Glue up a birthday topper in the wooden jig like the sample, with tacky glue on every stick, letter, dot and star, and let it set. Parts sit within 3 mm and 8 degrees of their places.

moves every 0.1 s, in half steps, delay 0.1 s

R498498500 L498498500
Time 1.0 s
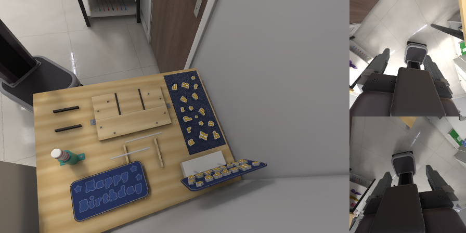C566 R366615356499600500453500412094e313515372 L431616423499600501453500412094e375524445

B501501499
B505505495
B511510490
B516515484
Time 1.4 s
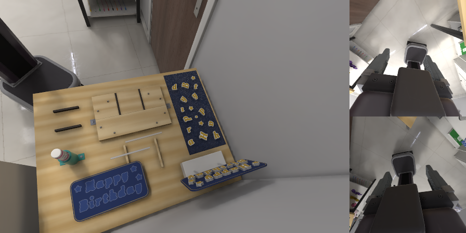C566 R367614355499600501452500412094e316515373 L433615421499600501452500413094e378524445

B521520479
B526525475
B531529471
B535532467
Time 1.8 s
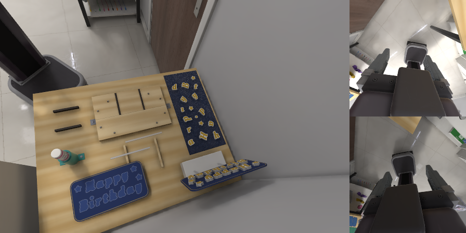C566 R376615354499600501445500416094e326515375 L447616415499600501445500416094e394524442

B538535463
B542538459
B546541456
B549544454
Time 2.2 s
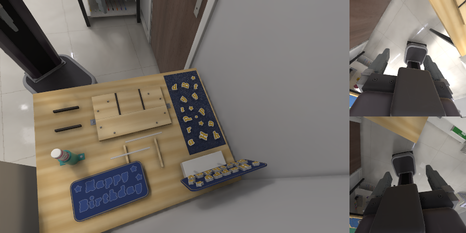C566 R390614350499600501435500424094e343515377 L468616401499600501435500424094e419524436

B550546452
B552547450
B553547449
B553548449
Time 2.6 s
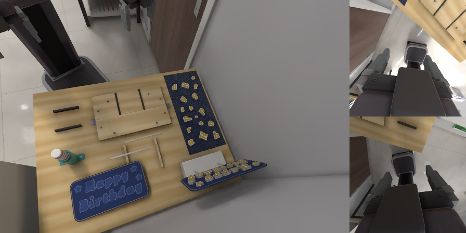C566 R407615343499600501425500434094e364515377 L492616382499600501425500434094e448524423

B553548449
B553547450
B552546452
B549544453
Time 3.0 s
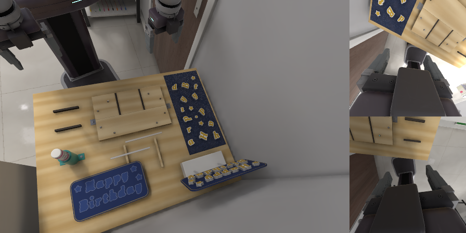C566 R423615333499600501416500446094e386515373 L513616359499600501416500446094e475524406

B547542455
B544540458
B541537461
B537534464
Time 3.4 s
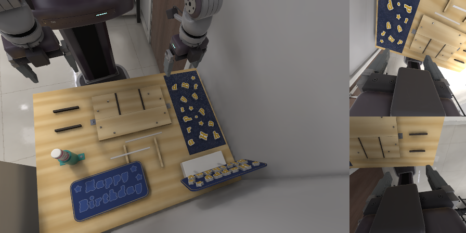C566 R435615323499600501409500458094e403514368 L527616337499600501409500458094e496524389

B532530468
B528526473
B523522477
B518517482
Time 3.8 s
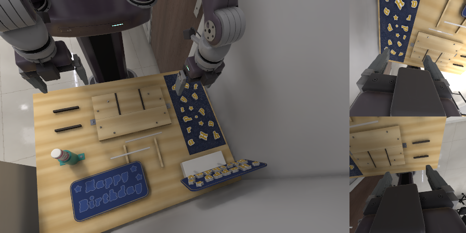C566 R442615316499600501406500466094e414514363 L535616321500600501406500466094e509524376

B513512487
B508508492
B504503497
B510500500
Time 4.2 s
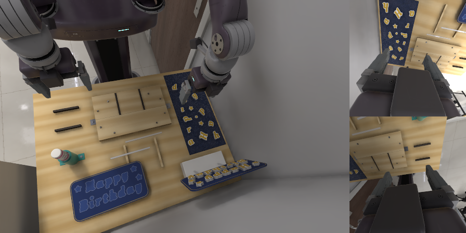C566 R444615313499600501405500468094e417514361 L537616316500600501405500468094e512524372

B520500501
B525500500
B519500500
hold
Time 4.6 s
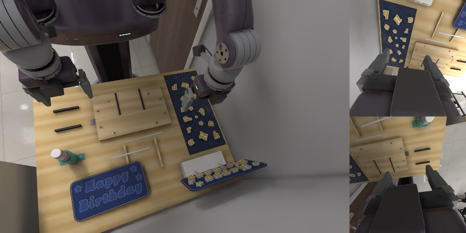C566 R447615303499600502405500468094e420515352 L540616307500600502405500468094e515524363

hold
hold
hold
hold
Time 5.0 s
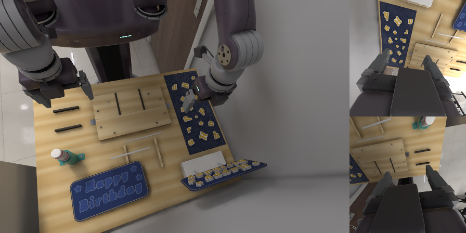C566 R446614306500600501405500468094e420514353 L539615309500600501405500468094e515524364

hold
hold
hold
hold
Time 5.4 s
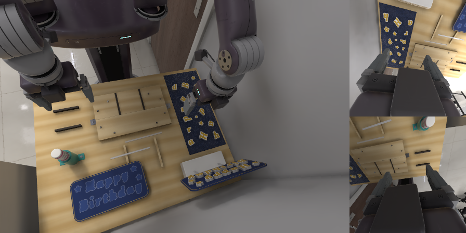C566 R447615305499600501405500468094e420514352 L540616308500600501405500468094e515524363

hold
R500496500 L500496500
R500486500e500488498 L500486500e500488498
R498470502e500470498 L498470502e500472498
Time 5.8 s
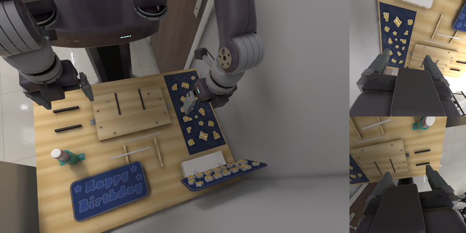C566 R447613305499600501405500468094e420514353 L540615308500600501405500468094e515523363

R498456502e500460500 L498456504e500460500
R498446502e498458502 L498446502e500456502
R498448502e498456502 L498448502e500456500
R500454502e500456498 L498454502e500458498
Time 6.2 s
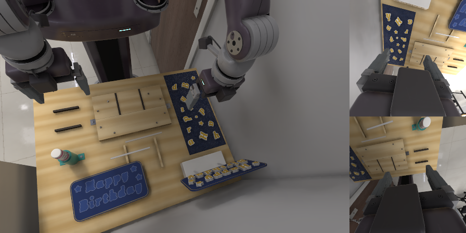C566 R447604305500600501405500468094e420507353 L540605308500600501405500468094e515516364

R500460502e502458496 L500458502e502460498
R498458502e502460498 L500456502e500458498
R498456502e500458498 L498456502e500458498
R498458502e502458498 L498458502e500460498
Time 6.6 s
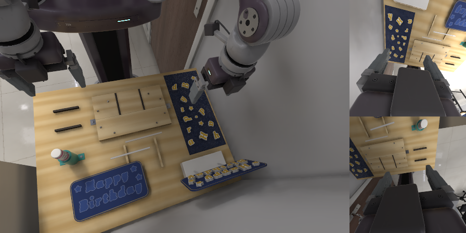C566 R447593305500600501405500468094e420495353 L540595308500600501405500468094e515504364

R498466502e504462494 L498464502e502462496
R500478502e504470492 L500476502e502472494
hold
hold
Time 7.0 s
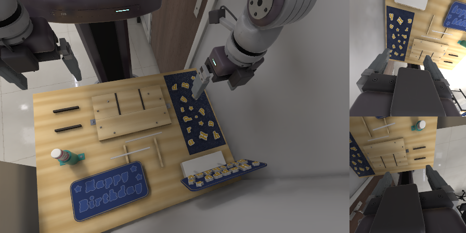C566 R447589305500600501405500468094e420488352 L540590308500600501405500468094e515498363

R498498502 L498498502
hold
hold
R490516490 L488510498500492500500
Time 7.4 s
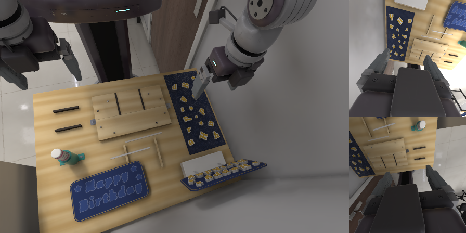C566 R447589305500600501405500468094e420489352 L540590308500600501405500468094e515498363

R480540472500500500460 L476526496500484500460
R467570450500500500460 L456552491500468500460
R457594433500502500463 L436576485500454500460
R451606425 L418594479500442500469
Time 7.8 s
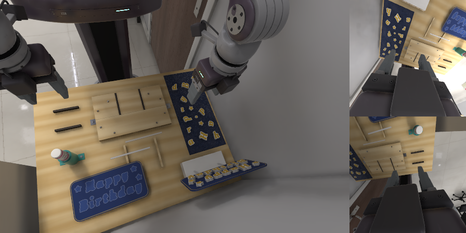C566 R441603295500600502405500469046e422496339 L531601306500600502415501448054e513502358

R449608425 L406606479500434500500
R449606427 L402612481498432500500
R451600431 L404612481498432500500
R461578448 L404610481498430500500
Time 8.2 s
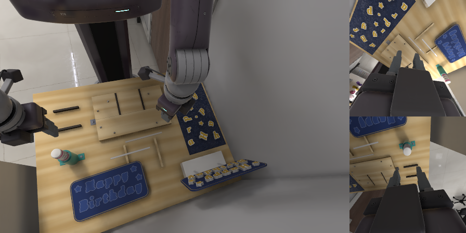C566 R430626278500600503405501469046e420514319 L511625301500600502451502413034e504515345

R476552466 L404612479498430502500
R488524484 L406612479498430502500
R496506496 L408610481498432500500
L414600483496438500500
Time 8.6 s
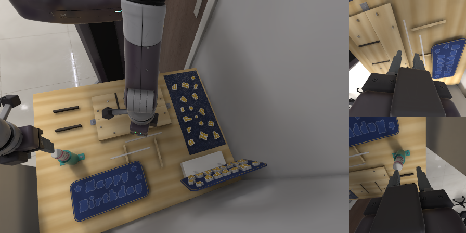C566 R427634274500600502405500469046e419520314 L490650296501600503501503400034e492535335

R502498502498502500500 L426586485496448502500
L448560489498462502500
L468536492498476502500
L486514496
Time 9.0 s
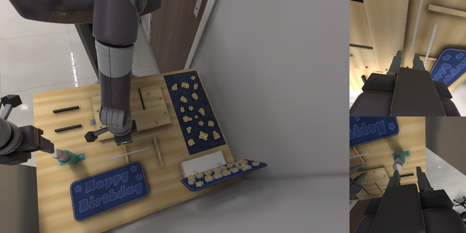C566 R427634273500600501405500470046e419520314 L478664293500600502531502405034e484549332

hold
L500498502498500500500
hold
hold
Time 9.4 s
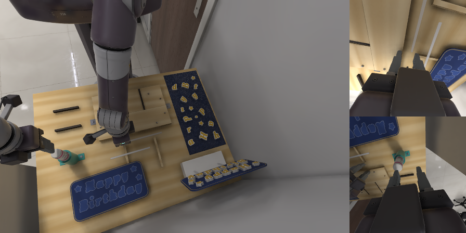C566 R427634273500600501405500470046e419520314 L478665293500600501532501405034e483549332

L502498502
hold
R502496504 L502496504
R502494504 L502496504
hold
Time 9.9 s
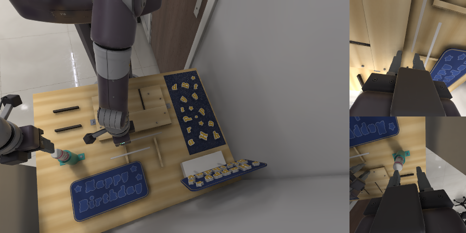C566 R427634274500600501405500470046e419520314 L478665293500600501532501405034e484549332

L502498502
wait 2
B501503500
B505512500
B508519500
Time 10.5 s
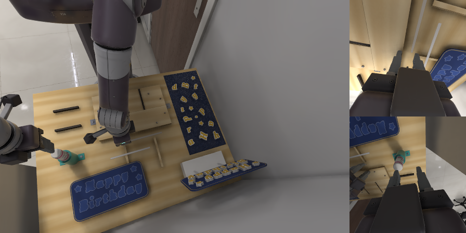C566 R428634274500600501405501470046e421520314 L479665293500600501532501405034e486549331

B507517500
hold
hold
hold
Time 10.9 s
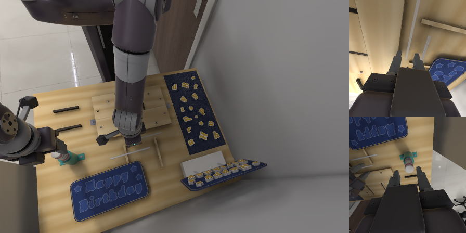C566 R436633273499600501405499470046e426520314 L487665293499600501532501405034e491549331

hold
hold
hold
hold
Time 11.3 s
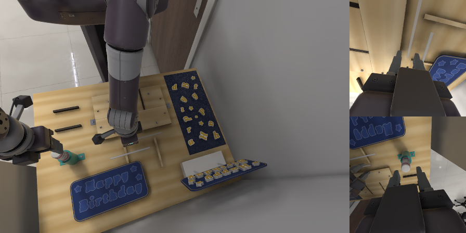C566 R434634273500600501405500470046e426520314 L485665293500600501531501405034e491549331

hold
hold
L504510500498500500488
R502498502 L508520500
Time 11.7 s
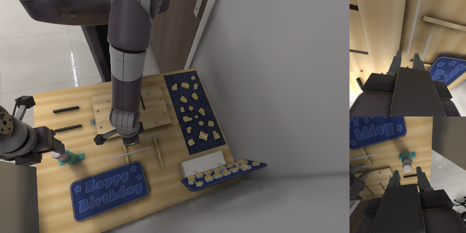C566 R434633273500600501405500470046e426520314 L485665293500600501532501405034e491550331

L508524500
L504522502
L500514502
L500508504
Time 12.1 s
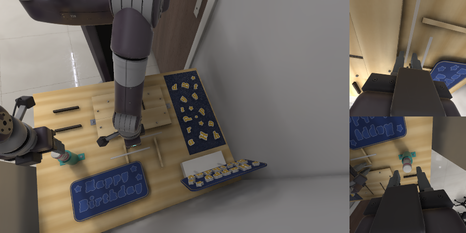C566 R434634273500600501405500470046e426520314 L486670293500600501532501405022e491554330

L500504502
L502502502498500500478
hold
hold
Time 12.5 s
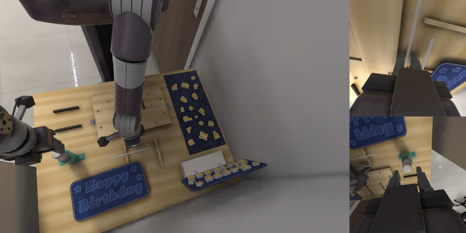C566 R434633273500600501405500470046e426520314 L486671293500600500532500405005e491555330

hold
L500498500500500500500
L500488500
L500474502
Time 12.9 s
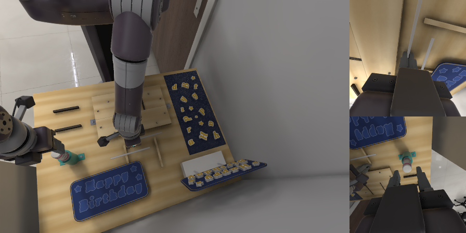C566 R434634273500600501405500470046e426520314 L486671293500600500532500405005e491554330

L500462506500502500500
L500460512500508500500
L500472534500532500500
L503488562500558500500
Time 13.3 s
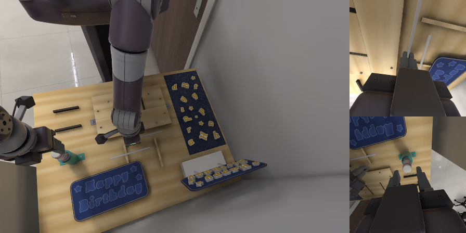C566 R434634273500600501405500470046e426520314 L486664294500600499526499403005e491546332

L503496588500580498500
L501498606502594498500
L501498614502598498500
L501500616502592498500
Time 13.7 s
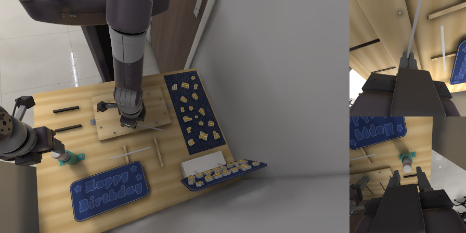C566 R434634273500600501405500470046e426520314 L486663313500600499464499407005e489538336

Re500502500 L501500622502564500500e484484514
L502502628502538500500e482492514
Re500502500 L501504624500548498500e476502512
L501506614500568498500
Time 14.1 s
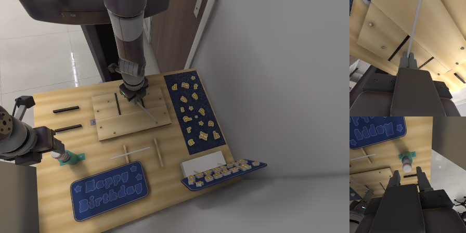C566 R434634273500600501405500470046e426520314 L486663340500600500427500432005e485536340

L501506584502564500500
L501506554502546500500
L502504528500526500500
L502502512500512500500
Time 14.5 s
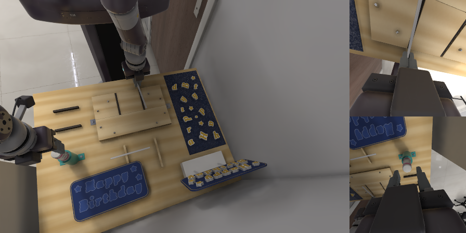C566 R434634273500600501405500470046e426520314 L486664356501600500405501467005e481539342

L500500504
hold
hold
hold
hold
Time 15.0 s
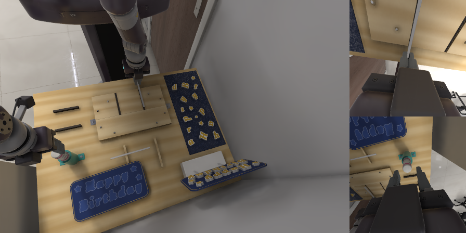C566 R434634273500600501405500470046e426520314 L486664356500600500405500470005e481539342

hold
hold
L500500502
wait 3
L500502502
L500508502
L500512500
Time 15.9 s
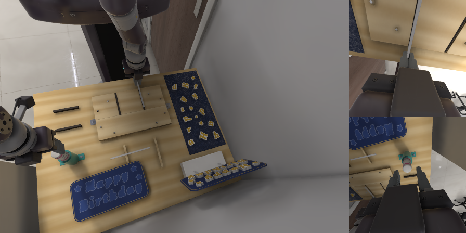C566 R434634273500600501405500470046e426520314 L486666356500600500405500470005e481540341

L502514500
hold
L502504500
L502500496
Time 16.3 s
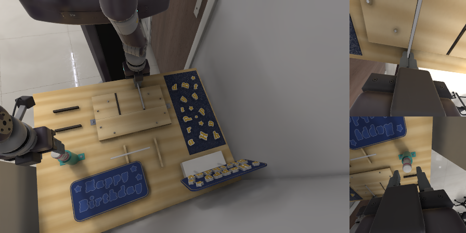C566 R434634273500600501405500470046e426520314 L486668356500600500405500470005e481542341

L504500492
L504500494
L502500498500500500517
L500500500
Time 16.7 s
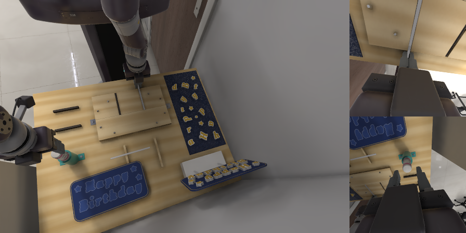C566 R434634273500600501405500470046e426520314 L487668354500600500405500470021e482542340

hold
hold
L502496502
L502486502
L500474500500498500500
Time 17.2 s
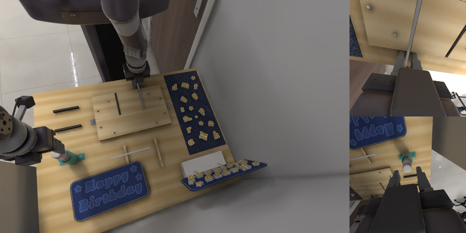C566 R434634273500600501405500470046e426520314 L487667354500600500405500470022e482541341

L502468486500486500500
L504468466500472500512
L505480430500448502500
L505494398500430502500
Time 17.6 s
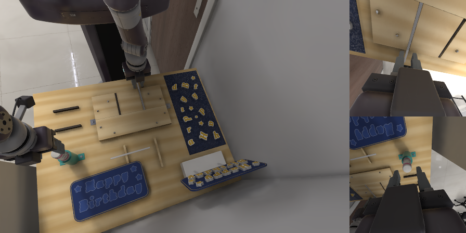C566 R434633273500600501405500470046e426520314 L487661349500600500410500456034e486534341

L501498376500440500500
L494498366500458500500
L488498366500454502500
L482498366500438504500
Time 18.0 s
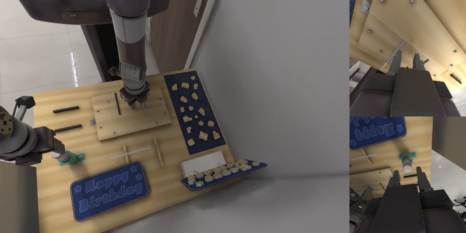C566 R434634273500600501405500470046e426520314 L487661321500600501436501423034e490536336

L472498366502422510500
L464498368502410514500
L461498376500408514500
L463498392498418512500
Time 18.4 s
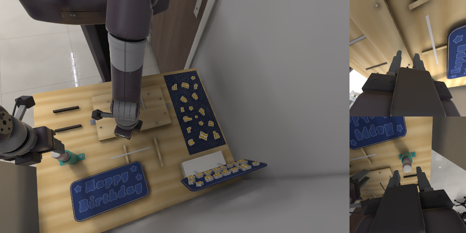C566 R434634273500600501405500470046e426520314 L480661292493600502492501400034e491548331

L471498424496440510500
L481498456496464506500
L490500478496482504500
L496500492498492502500
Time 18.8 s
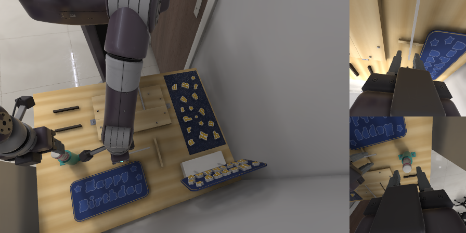C566 R434634273500600501405500470046e426520314 L475661277488599497531501405034e490557329

hold
L500498502498500500500
hold
hold
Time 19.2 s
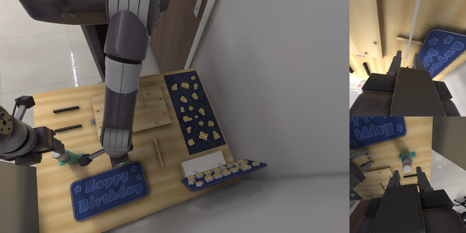C566 R434634273500600501405500470046e426520314 L475661276487599496533500406034e490557329

L502498502
hold
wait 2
L500508504500500500488
L500518502
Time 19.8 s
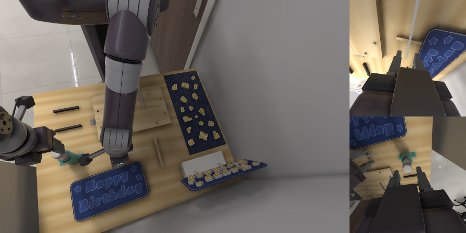C566 R434634273500600501405500470046e426520314 L475662276487599496533500406022e490558329

L502524502
L502524504
L502516504
L500508502500500500478
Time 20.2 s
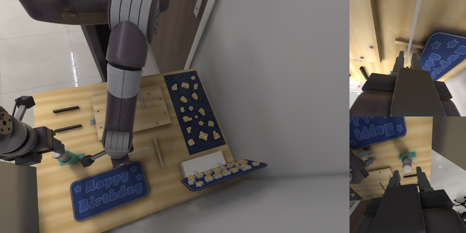C566 R434634273500600501405500470046e426520314 L475667276487599496533500406022e490562329

L500504502
hold
hold
L500500502
L500490502
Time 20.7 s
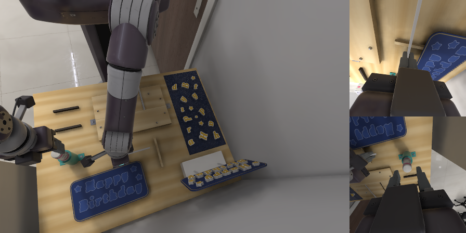C566 R434634273500600501405500470046e426520314 L475667276488599496533500406005e490563329

L500476502
L502468504
L502468506
L504478516500510498500
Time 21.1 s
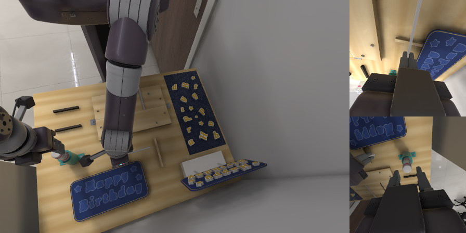C566 R434634273500600501405500470046e426520314 L475663276487599496533500406005e490557329

L510490534500524496500
L517498566500548494500
L523498598502570490500
L519498622500588486500
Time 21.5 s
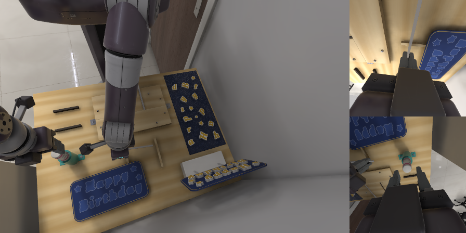C566 R434634273500600501405500470046e426520314 L477661286490599498507499400005e490547331

L512498636498596486500
L498498640498596488500
L484498638498588490500
L466500636500566494500
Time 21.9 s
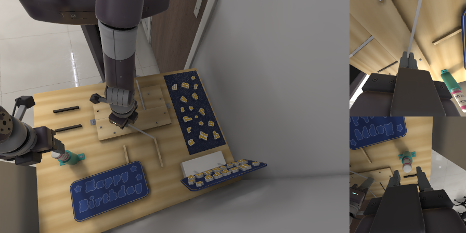C566 R434634273500600501405500470046e426520314 L478661314499600500441499419005e483536338

L452502631502548498500
L445508621502548500500
Re500502502 L443514605500556500500e418508531
L455518575500548500500
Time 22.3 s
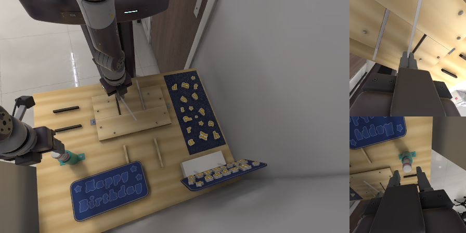C566 R434634273500600501405500470046e426520314 L468662340500600500414500449005e467535346

L473518544500534500500
L486512522500518500500
L494504510500508502500
hold
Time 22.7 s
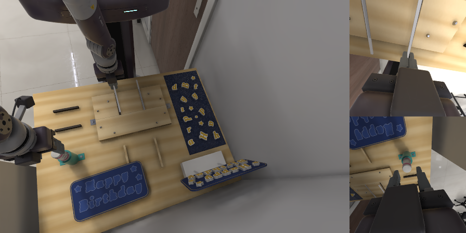C566 R434634273500600501405500470046e426520314 L462665349501600500405500469005e461537349

hold
hold
hold
hold
L502506500
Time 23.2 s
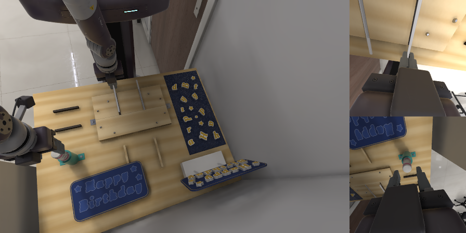C566 R434634273500600501405500470046e426520314 L462665349500600500405500470005e461537349

L502512498
L502514498
L500512500
L502508500
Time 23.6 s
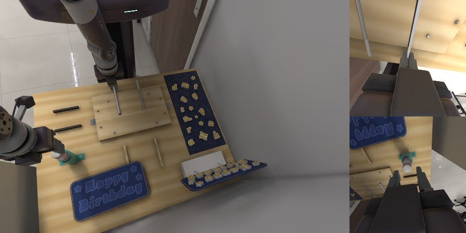C566 R434634273500600501405500470046e426520314 L462667348500600500405500470005e461540348

L500506498
L502502494
L502502490
L502502490
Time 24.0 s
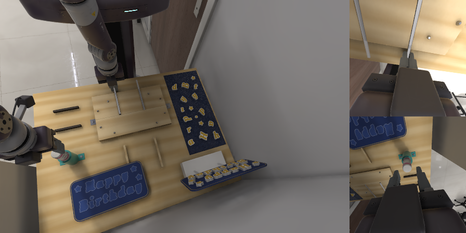C566 R434633273500600501405500470046e426520314 L462668348500600500405500470005e462541347

L502502494500500500517
hold
hold
hold
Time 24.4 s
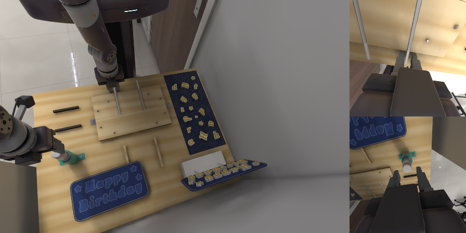C566 R434634273500600501405500470046e426521314 L463668347500600500405500469022e462541347

L500494504
L500478504
L504456502
L522430494
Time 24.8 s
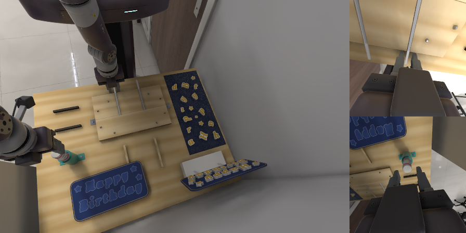C566 R434634273500600501405500470046e426520314 L463665346500600500405500470022e463536348

L546412483500494500540
L578406471500476500540
L606408463500460500540
L625426455500454500540e622434509
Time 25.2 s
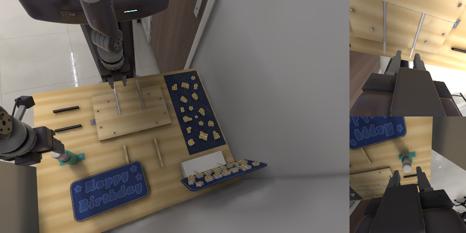C566 R434634273500600501405500470046e426520314 L475647341500600500409500459062e481517349

Re500500498 L633448450502456500532e618464509
L637472450e612488499
L637490448500500498500e602502489
L635500450500520496500e594514487
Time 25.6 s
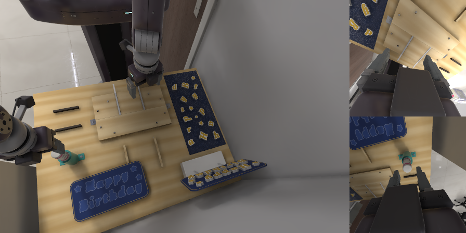C566 R434633273500600501405500470046e426520314 L503637330498600500421499439094e506513349

L635500450500534496500e588518489
L627498452498536496500
L614498459498534496500
L582498471500526496500
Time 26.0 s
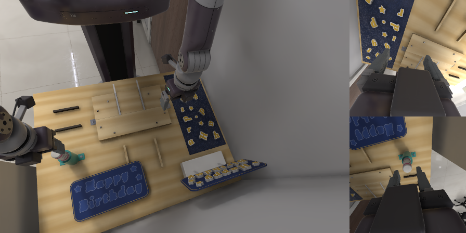C566 R434634273500600501405500470046e426520314 L530637320499600500409499459094e523517348

L548498481500518496500
L524498490498510498500
hold
L502500502500502498500
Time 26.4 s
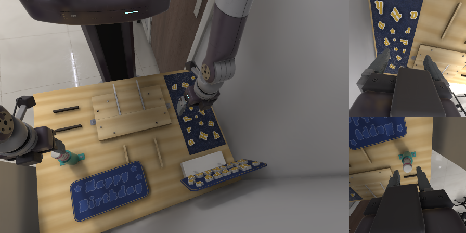C566 R434634273500600501405500470046e426520314 L539637316499600500405499470094e527518348

hold
L500498502500500500500
L500498502
hold
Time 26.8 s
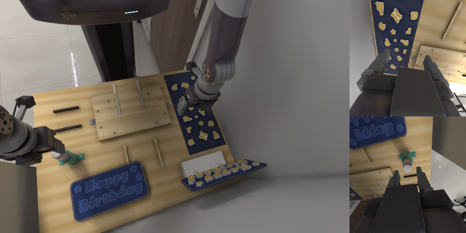C566 R434634273500600501405500470046e426520314 L540637316500600500405500470094e526519348

hold
R500514502
R500532502
R500548502
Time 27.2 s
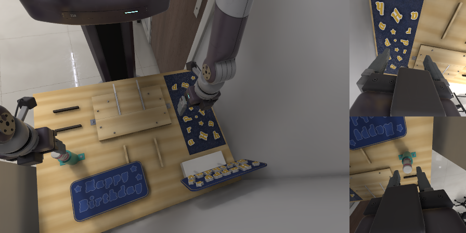C566 R434637273500600501405500470046e426523313 L540637316500600500405500470094e526519348

R502554502
R502550502
R500538502498500500479
R500520504
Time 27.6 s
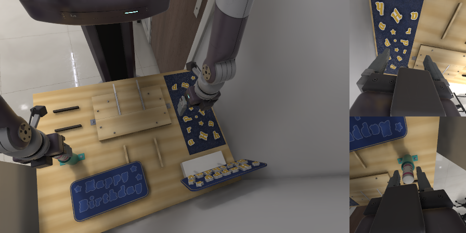C566 R435648273500600501405500470042e427531309 L540637316500600500405500470094e526519348

hold
hold
hold
R498492502
R498482502
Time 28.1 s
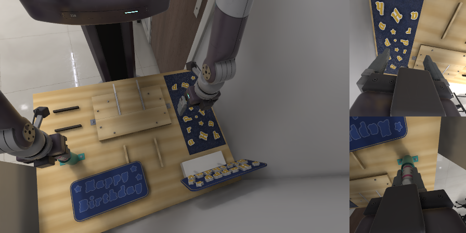C566 R435648273500600501405500470028e427531309 L540637316500600500405500470094e526519348

R500464500
R500450502
R500450502
R500458502
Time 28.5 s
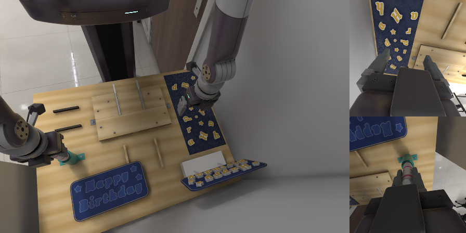C566 R435640273500600500405500470028e426524312 L540637316500600500405500470094e526519348

R500460502
R504458504
R518470518
R536486538
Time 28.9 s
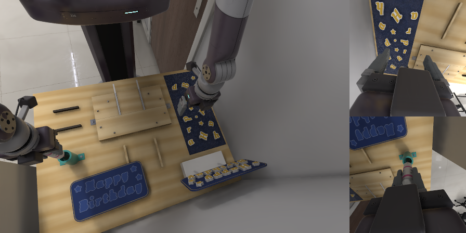C566 R436632274500600500405500470028e427518316 L539637316500600500405500470094e526519348

R563494561
R585496579
R597498591
R599498597502500498500
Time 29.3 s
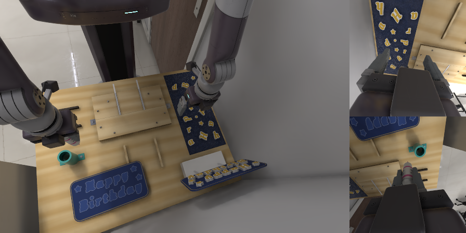C566 R450631288499600500405499470028e438514324 L540637316500600500405500470094e526519348

R601498597
R601500597
R601508597
R599518595
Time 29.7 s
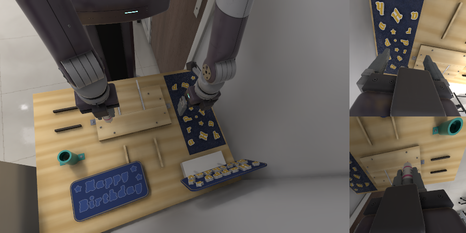C566 R472631308499600500405499470028e452513335 L540637316500600500405500470094e526519348

R595536589
R583552581
R559550559
R534538536
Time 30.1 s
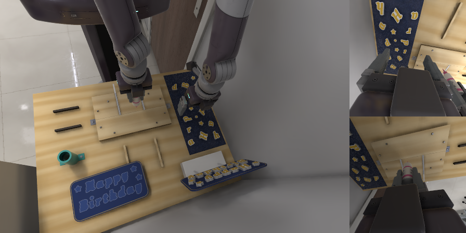C566 R491640326498600500405498470028e466521344 L540638316500600500405500470094e526519348

R516522516
R506510506
hold
hold
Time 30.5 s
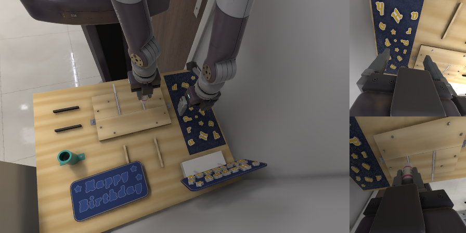C566 R494645329499600501405499470028e469524344 L540638316500600500405500470094e526519348

R498498502
hold
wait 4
R496500500
R494500500
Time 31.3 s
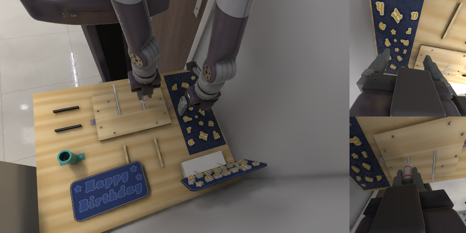C566 R494645329499600501405500470028e469524344 L540638316500600500405500470094e527519348

hold
hold
hold
R496504500
R492512498
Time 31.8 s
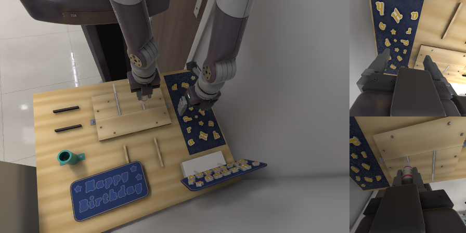C566 R494645329499600501405500470028e469524344 L540637316500600500405500470094e527519348

R494514498
R496510502
R496498504
R494486510
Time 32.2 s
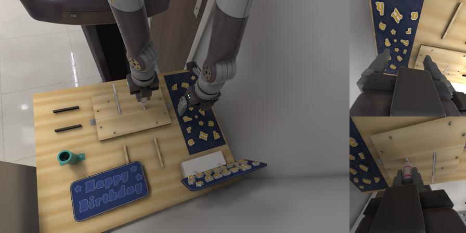C566 R493647329499600501405500470028e469526343 L540638316500600500405500470094e527519348

R488488532
R483496550
R486506538
R492510516
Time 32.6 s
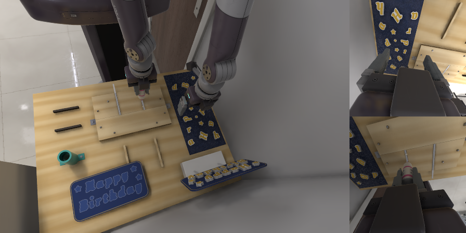C566 R491647336500600500405500470028e469523348 L540637316500600500405500470094e527519348

R492500502
R486488496
R472488492
R456494489
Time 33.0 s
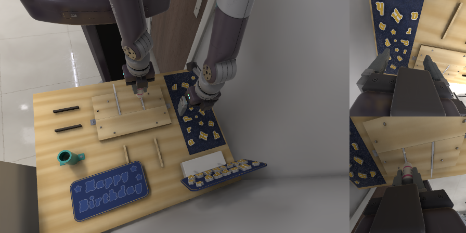C566 R488646336500600501405500470028e468522347 L540638316500600500405500470094e527519348

R434498481
R416500475e466488458 Le500502502
R418500475
R430502479
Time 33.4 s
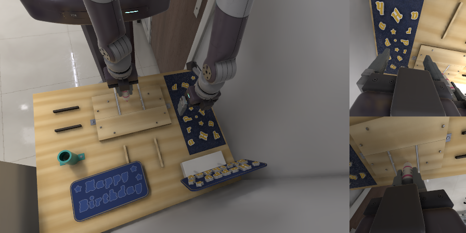C566 R472646331500600501405500470028e461520339 L540637316500600500405500470094e526519348

R458508489
R484510498
R498500500
R502490494
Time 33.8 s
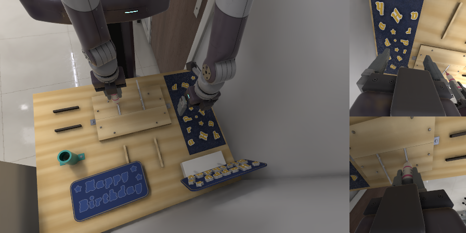C566 R467647329500600501405500470028e458521337 L540637316500600500405500470094e526519348

R508490470
R513496452
R510506464
R502508486
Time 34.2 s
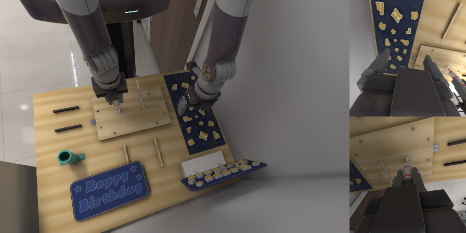C566 R469647321500600501405500470028e457521333 L540638316500600500405500470094e526519348

R496488498
R490460490
R466440460
R441434427
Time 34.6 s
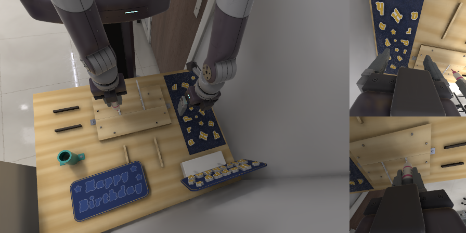C566 R467640317500600501405500470028e452516333 L540637316500600500405500470094e526519348

R423448401
R413468387
R411486381
R411496383
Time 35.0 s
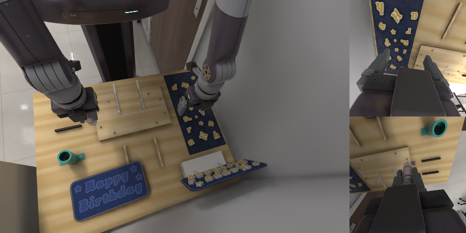C566 R450632294501600502405501470028e436513323 L540637316500600500405500470094e526519348

R417498393
R427500409
R451500441
R476500472
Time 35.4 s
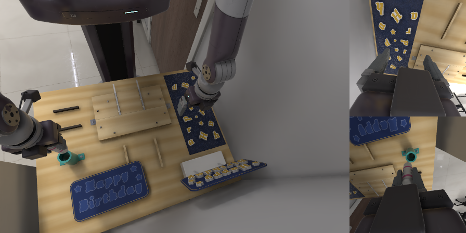C566 R435633274501600502405502470028e426519315 L539637316500600500405500470094e526519348

R492498492
R500500500498500502500
hold
hold
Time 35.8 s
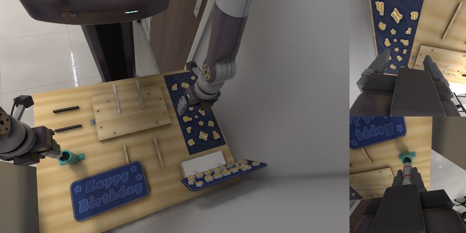C566 R434633273500600501405500470028e425520314 L540637316500600500405500470094e526519348

hold
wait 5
R502496502
hold
R500498502
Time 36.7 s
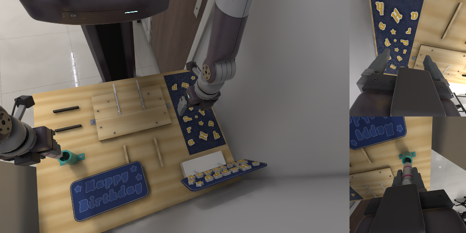C566 R434633273500600501405500470028e426519314 L540637316500600500405500470094e526519348

hold
R498500502
R500508502
R502518504
R502532504
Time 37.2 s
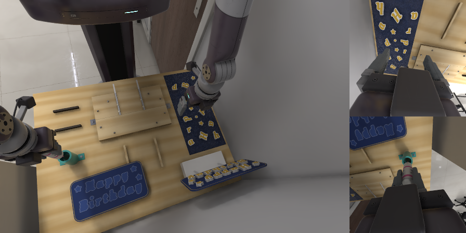C566 R435635273500600501405500470028e426521313 L540637316500600500405500470094e526519348

R500542502
R500544502
R500542504
R500532502
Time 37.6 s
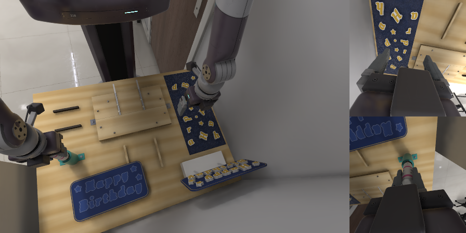C566 R435645273500600501405500470028e427528310 L540637316500600500405500470094e526519348

R498522502
R498514502
R500506502500500500519
R500502502
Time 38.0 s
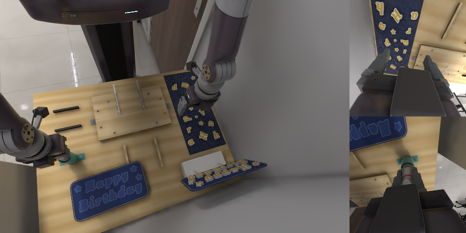C566 R435649273500600501405500470032e427531309 L540637316500600500405500470094e526519348

hold
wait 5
R500496502
R500484502
R500472502 L498498502500498500500
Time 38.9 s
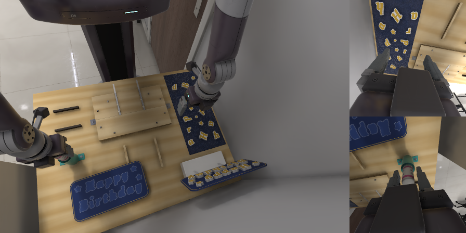C566 R435648273500600502405500470047e427531309 L540637316500600500405500470094e526519348

R500464502 L486498498500492500500
R498462502 L468498492498484500460
R498456502 L438498483498468500460
R498452502500498500500 L410498473498454502460
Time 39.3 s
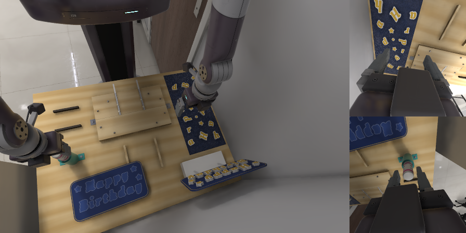C566 R435641273500600501405500470047e426524312 L535638314500600499408500461068e521519346

R500462500500496500500 L388498467496442502460
R502478500500496500500 L384498465496438502460
R502490502 L424498479498458502482
R502496502500498500500e500500498 L472498494e482508504
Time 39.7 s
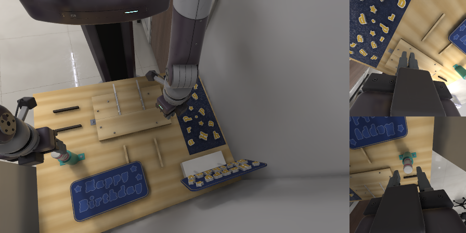C566 R435634273500600501405500468047e426521314 L514637308501600498428499430009e510519344

L498498500498498502500
L502498502
R500498502500500500518 L500498502
R510500496500482498500 L464500492498482500500
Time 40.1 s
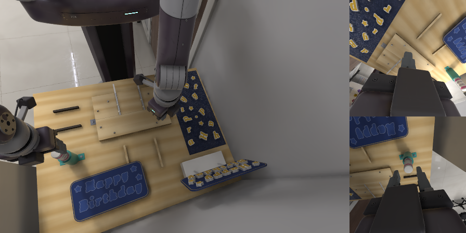C566 R435634273500600501406500467047e426520314 L511637307500600497433498425000e507520344

R530498488500454496500 L412500475498452500500
R546506481500426494500 L378500463498434500500
R558520479500406492500 L368506462496430500500
R566542477502398492500e516526486 L368526462496430500500e420564499
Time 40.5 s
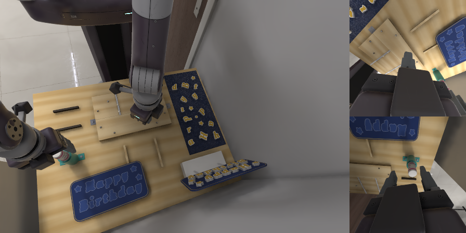C566 R442635270503600502427504432065e430525311 L492638301503600496464498407000e492524342

R568564477504396494500 L370552462496430500500
R566580477506398494500 L378570465496434500500
R564582479504400494500 L392580469498440500500
R552572485502416496500 L418574479498454502500
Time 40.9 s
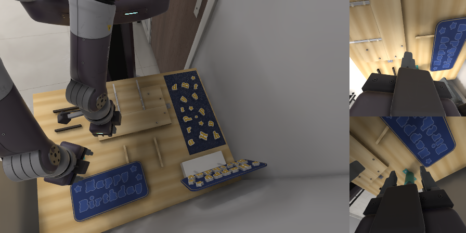C566 R457650265504599510496510401065e439545305 L465650292507600497514496401000e475545339

R536556490502440498500 L446558489496470502500
R522534496500468498500 L472534494496484502500
R510512502500488498500 L490514500
R502500502
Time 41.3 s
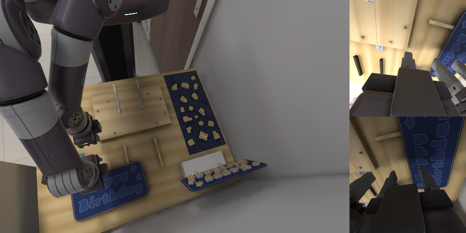C566 R463660262502599513534511407065e442558304 L454661289508600497533495406000e471556338

hold
hold
hold
Le502512502
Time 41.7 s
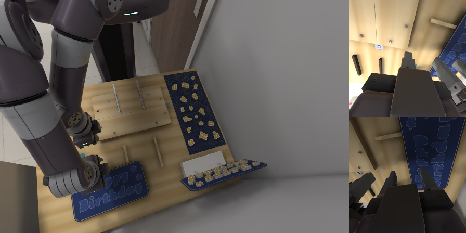C566 R463661262502599513534512407065e442558304 L454661289507600497533495406000e471556338

hold
Le502514504
hold
Le502514504
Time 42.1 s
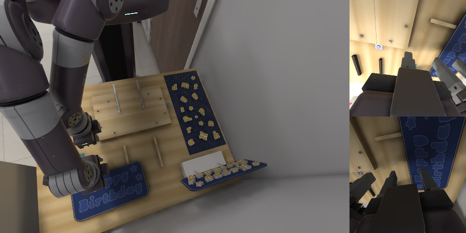C566 R463661262502599513534511407065e442558304 L454661289507600497533495406000e471557339

Le502514504
Le502514504
Le502514504
Le502514504
Le502514504 B504500500
Le502514504 B515502500
Le502514504 B528504500
B539505500
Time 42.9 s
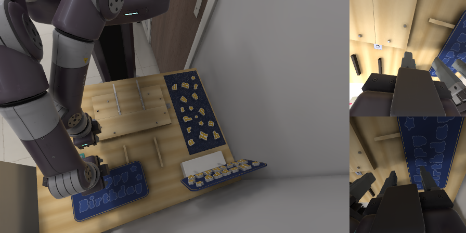C566 R464660259503599512534511406065e445558298 L456661286508600496533494406000e474557333

L506502494 B544505500
Le504512504 B541505499
B531504499
B517502500
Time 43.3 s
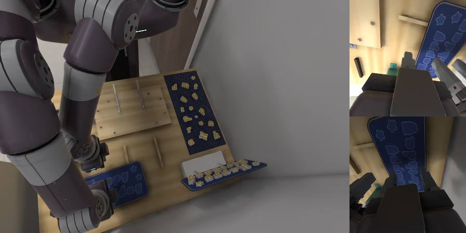C566 R473661241502599514534512407065e452558283 L464662268507600498533495406000e481558318

hold
R496492512498500500500
hold
hold
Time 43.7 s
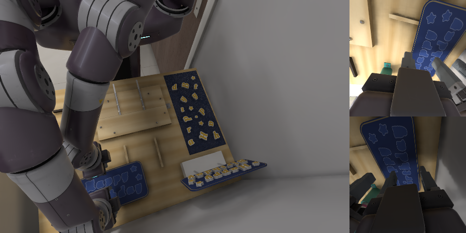C566 R473660241502599512534511406065e453557282 L464661268507600496533494406000e481557317

R504504496 Le504518502
hold
hold
hold
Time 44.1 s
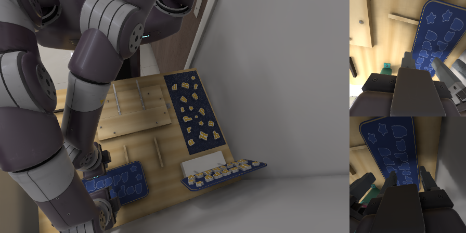C566 R474661240502599513534511406065e453557282 L465661266507600497533495406000e482558317

hold
L502500502
R502508502 L502508502
R504516502 L502518504
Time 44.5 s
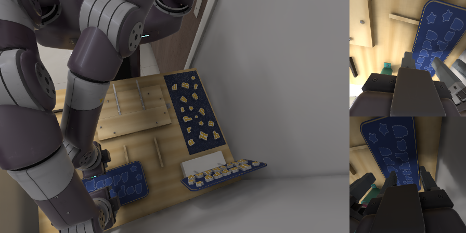C566 R473661240502599512534511406065e453558282 L465662267507600497533495406000e482559317

R504522502 L502524504
R502524502 L502526502
R500522504 L502522502
R500518504 L502518502
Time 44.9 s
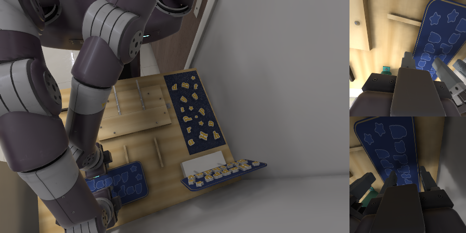C566 R474666240502599513534511406065e453564282 L465667267507600497533495406000e482564317

R500512504 L502512502
R500506504 L502506500
R500500506 L502500496
R498498510 L504498494498500500500
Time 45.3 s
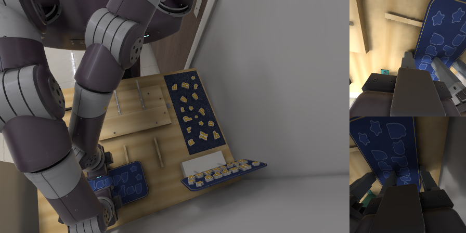C566 R474669241502599513534511406065e453565282 L465670267507600497533495406000e482566317

R496496514502500502500 L504498492
R496496516504498502500 L506498490496500498500
R496498516 L506496490
R496498516504500502500 L504492492496500500500
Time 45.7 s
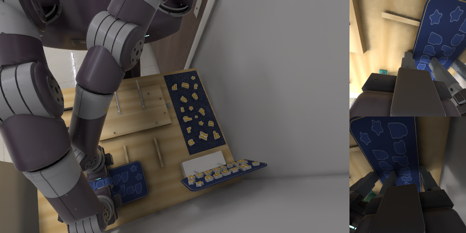C566 R474668241502599512534511407067e453563282 L466670266508600496533494406000e482567316

R496496516504500504500 L504488492496500502500
R496492516504500506500 L504484492494500504500
R496490516502500508500 L502482492494500506500
R496490516502500508500 L502480492494500506500
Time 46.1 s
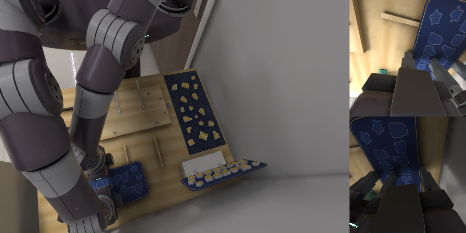C566 R474666241500599511534511406067e454561282 L466669266506600496533494406000e483564316

R496492516504500508500 L504482492494500506500
R496494516
L502490492
R494502514
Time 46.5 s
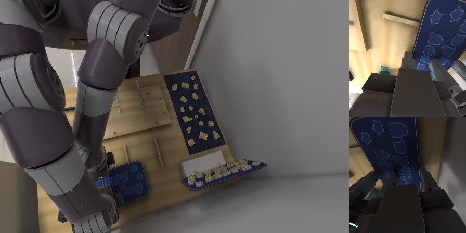C566 R474664241497599510533511406067e455559283 L466667266502600495533494406000e484562316

hold
hold
R496494516 L504486492
R496486516 L504476492
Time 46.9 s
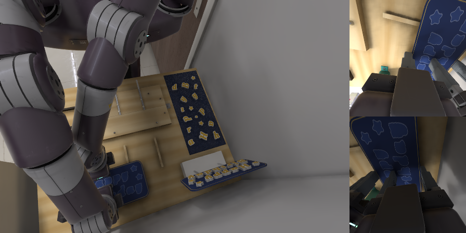C566 R474664241497599511533511406067e455559283 L466666266502600495533494406000e484561316

R496478516504500504500 L504470492
R496476518 L504468494
R500482524506506502500 L512472502496506500500
R504490534506510502500 L520480512496512500500
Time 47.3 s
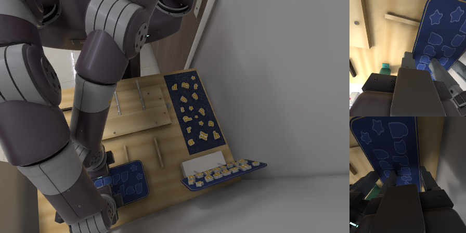C566 R474659242497599510532510406067e455554283 L466661266502600495533494406000e484555317

R511492544504516502500 L530484524494516500500
R517492552504522502500 L540486532494520500500
R519490558506528502500 L548482537496528498500
R519488562506534502500 L552478541496534498500
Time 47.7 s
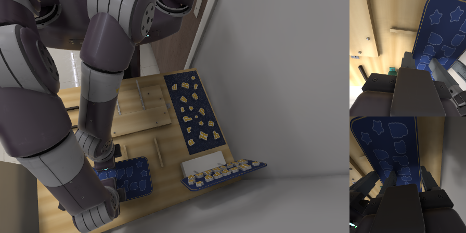C566 R477657248499599510519510402067e457547286 L473659274501600494519494402000e489546320

R519482564506540502500 L554474541496540498500
R519478564506544502500 L558472539496544498500
R519474564506550502500 L562468535496550498500
R519472566508556502500 L562464531496554500500
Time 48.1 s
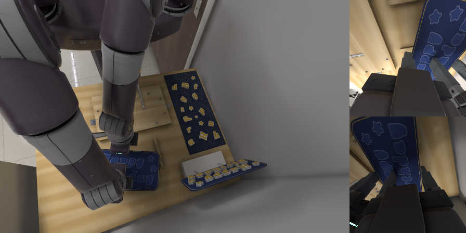C566 R482652259502599510488510401067e460538290 L485655285499600494488494401000e496536324

R519470568508558502500 L562464527496558500500
R519472568506558500500 L560464523496558498500
R521472568506558500500 L558464519496558498500
R521470566506558500500 L554464515496558498500
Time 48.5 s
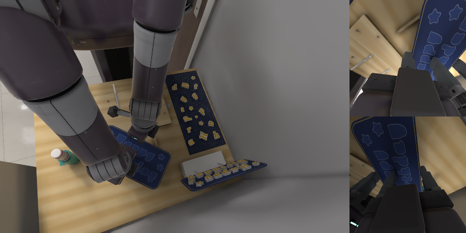C566 R485646270506599509448511415067e462528297 L499648293496600495448494415000e506528328

R519470560506558498500 L546464505494558500500
R517470552506558498500 L538464496494558500500
R512468540506558498500 L526464484496558500500
R510468532504558498500 L516464474496558500500
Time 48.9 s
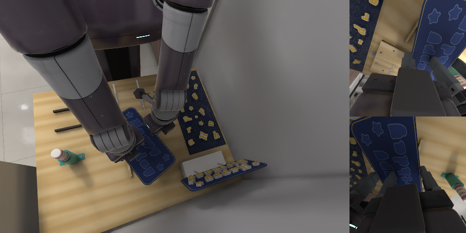C566 R488639280509599506417510445068e463519304 L509641295494600497417493445000e513523332

R508468524504560496506 L508464466496558500500
R508466518504560496500 L502466462496558502500
R508466514504558496500 L496468462496558502500
R510464514502558494500 L492466464496558502500
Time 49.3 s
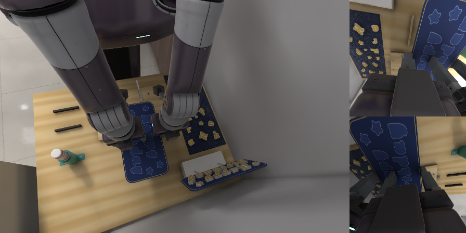C566 R487633285509600502402510485067e461513309 L513635289494600500401494485000e515521331

R514464512500558494500 L488468466498558502500
R514466512500558496500 L484470470498558504500
R516468510500556496500 L480474472498558504500
R518472506500556494500 L478476472500556504500
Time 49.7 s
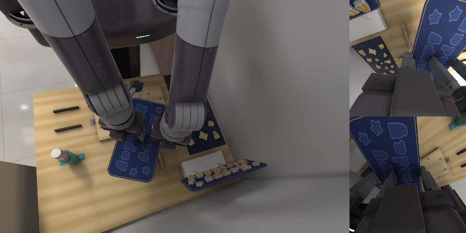C566 R487627288509600498404509528066e461507314 L513628281494600502404494528000e514521329

R520476506498558494500 L474482474500558504500
R520480504498558494500 L470488478500558502500
R520484504496556494500 L468492484500556502500
R520488502496554494500 L468496488502554504500
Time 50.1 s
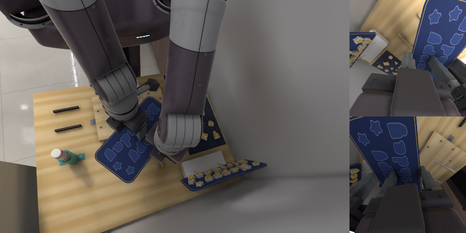C566 R488624291507600495425508565066e461504318 L509624274496600503424495565000e511523326

R522492500496548496500 L470500494504548504500
R520494496496542496500 L472502498502542502500
R518494496496536494500 L476502504502538502500
R518492498494532494500 L478502510504532502500
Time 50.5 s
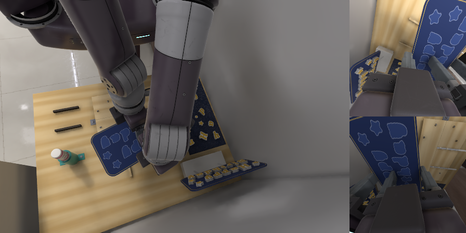C566 R490623292503600493451508587067e463505320 L504624270498600504451495587000e508525324

R516494500494526496500 L482502518504524502500
R514494502496520496500 L486502522506520502500
R514494502496514496500 L492504526506514502500
R514494502496508496500 L494504526506508502500
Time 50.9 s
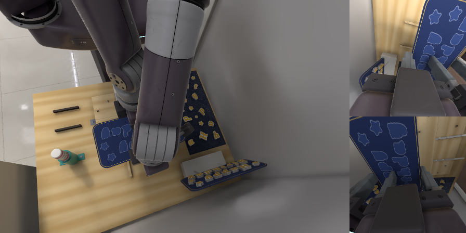C566 R492623295502600492467508594066e465504322 L502623270498600504467495594000e507525324

R512494502 L498504528506504502500
R510494502494502496500 L498504528
R510496500 L498504526
R508496496 L498502524
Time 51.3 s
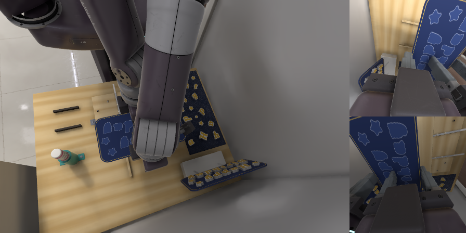C566 R493623297502600492469509595066e465504323 L502624272498600504469495595000e508523325

R508494492
hold
hold
B499500500
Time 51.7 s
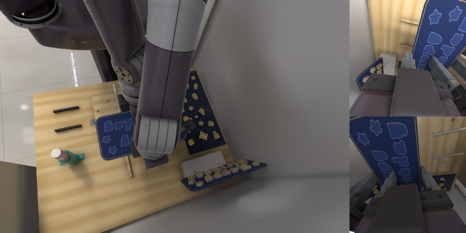C566 R493623298502600492469509595067e465504323 L502623273498600504469495595000e508523325

B491500500
B476500500
B461501500
B452501500
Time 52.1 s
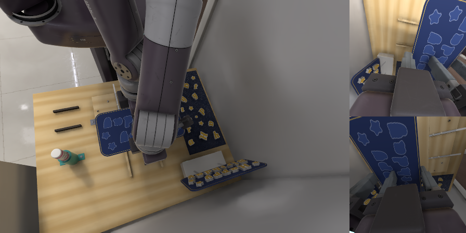C566 R491623305502600492469508595067e462504333 L500624281498600505469495595000e505523335

B451501500
B458500500
B472500500
hold
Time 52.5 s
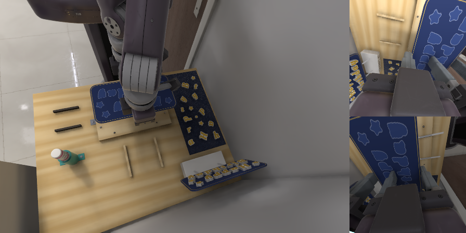C566 R484622326503600491469510595067e457504349 L493622301498600503469496595000e499523351

hold
hold
hold
hold
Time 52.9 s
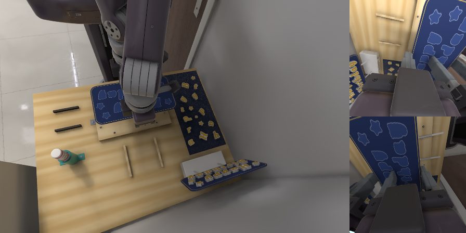C566 R485623323502600492469508595067e457504349 L494624298498600505469495595000e499523351

hold
hold
hold
hold
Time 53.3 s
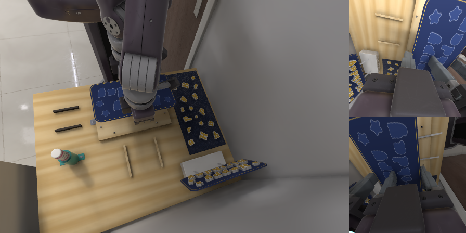C566 R485623324502600492469509595067e457504349 L494623299498600504469495595000e499523351

hold
hold
R506496492 L496506518
R506504490e500512498 L496514518e500514498
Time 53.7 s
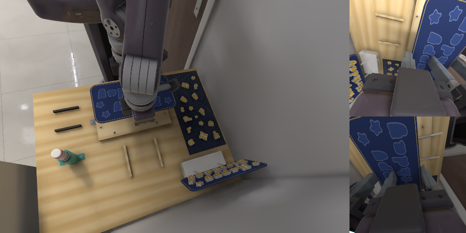C566 R485623324502600492469509595066e457504349 L494624299498600504469495595000e499523351

R506518488e500524500 L496526516e500526500
R508530488e500536500 L496538516e500538500
R508538490e502544498 L496548516e500544498
R508546490e506548496 L496556516e500550494
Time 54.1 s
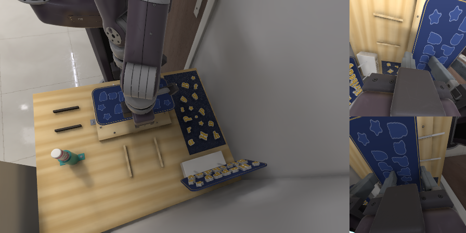C566 R485630324502600492469509595066e457511349 L494631299498600504469495595000e499530351

R506544490e504546496 L496552516e500548496
R506536488e500542498 L496544516e500542498
R506530490e498538500 L496540518e500540500
R506532490e498538500 L496540518e500540500
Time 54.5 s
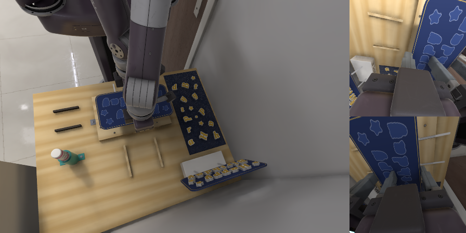C566 R485640324502600492469509595067e458521348 L494641299498600504469495595000e499540351

R508534490e500542500 L496542516e500542498
R508536488e500542500 L496544516e500544498
R506536488e500542500 L496544516e500544498
R506534490e498540500 L496544516e500542500
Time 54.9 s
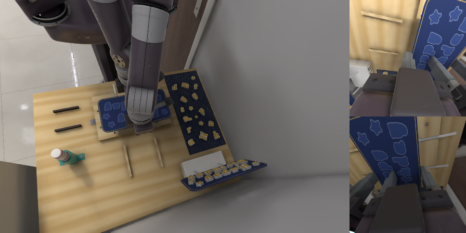C566 R485649324502600492469509595067e458530348 L494650299498600504469495595000e499549351

R506534490e500540500 L496544516e500544498
R508532490e500540500 L496540516e500542500
R508532490e498540500 L496540516e500540500
R506534490e498540500 L496544516e500542500
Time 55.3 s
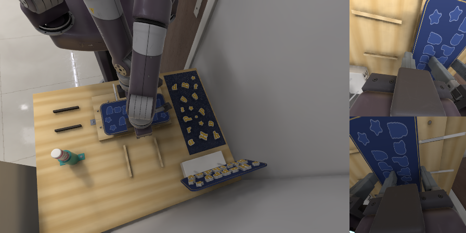C566 R485658324502600492470509595066e458538349 L494658299498600504469495595000e499557351

R506532488e498538500 L496540516e500540500
R506522488e494532504 L496528516e500534504
R508508490e494518504 L498516516
hold
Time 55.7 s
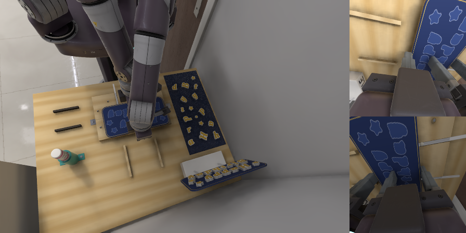C566 R485664324502600492469509595066e457545349 L494664299498600504469495595000e499564352

hold
L496504516
hold
hold
R502494492 L492504520
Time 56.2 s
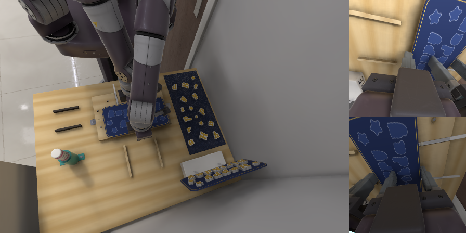C566 R485664324502600492469509595066e457545349 L494664299498600504469495595000e499564352

R498494498 L488504524506500500500
R494494502496502496500 L482506530
R490494506496502496500 L478506534506502498500
R490494506 L478506534
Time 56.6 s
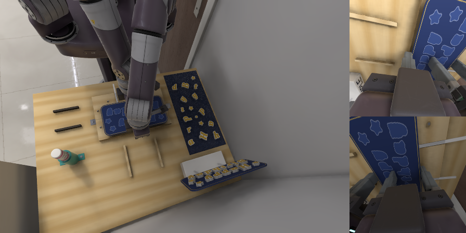C566 R483664326503600492470509595067e456544350 L491664302499600504470496595000e498563353

R492496504496500496500 L482508530
R498500498 L488510526
R502504492 L494512520
R506506490 L496514516
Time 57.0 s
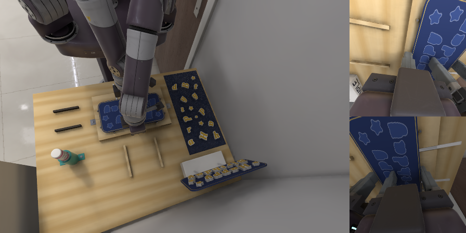C566 R480664329504600492470508595066e455543351 L489666304499600504470496595000e496563354

R508504490 L496512516
hold
R506498490 L496506516
R506496492 L498506514
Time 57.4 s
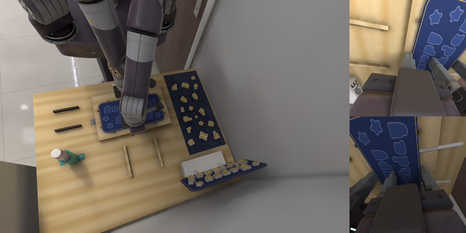C566 R480666329503600492470508595066e456544350 L489667304499600504470496595000e496563353

R504496494 L500504510
R502496498 L502502506506500498500
R500496502 L504500502
R500492504498502498510 L504496498
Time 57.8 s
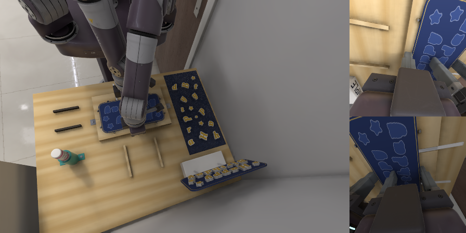C566 R480665329505599491470510595064e456544351 L489667304500600506470494595000e496564352

R498486508 L504490496
R498488508 L502488498
R498494504500500500490 L500492500
hold
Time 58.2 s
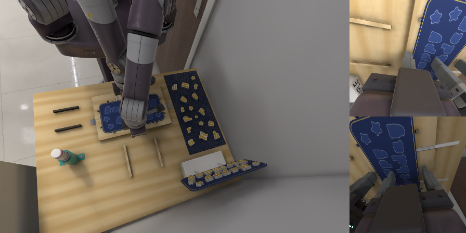C566 R480663330505599490471511595067e454542352 L490665303500600507470493595000e497564352

hold
hold
hold
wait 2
R500492502 L500494502
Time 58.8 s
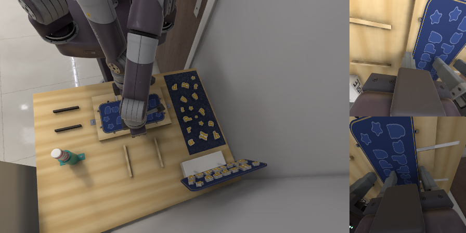C566 R480663330505599491471511595065e454542352 L490665303500600507470493595000e497564352

R500478502e500480500 L500480502e500482500
R500462502e502464500 L500462502e500464498
R500454502e500456500 L498450502e500454498
R498452502e498456502 L498452502e500456500
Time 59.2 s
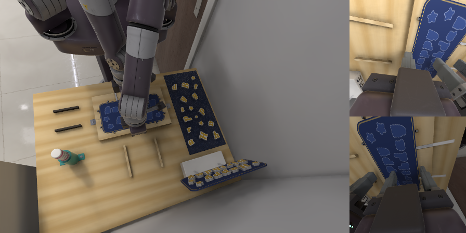C566 R480658330505599491471511595065e454538353 L490660303500600507470493595000e497560352

R498458502e502458500 L500458500e500460498
R500472502e508470494 L500470500e500470496
hold
hold
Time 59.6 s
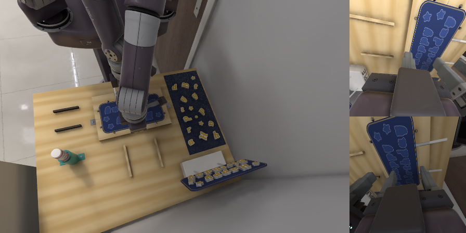C566 R480650330505599491471511595065e455529352 L490652302500600507470493595000e497551352

R498498502
hold
hold
R488476484500486500500 L518498506500488500500
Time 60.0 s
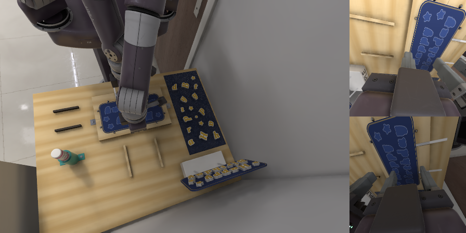C566 R480650330505599491471511595065e454529352 L490652303500600507470493595000e497551352

R472454464500470502482 L544498509498474500529
R449440439502450502500 L574498515498456500500
R429434417504432504500 L600498519496438500500
R417444399504418506500 L620498521496426498500
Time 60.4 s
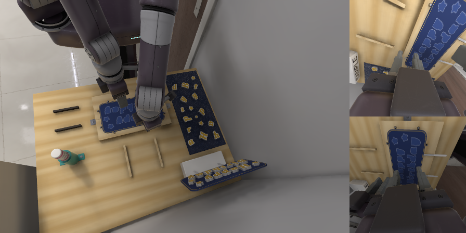C566 R470638317507600495439509579047e442522349 L505652305498600505442494581029e505548354

R411462389502412508500 L632500524498420498500
R407478385500408508500 L638504524498418498500
R403492385500406510500 L640508524496418496500
R405500387498408510500 L636524526498418494500
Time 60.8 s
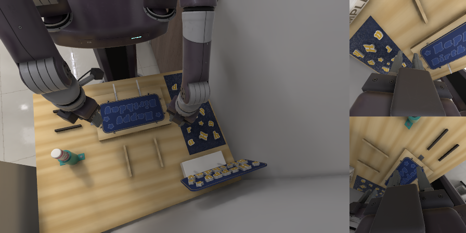C566 R454633296506600501405505532047e433524341 L531653310496600502409496540029e517547357

R409500393496414510500 L630542524500422494500
R429500417496434508500 L600546519500440496500
R455500447496458506500 L564538513498462496500
R476498474498478504500 L534524508498480496500
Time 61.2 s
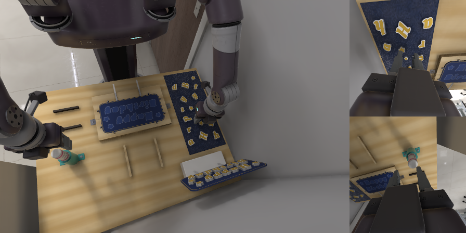C566 R437633274501600502404501474047e425532327 L556663314499600500401499489029e533555358

R488498490498490502500 L514510506500492498500
hold
R498500500
L500498500
hold
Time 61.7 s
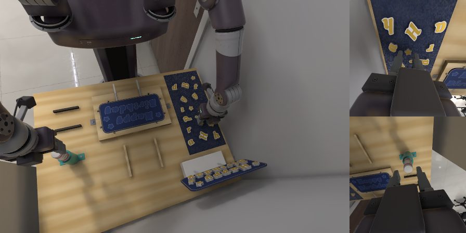C566 R435634273500600501405500469047e425533326 L558664315499600500401499485029e534556357

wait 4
L498498502
hold
hold
R500514502
R500532502
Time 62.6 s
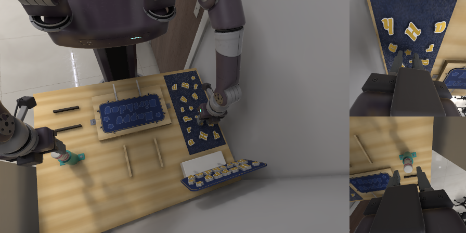C566 R435635273500600501405500470047e425534326 L558664315500600500401500485029e534556357

R498548502
R498554502
R498550504
R498536502500500500479
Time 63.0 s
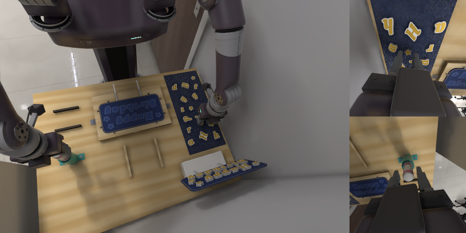C566 R435646273500600501405500470047e426539321 L558664315500600500401500485029e534556357

R498520502
hold
hold
R500500504
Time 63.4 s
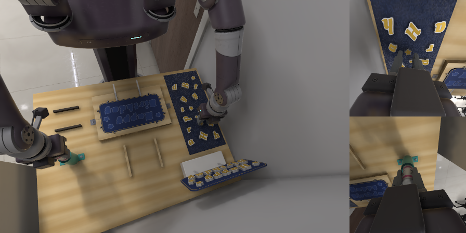C566 R435648273500600501405500470028e426541320 L558664315500600500401499485029e534556357

R500492504
R500482502
R500464500
R498450502
R498452502
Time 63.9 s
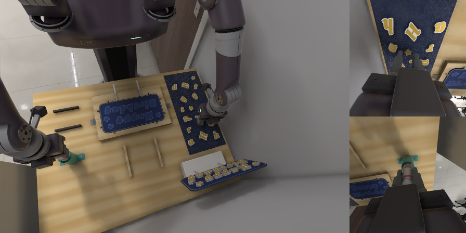C566 R435643273500600501405500470028e425537323 L558664315500600500401500485029e534556357

R500458502
R500460502
R504458508
R520470534
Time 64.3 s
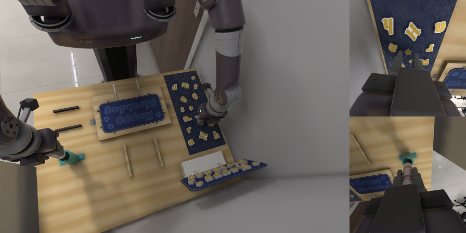C566 R435635273500600501405500470028e425534326 L558664315500600500401500485029e534556357

R541486564
R557502591
R567516607
R571536613
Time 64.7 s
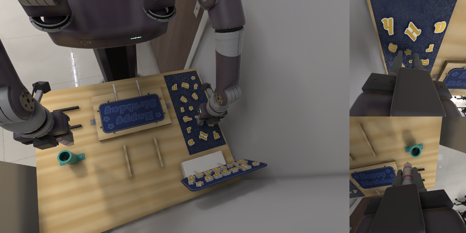C566 R445632288499600501405500470028e430526337 L558664315500600500401500485029e534556357

R569550611
R555546587
R537536560
R518522534
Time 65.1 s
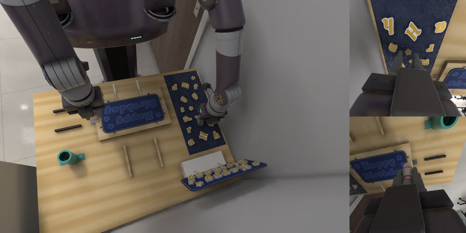C566 R458642308499600501405499470028e439526342 L558664315499600500401499485029e534556357

R506510518
R502502506500500498500
hold
hold
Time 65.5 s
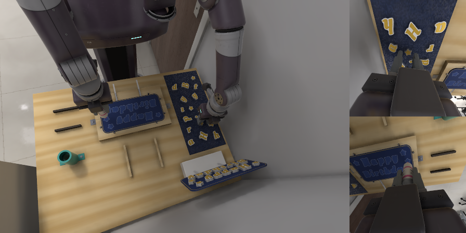C566 R459644311499600501405500470028e440527342 L558664315499600500401499485029e534556357

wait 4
R498498502
hold
hold
R496506502
R494512504
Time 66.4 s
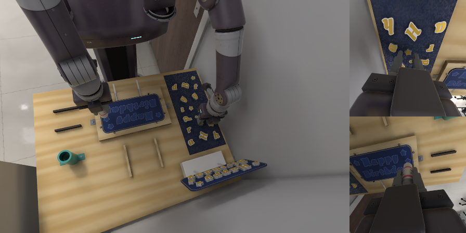C566 R459644311500600501405500470028e440527341 L558664315499600500401499485029e534556357

R496512504
R498508502
R498496504
R498486512
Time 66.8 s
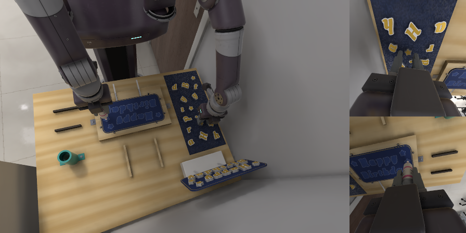C566 R459647312499600501405500470028e440528341 L558664315499600500401499485029e534556357

R498488540
R499498564
R499506548
R498510520
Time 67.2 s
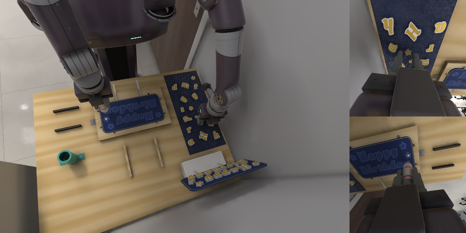C566 R459645321499600501405500470028e441525346 L558664315499600500401499485029e534556357

R500502504
R506490500
R526488506
R544496511 L498496502
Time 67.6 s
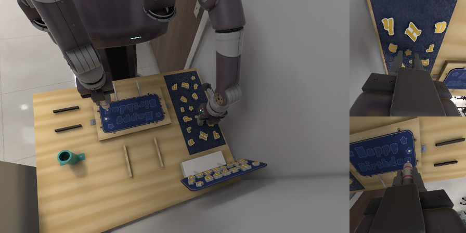C566 R460645322499600501405500470028e442525347 L558664315499600500401499485029e534556357

R534506510
R512510504
R502500500
R504488502500500498500
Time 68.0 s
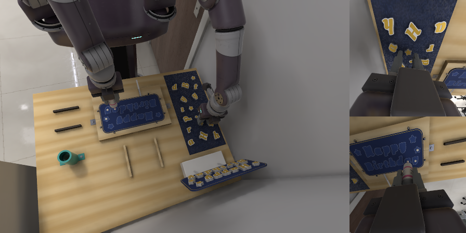C566 R466647323499600501405499470028e445527347 L558664315499600500401499485029e534556357

R526488510
R544498515
R534506510
R512510504
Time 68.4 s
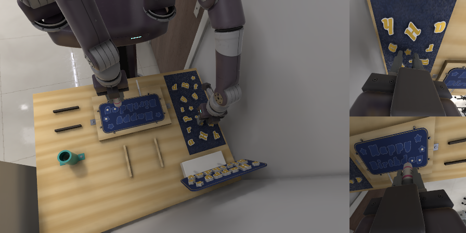C566 R472646325499600501405500470028e448527348 L558664315500600500401500485029e534556357

R502500502
R504488504
R526488508
R544496513
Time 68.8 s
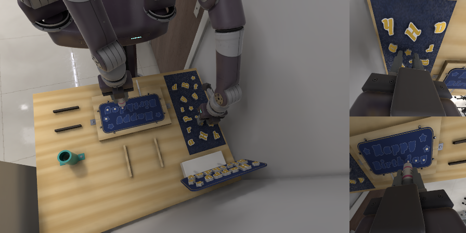C566 R474645325500600501405500470028e450527349 L558664315500600500401500485029e534556357

R534506510
R512512504
R500502502
R502488502
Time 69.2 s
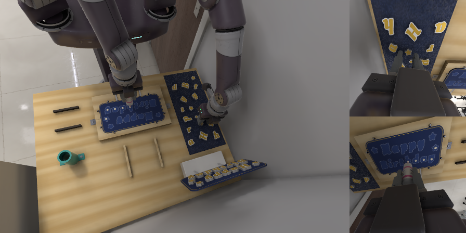C566 R480647327499600501405500470028e453529350 L558664315499600500401499485029e534556357

R520488506
R538496510
R530506508
R510510504
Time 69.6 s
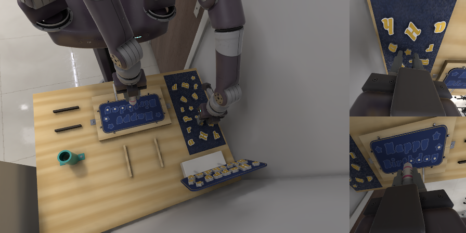C566 R486645328499600501405500470028e456530351 L558664315500600500401499485029e534556357

R500498502
R502482504
R516482516
R530492526
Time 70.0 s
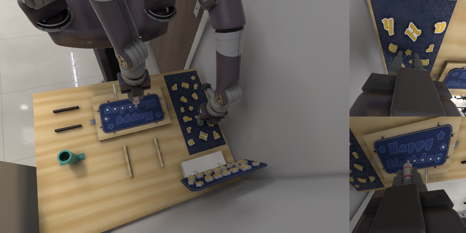C566 R487645328500600501405500470028e456529352 L558664315499600500401499485029e534556357

R524498522
R512500510
R502498504
hold
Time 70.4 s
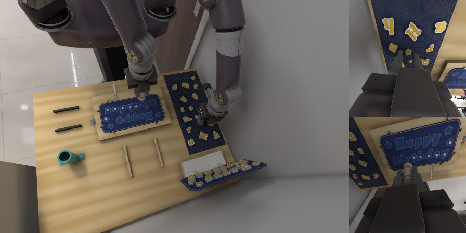C566 R492644332499600501405500470028e458530354 L558664315499600500401499485029e534556357

hold
hold
hold
R498504500
R498508500
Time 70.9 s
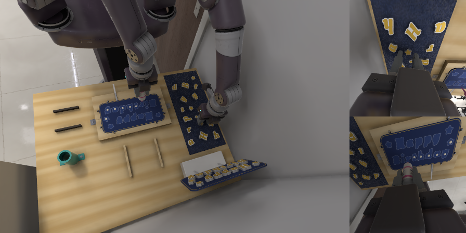C566 R492644332500600501405500470028e458530354 L558664315499600500401499485029e534556357

R498510502
R498508502
R498498502
R502486502
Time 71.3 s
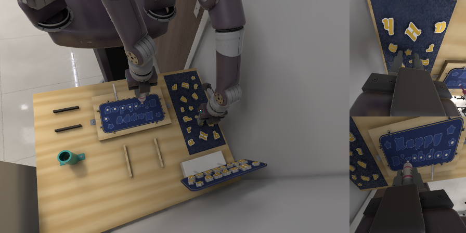C566 R492647332499600501405500470028e459531353 L558664315499600500401499485029e534556357

R516488506
R528496508
R520506506
R506510502
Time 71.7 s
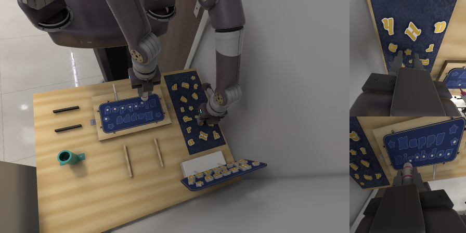C566 R496645333499600501405500470028e461532354 L558664315499600500401499485029e534556357

R498500500
R498488496
R500490480
R502498466
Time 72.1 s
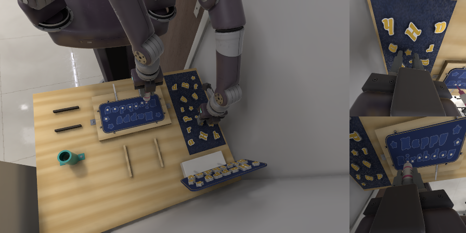C566 R497645332500600501405500470028e461532353 L558664315499600500401499485029e534556357

R502506474
R500508492
R498500502
R502488508
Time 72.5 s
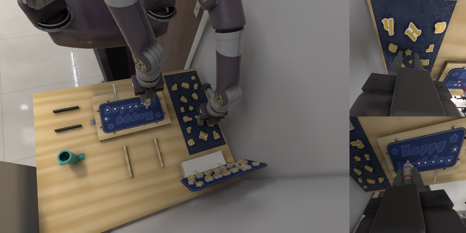C566 R497647327499600501405500470028e461534351 L558664315499600500401499485029e534556357

R520488526
R532496540
R524506530
R508510512
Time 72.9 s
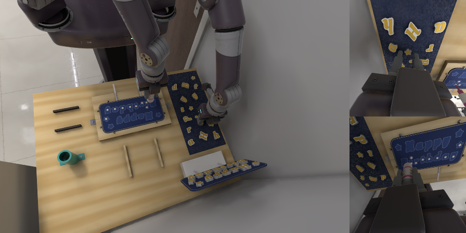C566 R502645333499600501405499470028e464534355 L558664315499600500401499485029e534556357

R500500498
R502488492
R510488476
R519494458
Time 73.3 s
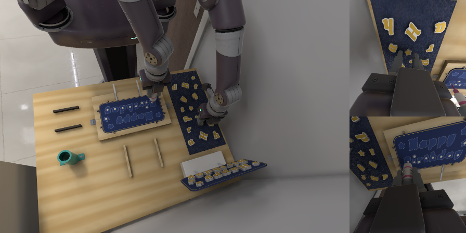C566 R503645332500600501405500470028e464535353 L558664315499600500401499485029e534556357

R525500444
R527502442
R516508464
R504510488
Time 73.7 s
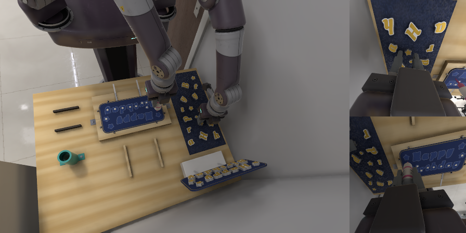C566 R509646320499600501405500470028e467541347 L558664315499600500401499485029e534556357

R496498500
R486486500
R458488495
R436498491
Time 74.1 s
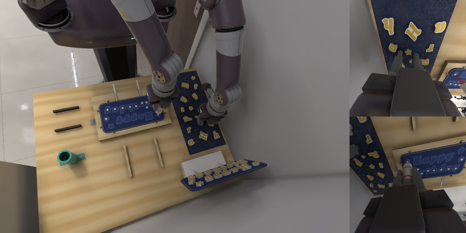C566 R507645320500600501405500470028e465539347 L558664315499600500401499485029e534556357

R452506493
R480508498
R496496500
R492484502
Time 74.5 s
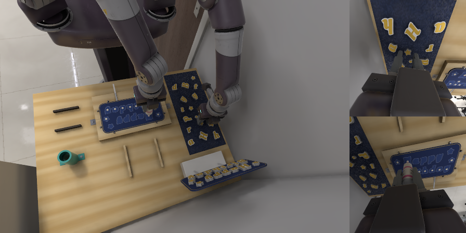C566 R500647318500600501405500470028e462537346 L558664315499600500401499485029e534556357

R470486498
R452494497
R460496496
R480498498
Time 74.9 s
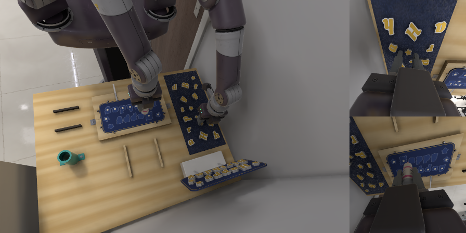C566 R493644317500600501405500470028e457534346 L558664315499600500401499485029e534556357

hold
hold
R498498502
hold
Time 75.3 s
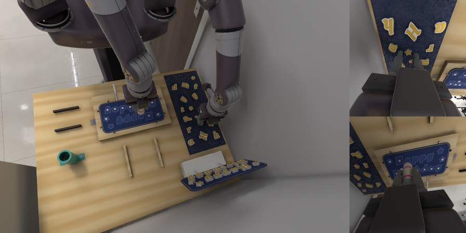C566 R492644317500600501405500470028e457534346 L558664315499600500401499485029e534556357

hold
hold
R498502500
R498506500
R498510502
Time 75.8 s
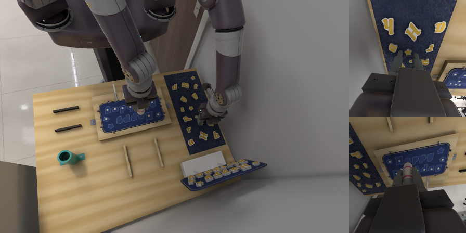C566 R492645317500600501405500470028e457534346 L558664315499600500401499485029e534556357

R498508502
R496496500
R490486500
R470488494
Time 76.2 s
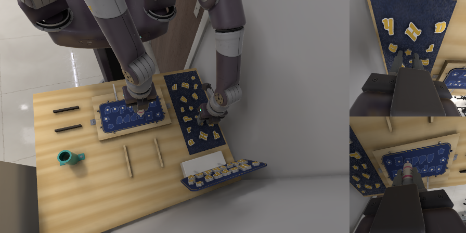C566 R491645317500600501405500470028e457534346 L558664315499600500401499485029e534556357

R452498489
R462508490
R484510498
R496500500
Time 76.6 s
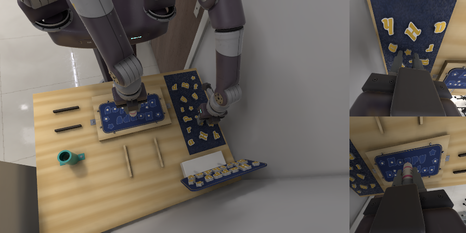C566 R484646315500600501405500470028e454533344 L557664315499600500401499485029e534556357

R492488500
R472488494
R454496489
R464506490
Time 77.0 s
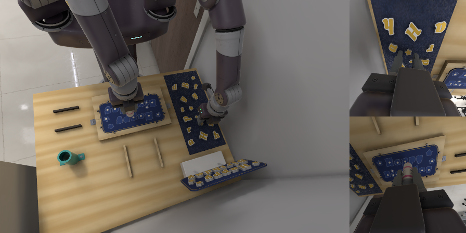C566 R479645314500600501405500470028e451531343 L558664315499600500401499485029e534556357

R486510496
R496502500
R494490500
R472488496
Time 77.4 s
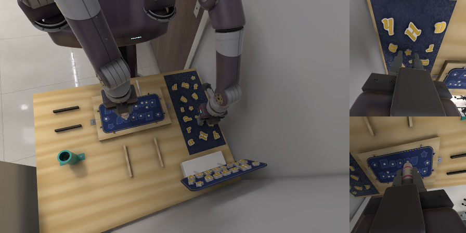C566 R477646313500600501405500470028e450531343 L558664315499600500401499485029e534556357

R454496493
R466506494
R486510498
R496500500
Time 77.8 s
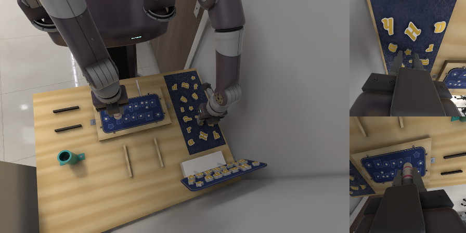C566 R471647311500600501405500470028e447531341 L557664315500600500401500485029e534556357

R492488496
R470490474
R451498457
R464506466
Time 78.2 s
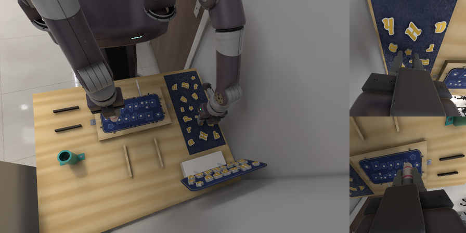C566 R466645306500600501405501470028e443531339 L558664315499600500401499485029e534556357

R486508488
R494490498
R488464490
R462444460
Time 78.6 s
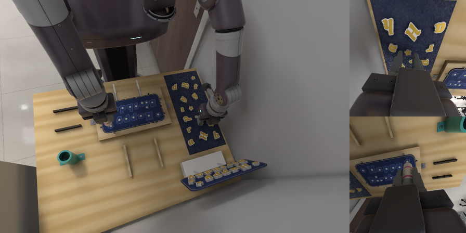C566 R463643303500600501405500470028e441530339 L558664315499600500401499485029e534556357

R433438431
R413452411500500502500
R405468403
R407482407
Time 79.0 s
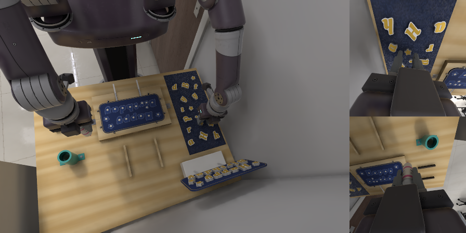C566 R447633285500600501405501470028e430529334 L557664315499600500401499485029e534556357

R417494419
R447500447
R476500476
hold
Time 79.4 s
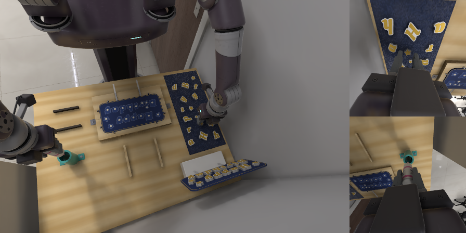C566 R435632273500600502405501469028e425533327 L557664315500600500401500485029e534556357

R498500500
hold
hold
R500498502
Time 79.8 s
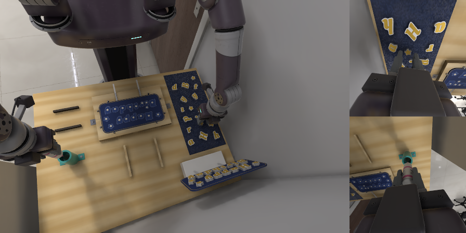C566 R435633273500600501405500470028e425533327 L557664315500600500401500485029e534556357

hold
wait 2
R500508502 L500508500
R500520502 L500516500
R500534502 L500520500
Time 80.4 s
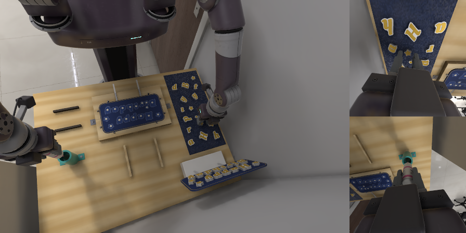C566 R435635273500600501405500470028e425534326 L558666315499600500401499485029e535557357

R500542502 L500522500
R500544502 L500516502
R500542502 L498510502500498500487
R498532502
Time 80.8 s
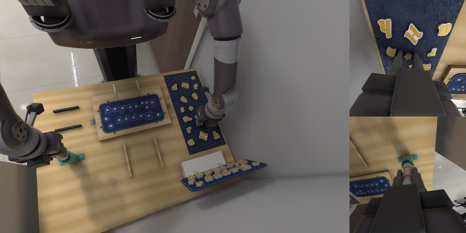C566 R435643273500600501405500470028e425538323 L558670314499600500401499485027e535560356

R498524504
R500514502 L500500502
R500506502500500500519
R500502500
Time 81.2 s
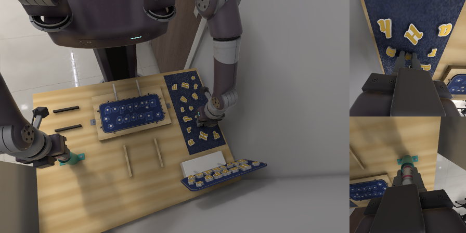C566 R435648273500600501405500470042e426541321 L558670314499600500401499484020e535560355

hold
R500498502
L500498502
L498486502
L492470504500496500500
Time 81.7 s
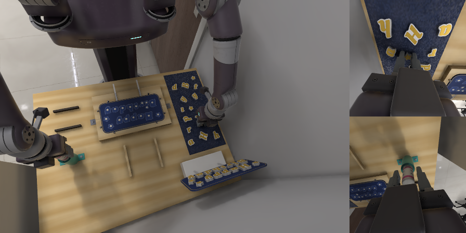C566 R435649273500600501405500470047e426541321 L558670314499600500401499484020e535559356

L462460508500476500500
R498496502 L424458511500452500500
R498484502 L388472515500430502500
R498470502 L368488518500414502500
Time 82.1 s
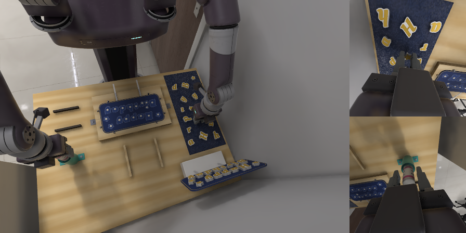C566 R435648273499600501405500470047e426541321 L547662316501600499408500460020e526550359

R500454502 L360498520500406504500
R500444500 L364502522500410504500
R500448502 L392502517500428504500
R500456502 L424502513500452504500
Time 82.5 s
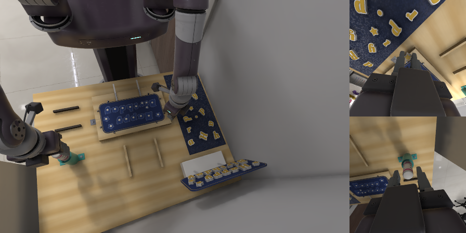C566 R435638273500600501405500470047e425535325 L518661320501600500452500412020e511546360

R502474502 L458502509500472504500
L482500504500488502500
L494500502500496500500
hold
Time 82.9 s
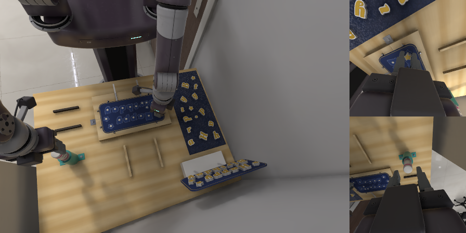C566 R435634273500600501405500470047e425534327 L510662320500600500468500405020e508546360

hold
hold
R500498502
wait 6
R492498522 L502502500500502500500
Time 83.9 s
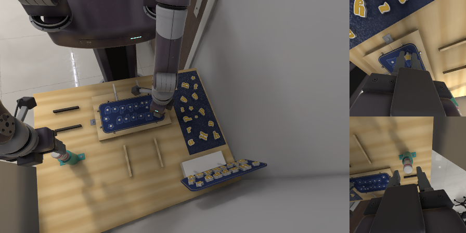C566 R435634273500600501405500470047e425534326 L510662321500600500469500405020e507546360

R483498546500500500534 L504508500500504500500
R471496578 L502512502
R459496602 L500512504
R453502617 L500508502
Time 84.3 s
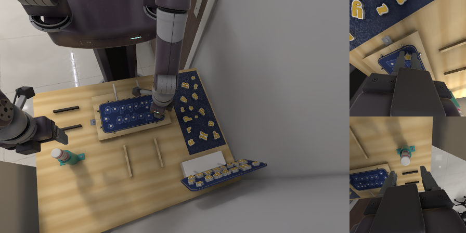C566 R430634285500600501405500470081e421526336 L511664320500600500467500406020e508548358

R451510619 L500506502498500500510
R453524619 L500504502500500500504
R455536613
R465536588 L500498500
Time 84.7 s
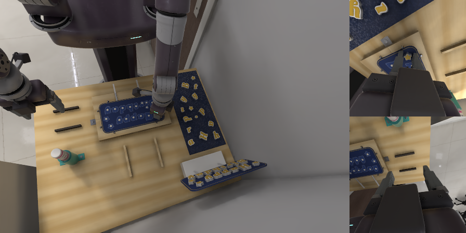C566 R421637307500600501405500470081e418521345 L510665321500600500467500406024e508549358

R477530560
R488516530
R496504510
L502490502
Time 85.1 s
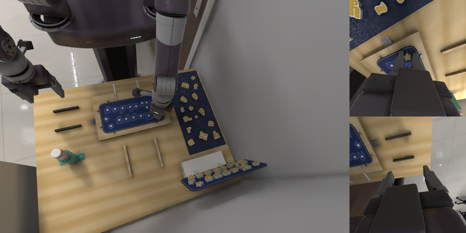C566 R415643320500600501405500470081e415521347 L510665320500600500467500406024e508549358

L508482504498502500500
L540482516500508500500
L580488527500514500506
L618496537500520500500
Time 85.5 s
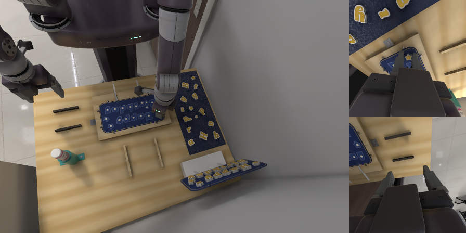C566 R415643321500600501405500470081e415521347 L516662322500600500463500407026e513546361

L635502544500524498500
L618506541500522498500
L590508531500518498500
L554504517
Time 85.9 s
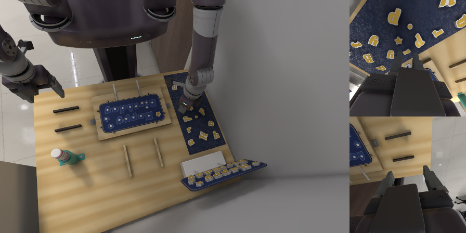C566 R415643321500600501405500470081e415521347 L542663330499600499449499414030e528547365

L524502510502504498500
hold
hold
hold
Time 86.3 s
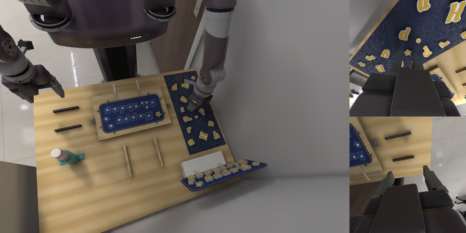C566 R415643320500600501405500470081e415521347 L547664332499600500446499416030e529547365

hold
hold
L500506502
L502514502
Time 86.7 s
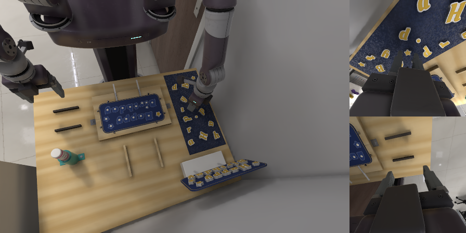C566 R415643320500600501405500470081e415521347 L547664332499600500446500416030e529548365

L502520502
L500520502
L500516500
L498510502498500498486
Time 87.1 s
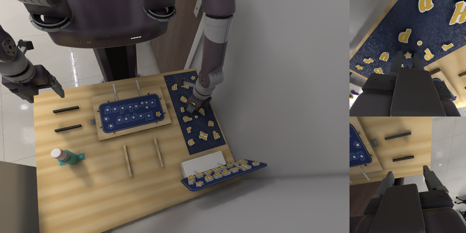C566 R415643320500600501405500470081e415521347 L547668332499600500446500416030e530550363

hold
L500498500500500500500
hold
L500496500
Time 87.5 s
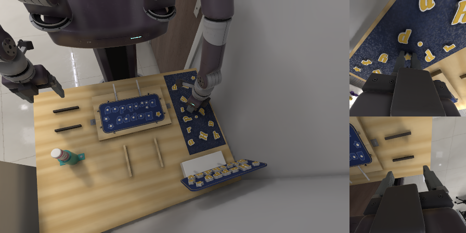C566 R415643321500600501405500470081e415521347 L547670332500600500446500416020e530551363

L498484502
L494468500
L476460494500498500500
L452460487500496500500
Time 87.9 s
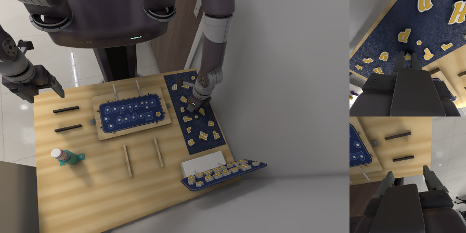C566 R415643320500600501405500470081e415521347 L546665331500600500446500416020e528547364

L416474475500494502500
L386490465500490502500
L370500460500488502500
L361500458500488502500
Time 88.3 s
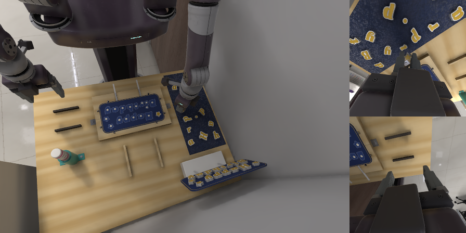C566 R415643320500600501405500470081e415521347 L526661325501600500452501413020e514545361

Re500500498 L357500456498488504500e422516483
L355500458498488504500
R500498504 L357500458500488504500
L359498458500488504500
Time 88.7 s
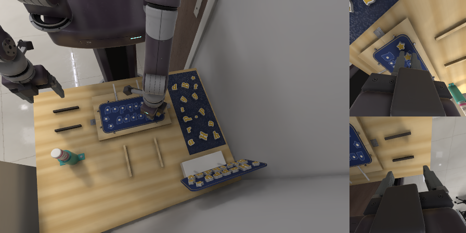C566 R415643320500600501405500470081e415521347 L500661316501600500459500409020e501547358

L368500460498488504500
L384500465498490502500
L418500475498492502500
L452502485
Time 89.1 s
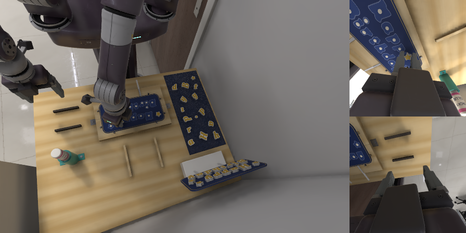C566 R415643321500600501405500470081e415521347 L470661307501600500467500406020e484555353

L478502494
L492500498500498502500
hold
L500498502
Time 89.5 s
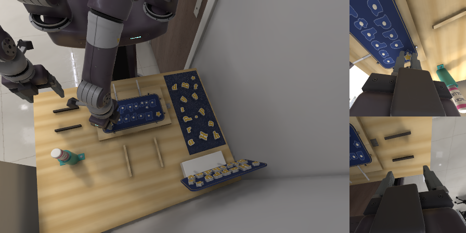C566 R415643321500600501405500470081e415521347 L465662305500600500469500405020e482556352

hold
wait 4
L502500502
hold
L502498502
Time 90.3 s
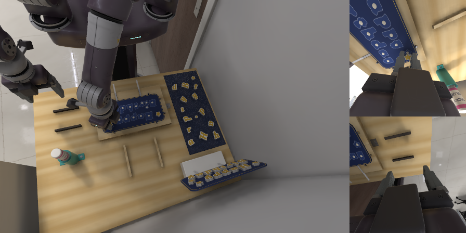C566 R415643321500600501405500470081e415521347 L465662305500600500469500405020e482556352

hold
L502498504
hold
L502504502
L502510500
L502512500
L502514502
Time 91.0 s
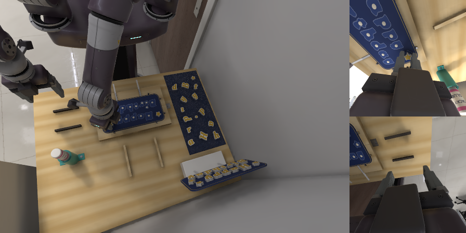C566 R415643321500600501405500470081e415521347 L465663305500600500469500405020e482557352

L502510502
L500504500500500500510
L500502502500500500504
L502500502
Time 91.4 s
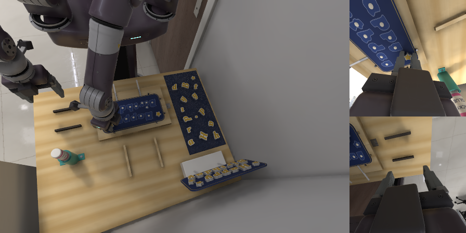C566 R415643321500600501405500470081e415521347 L465665305500600500469500405030e482559351

L502490502
L504482502
L514482502500494500500
L534486500500484500519
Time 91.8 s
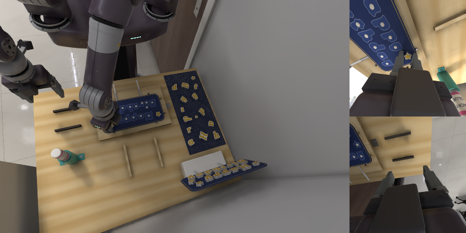C566 R415643321500600501405500470081e415521347 L466663305500600500470500405024e483557352

L566492499500468500500
L596496497500452500500
L622498495500440500500
L640498494500432500500
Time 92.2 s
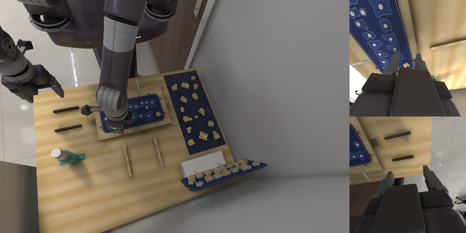C566 R415643321500600501405500470081e415521347 L482662304500600500497500400043e494554351

L646500494500428500500
L648498494500426498500
L648498494500426498500
L646498492500426498500
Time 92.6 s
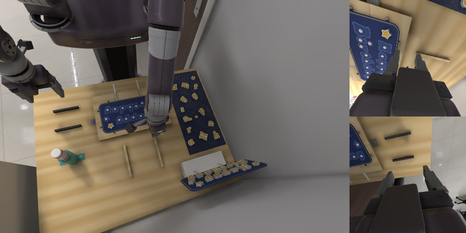C566 R415643321500600501405500470081e415521347 L513662302499600500550501413043e512554350

L646498492500428498500
L644498494500430498500
L632500494500434498500
L614504495500444498500
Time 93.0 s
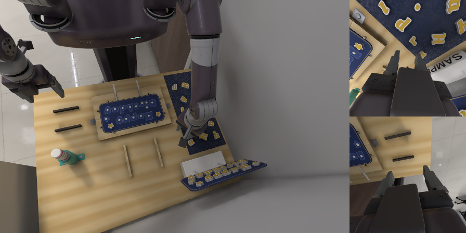C566 R415643321500600501405500470081e415521347 L540662301499600500584501445043e525558350

L580506497498462498500
L546506499498476498500
L522502500500488498500
L508500500500496498500
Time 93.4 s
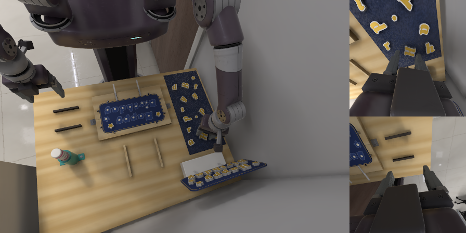C566 R415643321500600501405500470081e415521347 L559664300499600500597501475043e535563350

L502500500
hold
hold
hold
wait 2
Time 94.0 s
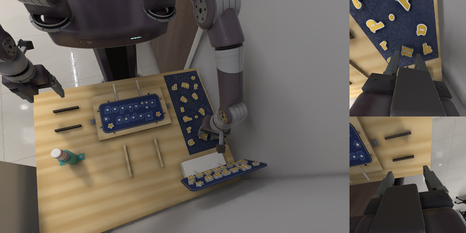C566 R415643321500600501405500470081e415521347 L560664300500600500597500476043e535564349

hold
L498498502
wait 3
L496506502
L496516502
L498520500
L498520500
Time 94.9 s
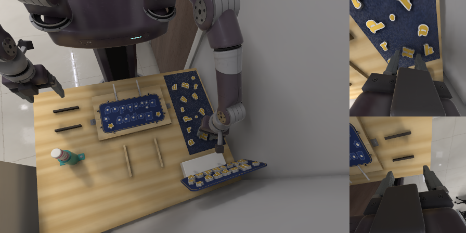C566 R415643321500600501405500470081e415521347 L559667300500600500597500476043e535566349

L498516502
L500510502500500500487
hold
L500500502
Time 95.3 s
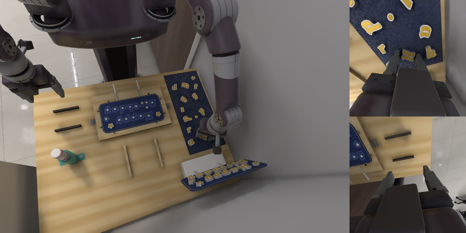C566 R415643321500600501405500470081e415521347 L559670300500600500597500476033e535568348

hold
L500496502
L498484502
L492468504500502500500
L466460512500516500500
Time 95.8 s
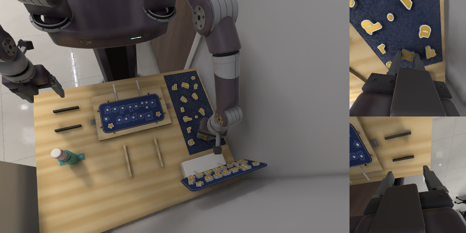C566 R415643321500600501405500470081e415521347 L559668300500600500597500476034e535565349

L436460523500532500500
L400472533500548500500
L372488540500562500500
L361498546502568500500
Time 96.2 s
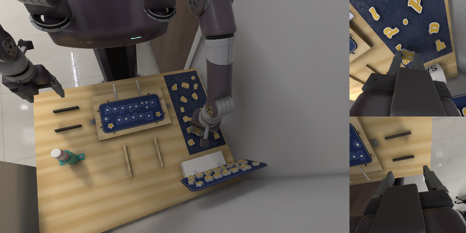C566 R415643321500600501405500470081e415521347 L542661305500600499586499449034e523553353

L361500546502570500500
Re500500498 L363500546500570502500e426480525
L371500544502564502500
L400502535502548502500
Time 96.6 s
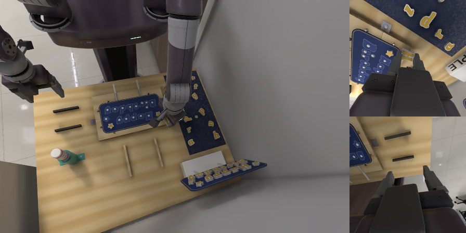C566 R415643321500600501405500470081e415521347 L516661313501600499555499417034e511549357

L436502523500532502500
L468502512500518502500
L486500506
L496500504500502502500
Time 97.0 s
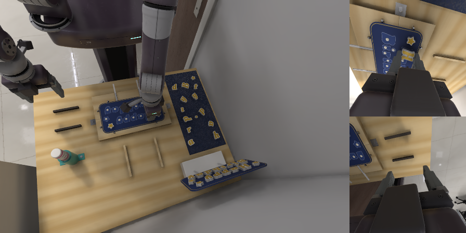C566 R415643321500600501405500470081e415521347 L500662318500600500531499405034e502547359

L500498502
L500498502
hold
hold
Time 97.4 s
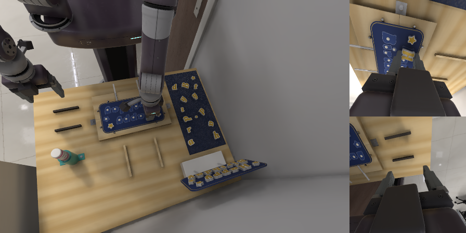C566 R415643321500600501405500470081e415521347 L500662318500600500530500405034e502547359

L500504502
L500510502500502500500
L500512502
L500514502
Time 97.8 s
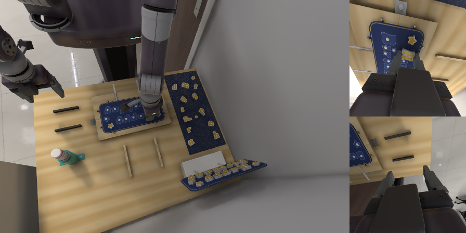C566 R415643321500600501405500470081e415521347 L500664318500600500529500404034e502548358

L500510502
L502506502500500500510
L502502500500500500504
hold
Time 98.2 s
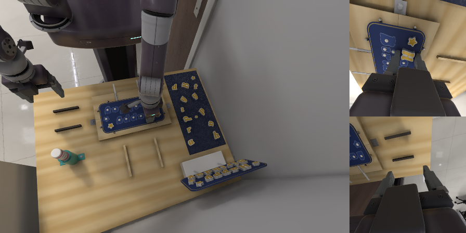C566 R415643321500600501405500470081e415521347 L500665318500600500529500404037e502550357

L500498502
hold
L500490502
L504484502
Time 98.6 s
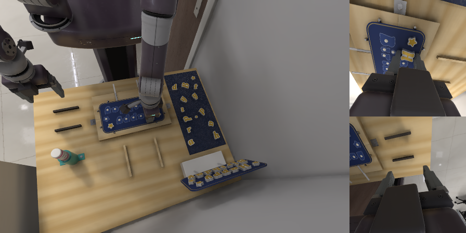C566 R415643321500600501405500470081e415521347 L500665318500600500529500404038e502549357

L518484502500502500500
L540486500500506500497
L580492497500512500500
L614496495500516498500
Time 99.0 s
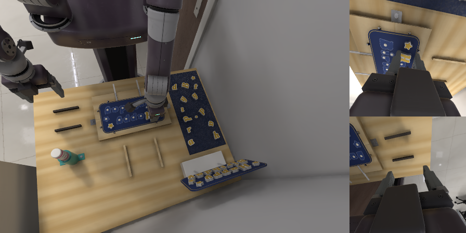C566 R415643321500600501405500470081e415521347 L509662317499600500525500403035e508548358

L634498494500518498500
L642498494500520498500
L644498496500520498500
L642498494498520498500
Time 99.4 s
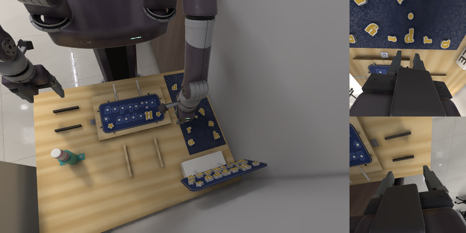C566 R415643321500600501405500470081e415521347 L539662316499600500511500401035e524551358

L638500494498520496500
L628502496500518496500
L594506499500512498500
L558506499500508498500
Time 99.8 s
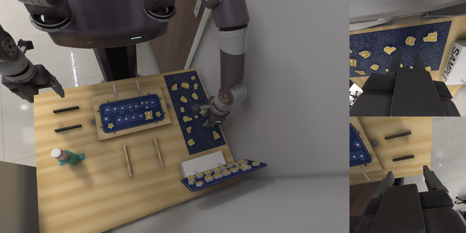C566 R415643321500600501405500470081e415521347 L565663315498600500498500400035e538557358

L528504500
L512500498500502496500
hold
hold
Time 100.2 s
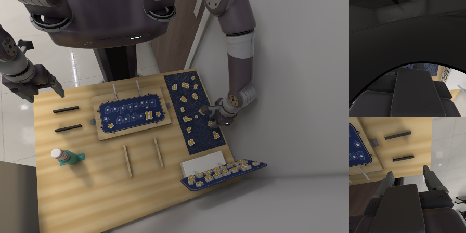C566 R415643321500600501405500470081e415521347 L569664315500600500496500400035e540559357

hold
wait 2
L500508502
L500516504
L498522502
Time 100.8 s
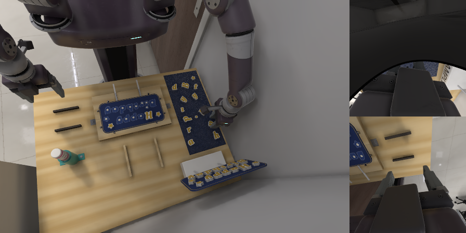C566 R415643321500600501405500470081e415521347 L569665315500600500496500400035e541560357

L498522502
L498516502
L500510502500500500486
hold
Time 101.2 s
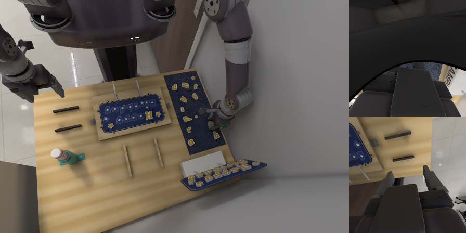C566 R415643321500600501405500470081e415521347 L569670315500600500496500400035e541563356

hold
hold
L500496502
L498484502
L496470502
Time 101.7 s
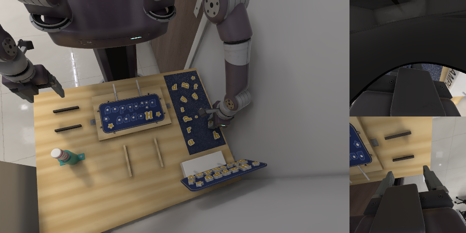C566 R415643321500600501405500470081e415521347 L569670315500600500496500400024e541562356

L482460502500506500500
L464460504500512500500
L436472507500520500500
L410488509500528502500
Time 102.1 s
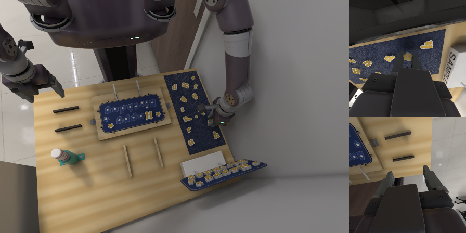C566 R415643321500600501405500470081e415521347 L563662315501600500490500401024e536554358

L386496511500536502500
L370498512500542500500
L362498512500544500500
L362500514502544502500
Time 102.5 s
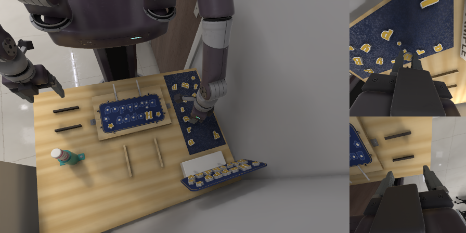C566 R415643321500600501405500470081e415521347 L538661317501600499463500407024e521548359

L362500514502544502500
L360500514500546502500
L360500514500546504500
L360500514500544504500
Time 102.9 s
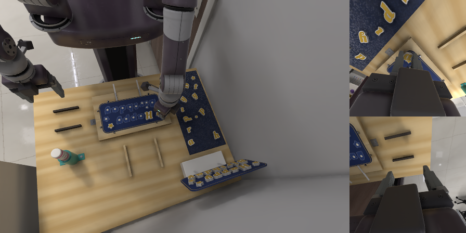C566 R415643321500600501405500470081e415521347 L512661319501600500437501422024e508546359

L362500514500544502500
Re500500498 L366500514500544502500e428510511
L382500513502538502500
L402500509500530504500
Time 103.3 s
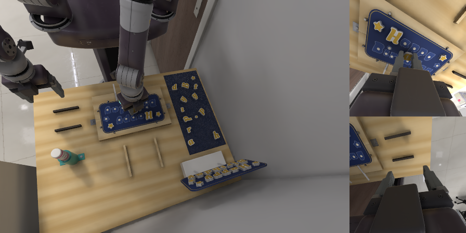C566 R415643321500600501405500470081e415521347 L480661322501600499413501450024e488547361

L434500507500522504500
L462500504500514502500
L482500502
L492500502
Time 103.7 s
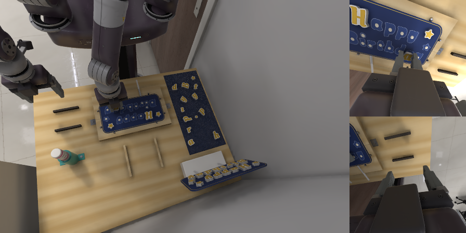C566 R415643321500600501405500470081e415521347 L467662323500600500407500463024e483548362

hold
hold
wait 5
L502498504
L504498504
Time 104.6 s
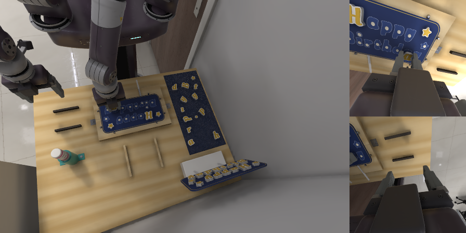C566 R415643321500600501405500470081e415521347 L467662323500600500407500463024e483548362

hold
hold
hold
L500506502
L502512502
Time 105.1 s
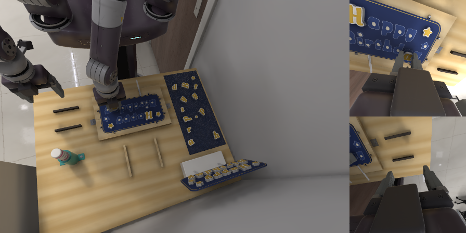C566 R415643321500600501405500470081e415521347 L467662323500600500407500463024e483549361

L502514502
L502514502
L500510502
L500506502500498500510
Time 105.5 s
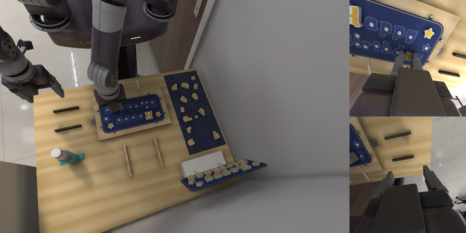C566 R415643321500600501405500470081e415521347 L467665323500600500407500463024e483551360

L500502502500498500505
hold
hold
L502496502
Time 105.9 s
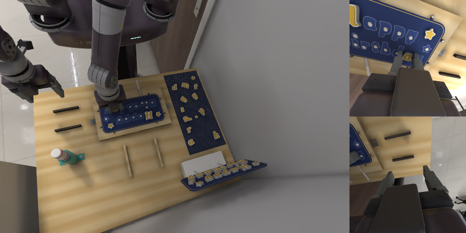C566 R415643321500600501405500470081e415521347 L467666323500600500408500462029e482551360

L502490502
L504484502
L512482502
L528484500500500500515
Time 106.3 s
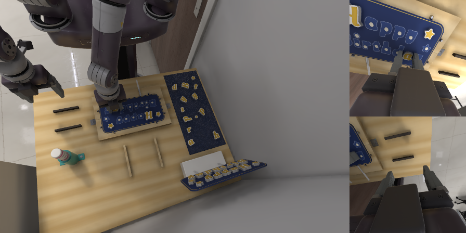C566 R415643321500600501405500470081e415521347 L467664323500600500408500462029e483550361

L562490499
L596496497500498500500
L618498495
L632498492498496498500
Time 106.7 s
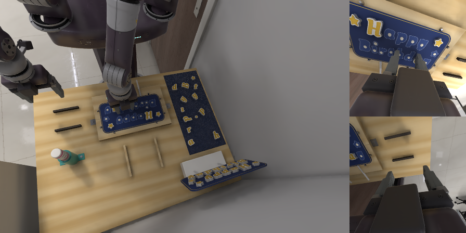C566 R415643321500600501405500470081e415521347 L483662322499600500408499461044e494547360

L638498494
L638498494500498498500
L638498494500496498500
L638500494
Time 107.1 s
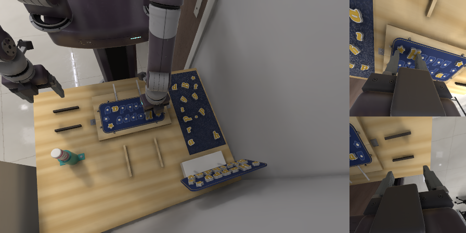C566 R415643321500600501405500470081e415521347 L512662320499600500409499459044e511547359

L630502494500498496500
L616504497500498496500
L584504497
L550506497500498498500
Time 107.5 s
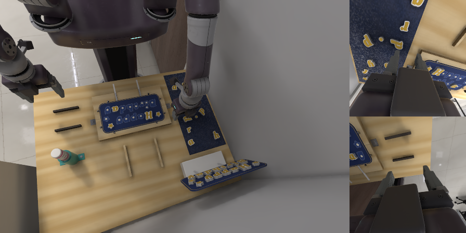C566 R415643321500600501405500470081e415521347 L538663319499600500410499457044e525550359

L524504500
L510500502
L504498500
hold
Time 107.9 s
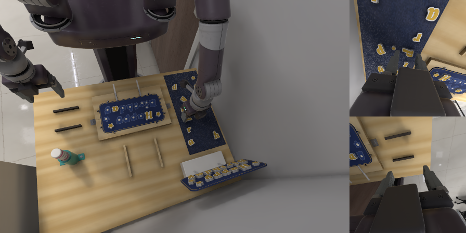C566 R415643321500600501405500470081e415521347 L543664319499600500410499457044e526551358

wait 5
L498498502
hold
hold
hold
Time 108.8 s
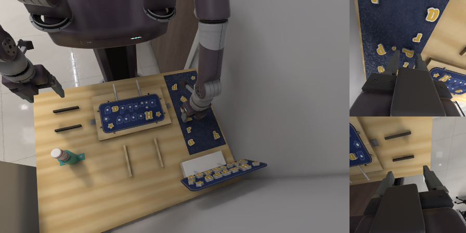C566 R415643321500600501405500470081e415521347 L542664319500600500410500457044e526551358

L498506502
L496516502500498500500
L498522502
L500522502
L500516502
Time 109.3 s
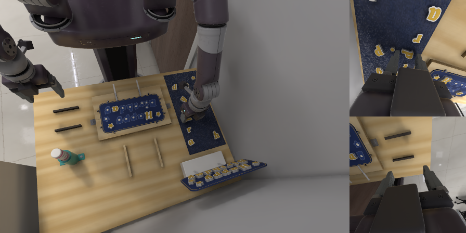C566 R415643321500600501405500470081e415521347 L542668319499600500410500456044e527554357

L500508502498500500487
L500504502
hold
hold
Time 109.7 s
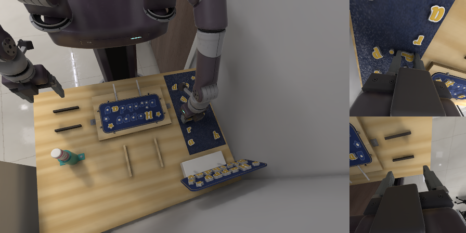C566 R415643321500600501405500470081e415521347 L542670319500600499410499456034e527555356

L500498502
L498486502
L494472502500502500500
L474462504500518500500
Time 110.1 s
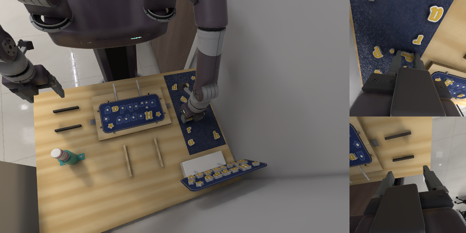C566 R415643321500600501405500470081e415521347 L542667319500600499410499457034e526553357

L450460507500536498500
L414472507502562498500
L384488509502582500500
L368496510500594502500
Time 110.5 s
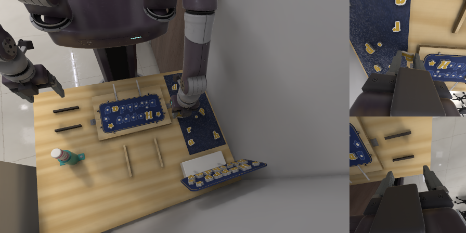C566 R415643321500600501405500470081e415521347 L524661320501600500400501499034e515547360

L364498510500598502500
L362500512500600500500
Re500500498 L362500514500598502500e424504511
L366500512500596502500
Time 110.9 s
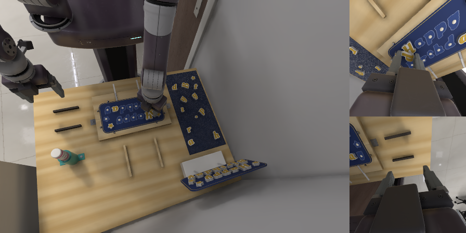C566 R415643321500600501405500470081e415521347 L499661322501600500420501559034e503545360

L376500511500588502500
L408502509500564502500
L444502505500540502500
L474500502500520502500
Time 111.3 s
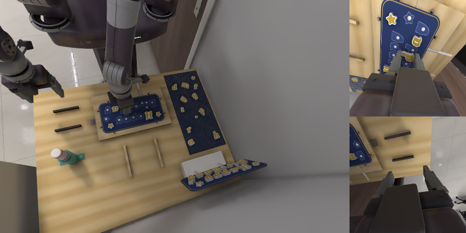C566 R415643321500600501405500470081e415521347 L475662323501600500466501594034e488547362

L490498502500508502500
hold
hold
hold
hold
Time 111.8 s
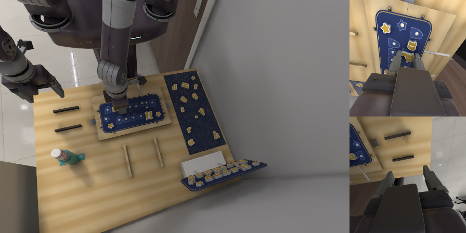C566 R415643321500600501405500470081e415521347 L474662323500600500469500595034e487547362

hold
hold
hold
L502500502
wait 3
L502502504
L502508506500498500500
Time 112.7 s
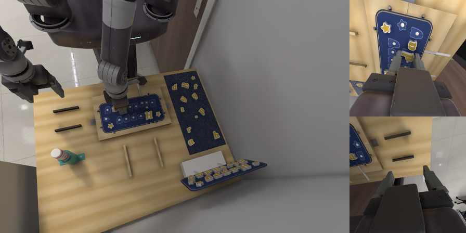C566 R415643321500600501405500470081e415521347 L474662323500600500469500595034e487548362

L500512504500496500500
L500514502
L500512502
L502506502500500500510
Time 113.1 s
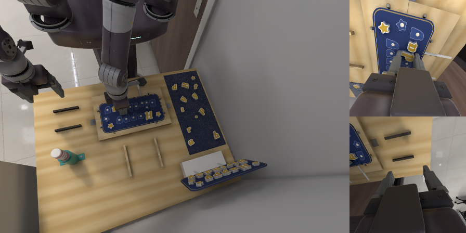C566 R415643321500600501405500470081e415521347 L474665323500600500468500595035e487550360

L502502502500500500504
hold
L500498502
L500496502
L500490502
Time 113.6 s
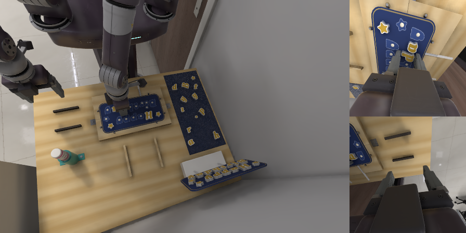C566 R415643321500600501405500470081e415521347 L474666323500600500468500595039e487550360

L504484504
L518484508498494500500
L538486514500486500503
L574490521500474500500
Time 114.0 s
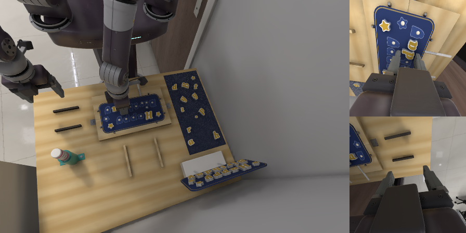C566 R415643321500600501405500470081e415521347 L476663324500600500465500594039e489547362

L608496531500462500500
R502498502 L626500536500454500500
L634500538500452500500
L636498540500452498500
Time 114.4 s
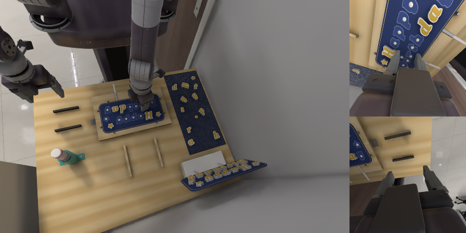C566 R415643321500600501405500470081e415521347 L496662330499600500443500582042e500544364

L634498540500452498500
L632502538502452498500
L622504537502456498500
L590506527502466496500
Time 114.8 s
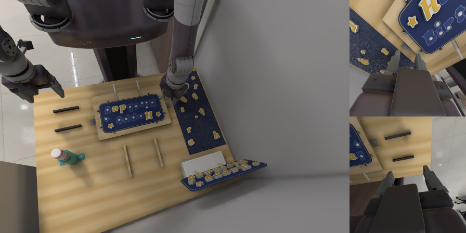C566 R415643321500600501405500470081e415521347 L528662339498600499415499553042e521542369

L556506517500480496500
L530504510500490496500
L514502506
hold
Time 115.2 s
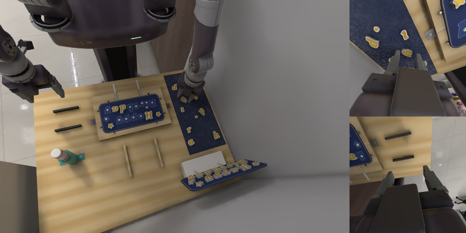C566 R415643321500600501405500470081e415521347 L539664342500600500409500541042e525544370

L500498502500500500500
hold
hold
hold
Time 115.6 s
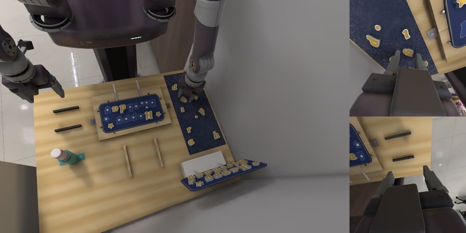C566 R415643321500600501405500470081e415521347 L539664342500600500409500541042e525544370

hold
hold
L498498500
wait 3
L498508502
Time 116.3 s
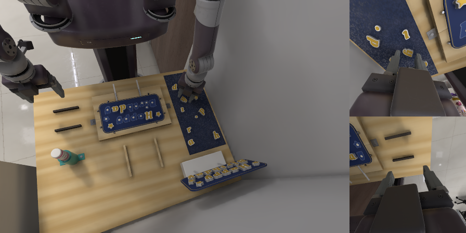C566 R415643321500600501405500470081e415521347 L539664342500600500409500541042e525543370

L498516500500502500500
L498522500
L498522502
L500516502
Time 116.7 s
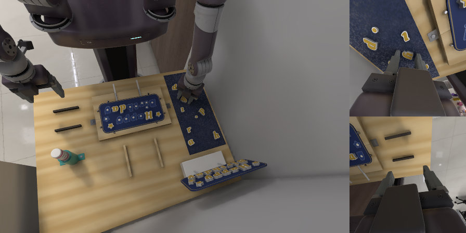C566 R415643321500600501405500470081e415521347 L538668342500600500409500542042e526547367

L500508502500500500486
L500504502
hold
hold
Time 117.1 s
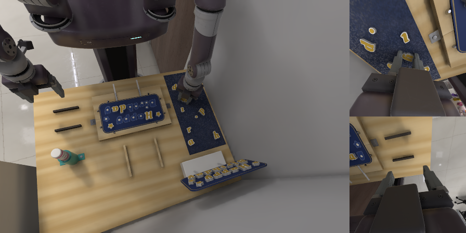C566 R415643321500600501405500470081e415521347 L538670342499600500409499542031e526548367

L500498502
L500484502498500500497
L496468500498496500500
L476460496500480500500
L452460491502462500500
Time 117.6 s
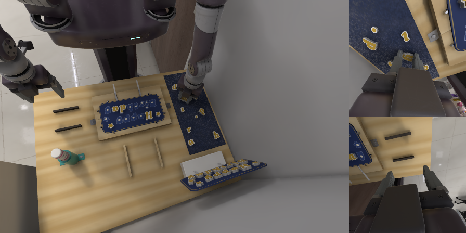C566 R415643321500600501405500470081e415521347 L538665341500600499408500539031e524544369

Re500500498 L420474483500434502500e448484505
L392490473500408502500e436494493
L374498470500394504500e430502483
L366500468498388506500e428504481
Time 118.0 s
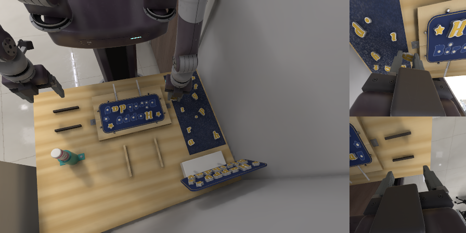C566 R415643321500600501405500470081e415521346 L519661336501600500401501484031e510541368

L364500470498384506500e426508483
L362500470498384504500e426512485
L362500470500384504500e426516485
L364498470500384506500e428520485
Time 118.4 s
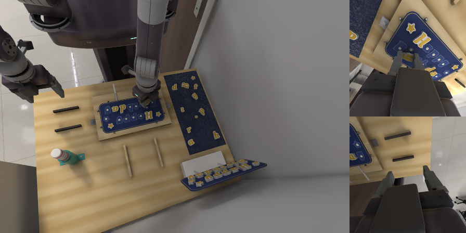C566 R415643321500600501405500470081e415521347 L490661329502600500448501415031e493544364

Re500500498 L372498472498392506500e434524489
L386500473498406504500
L418500481500432504500
L452502491500458504500
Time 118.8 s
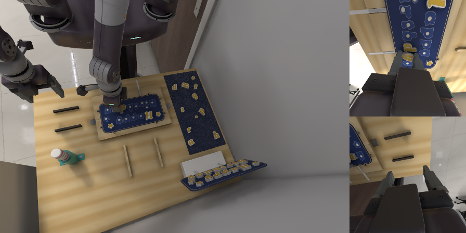C566 R415643321500600501405500470081e415521346 L464661323501600500519500402031e481549362

L476500496498478502500
L490500500
L498498502500498502500
hold
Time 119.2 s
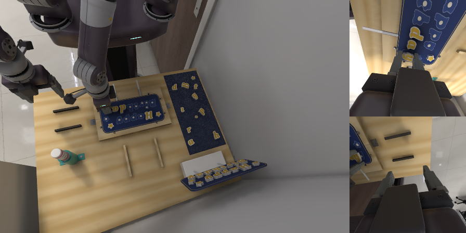C566 R415643321500600501405500470081e415521346 L460662322500600500533500406031e479550361

hold
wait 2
L500500502
hold
L502504502
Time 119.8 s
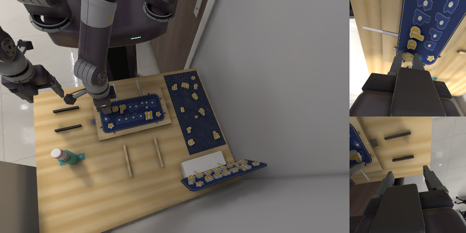C566 R415643321500600501405500470081e415521346 L460662322500600500534500406031e479550361

L504508500
L502512500
L502514502
L502512504
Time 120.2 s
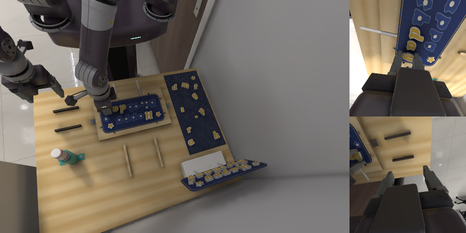C566 R415643320500600501405500470081e415521346 L460664321500600500534500406031e479552360

L500506502498502500510
L500500502500502500505
L500500502500500500500
L502498502
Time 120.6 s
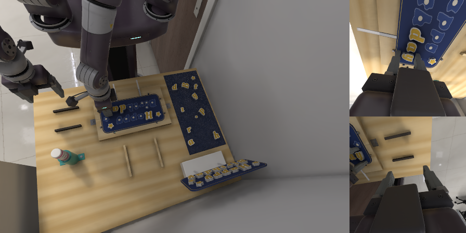C566 R415643321500600501405500470081e415521346 L460666321500600500533500406036e479553360

hold
L502490502
L504484502
L516484504
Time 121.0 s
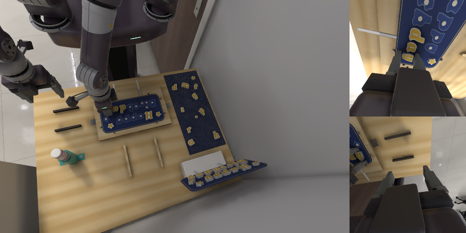C566 R415643320500600501405500470081e415521346 L460664321500600500533500406036e479551360

L534486504500502500486
L564492501500506500500
L594496501500508498500
L620498501500508498500
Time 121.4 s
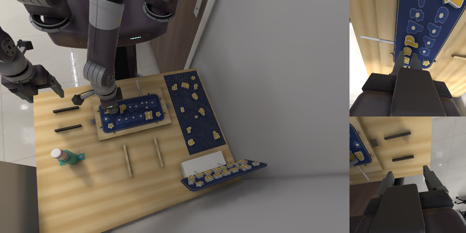C566 R415643321500600501405500470081e415521346 L470662321499600500530500405022e487548361

L638498502500510498500
L644498502498512498500
L646498500500512498500
L646498502500510498500
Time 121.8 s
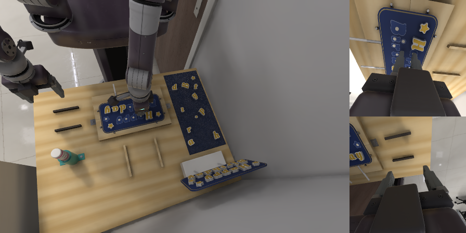C566 R415643321500600501405500470081e415521346 L499662322499600500523500403022e504546360

L644498500500510498500
L644498502500510496500
L642500502500510496500
L630502500500510496500
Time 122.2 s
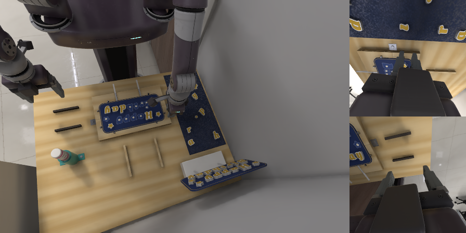C566 R415643321500600501405500470081e415521346 L530662322499600500515500401022e521548360

L612504501500510496500
L578504501
L546506501
L522504502500502498500
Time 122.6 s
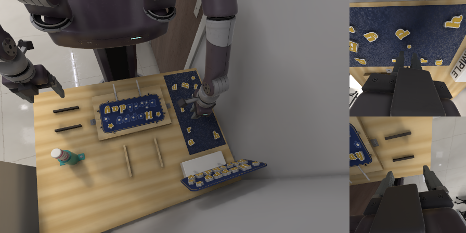C566 R415643321500600501405500470081e415521346 L550663322499600500510500400022e531551360

L510500500
hold
hold
hold
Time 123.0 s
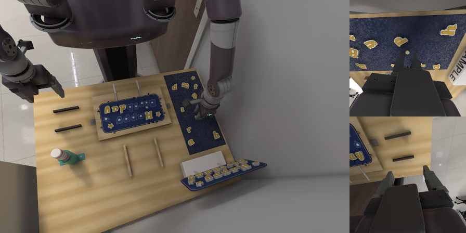C566 R415643321500600501405500470081e415521346 L552664322500600500509500400022e532552360

hold
hold
L500508502
L500516502
L500520502
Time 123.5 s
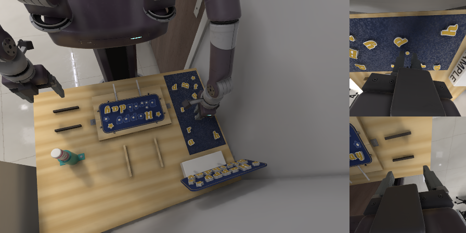C566 R415643321500600501405500470081e415521346 L552666322500600500509500400022e532553359

L500520502
L498516502
L498510502498498500479
hold
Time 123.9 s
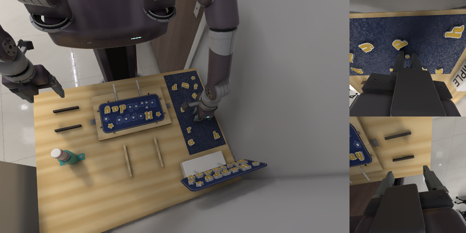C566 R415643321500600501405500470081e415521346 L552669322500600500509500400022e533555358

L500500502500500500500
hold
L500498502
L500486502
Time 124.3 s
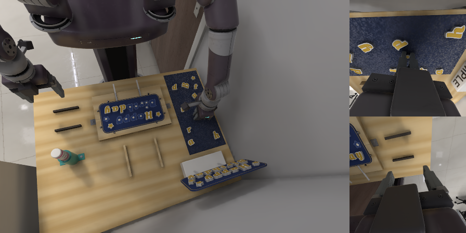C566 R415643321500600501405500470081e415521346 L552670322500600500510500400010e533556358

L496472502500502500500
L474462504500516500500
L444460507500534500500
L410472511500556500500
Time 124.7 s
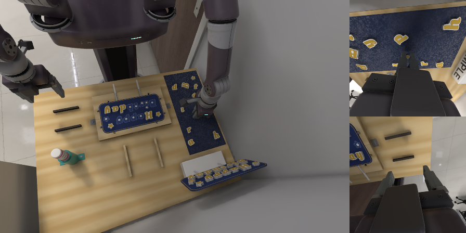C566 R415643321500600501405500470081e415521346 L547663322500600499497499400010e528549361

L382486513500572500500
L370496516500580500500
Re500500498 L368498516500582500500e428490509
L368500516502582502500e428494507
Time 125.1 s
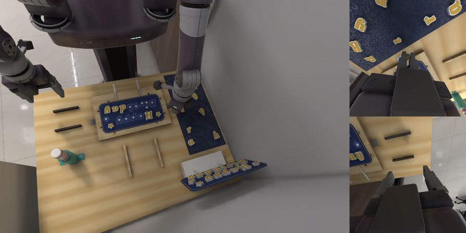C566 R415643321500600501405500470081e415521346 L520661325501600499443500418010e513545363

L376502515502578502500e434496505
L406502513500560502500e450498503
L440502509500538502500e470498502
L468500506500520502500e484500500
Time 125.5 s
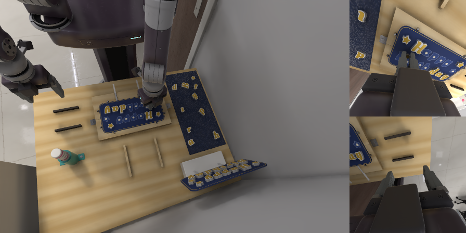C566 R415643321500600501405500470081e415521346 L500662327501600500413501450010e502544363

L486500504500508502500e494502502
hold
hold
hold
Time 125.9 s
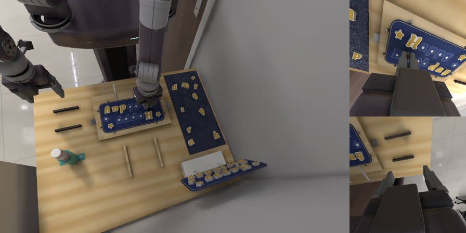C566 R415643321500600501405500470081e415521346 L498662327500600500412500453010e501544364

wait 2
L500504502
L500510502
L500514502
L500514502
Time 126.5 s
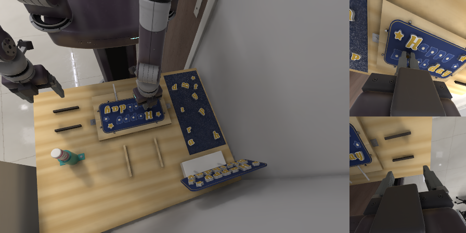C566 R415643321500600501405500470081e415521346 L498664327500600500412500453010e501546362

L500510502
L500506502500500500510
L500502502500500500505
hold
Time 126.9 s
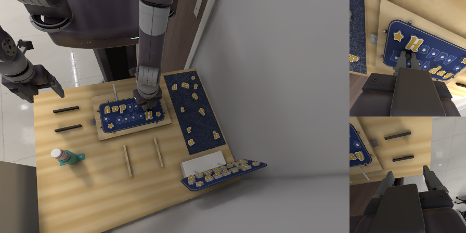C566 R415643321500600501405500470081e415521346 L498666328500600500412500453015e501547361

hold
hold
L500490502
L504484502
L518482502500504500500
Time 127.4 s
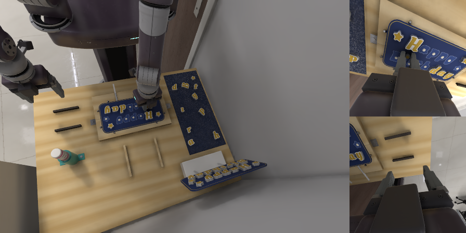C566 R415643320500600501405500470081e415521346 L498664327500600500412500453015e501546362

L538484502500506500508
L574488501500510500500
L608496503500516500500
L626502502500518498500
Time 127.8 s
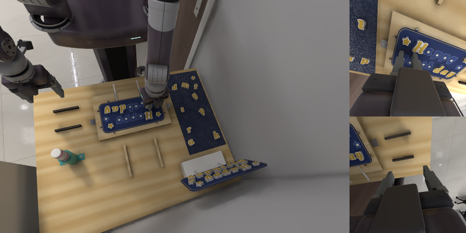C566 R415643321500600501405500470081e415521346 L510662327499600500409499459023e510544363

L626506502500518498500
L600506503500514498500
L570506503500510496500
L540504502
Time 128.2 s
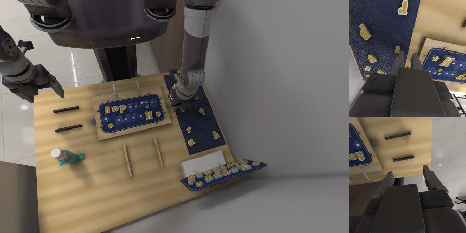C566 R415643321500600501405500470081e415521346 L533663328499600500405499470023e522547363

L518500500498502498500
hold
L502498502
hold
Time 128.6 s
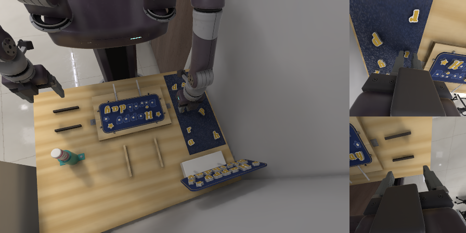C566 R415643321500600501405500470081e415521346 L537664328500600499404499472023e523547363

hold
hold
L500508502
L500518502500502500500
L502522502
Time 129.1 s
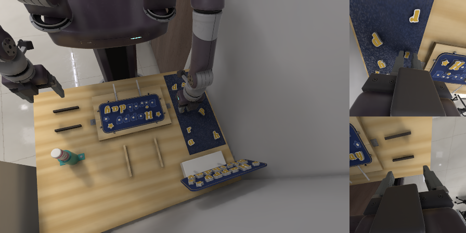C566 R415643321500600501405500470081e415521346 L537666328500600500404499472023e524549362

L502520502
L500516502
L498510502500500500477
L498504502
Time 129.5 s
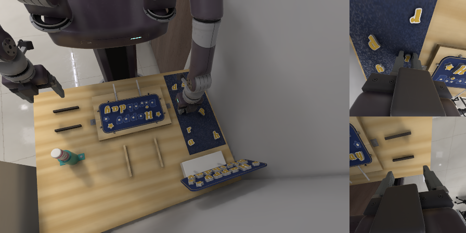C566 R415643321500600501405500470081e415521346 L537670328500600500404499472013e525551361

hold
hold
L500498502
L500488502
L498474502500502500500
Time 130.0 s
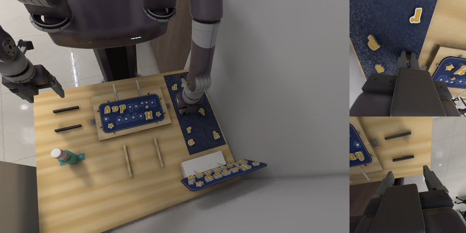C566 R415643320500600501405500470081e415521346 L537669328500600500404499472013e524551361

L494462504500510500500
L488458504500522500500
L480470504500542498500
L472488504500562498500
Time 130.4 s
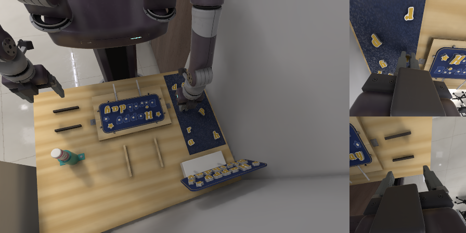C566 R415643321500600501405500470081e415521346 L535661328500600499400500490013e522545364

L462498506500580500500
L454498509500594500500
L450498511500602500500
L450498511500606500500
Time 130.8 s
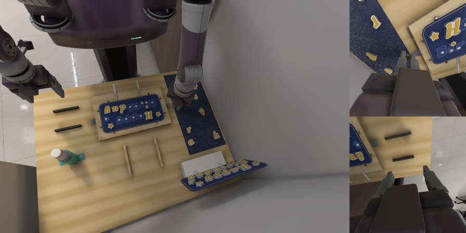C566 R415643321500600501405500470081e415521346 L526661329500600499417500555013e516544365

L450498511500606500500
L452498509500606498500
L452498509500606498500
L450500511500606500500
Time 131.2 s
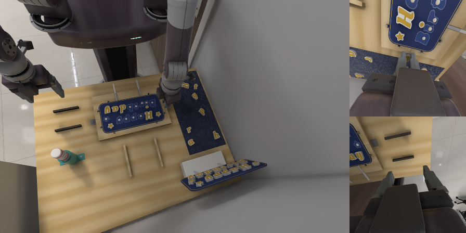C566 R415643321500600501405500470081e415521346 L515661331501600500482500598013e510542365

Re500500498 L450500511500606500500e474500508
L452498511500606500500e474498508
L452498509500602500500e474500506
L454498509500598500500
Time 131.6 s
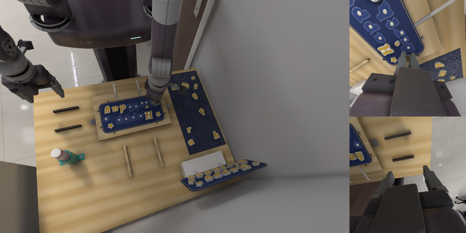C566 R415643321500600501405500470081e415521346 L504661333500600500558500582013e504542367

L462500508500584500500
L470500508500566500500
L480500506500544502500
L490500504500526502500
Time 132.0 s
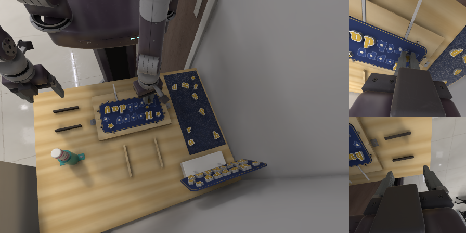C566 R415643321500600501405500470081e415521346 L497661334500600500590500543013e500542367

L496500502500514500500
L498500502
hold
hold
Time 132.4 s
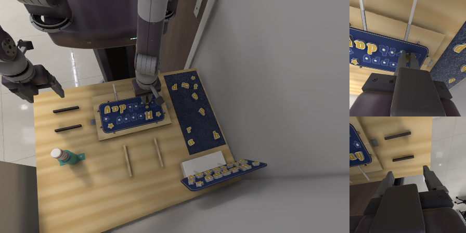C566 R415643321500600501405500470081e415521346 L497662334500600500593500537013e500542367

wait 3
L502504502500504500500
L502508504500508500500
L502512502498506500500
L502514502
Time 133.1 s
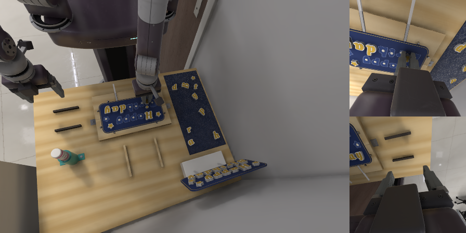C566 R415643321500600501405500470081e415521346 L497663334500600500594500534013e500544366

L500510502
L500506502500500500510
L500502502500500500505
L500498502
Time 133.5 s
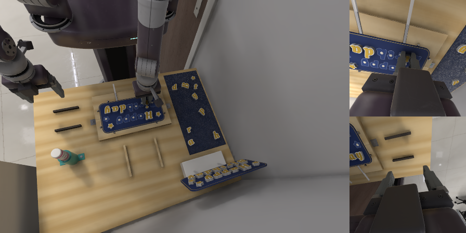C566 R415643321500600501405500470081e415521346 L497665334500600500594500533023e500545365

L500492502
L502486500500498500500
L512482496500490500500
L526484488500476500514
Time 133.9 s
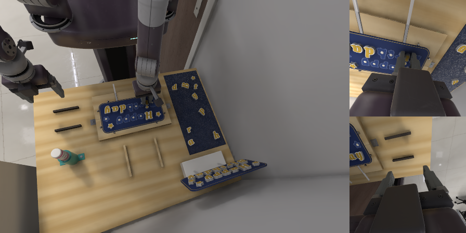C566 R415643321500600501405500470081e415521346 L497664334500600500594500534018e500544366

L552492473500448502500
L578498459500422502500
L593498449500406500500
L601498445500398500500
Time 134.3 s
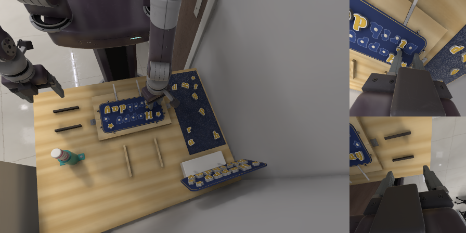C566 R415643321500600501405500470081e415521346 L510662327499600500569501572032e509545362

L603500445500396500500
L601500445500398498500
L597500445500400498500
L591504449500408498500
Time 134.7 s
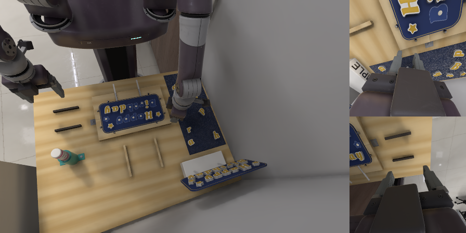C566 R415643321500600501405500470081e415521346 L529662316499600500509500600032e519550358

L570506463500430498500
L542506480498456498500
L520502490498478498500
L508500496498492500500
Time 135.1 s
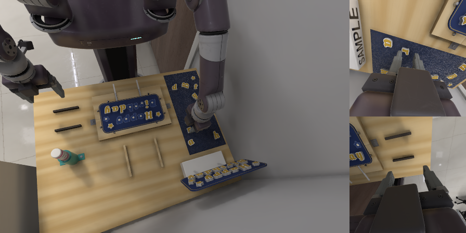C566 R415643321500600501405500470081e415521346 L545664307500600500456500590032e527556353

L502500500500498500500
hold
hold
hold
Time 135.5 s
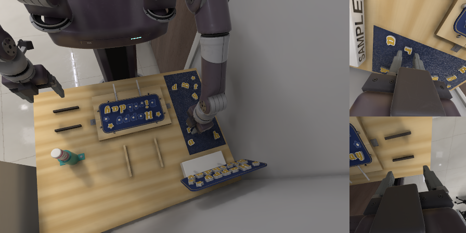C566 R415643321500600501405500470081e415521346 L545664307500600500454500589032e527557353

L500498502
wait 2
L500506502
L500514502
L500520502
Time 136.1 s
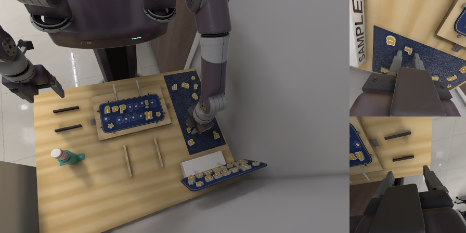C566 R415643321500600501405500470081e415521346 L545665307500600500454500589032e528558352

L500522502
L500516502
L500510502498500500486
L500504502
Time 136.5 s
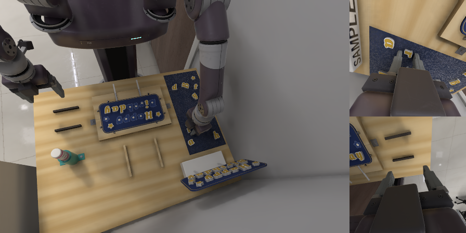C566 R415643321500600501405500470081e415521346 L545669307500600500454500589032e528561351

hold
hold
L500496502
L500484502
L498468502500498500500
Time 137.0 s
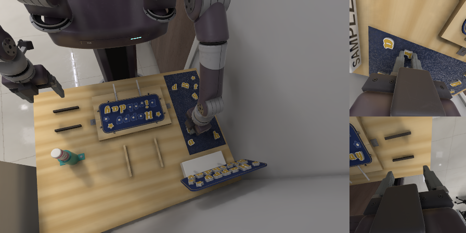C566 R415643321500600501405500470081e415521346 L545669307500600499454500589021e528560352

L490460506502486500500
L480460510500470500500
L464474516500446500500
L450488523500424502500
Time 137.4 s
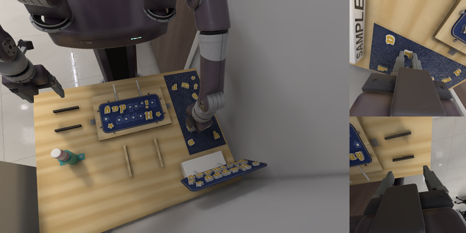C566 R415643321500600501405500470081e415521346 L543662308500600499440501580021e525553355

L438496527500404502500
L430500531500390504500
L426500533500386504500
L426498533500386504500
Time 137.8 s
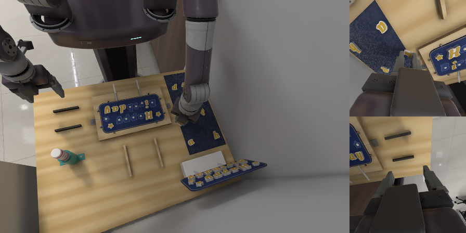C566 R415643321500600501405500470081e415521346 L529661314500600499402501518021e517548357

Re500500498 L426498533502384504500e460490518
L426500533502384504500
L426500533500384504500
L426500533500384502500
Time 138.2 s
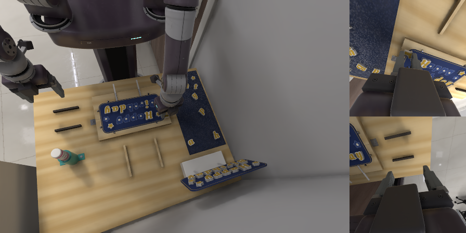C566 R415643321500600501405500470081e415521346 L513661321500600500423500436021e508546361

L428498533500386502500
L430498531500388504500
L438500529500402504500
L448502525500420502500
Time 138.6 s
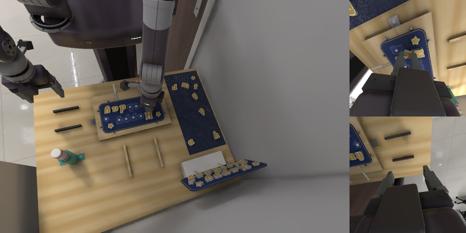C566 R415643321500600501405500470081e415521346 L498661327500600500497500400021e500544364

L466500516500446502500
L480500510500468502500
L490500504500484502500
hold
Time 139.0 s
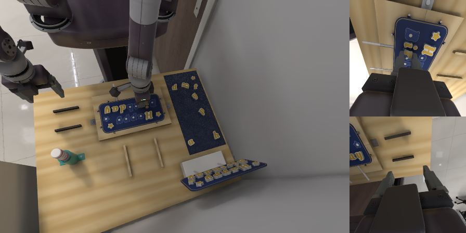C566 R415643321500600501405500470081e415521346 L491661330500600500531500405021e497543365

L500500502500498500500
hold
hold
hold
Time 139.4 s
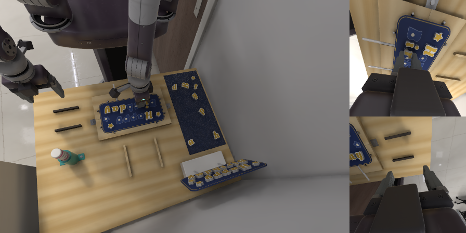C566 R415643321500600501405500470081e415521346 L491662330500600500534500406021e496544365

hold
L500502502
L500508502500502500500
L500512502
L500514504
L500510504
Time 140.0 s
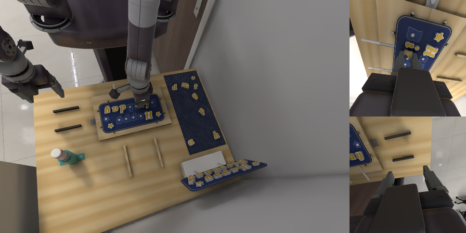C566 R415643321500600501405500470081e415521346 L491664330500600500533500406021e496545363

L500506502498500500510
L500502502498500500504
L500498502
L502490502
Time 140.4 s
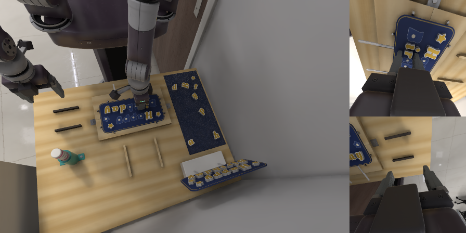C566 R415643321500600501405500470081e415521346 L491665330500600499533499406025e496546363

L504484504
L518484512500502500500
L538486520500504500512
L574492535500506500500
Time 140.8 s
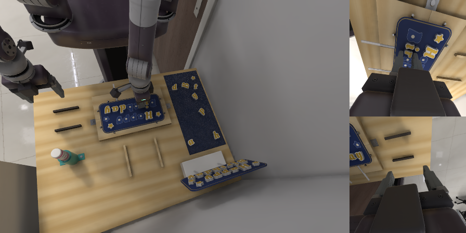C566 R415643320500600501405500470081e415521346 L492663331500600499532499405025e497544365

L607496551500508500500
L625498561500510498500
L631500564502510498500
L633500564502510498500
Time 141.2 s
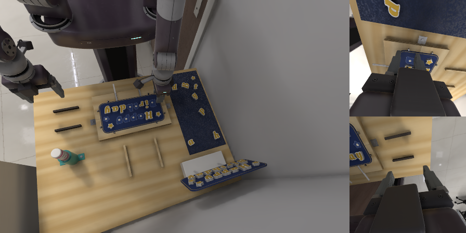C566 R415643321500600501405500470081e415521346 L516662342499600499526499403037e514540371

L633500564502510496500
Re500500498 L629502562502510496500e570506539
L619504559502510496500
L589506545502508496500
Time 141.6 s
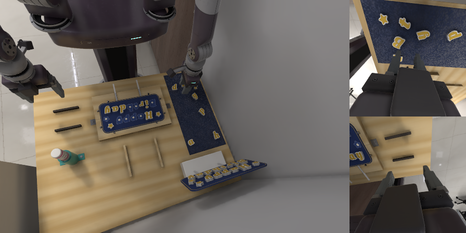C566 R415643321500600501405500470081e415521346 L543662355498600499518499402037e530541379

L554508529
L528506516
L512502508
L504498502
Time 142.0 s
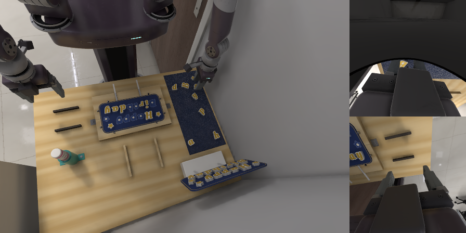C566 R415643321500600501405500470081e415521346 L554664361499600500516500401037e534542381

hold
hold
hold
hold
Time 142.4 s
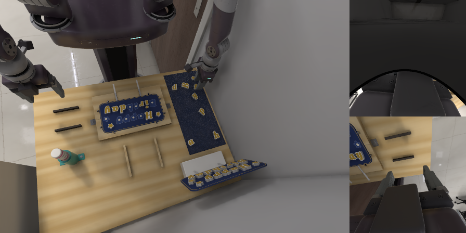C566 R415643321500600501405500470081e415521346 L554664361500600500516500401037e534542381

L500508502
L500516502
L500520502
L500522502
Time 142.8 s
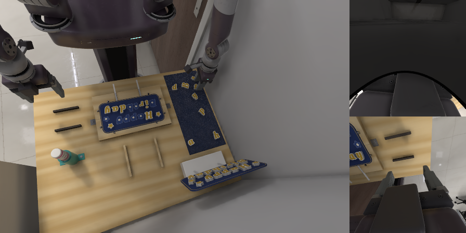C566 R415643321500600501405500470081e415521346 L554666361500600500516500401037e536545380

L500516502498502500500
L500508502498502500486
L498504502
hold
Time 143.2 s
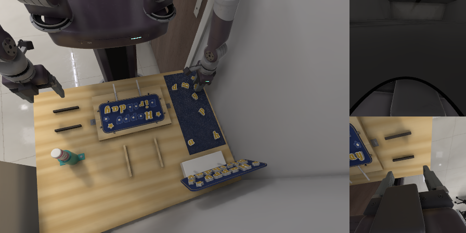C566 R415643321500600501405500470081e415521346 L554669361500600499515500401028e537547379

hold
L498500502
L498488502
L496474502500502500500
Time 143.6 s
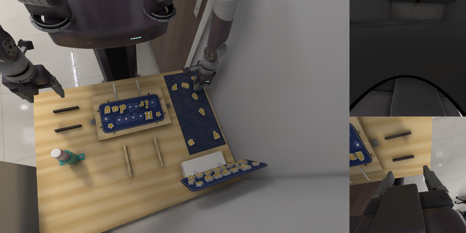C566 R415643321500600501405500470081e415521346 L554669361500600499515499401028e536546379

L488462496500512500500
L476458490500526500500
L458472481500548500500
L440488473502568500500
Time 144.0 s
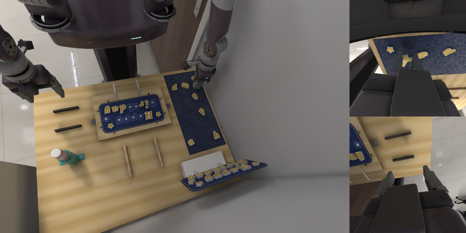C566 R415643321500600501405500470081e415521346 L551662359500600499500499400028e532541381

L424496465500586500500
L412498459500600500500
L405500457500606502500
L405500457500608502500
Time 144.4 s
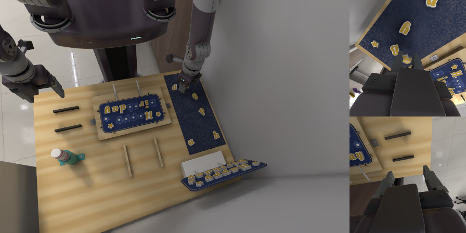C566 R415643321500600501405500470081e415521346 L531661350501600500430501428028e520539375

L405500457500608502500
L405498457500608502500
L405498457498608502500
L405500457498608502500
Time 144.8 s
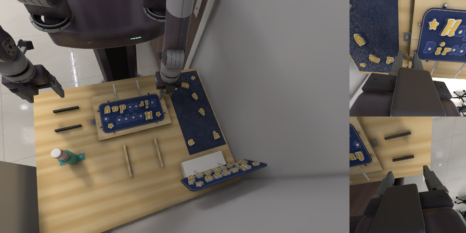C566 R415643321500600501405500470081e415521346 L512661340501600500400501502028e508540370

L405500457500608502500
L410500459500604502500
L420500465498592502500
L436500473498576502500
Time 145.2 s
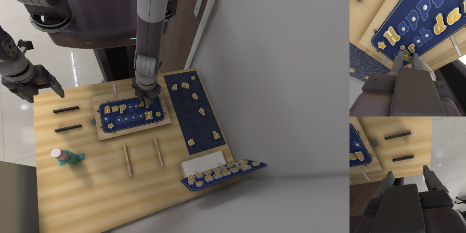C566 R415643320500600501405500470081e415521346 L493661331501600500429500570028e498543365

L456500481500552502500
L474502488500530500500
L488502496498514500500
L496500498498506502500
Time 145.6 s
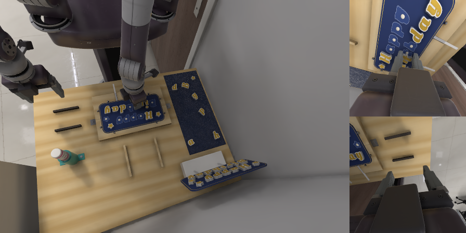C566 R415643320500600501405500470081e415521346 L486662328500600500450500587028e494544364

hold
L500498502500500500500
hold
hold
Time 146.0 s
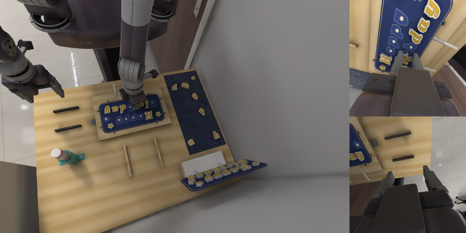C566 R415643321500600501405500470081e415521346 L486662328500600500451500587028e494544364

hold
L500504502500498500500
L500508502500496500500
L500512502
L500514502
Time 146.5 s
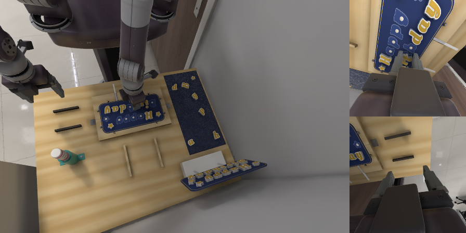C566 R415643321500600501405500470081e415521346 L486663328500600500450500586028e494545363

L500512502
L500506502500500500510
L500502502500500500504
L500498502
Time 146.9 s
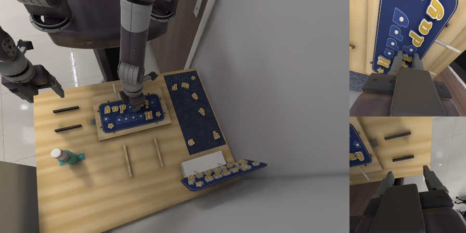C566 R415643321500600501405500470081e415521346 L486665328500600500449500586038e493547362

L502492502
L504486504
L514484510500494500500
L530484520500484500512e518484520
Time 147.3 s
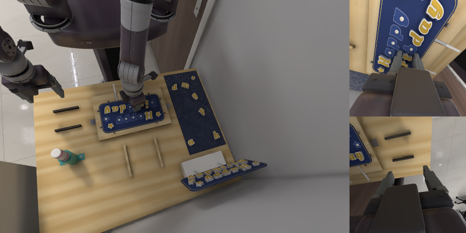C566 R415643320500600501405500470081e415521346 L486664328500600500449500586032e494545363

L560490537500470500500e534482526
L589496553500456500500e550480529
L607498563500448500500e560482531
L615500569500444500500e564486533
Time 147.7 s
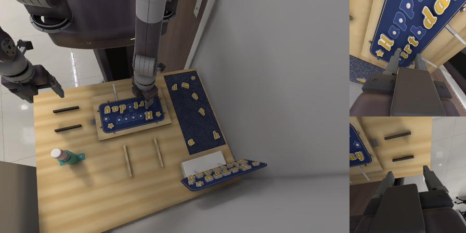C566 R415643321500600501405500470081e415521346 L501662337499600500428500570044e504541369

L615500571500444498500e564488535
L615500569500444498500
L613502567502444498500
L605504565502448498500
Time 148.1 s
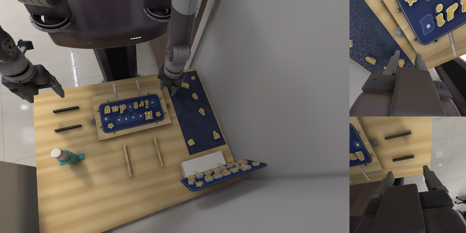C566 R415643321500600501405500470081e415521346 L525662351498600499406499534044e519540377

L579506549502462496500
L550506529502476496500
L526504516502488498500
L510502506
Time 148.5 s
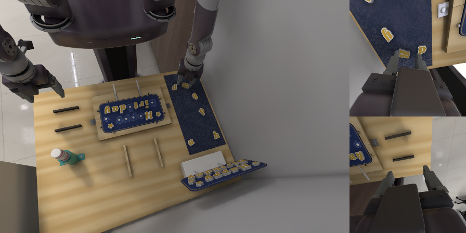C566 R415643321500600501405500470081e415521346 L540663360499600499400499510044e527540380

L504500502
L502498502500500498500
hold
hold
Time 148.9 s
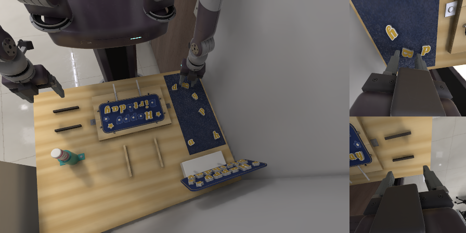C566 R415643321500600501405500470081e415521346 L540664360500600500400500509044e527540380

hold
L498508502
L498518502
L500522502
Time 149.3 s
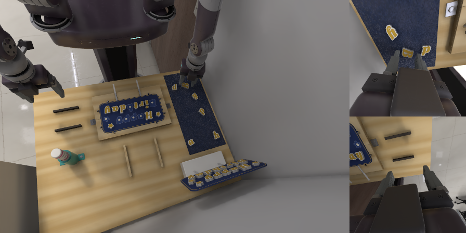C566 R415643321500600501405500470081e415521346 L540665361500600500400500509044e527542379

L500522502
L500516502
L500508500500500500486
L500504500
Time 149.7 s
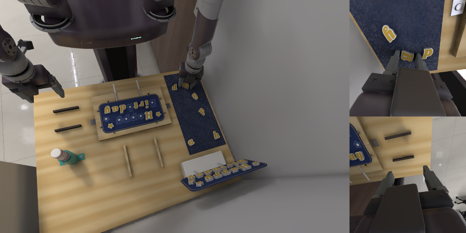C566 R415643321500600501405500470081e415521346 L540669361500600500400500509044e529545377

hold
hold
L500498502
L500486502
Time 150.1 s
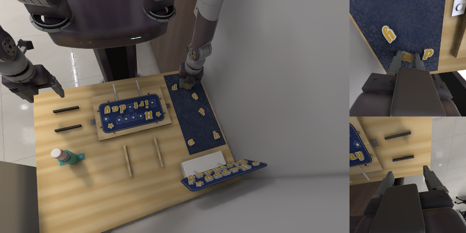C566 R415643321500600501405500470081e415521346 L540669361500600500400500509034e529545377

L496470500500496500500
L484460492500480500500
L472460480500458500500
L454474467498428502500
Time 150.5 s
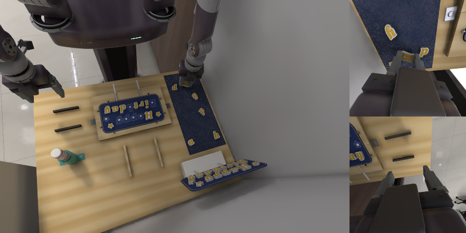C566 R415643321500600501405500470081e415521346 L537662358501600500400501493034e524539379

L437490455498404504500
L427498449498392504500
L425500447498388504500e456506473
L425498445498388504500e458508475
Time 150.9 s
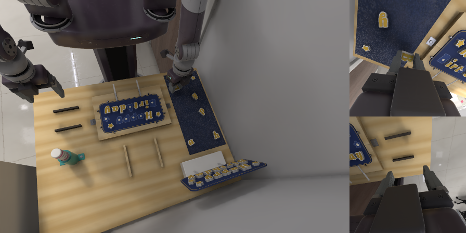C566 R415643320500600501405500470081e415521346 L523661347501600500434501425034e515539374

L425498447498388504500e458508475
L427500449498390504500e460512474
Re500498496 L433502455498398504500
L452500467498426504500
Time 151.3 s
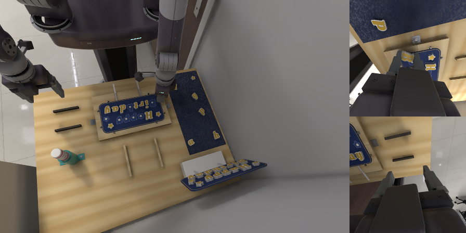C566 R415643321500600501405500470081e415521346 L508661336501600500508500400034e506541368

L470500478498454502500
L486502490500476502500
L494500498500490502500
hold
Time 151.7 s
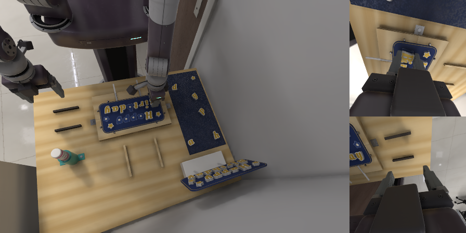C566 R415643321500600501405500470081e415521346 L504662333500600500530500405034e504542366

hold
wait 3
L500504502
L500508504500502500500
L500512502
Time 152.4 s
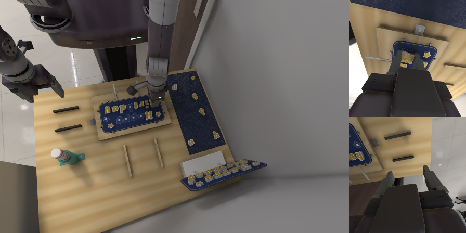C566 R415643321500600501405500470081e415521346 L504662333500600500530500405034e504543365

L500514502
L500510502
L500506502498500500510
L500502502498500500504
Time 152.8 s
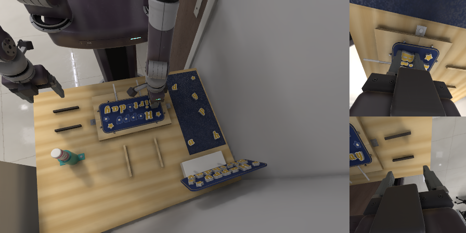C566 R415643321500600501405500470081e415521346 L504665333500600500529500404034e504544364

L500498502500500500500
L500492502
L502486500
L514484496
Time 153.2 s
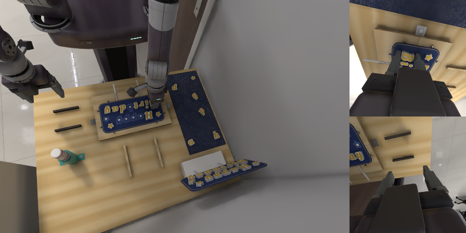C566 R415643321500600501405500470081e415521346 L504664333500600500529500404038e504544365

L530486490500498500507
L560490475
L588496463500498500500
L607498453500496498500
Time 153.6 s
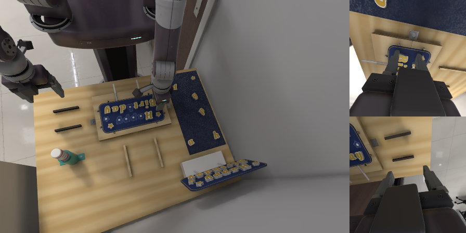C566 R415643321500600501405500470081e415521346 L513662329499600500530500405045e512544363

L619500449500494498500
L623500447500494498500
L623498447
L623498447498496498500
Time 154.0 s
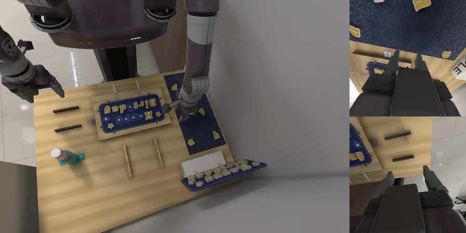C566 R415643321500600501405500470081e415521346 L539662318499600500534501406045e526551358

L623498447498494498500
L617502451
L603504457500496496500
L574506469
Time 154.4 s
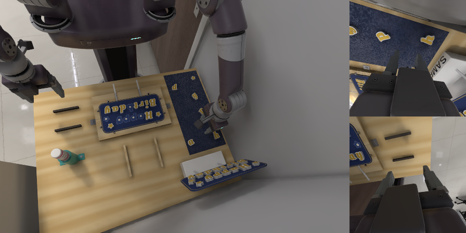C566 R415643321500600501405500470081e415521346 L565663306499600500537501407045e539563353

L544506481498498498500
L520502490
L508500496
hold
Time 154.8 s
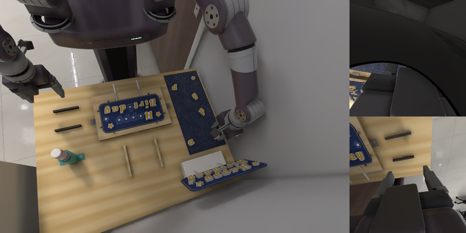C566 R415643321500600501405500470081e415521346 L573664303499600500538500408045e543567351

hold
hold
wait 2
L500506500
L500514500
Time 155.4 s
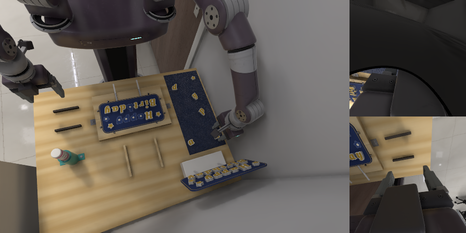C566 R415643321500600501405500470081e415521346 L574665302500600500538500408045e543568351

L498520500
L498522502
L500516502
L500510502500500500486
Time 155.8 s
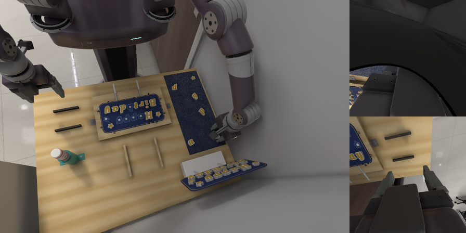C566 R415643321500600501405500470081e415521346 L573669302500600500538500408045e543571350

hold
hold
hold
L498496502
L498484502
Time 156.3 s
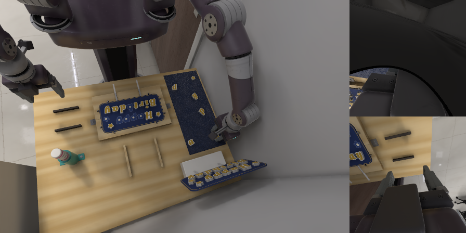C566 R415643321500600501405500470081e415521346 L573670302500600500538500408035e543572350

L496470502500502500500
L488460504500512500500
L472458510500526500500
L452472515500546500500
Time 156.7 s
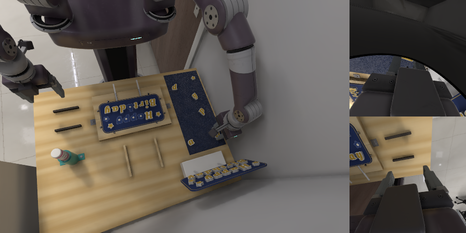C566 R415643321500600501405500470081e415521346 L571663303500600500529500404035e541564352

L432488519500566500500
L412496523500586500500
L398498527502600498500
L390498529502608498500
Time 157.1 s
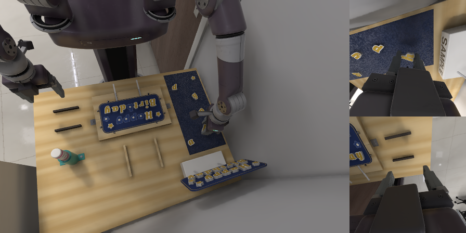C566 R415643321500600501405500470081e415521346 L553661307501600499468500405035e531556354

Re500500498 L388498531502612500500e440474517
L388500531502614502500
L388500531500612502500
L386498531500612500500
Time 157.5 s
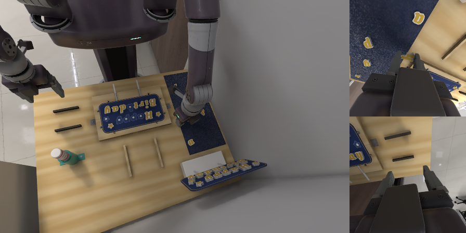C566 R415643321500600501405500470081e415521346 L529661314500600499408500461035e518550357

L386498529500612500500
L388498529502612500500
L388500531502612500500
L390500529500610500500
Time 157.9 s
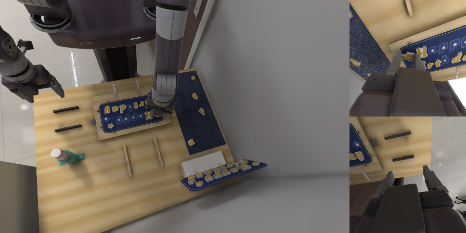C566 R415643321500600501405500470081e415521346 L505661320501600500410501543035e504546360

L396500527500606502500
L410500525502590502500
L428500521500570502500
L452500515500548502500
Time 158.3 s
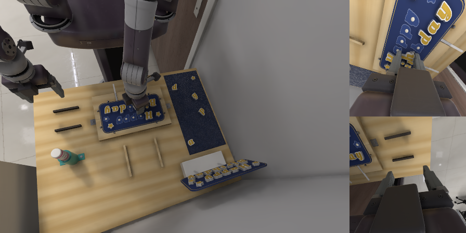C566 R415643321500600501405500470081e415521346 L485661325500600500457500590035e493545363

L472500508500528502500
L486500504500514500500
hold
hold
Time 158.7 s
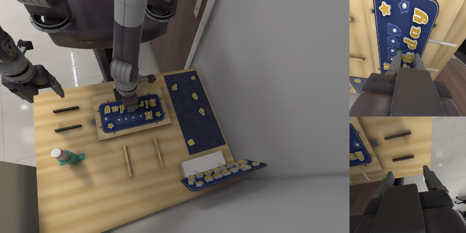C566 R415643321500600501405500470081e415521346 L481662326500600500469500595035e491546363

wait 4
L500504502
L498510502
L498514502
L500514502
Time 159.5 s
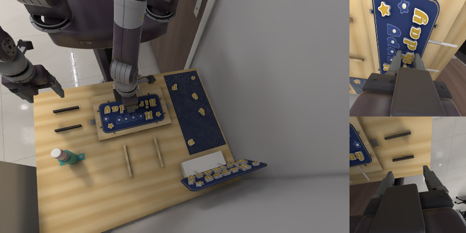C566 R415643321500600501405500470081e415521346 L481663326500600500469500595035e491546362

L502510502
L502506502500500500510
L500502502500500500504
hold
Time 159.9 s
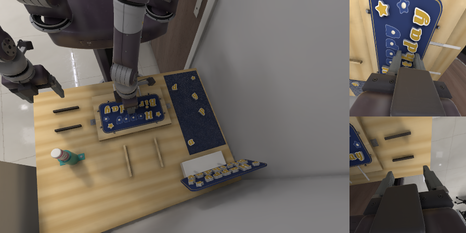C566 R415643321500600501405500470081e415521346 L481666326500600500469500595045e491548361

L500490502
L504484504498498500500
L518482514498486500500
L536484526500470502495
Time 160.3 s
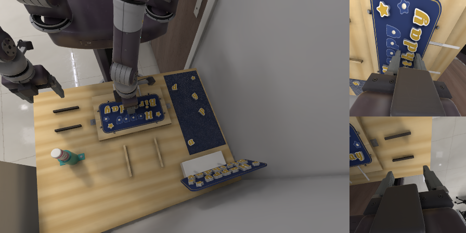C566 R415643320500600501405500470081e415521346 L482664326500600499468501595039e492546363

L569490547502444502500
L599496567502420500500
L615498575500408500500
L619500579500404500500
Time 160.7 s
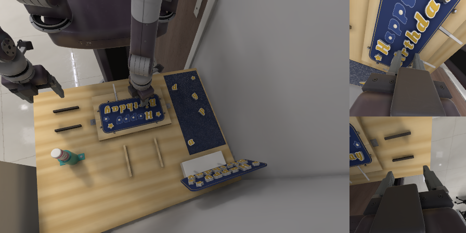C566 R415643320500600502405500470081e415521346 L498662337499600500428500569034e503541369

L617502581502404498500
L611504577502408498500e564496537
L585506559502430498500
L554508539502454498500
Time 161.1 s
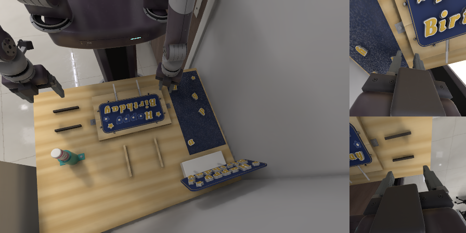C566 R415643321500600501405500470081e415521346 L522663353499600499400499508034e516539377

L530504522502476498500
L514502510500490498500
hold
hold
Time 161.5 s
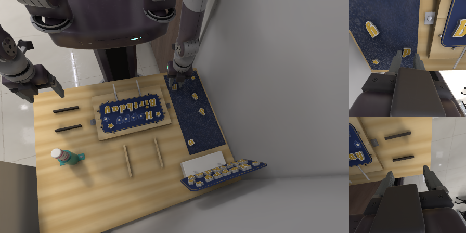C566 R415643321500600501405500470081e415521346 L527664357499600499400499491034e519540377

hold
hold
hold
L502508502
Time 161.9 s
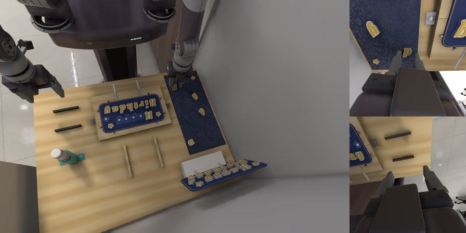C566 R415643321500600501405500470081e415521346 L527664357500600499400500492034e519540377

L502516502
L502522502
L500522500
L500516500
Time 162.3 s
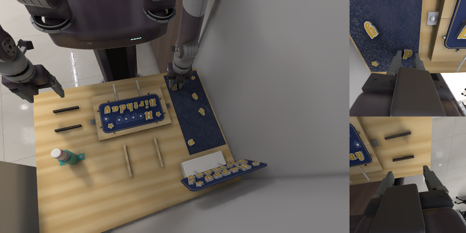C566 R415643321500600501405500470081e415521346 L528667357500600500400500492034e520542375

L500510502500500500486
hold
hold
hold
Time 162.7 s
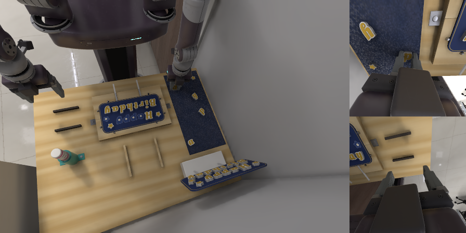C566 R415643321500600501405500470081e415521346 L528670357500600500400500492023e521545374

L500496500
L498484500
L494470498500498500500
L478462482
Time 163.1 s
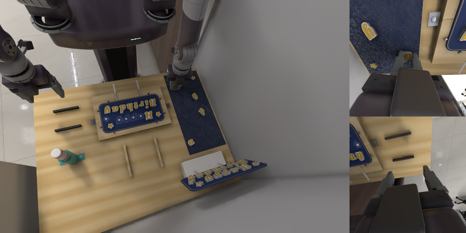C566 R415643321500600501405500470081e415521346 L527666357500600500400500491023e520542375

L456460459500496500500
L427474433500492502500
L407488413500490502500
L397498403500490502500
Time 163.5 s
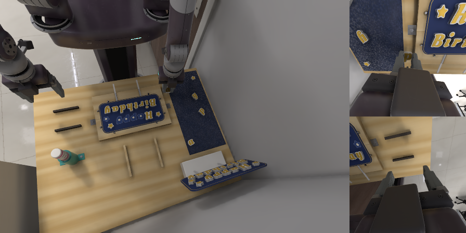C566 R415643321500600501405500470081e415521346 L516661346501600500401501487023e513539374

L395500401498490504500
L397500403498490504500
L403500411498492504500
L425502433498494504500
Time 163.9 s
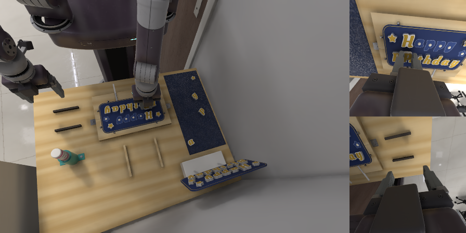C566 R415643320500600501405500470081e415521347 L492661322501600501402501479023e497546361

L454502459498496502500
L476500478
L490500490
hold
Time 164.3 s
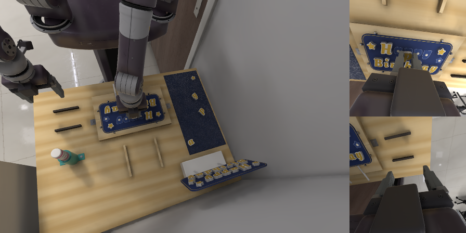C566 R415643321500600501405500470081e415521347 L485662315500600500403500477023e494549357

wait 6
L502498502
hold
hold
hold
L502504504
L502512504
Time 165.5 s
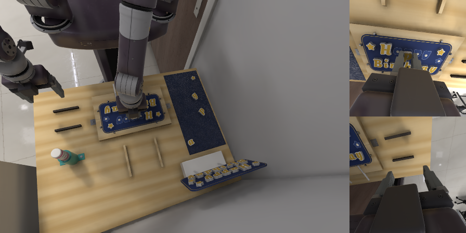C566 R415643321500600501405500470081e415521347 L486662315500600500403500477023e494549357

L500516502
L500514502
L500510502
L500506502500500500510
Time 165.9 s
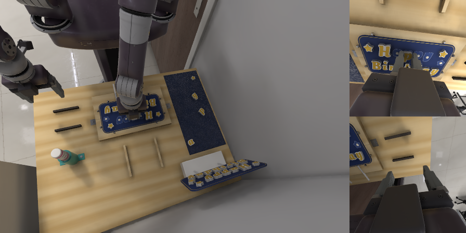C566 R415643320500600501405500470081e415521347 L486665316500600500403500477023e493551356

L500502502500500500505
hold
L502498502
L502496502
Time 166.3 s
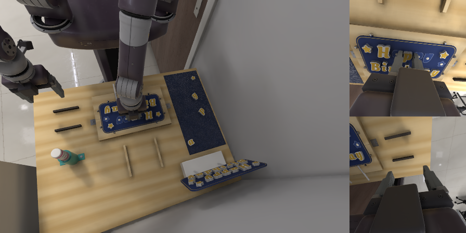C566 R415643321500600501405500470081e415521347 L486666316500600500403500477028e493551356

L500490502
L502484504
L508482508500498500500
L518484516500492500500
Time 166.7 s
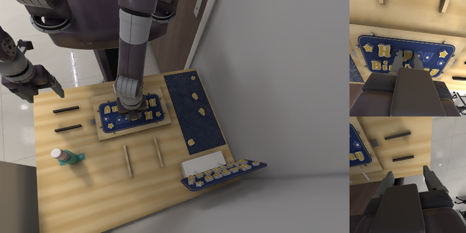C566 R415643321500600501405500470081e415521346 L486664316500600500403500477028e494549357

L540490536500480500500
L565494555500468500500
L585498573500458500500
L597500585500452500500
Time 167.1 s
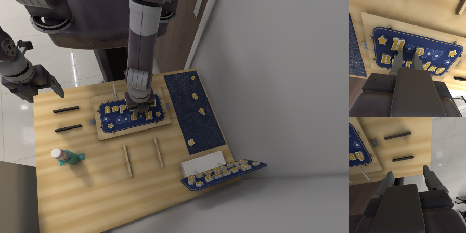C566 R415643320500600502405500470081e415521346 L496662325500600500408500460028e501544363

Re500500498 L603500589500450500500e559480547
L605498591500448500500
L605498591502448498500
L605500591502448498500
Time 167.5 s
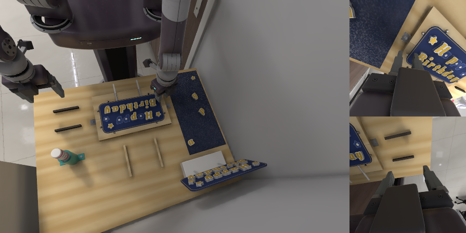C566 R415643321500600502405500470081e415521346 L518662344499600499430498429028e514540373

L603500591502450498500
L603500591502450498500
L595502585502454498500
L581504573502460498500
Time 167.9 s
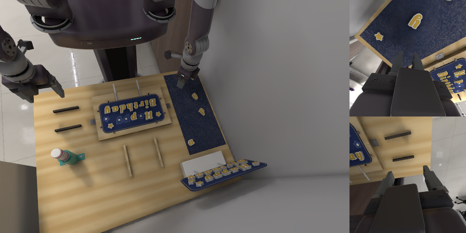C566 R415643321500600501405500470081e415521346 L540662363498600499461498408028e528539383

L557506551502472496500
L534508532502482496500
L518506516
L508502506502498498500
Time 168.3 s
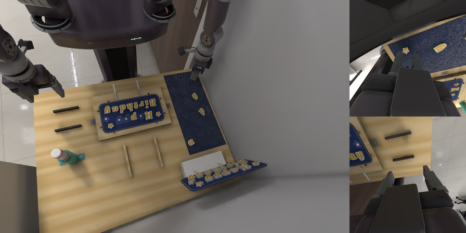C566 R415643321500600501405500470081e415521346 L550664372499600499479499402028e534540387

hold
L500498502
hold
hold
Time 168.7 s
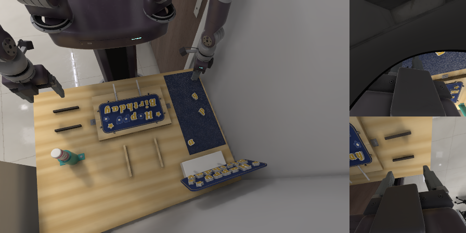C566 R415643321500600501405500470081e415521346 L551664372500600500480500402028e534540387

hold
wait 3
L498500500
hold
hold
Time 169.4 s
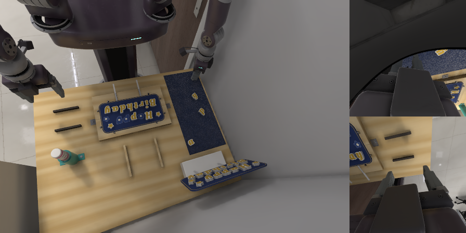C566 R415643321500600501405500470081e415521346 L551664372500600500479500402028e534540387

hold
L498506502500498500500
L496514500
L498520500500498500500
L500522500
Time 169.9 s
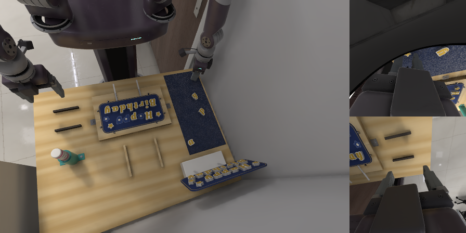C566 R415643321500600501405500470081e415521346 L550666372500600500480500402028e535542385

L500518502
L500510502500500500488
hold
hold
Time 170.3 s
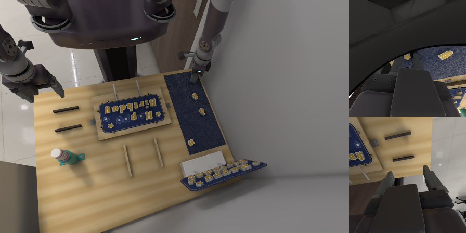C566 R415643321500600501405500470081e415521346 L550670372500600500481500402019e537545384

hold
L500496500
L498484500
L496470500
L482460492500504500500
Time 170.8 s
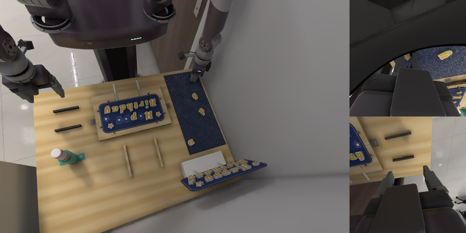C566 R415643321500600501405500470081e415521346 L550667372500600500481500402020e535542385

L466460480500508500500
L442474463500514502500
L417492447500520502500e456490463
L397498431498524502500
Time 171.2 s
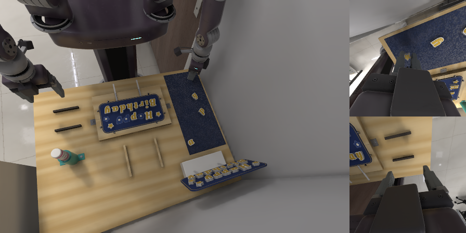C566 R415643321500600501405500470081e415521346 L541661366501600501473501404020e525537382

L383500423498528502500
L375500421498530504500
L373500422498530504500
L373500422498530504500
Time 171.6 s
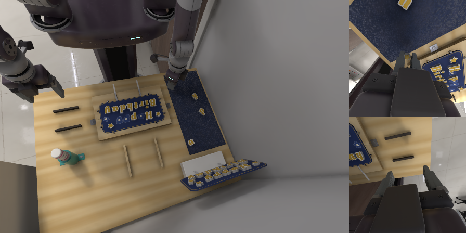C566 R415643321500600501405500470081e415521345 L520661351502600500456501410020e514537374

L373500422498530504500
L373498420500528504500
L373498420500528504500
L375500421498530504500
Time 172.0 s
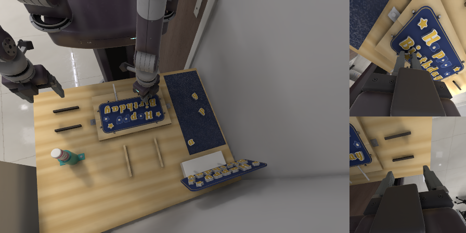C566 R415643321500600501405500470081e415521345 L490661332501600501436501423020e494543363

L379500425498528504500
L395500435498524502500
L415500447498520502500
L442502463498516502500
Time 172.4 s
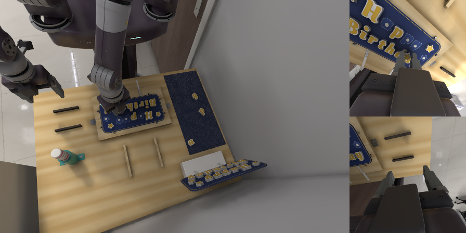C566 R415643320500600501405500470081e415521345 L469661317501600500424501435020e484549358

L466502478500510502500
L484500490
L494500498
hold
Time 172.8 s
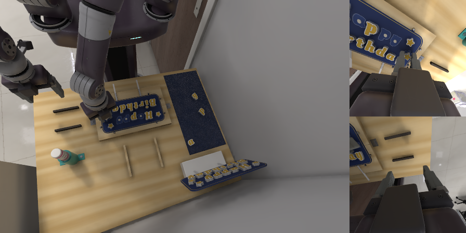C566 R415643321500600501405500470081e415521345 L460662311500600500419500442020e479553355

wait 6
L502498504
hold
L502498502
L502498502
hold
hold
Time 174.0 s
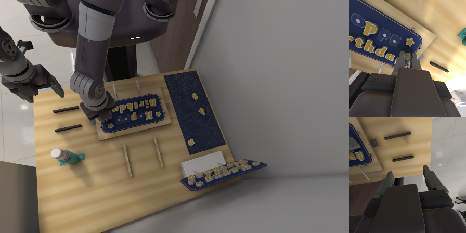C566 R415643321500600501405500470081e415521345 L460662311500600500419500442020e479553355

L500504502
L500510502
L500512502
L502514502
L502510502
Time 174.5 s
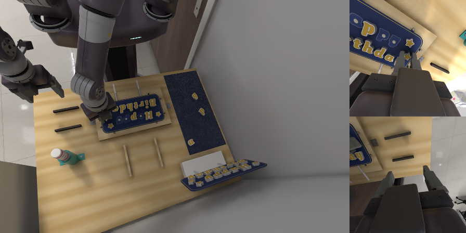C566 R415643321500600501405500470081e415521345 L460664311500600500419500442020e479555354

L500506502498500500510
L500502502498500500505
hold
hold
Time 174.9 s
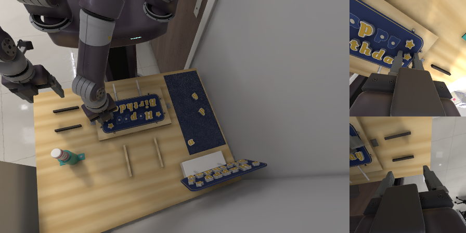C566 R415643321500600501405500470081e415521345 L460666311500600500419500442025e478556354

L502496502
L502490502
L502484502
L512482504500496500500
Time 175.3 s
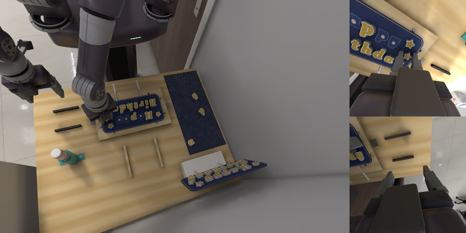C566 R415643321500600501405500470081e415521345 L460664311500600500419500442025e479555354

L526484508500492500522
L552490511500482502500
L580496515500470502500
L610498519500460500500
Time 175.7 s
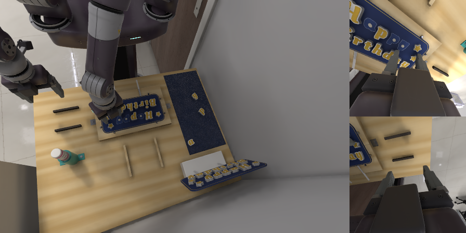C566 R415643321500600501405500470081e415521345 L471662313499600500428499431047e485550356

L630498522500454498500
L638500524502450498500
L640500524502450498500
L640498524500450498500
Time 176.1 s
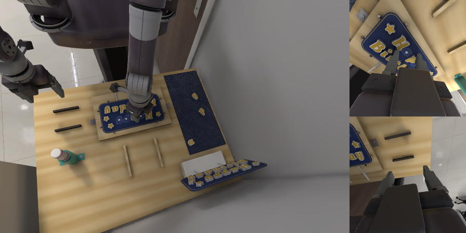C566 R415643321500600501405500470081e415521345 L499662318499600500457500410047e502546357

L640498526500450498500
L640500526500450498500
L642500524500448498500
L642498524500448498500
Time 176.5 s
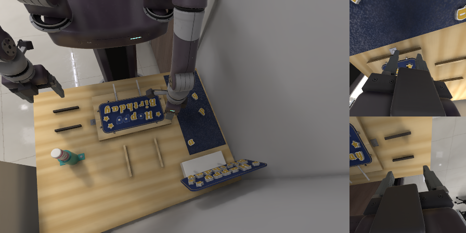C566 R415643321500600501405500470081e415521345 L529662323499600499493499400047e519546360

L636498524502450498500
L620502521502458498500
L600504517500464498500
L568506513500476496500
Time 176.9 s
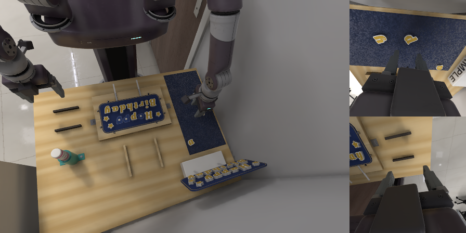C566 R415643321500600501405500470081e415521345 L555663328498600499526500403047e534548363

L540506508500486496500
L520502504500492498500
L508500502
hold
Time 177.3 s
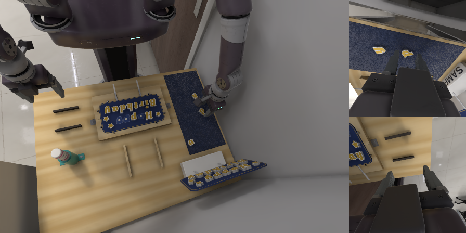C566 R415643321500600501405500470081e415521345 L561664329499600500533500406047e537550363

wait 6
L498498502
hold
hold
hold
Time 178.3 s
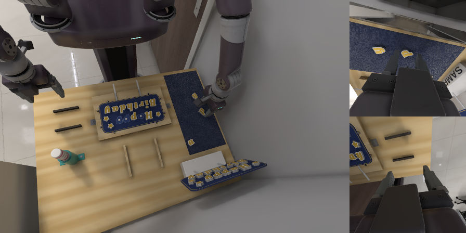C566 R415643321500600501405500470081e415521345 L560664329500600500533500405047e537550363

L498508502
L496518502
L498522502
L500522502
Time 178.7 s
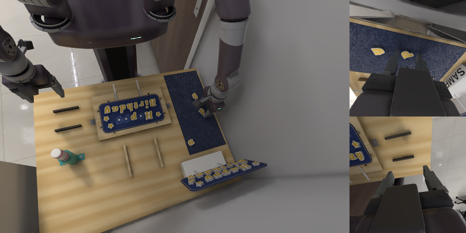C566 R415643321500600501405500470081e415521345 L560667329500600500533500405047e538551362

L500516500
L498508502500500500486
L498502502
hold
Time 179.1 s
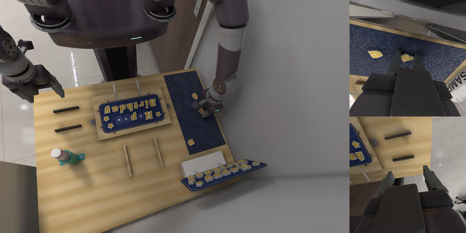C566 R415643321500600501405500470081e415521345 L560670329500600500533500405036e538554361

hold
L500498500
L500486500
L498470502500502500500
L490460502500510500500
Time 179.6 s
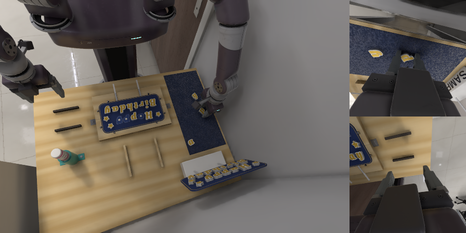C566 R415643321500600501405500470081e415521345 L560667329500600500532500405036e538552362

L482460500500522500500
L470474496500538500500
L458488495500554500500
Re500498500 L446496491500572500500e466496498
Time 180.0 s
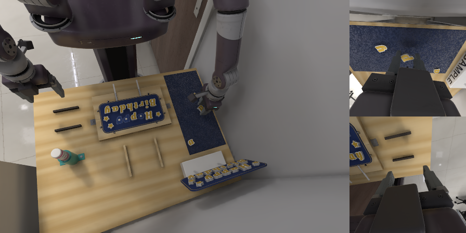C566 R415643321500600501405500470081e415521345 L554661328500600500505500400036e533547363

L432498489500588500500
L424498489500600500500
L418498489500606500500
L418498487500608500500
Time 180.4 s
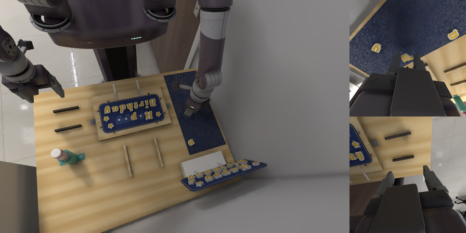C566 R415643321500600501405500470081e415521345 L538661325500600500437500423036e524546362

L418500487500610500500
L416500487500610500500
L416498489500610500500
L416498489500610500500
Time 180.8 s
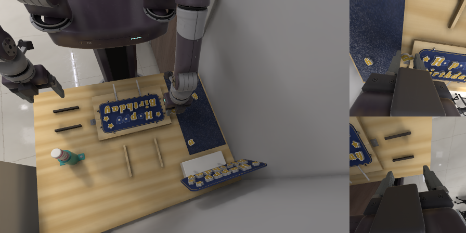C566 R415643321500600501405500470081e415521345 L520661322501600500400501495036e513545360

L416498487500610500500
L416498487500610502500
L418498487500610502500
L418500487500610500500
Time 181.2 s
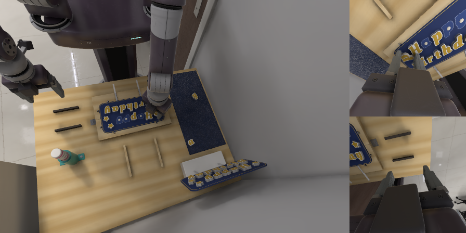C566 R415643321500600501405500470081e415521345 L502661319500600500429500571036e503546358

L418500487498608500500
L422498489498602500500
L430498489500592502500
L444498491500576502500
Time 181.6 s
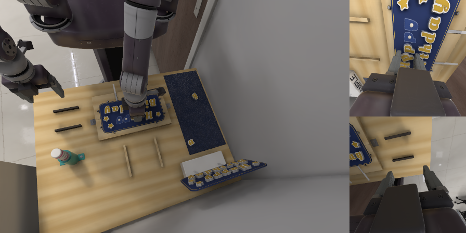C566 R415643321500600501405500470081e415521345 L486661316500600500498500600036e493548357

L456500495498558500500
L470500496498538500500
L484502498500522502500
L494500500500512502500
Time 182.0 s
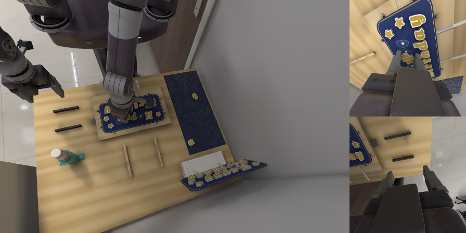C566 R415643321500600501405500470081e415521345 L479662314500600500530500595036e490549356

hold
L500498502
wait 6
L502500504
hold
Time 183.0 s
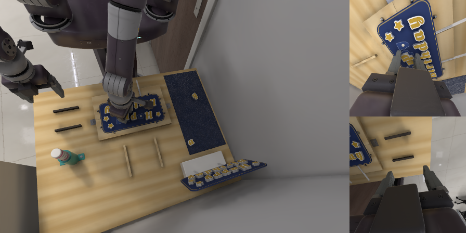C566 R415643321500600501405500470081e415521345 L478662314500600500532500595036e489549356

L502498502
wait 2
L500504502500498500500
L500510502
L500514502500498500500
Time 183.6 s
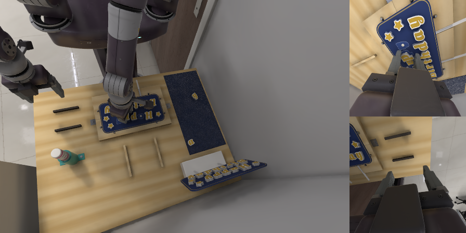C566 R415643321500600501405500470081e415521345 L478662314500600500531500595036e489550356

L502514502
L502510502
L500506502498500500510
L500502502500500500504
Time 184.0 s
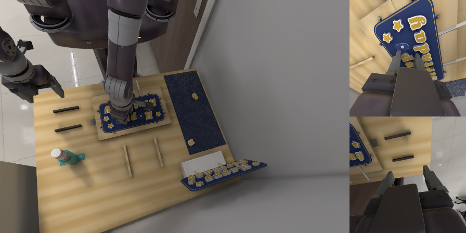C566 R415643321500600501405500470081e415521345 L478665314500600500530500595036e489552355

L500500502500500500500
hold
L502496502
L502490502
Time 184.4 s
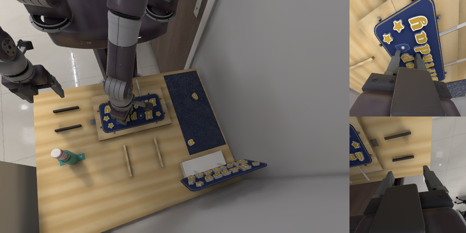C566 R415643321500600501405500470081e415521345 L478666314500600500530500595040e489552355

L504482502
L518482498500494500500
L540486490500488500492
L578492477500476500500
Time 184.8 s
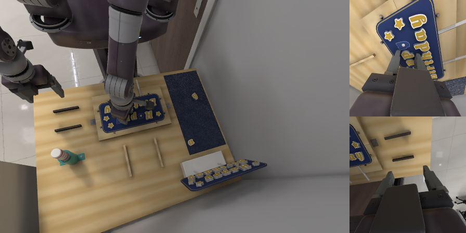C566 R415643321500600501405500470081e415521345 L481663313500600500527500596040e492550355

L612496467500466500500
L630498460500458500500
L637498456500456500500
L640498458500456498500
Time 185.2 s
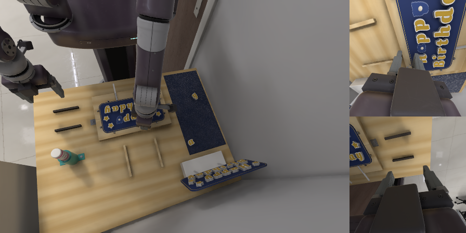C566 R415643320500600501405500470081e415521345 L501662307499600500505500600032e503551352

L640498458500456498500
L636502458498456498500
L626504461498460498500
L594506471500470498500
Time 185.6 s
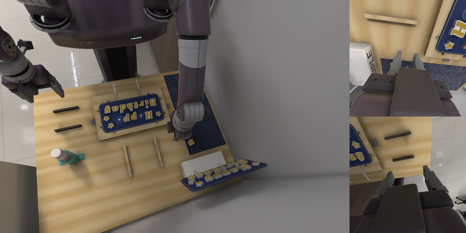C566 R415643321500600501405500470081e415521345 L534663296499600500469500595032e523560347

L558506483500482498500
L528504492498492498500
L512500496498496498500
hold
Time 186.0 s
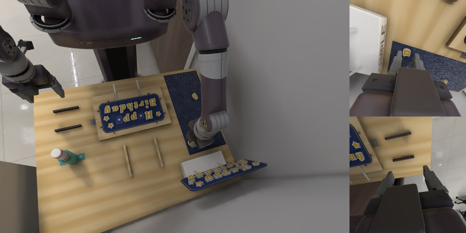C566 R415643321500600501405500470081e415521345 L545664293499600500458499591032e527564345

hold
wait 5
L498498502
hold
hold
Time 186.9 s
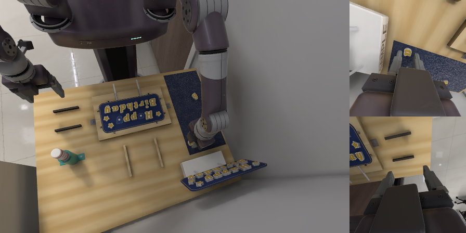C566 R415643321500600501405500470081e415521345 L545664293500600500457500590032e527564345

hold
L498506502
L498516502
L500522502
L500520500
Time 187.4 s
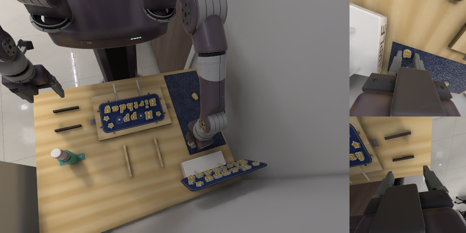C566 R415643321500600501405500470081e415521345 L545667293500600500457500590032e527566344

L500516502
L500510502500500500487
hold
hold
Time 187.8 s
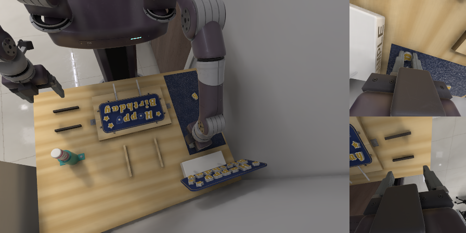C566 R415643321500600501405500470081e415521345 L545670293499600500457500590022e528568344

hold
L500498502500500500496
L500484502
L498470502498496498500
L490460506500486500500
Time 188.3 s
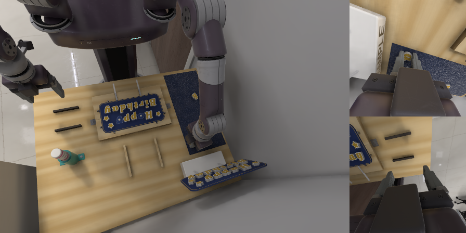C566 R415643320500600501405500470081e415521345 L545667293500600499456501590022e527565345

L480458512500470500500
L466472518500446502500
L452490523500424502500
L442498529502406502500
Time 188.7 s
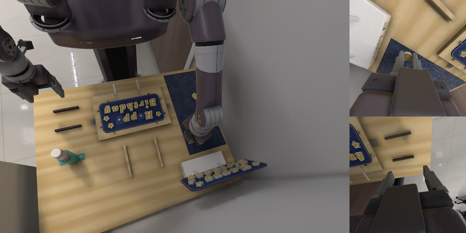C566 R415643321500600501405500470081e415521345 L538661296500600499426501567022e523558347

L434498533502394502500
L430498535500388502500
L430498535500386504500
L430498535500386504500
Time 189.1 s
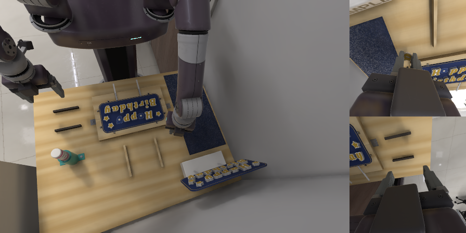C566 R415643321500600501405500470081e415521345 L523661303500600499400500491022e515553350

L430498535500386504500
Re500500498 L430500535500384502500e462490518
L430500535500384502500
L430498535500386504500
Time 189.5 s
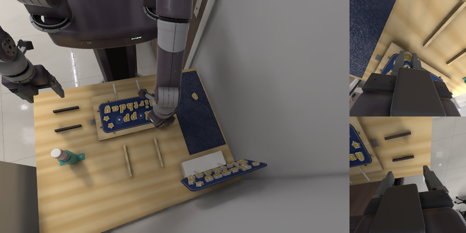C566 R415643321500600501405500470081e415521345 L508661310501600499443500418022e506549354

L432498533500390504500
L442500529502404504500
L454500523500422502500
L468500516500446502500
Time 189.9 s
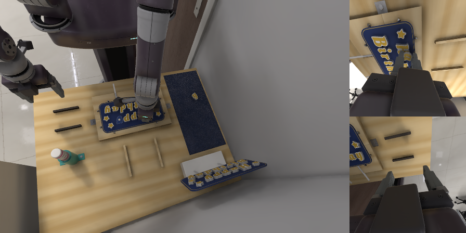C566 R415643321500600501405500470081e415521345 L495661316500600500511500401022e499547357

L482500512500468502500
L492500506500484502500
L496500504500494500500
L500500502500498500500
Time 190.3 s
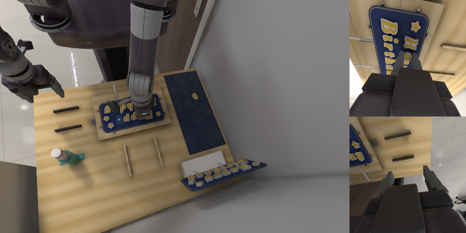C566 R415643321500600501405500470081e415521345 L493662317500600500527500404022e498547357

hold
hold
L500498502
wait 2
L502502504
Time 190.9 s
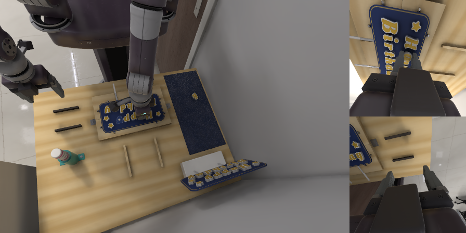C566 R415643321500600501405500470081e415521345 L493662317500600500527500404022e498547357

L502508504500498500500
L502512504
L500512502
L500510502
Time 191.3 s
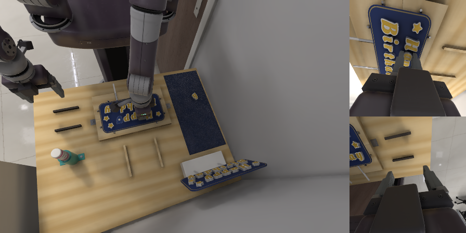C566 R415643321500600501405500470081e415521345 L493664317500600500528500404022e498549356

L500506502500500500510
L502502502500500500504
hold
hold
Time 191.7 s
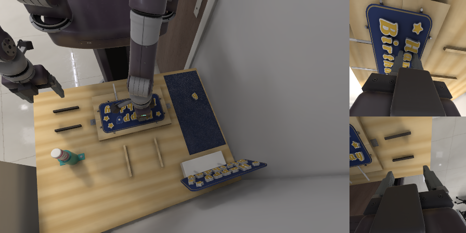C566 R415643321500600501405500470081e415521345 L493665317500600500528500404026e498549356

hold
L500492502
L502484504
L516484512500496500500
L536486522500488500514
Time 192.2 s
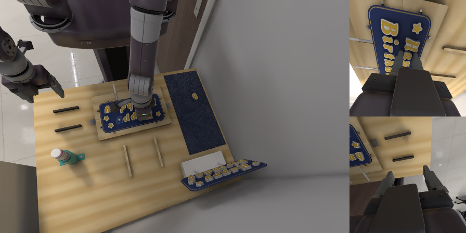C566 R415643321500600501405500470081e415521345 L494663318500600500529500404026e498547357

L568492535500480500500
L601496549500472500500
L617498559500466500500
L623500563500462498500
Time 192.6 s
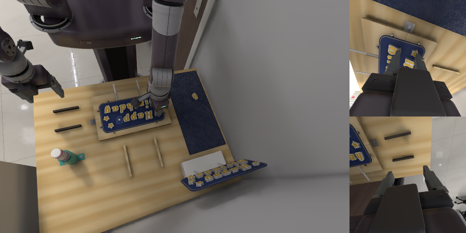C566 R415643321500600501405500470081e415521345 L513662328499600500547500412040e510543362

L625500567500462498500
L625500567500464498500
L621502565502464498500
L611504559502466498500
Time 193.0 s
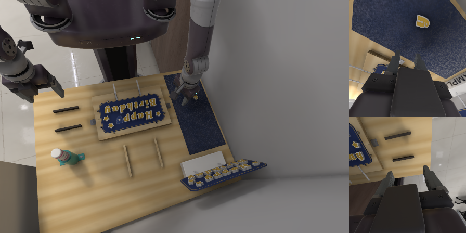C566 R415643321500600501405500470081e415521345 L536662340499600499567500426040e522542368

L583506543502476498500
L550506527502486496500
L526504516502492496500
L510502508
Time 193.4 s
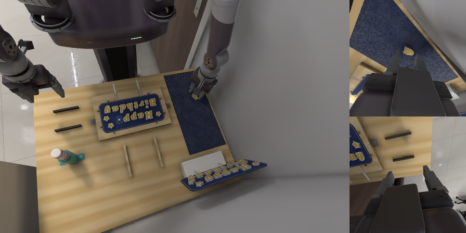C566 R415643321500600501405500470081e415521345 L552664348499600500579500438040e534543373

hold
L500498502
hold
hold
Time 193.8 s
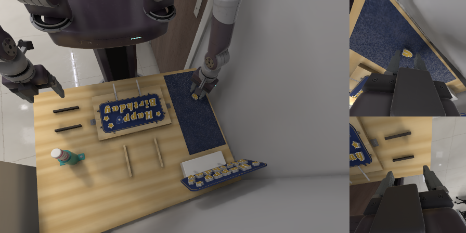C566 R415643321500600501405500470081e415521345 L552664348500600500579500438040e534543373

hold
L502508502
L502516502
L500520502500498500500
L500520502
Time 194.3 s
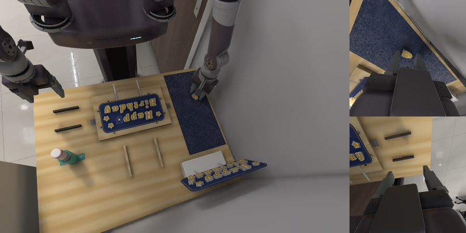C566 R415643321500600501405500470081e415521345 L553666348500600500579500438040e535546371

L500516500498500500500
L500510502498500500486
hold
L498500502
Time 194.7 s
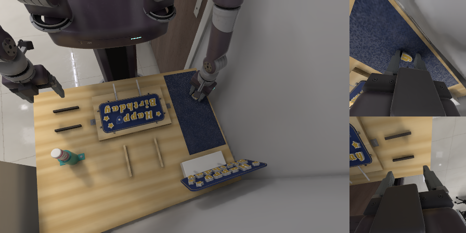C566 R415643321500600501405500470081e415521345 L553669348500600500579500439030e536548370

hold
L500498502
L500486502
L498470500500502500500
L488460498500512500500
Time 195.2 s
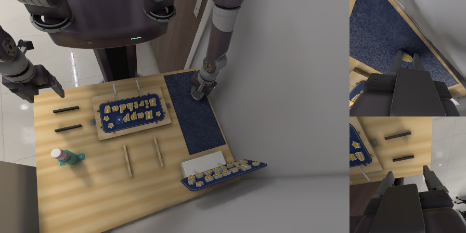C566 R415643321500600501405500470081e415521345 L553668348500600500579500439030e535545372

L478458494500526500500
L464474486500544500500
L450490479500562500500
L434498471500582500500
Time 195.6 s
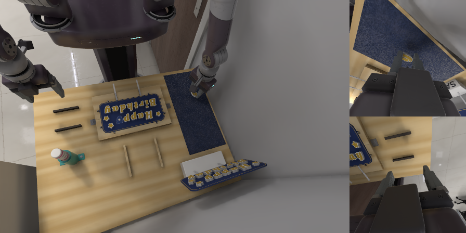C566 R415643321500600501405500470081e415521345 L547661346500600500561499421030e529541372

L422500465500598500500
L414500463500608500500
L410498463500612500500
Re500498500 L408498461500614502500e448508485
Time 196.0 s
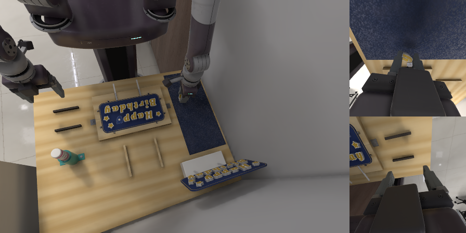C566 R415643321500600501405500470081e415521345 L530661338501600500491500400030e518541367

L408500461500614502500
L408500463500614502500
L408498461500614502500
L410498461498614502500
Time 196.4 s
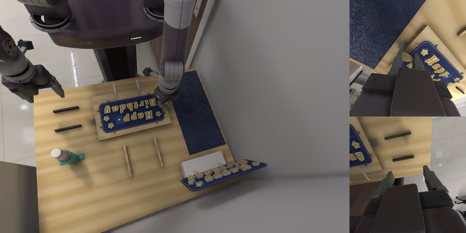C566 R415643321500600501405500470081e415520345 L511661329501600500418501442030e506543363

L410500461498614500500
L408498461498614500500
L410498461500614500500
L414500461500610502500
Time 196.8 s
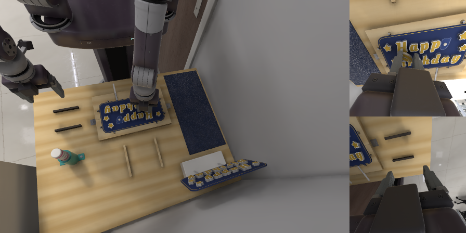C566 R415643321500600501405500470081e415520345 L491661320501600500403501524030e495546359

L420500465500602502500
L432500473498586502500
L448500479498566500500
L466500484498544500500
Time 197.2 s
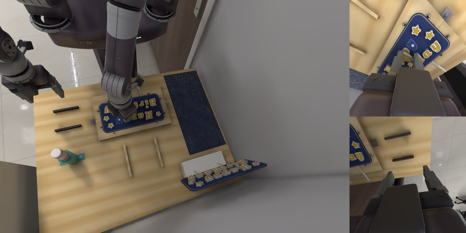C566 R415643320500600501405500470081e415520345 L475661313500600500442500581030e487550356

L480500492498526502500
L492500498500512502500
L498500500500504500500
hold
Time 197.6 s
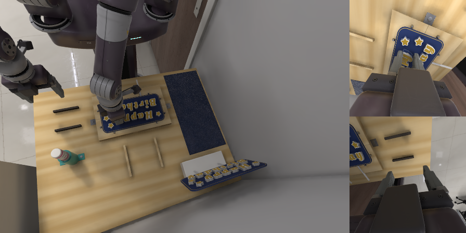C566 R415643321500600501405500470081e415520345 L471662311500600500457500590030e485551355

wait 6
L502498502
hold
hold
L502504504
L500510504500502500500
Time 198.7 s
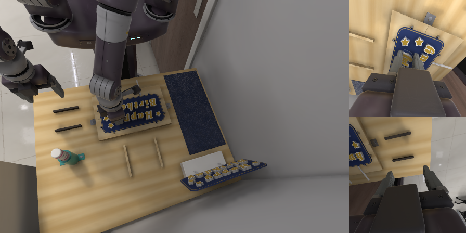C566 R415643321500600501405500470081e415520345 L471662311500600500457500590030e485552355

L500514502
L500514502
L502510502
L502504502500500500510
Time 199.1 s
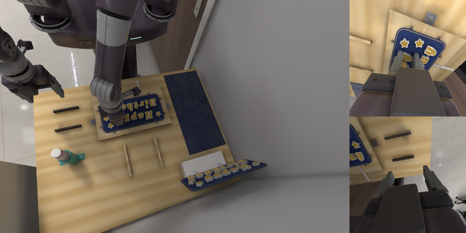C566 R415643320500600501405500470081e415520345 L471665311500600500457500591030e485554354

L502502502500500500504
hold
hold
L500494504
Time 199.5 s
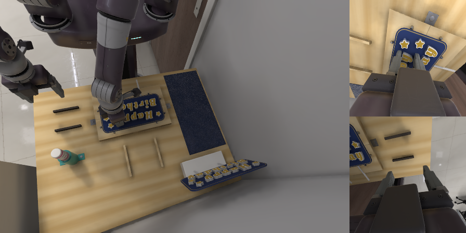C566 R415643321500600501405500470081e415520345 L471666311500600500457500591034e485554353

L502476504
L508456508500496500540
L524436520500484502540
L546424535500472502540
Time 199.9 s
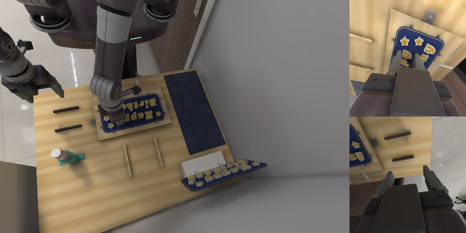C566 R415643320500600501405500470081e415520345 L472659312500600500455500589052e487547358

L577424553500456500513
L601434571500442500500
L613460581502434500500
L615486583504432498500
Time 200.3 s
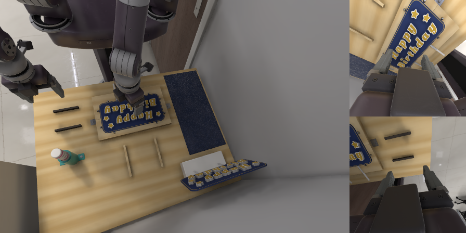C566 R415643321500600502405500470081e415521345 L490644324499600498426500568080e499533372

L617498583504430498500
L619500585502430498500
Re500500502 L619500585502430498500e550478539
Re500500504 L615500585502430498500e550478527
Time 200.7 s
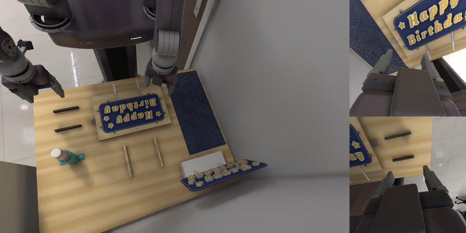C566 R415643320500600502405500470081e415521345 L511644340499600499404499529080e508529380

L607500577502436498500e548482523
Re500502504 L595500569502444498500e544488519
L569500551502460498500e532492514
L540500532502476498500
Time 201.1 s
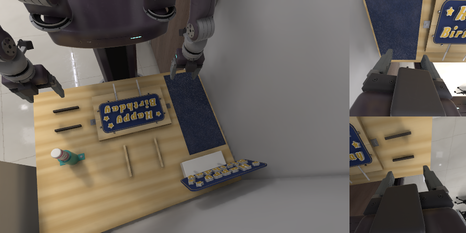C566 R415643321500600501405500470081e415521346 L536644357498600499402498478080e520525387

L520498516502488496500
L510500508502494498500
hold
hold
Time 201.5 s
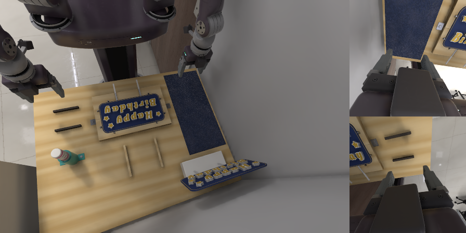C566 R415643321500600501405500470081e415521346 L540644360499600500405499470080e521525388

hold
hold
hold
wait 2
L498498500
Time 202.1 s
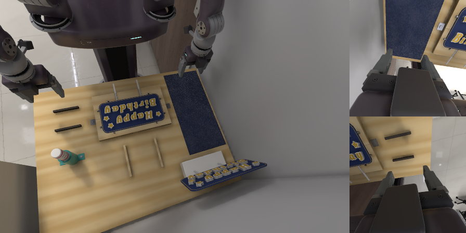C566 R415643321500600501405500470081e415521346 L540644360499600500405499470080e521525388

hold
hold
hold
hold
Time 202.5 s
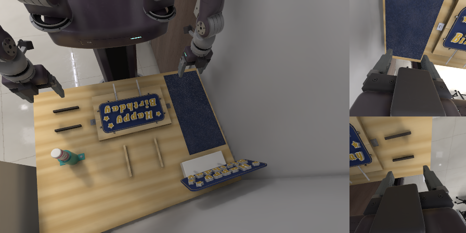C566 R415643321500600501405500470081e415521346 L540644360499600500405499470080e521525388

hold
hold
hold
hold
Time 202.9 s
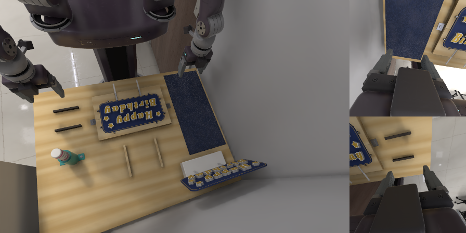C566 R415643321500600501405500470081e415521346 L540644360499600500405499470080e521525388

hold
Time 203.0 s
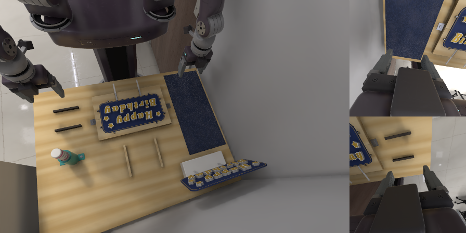C566 R415643321500600501405500470081e415521346 L540644360499600500405499470080e521525388

hold
hold
hold
hold
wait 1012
done
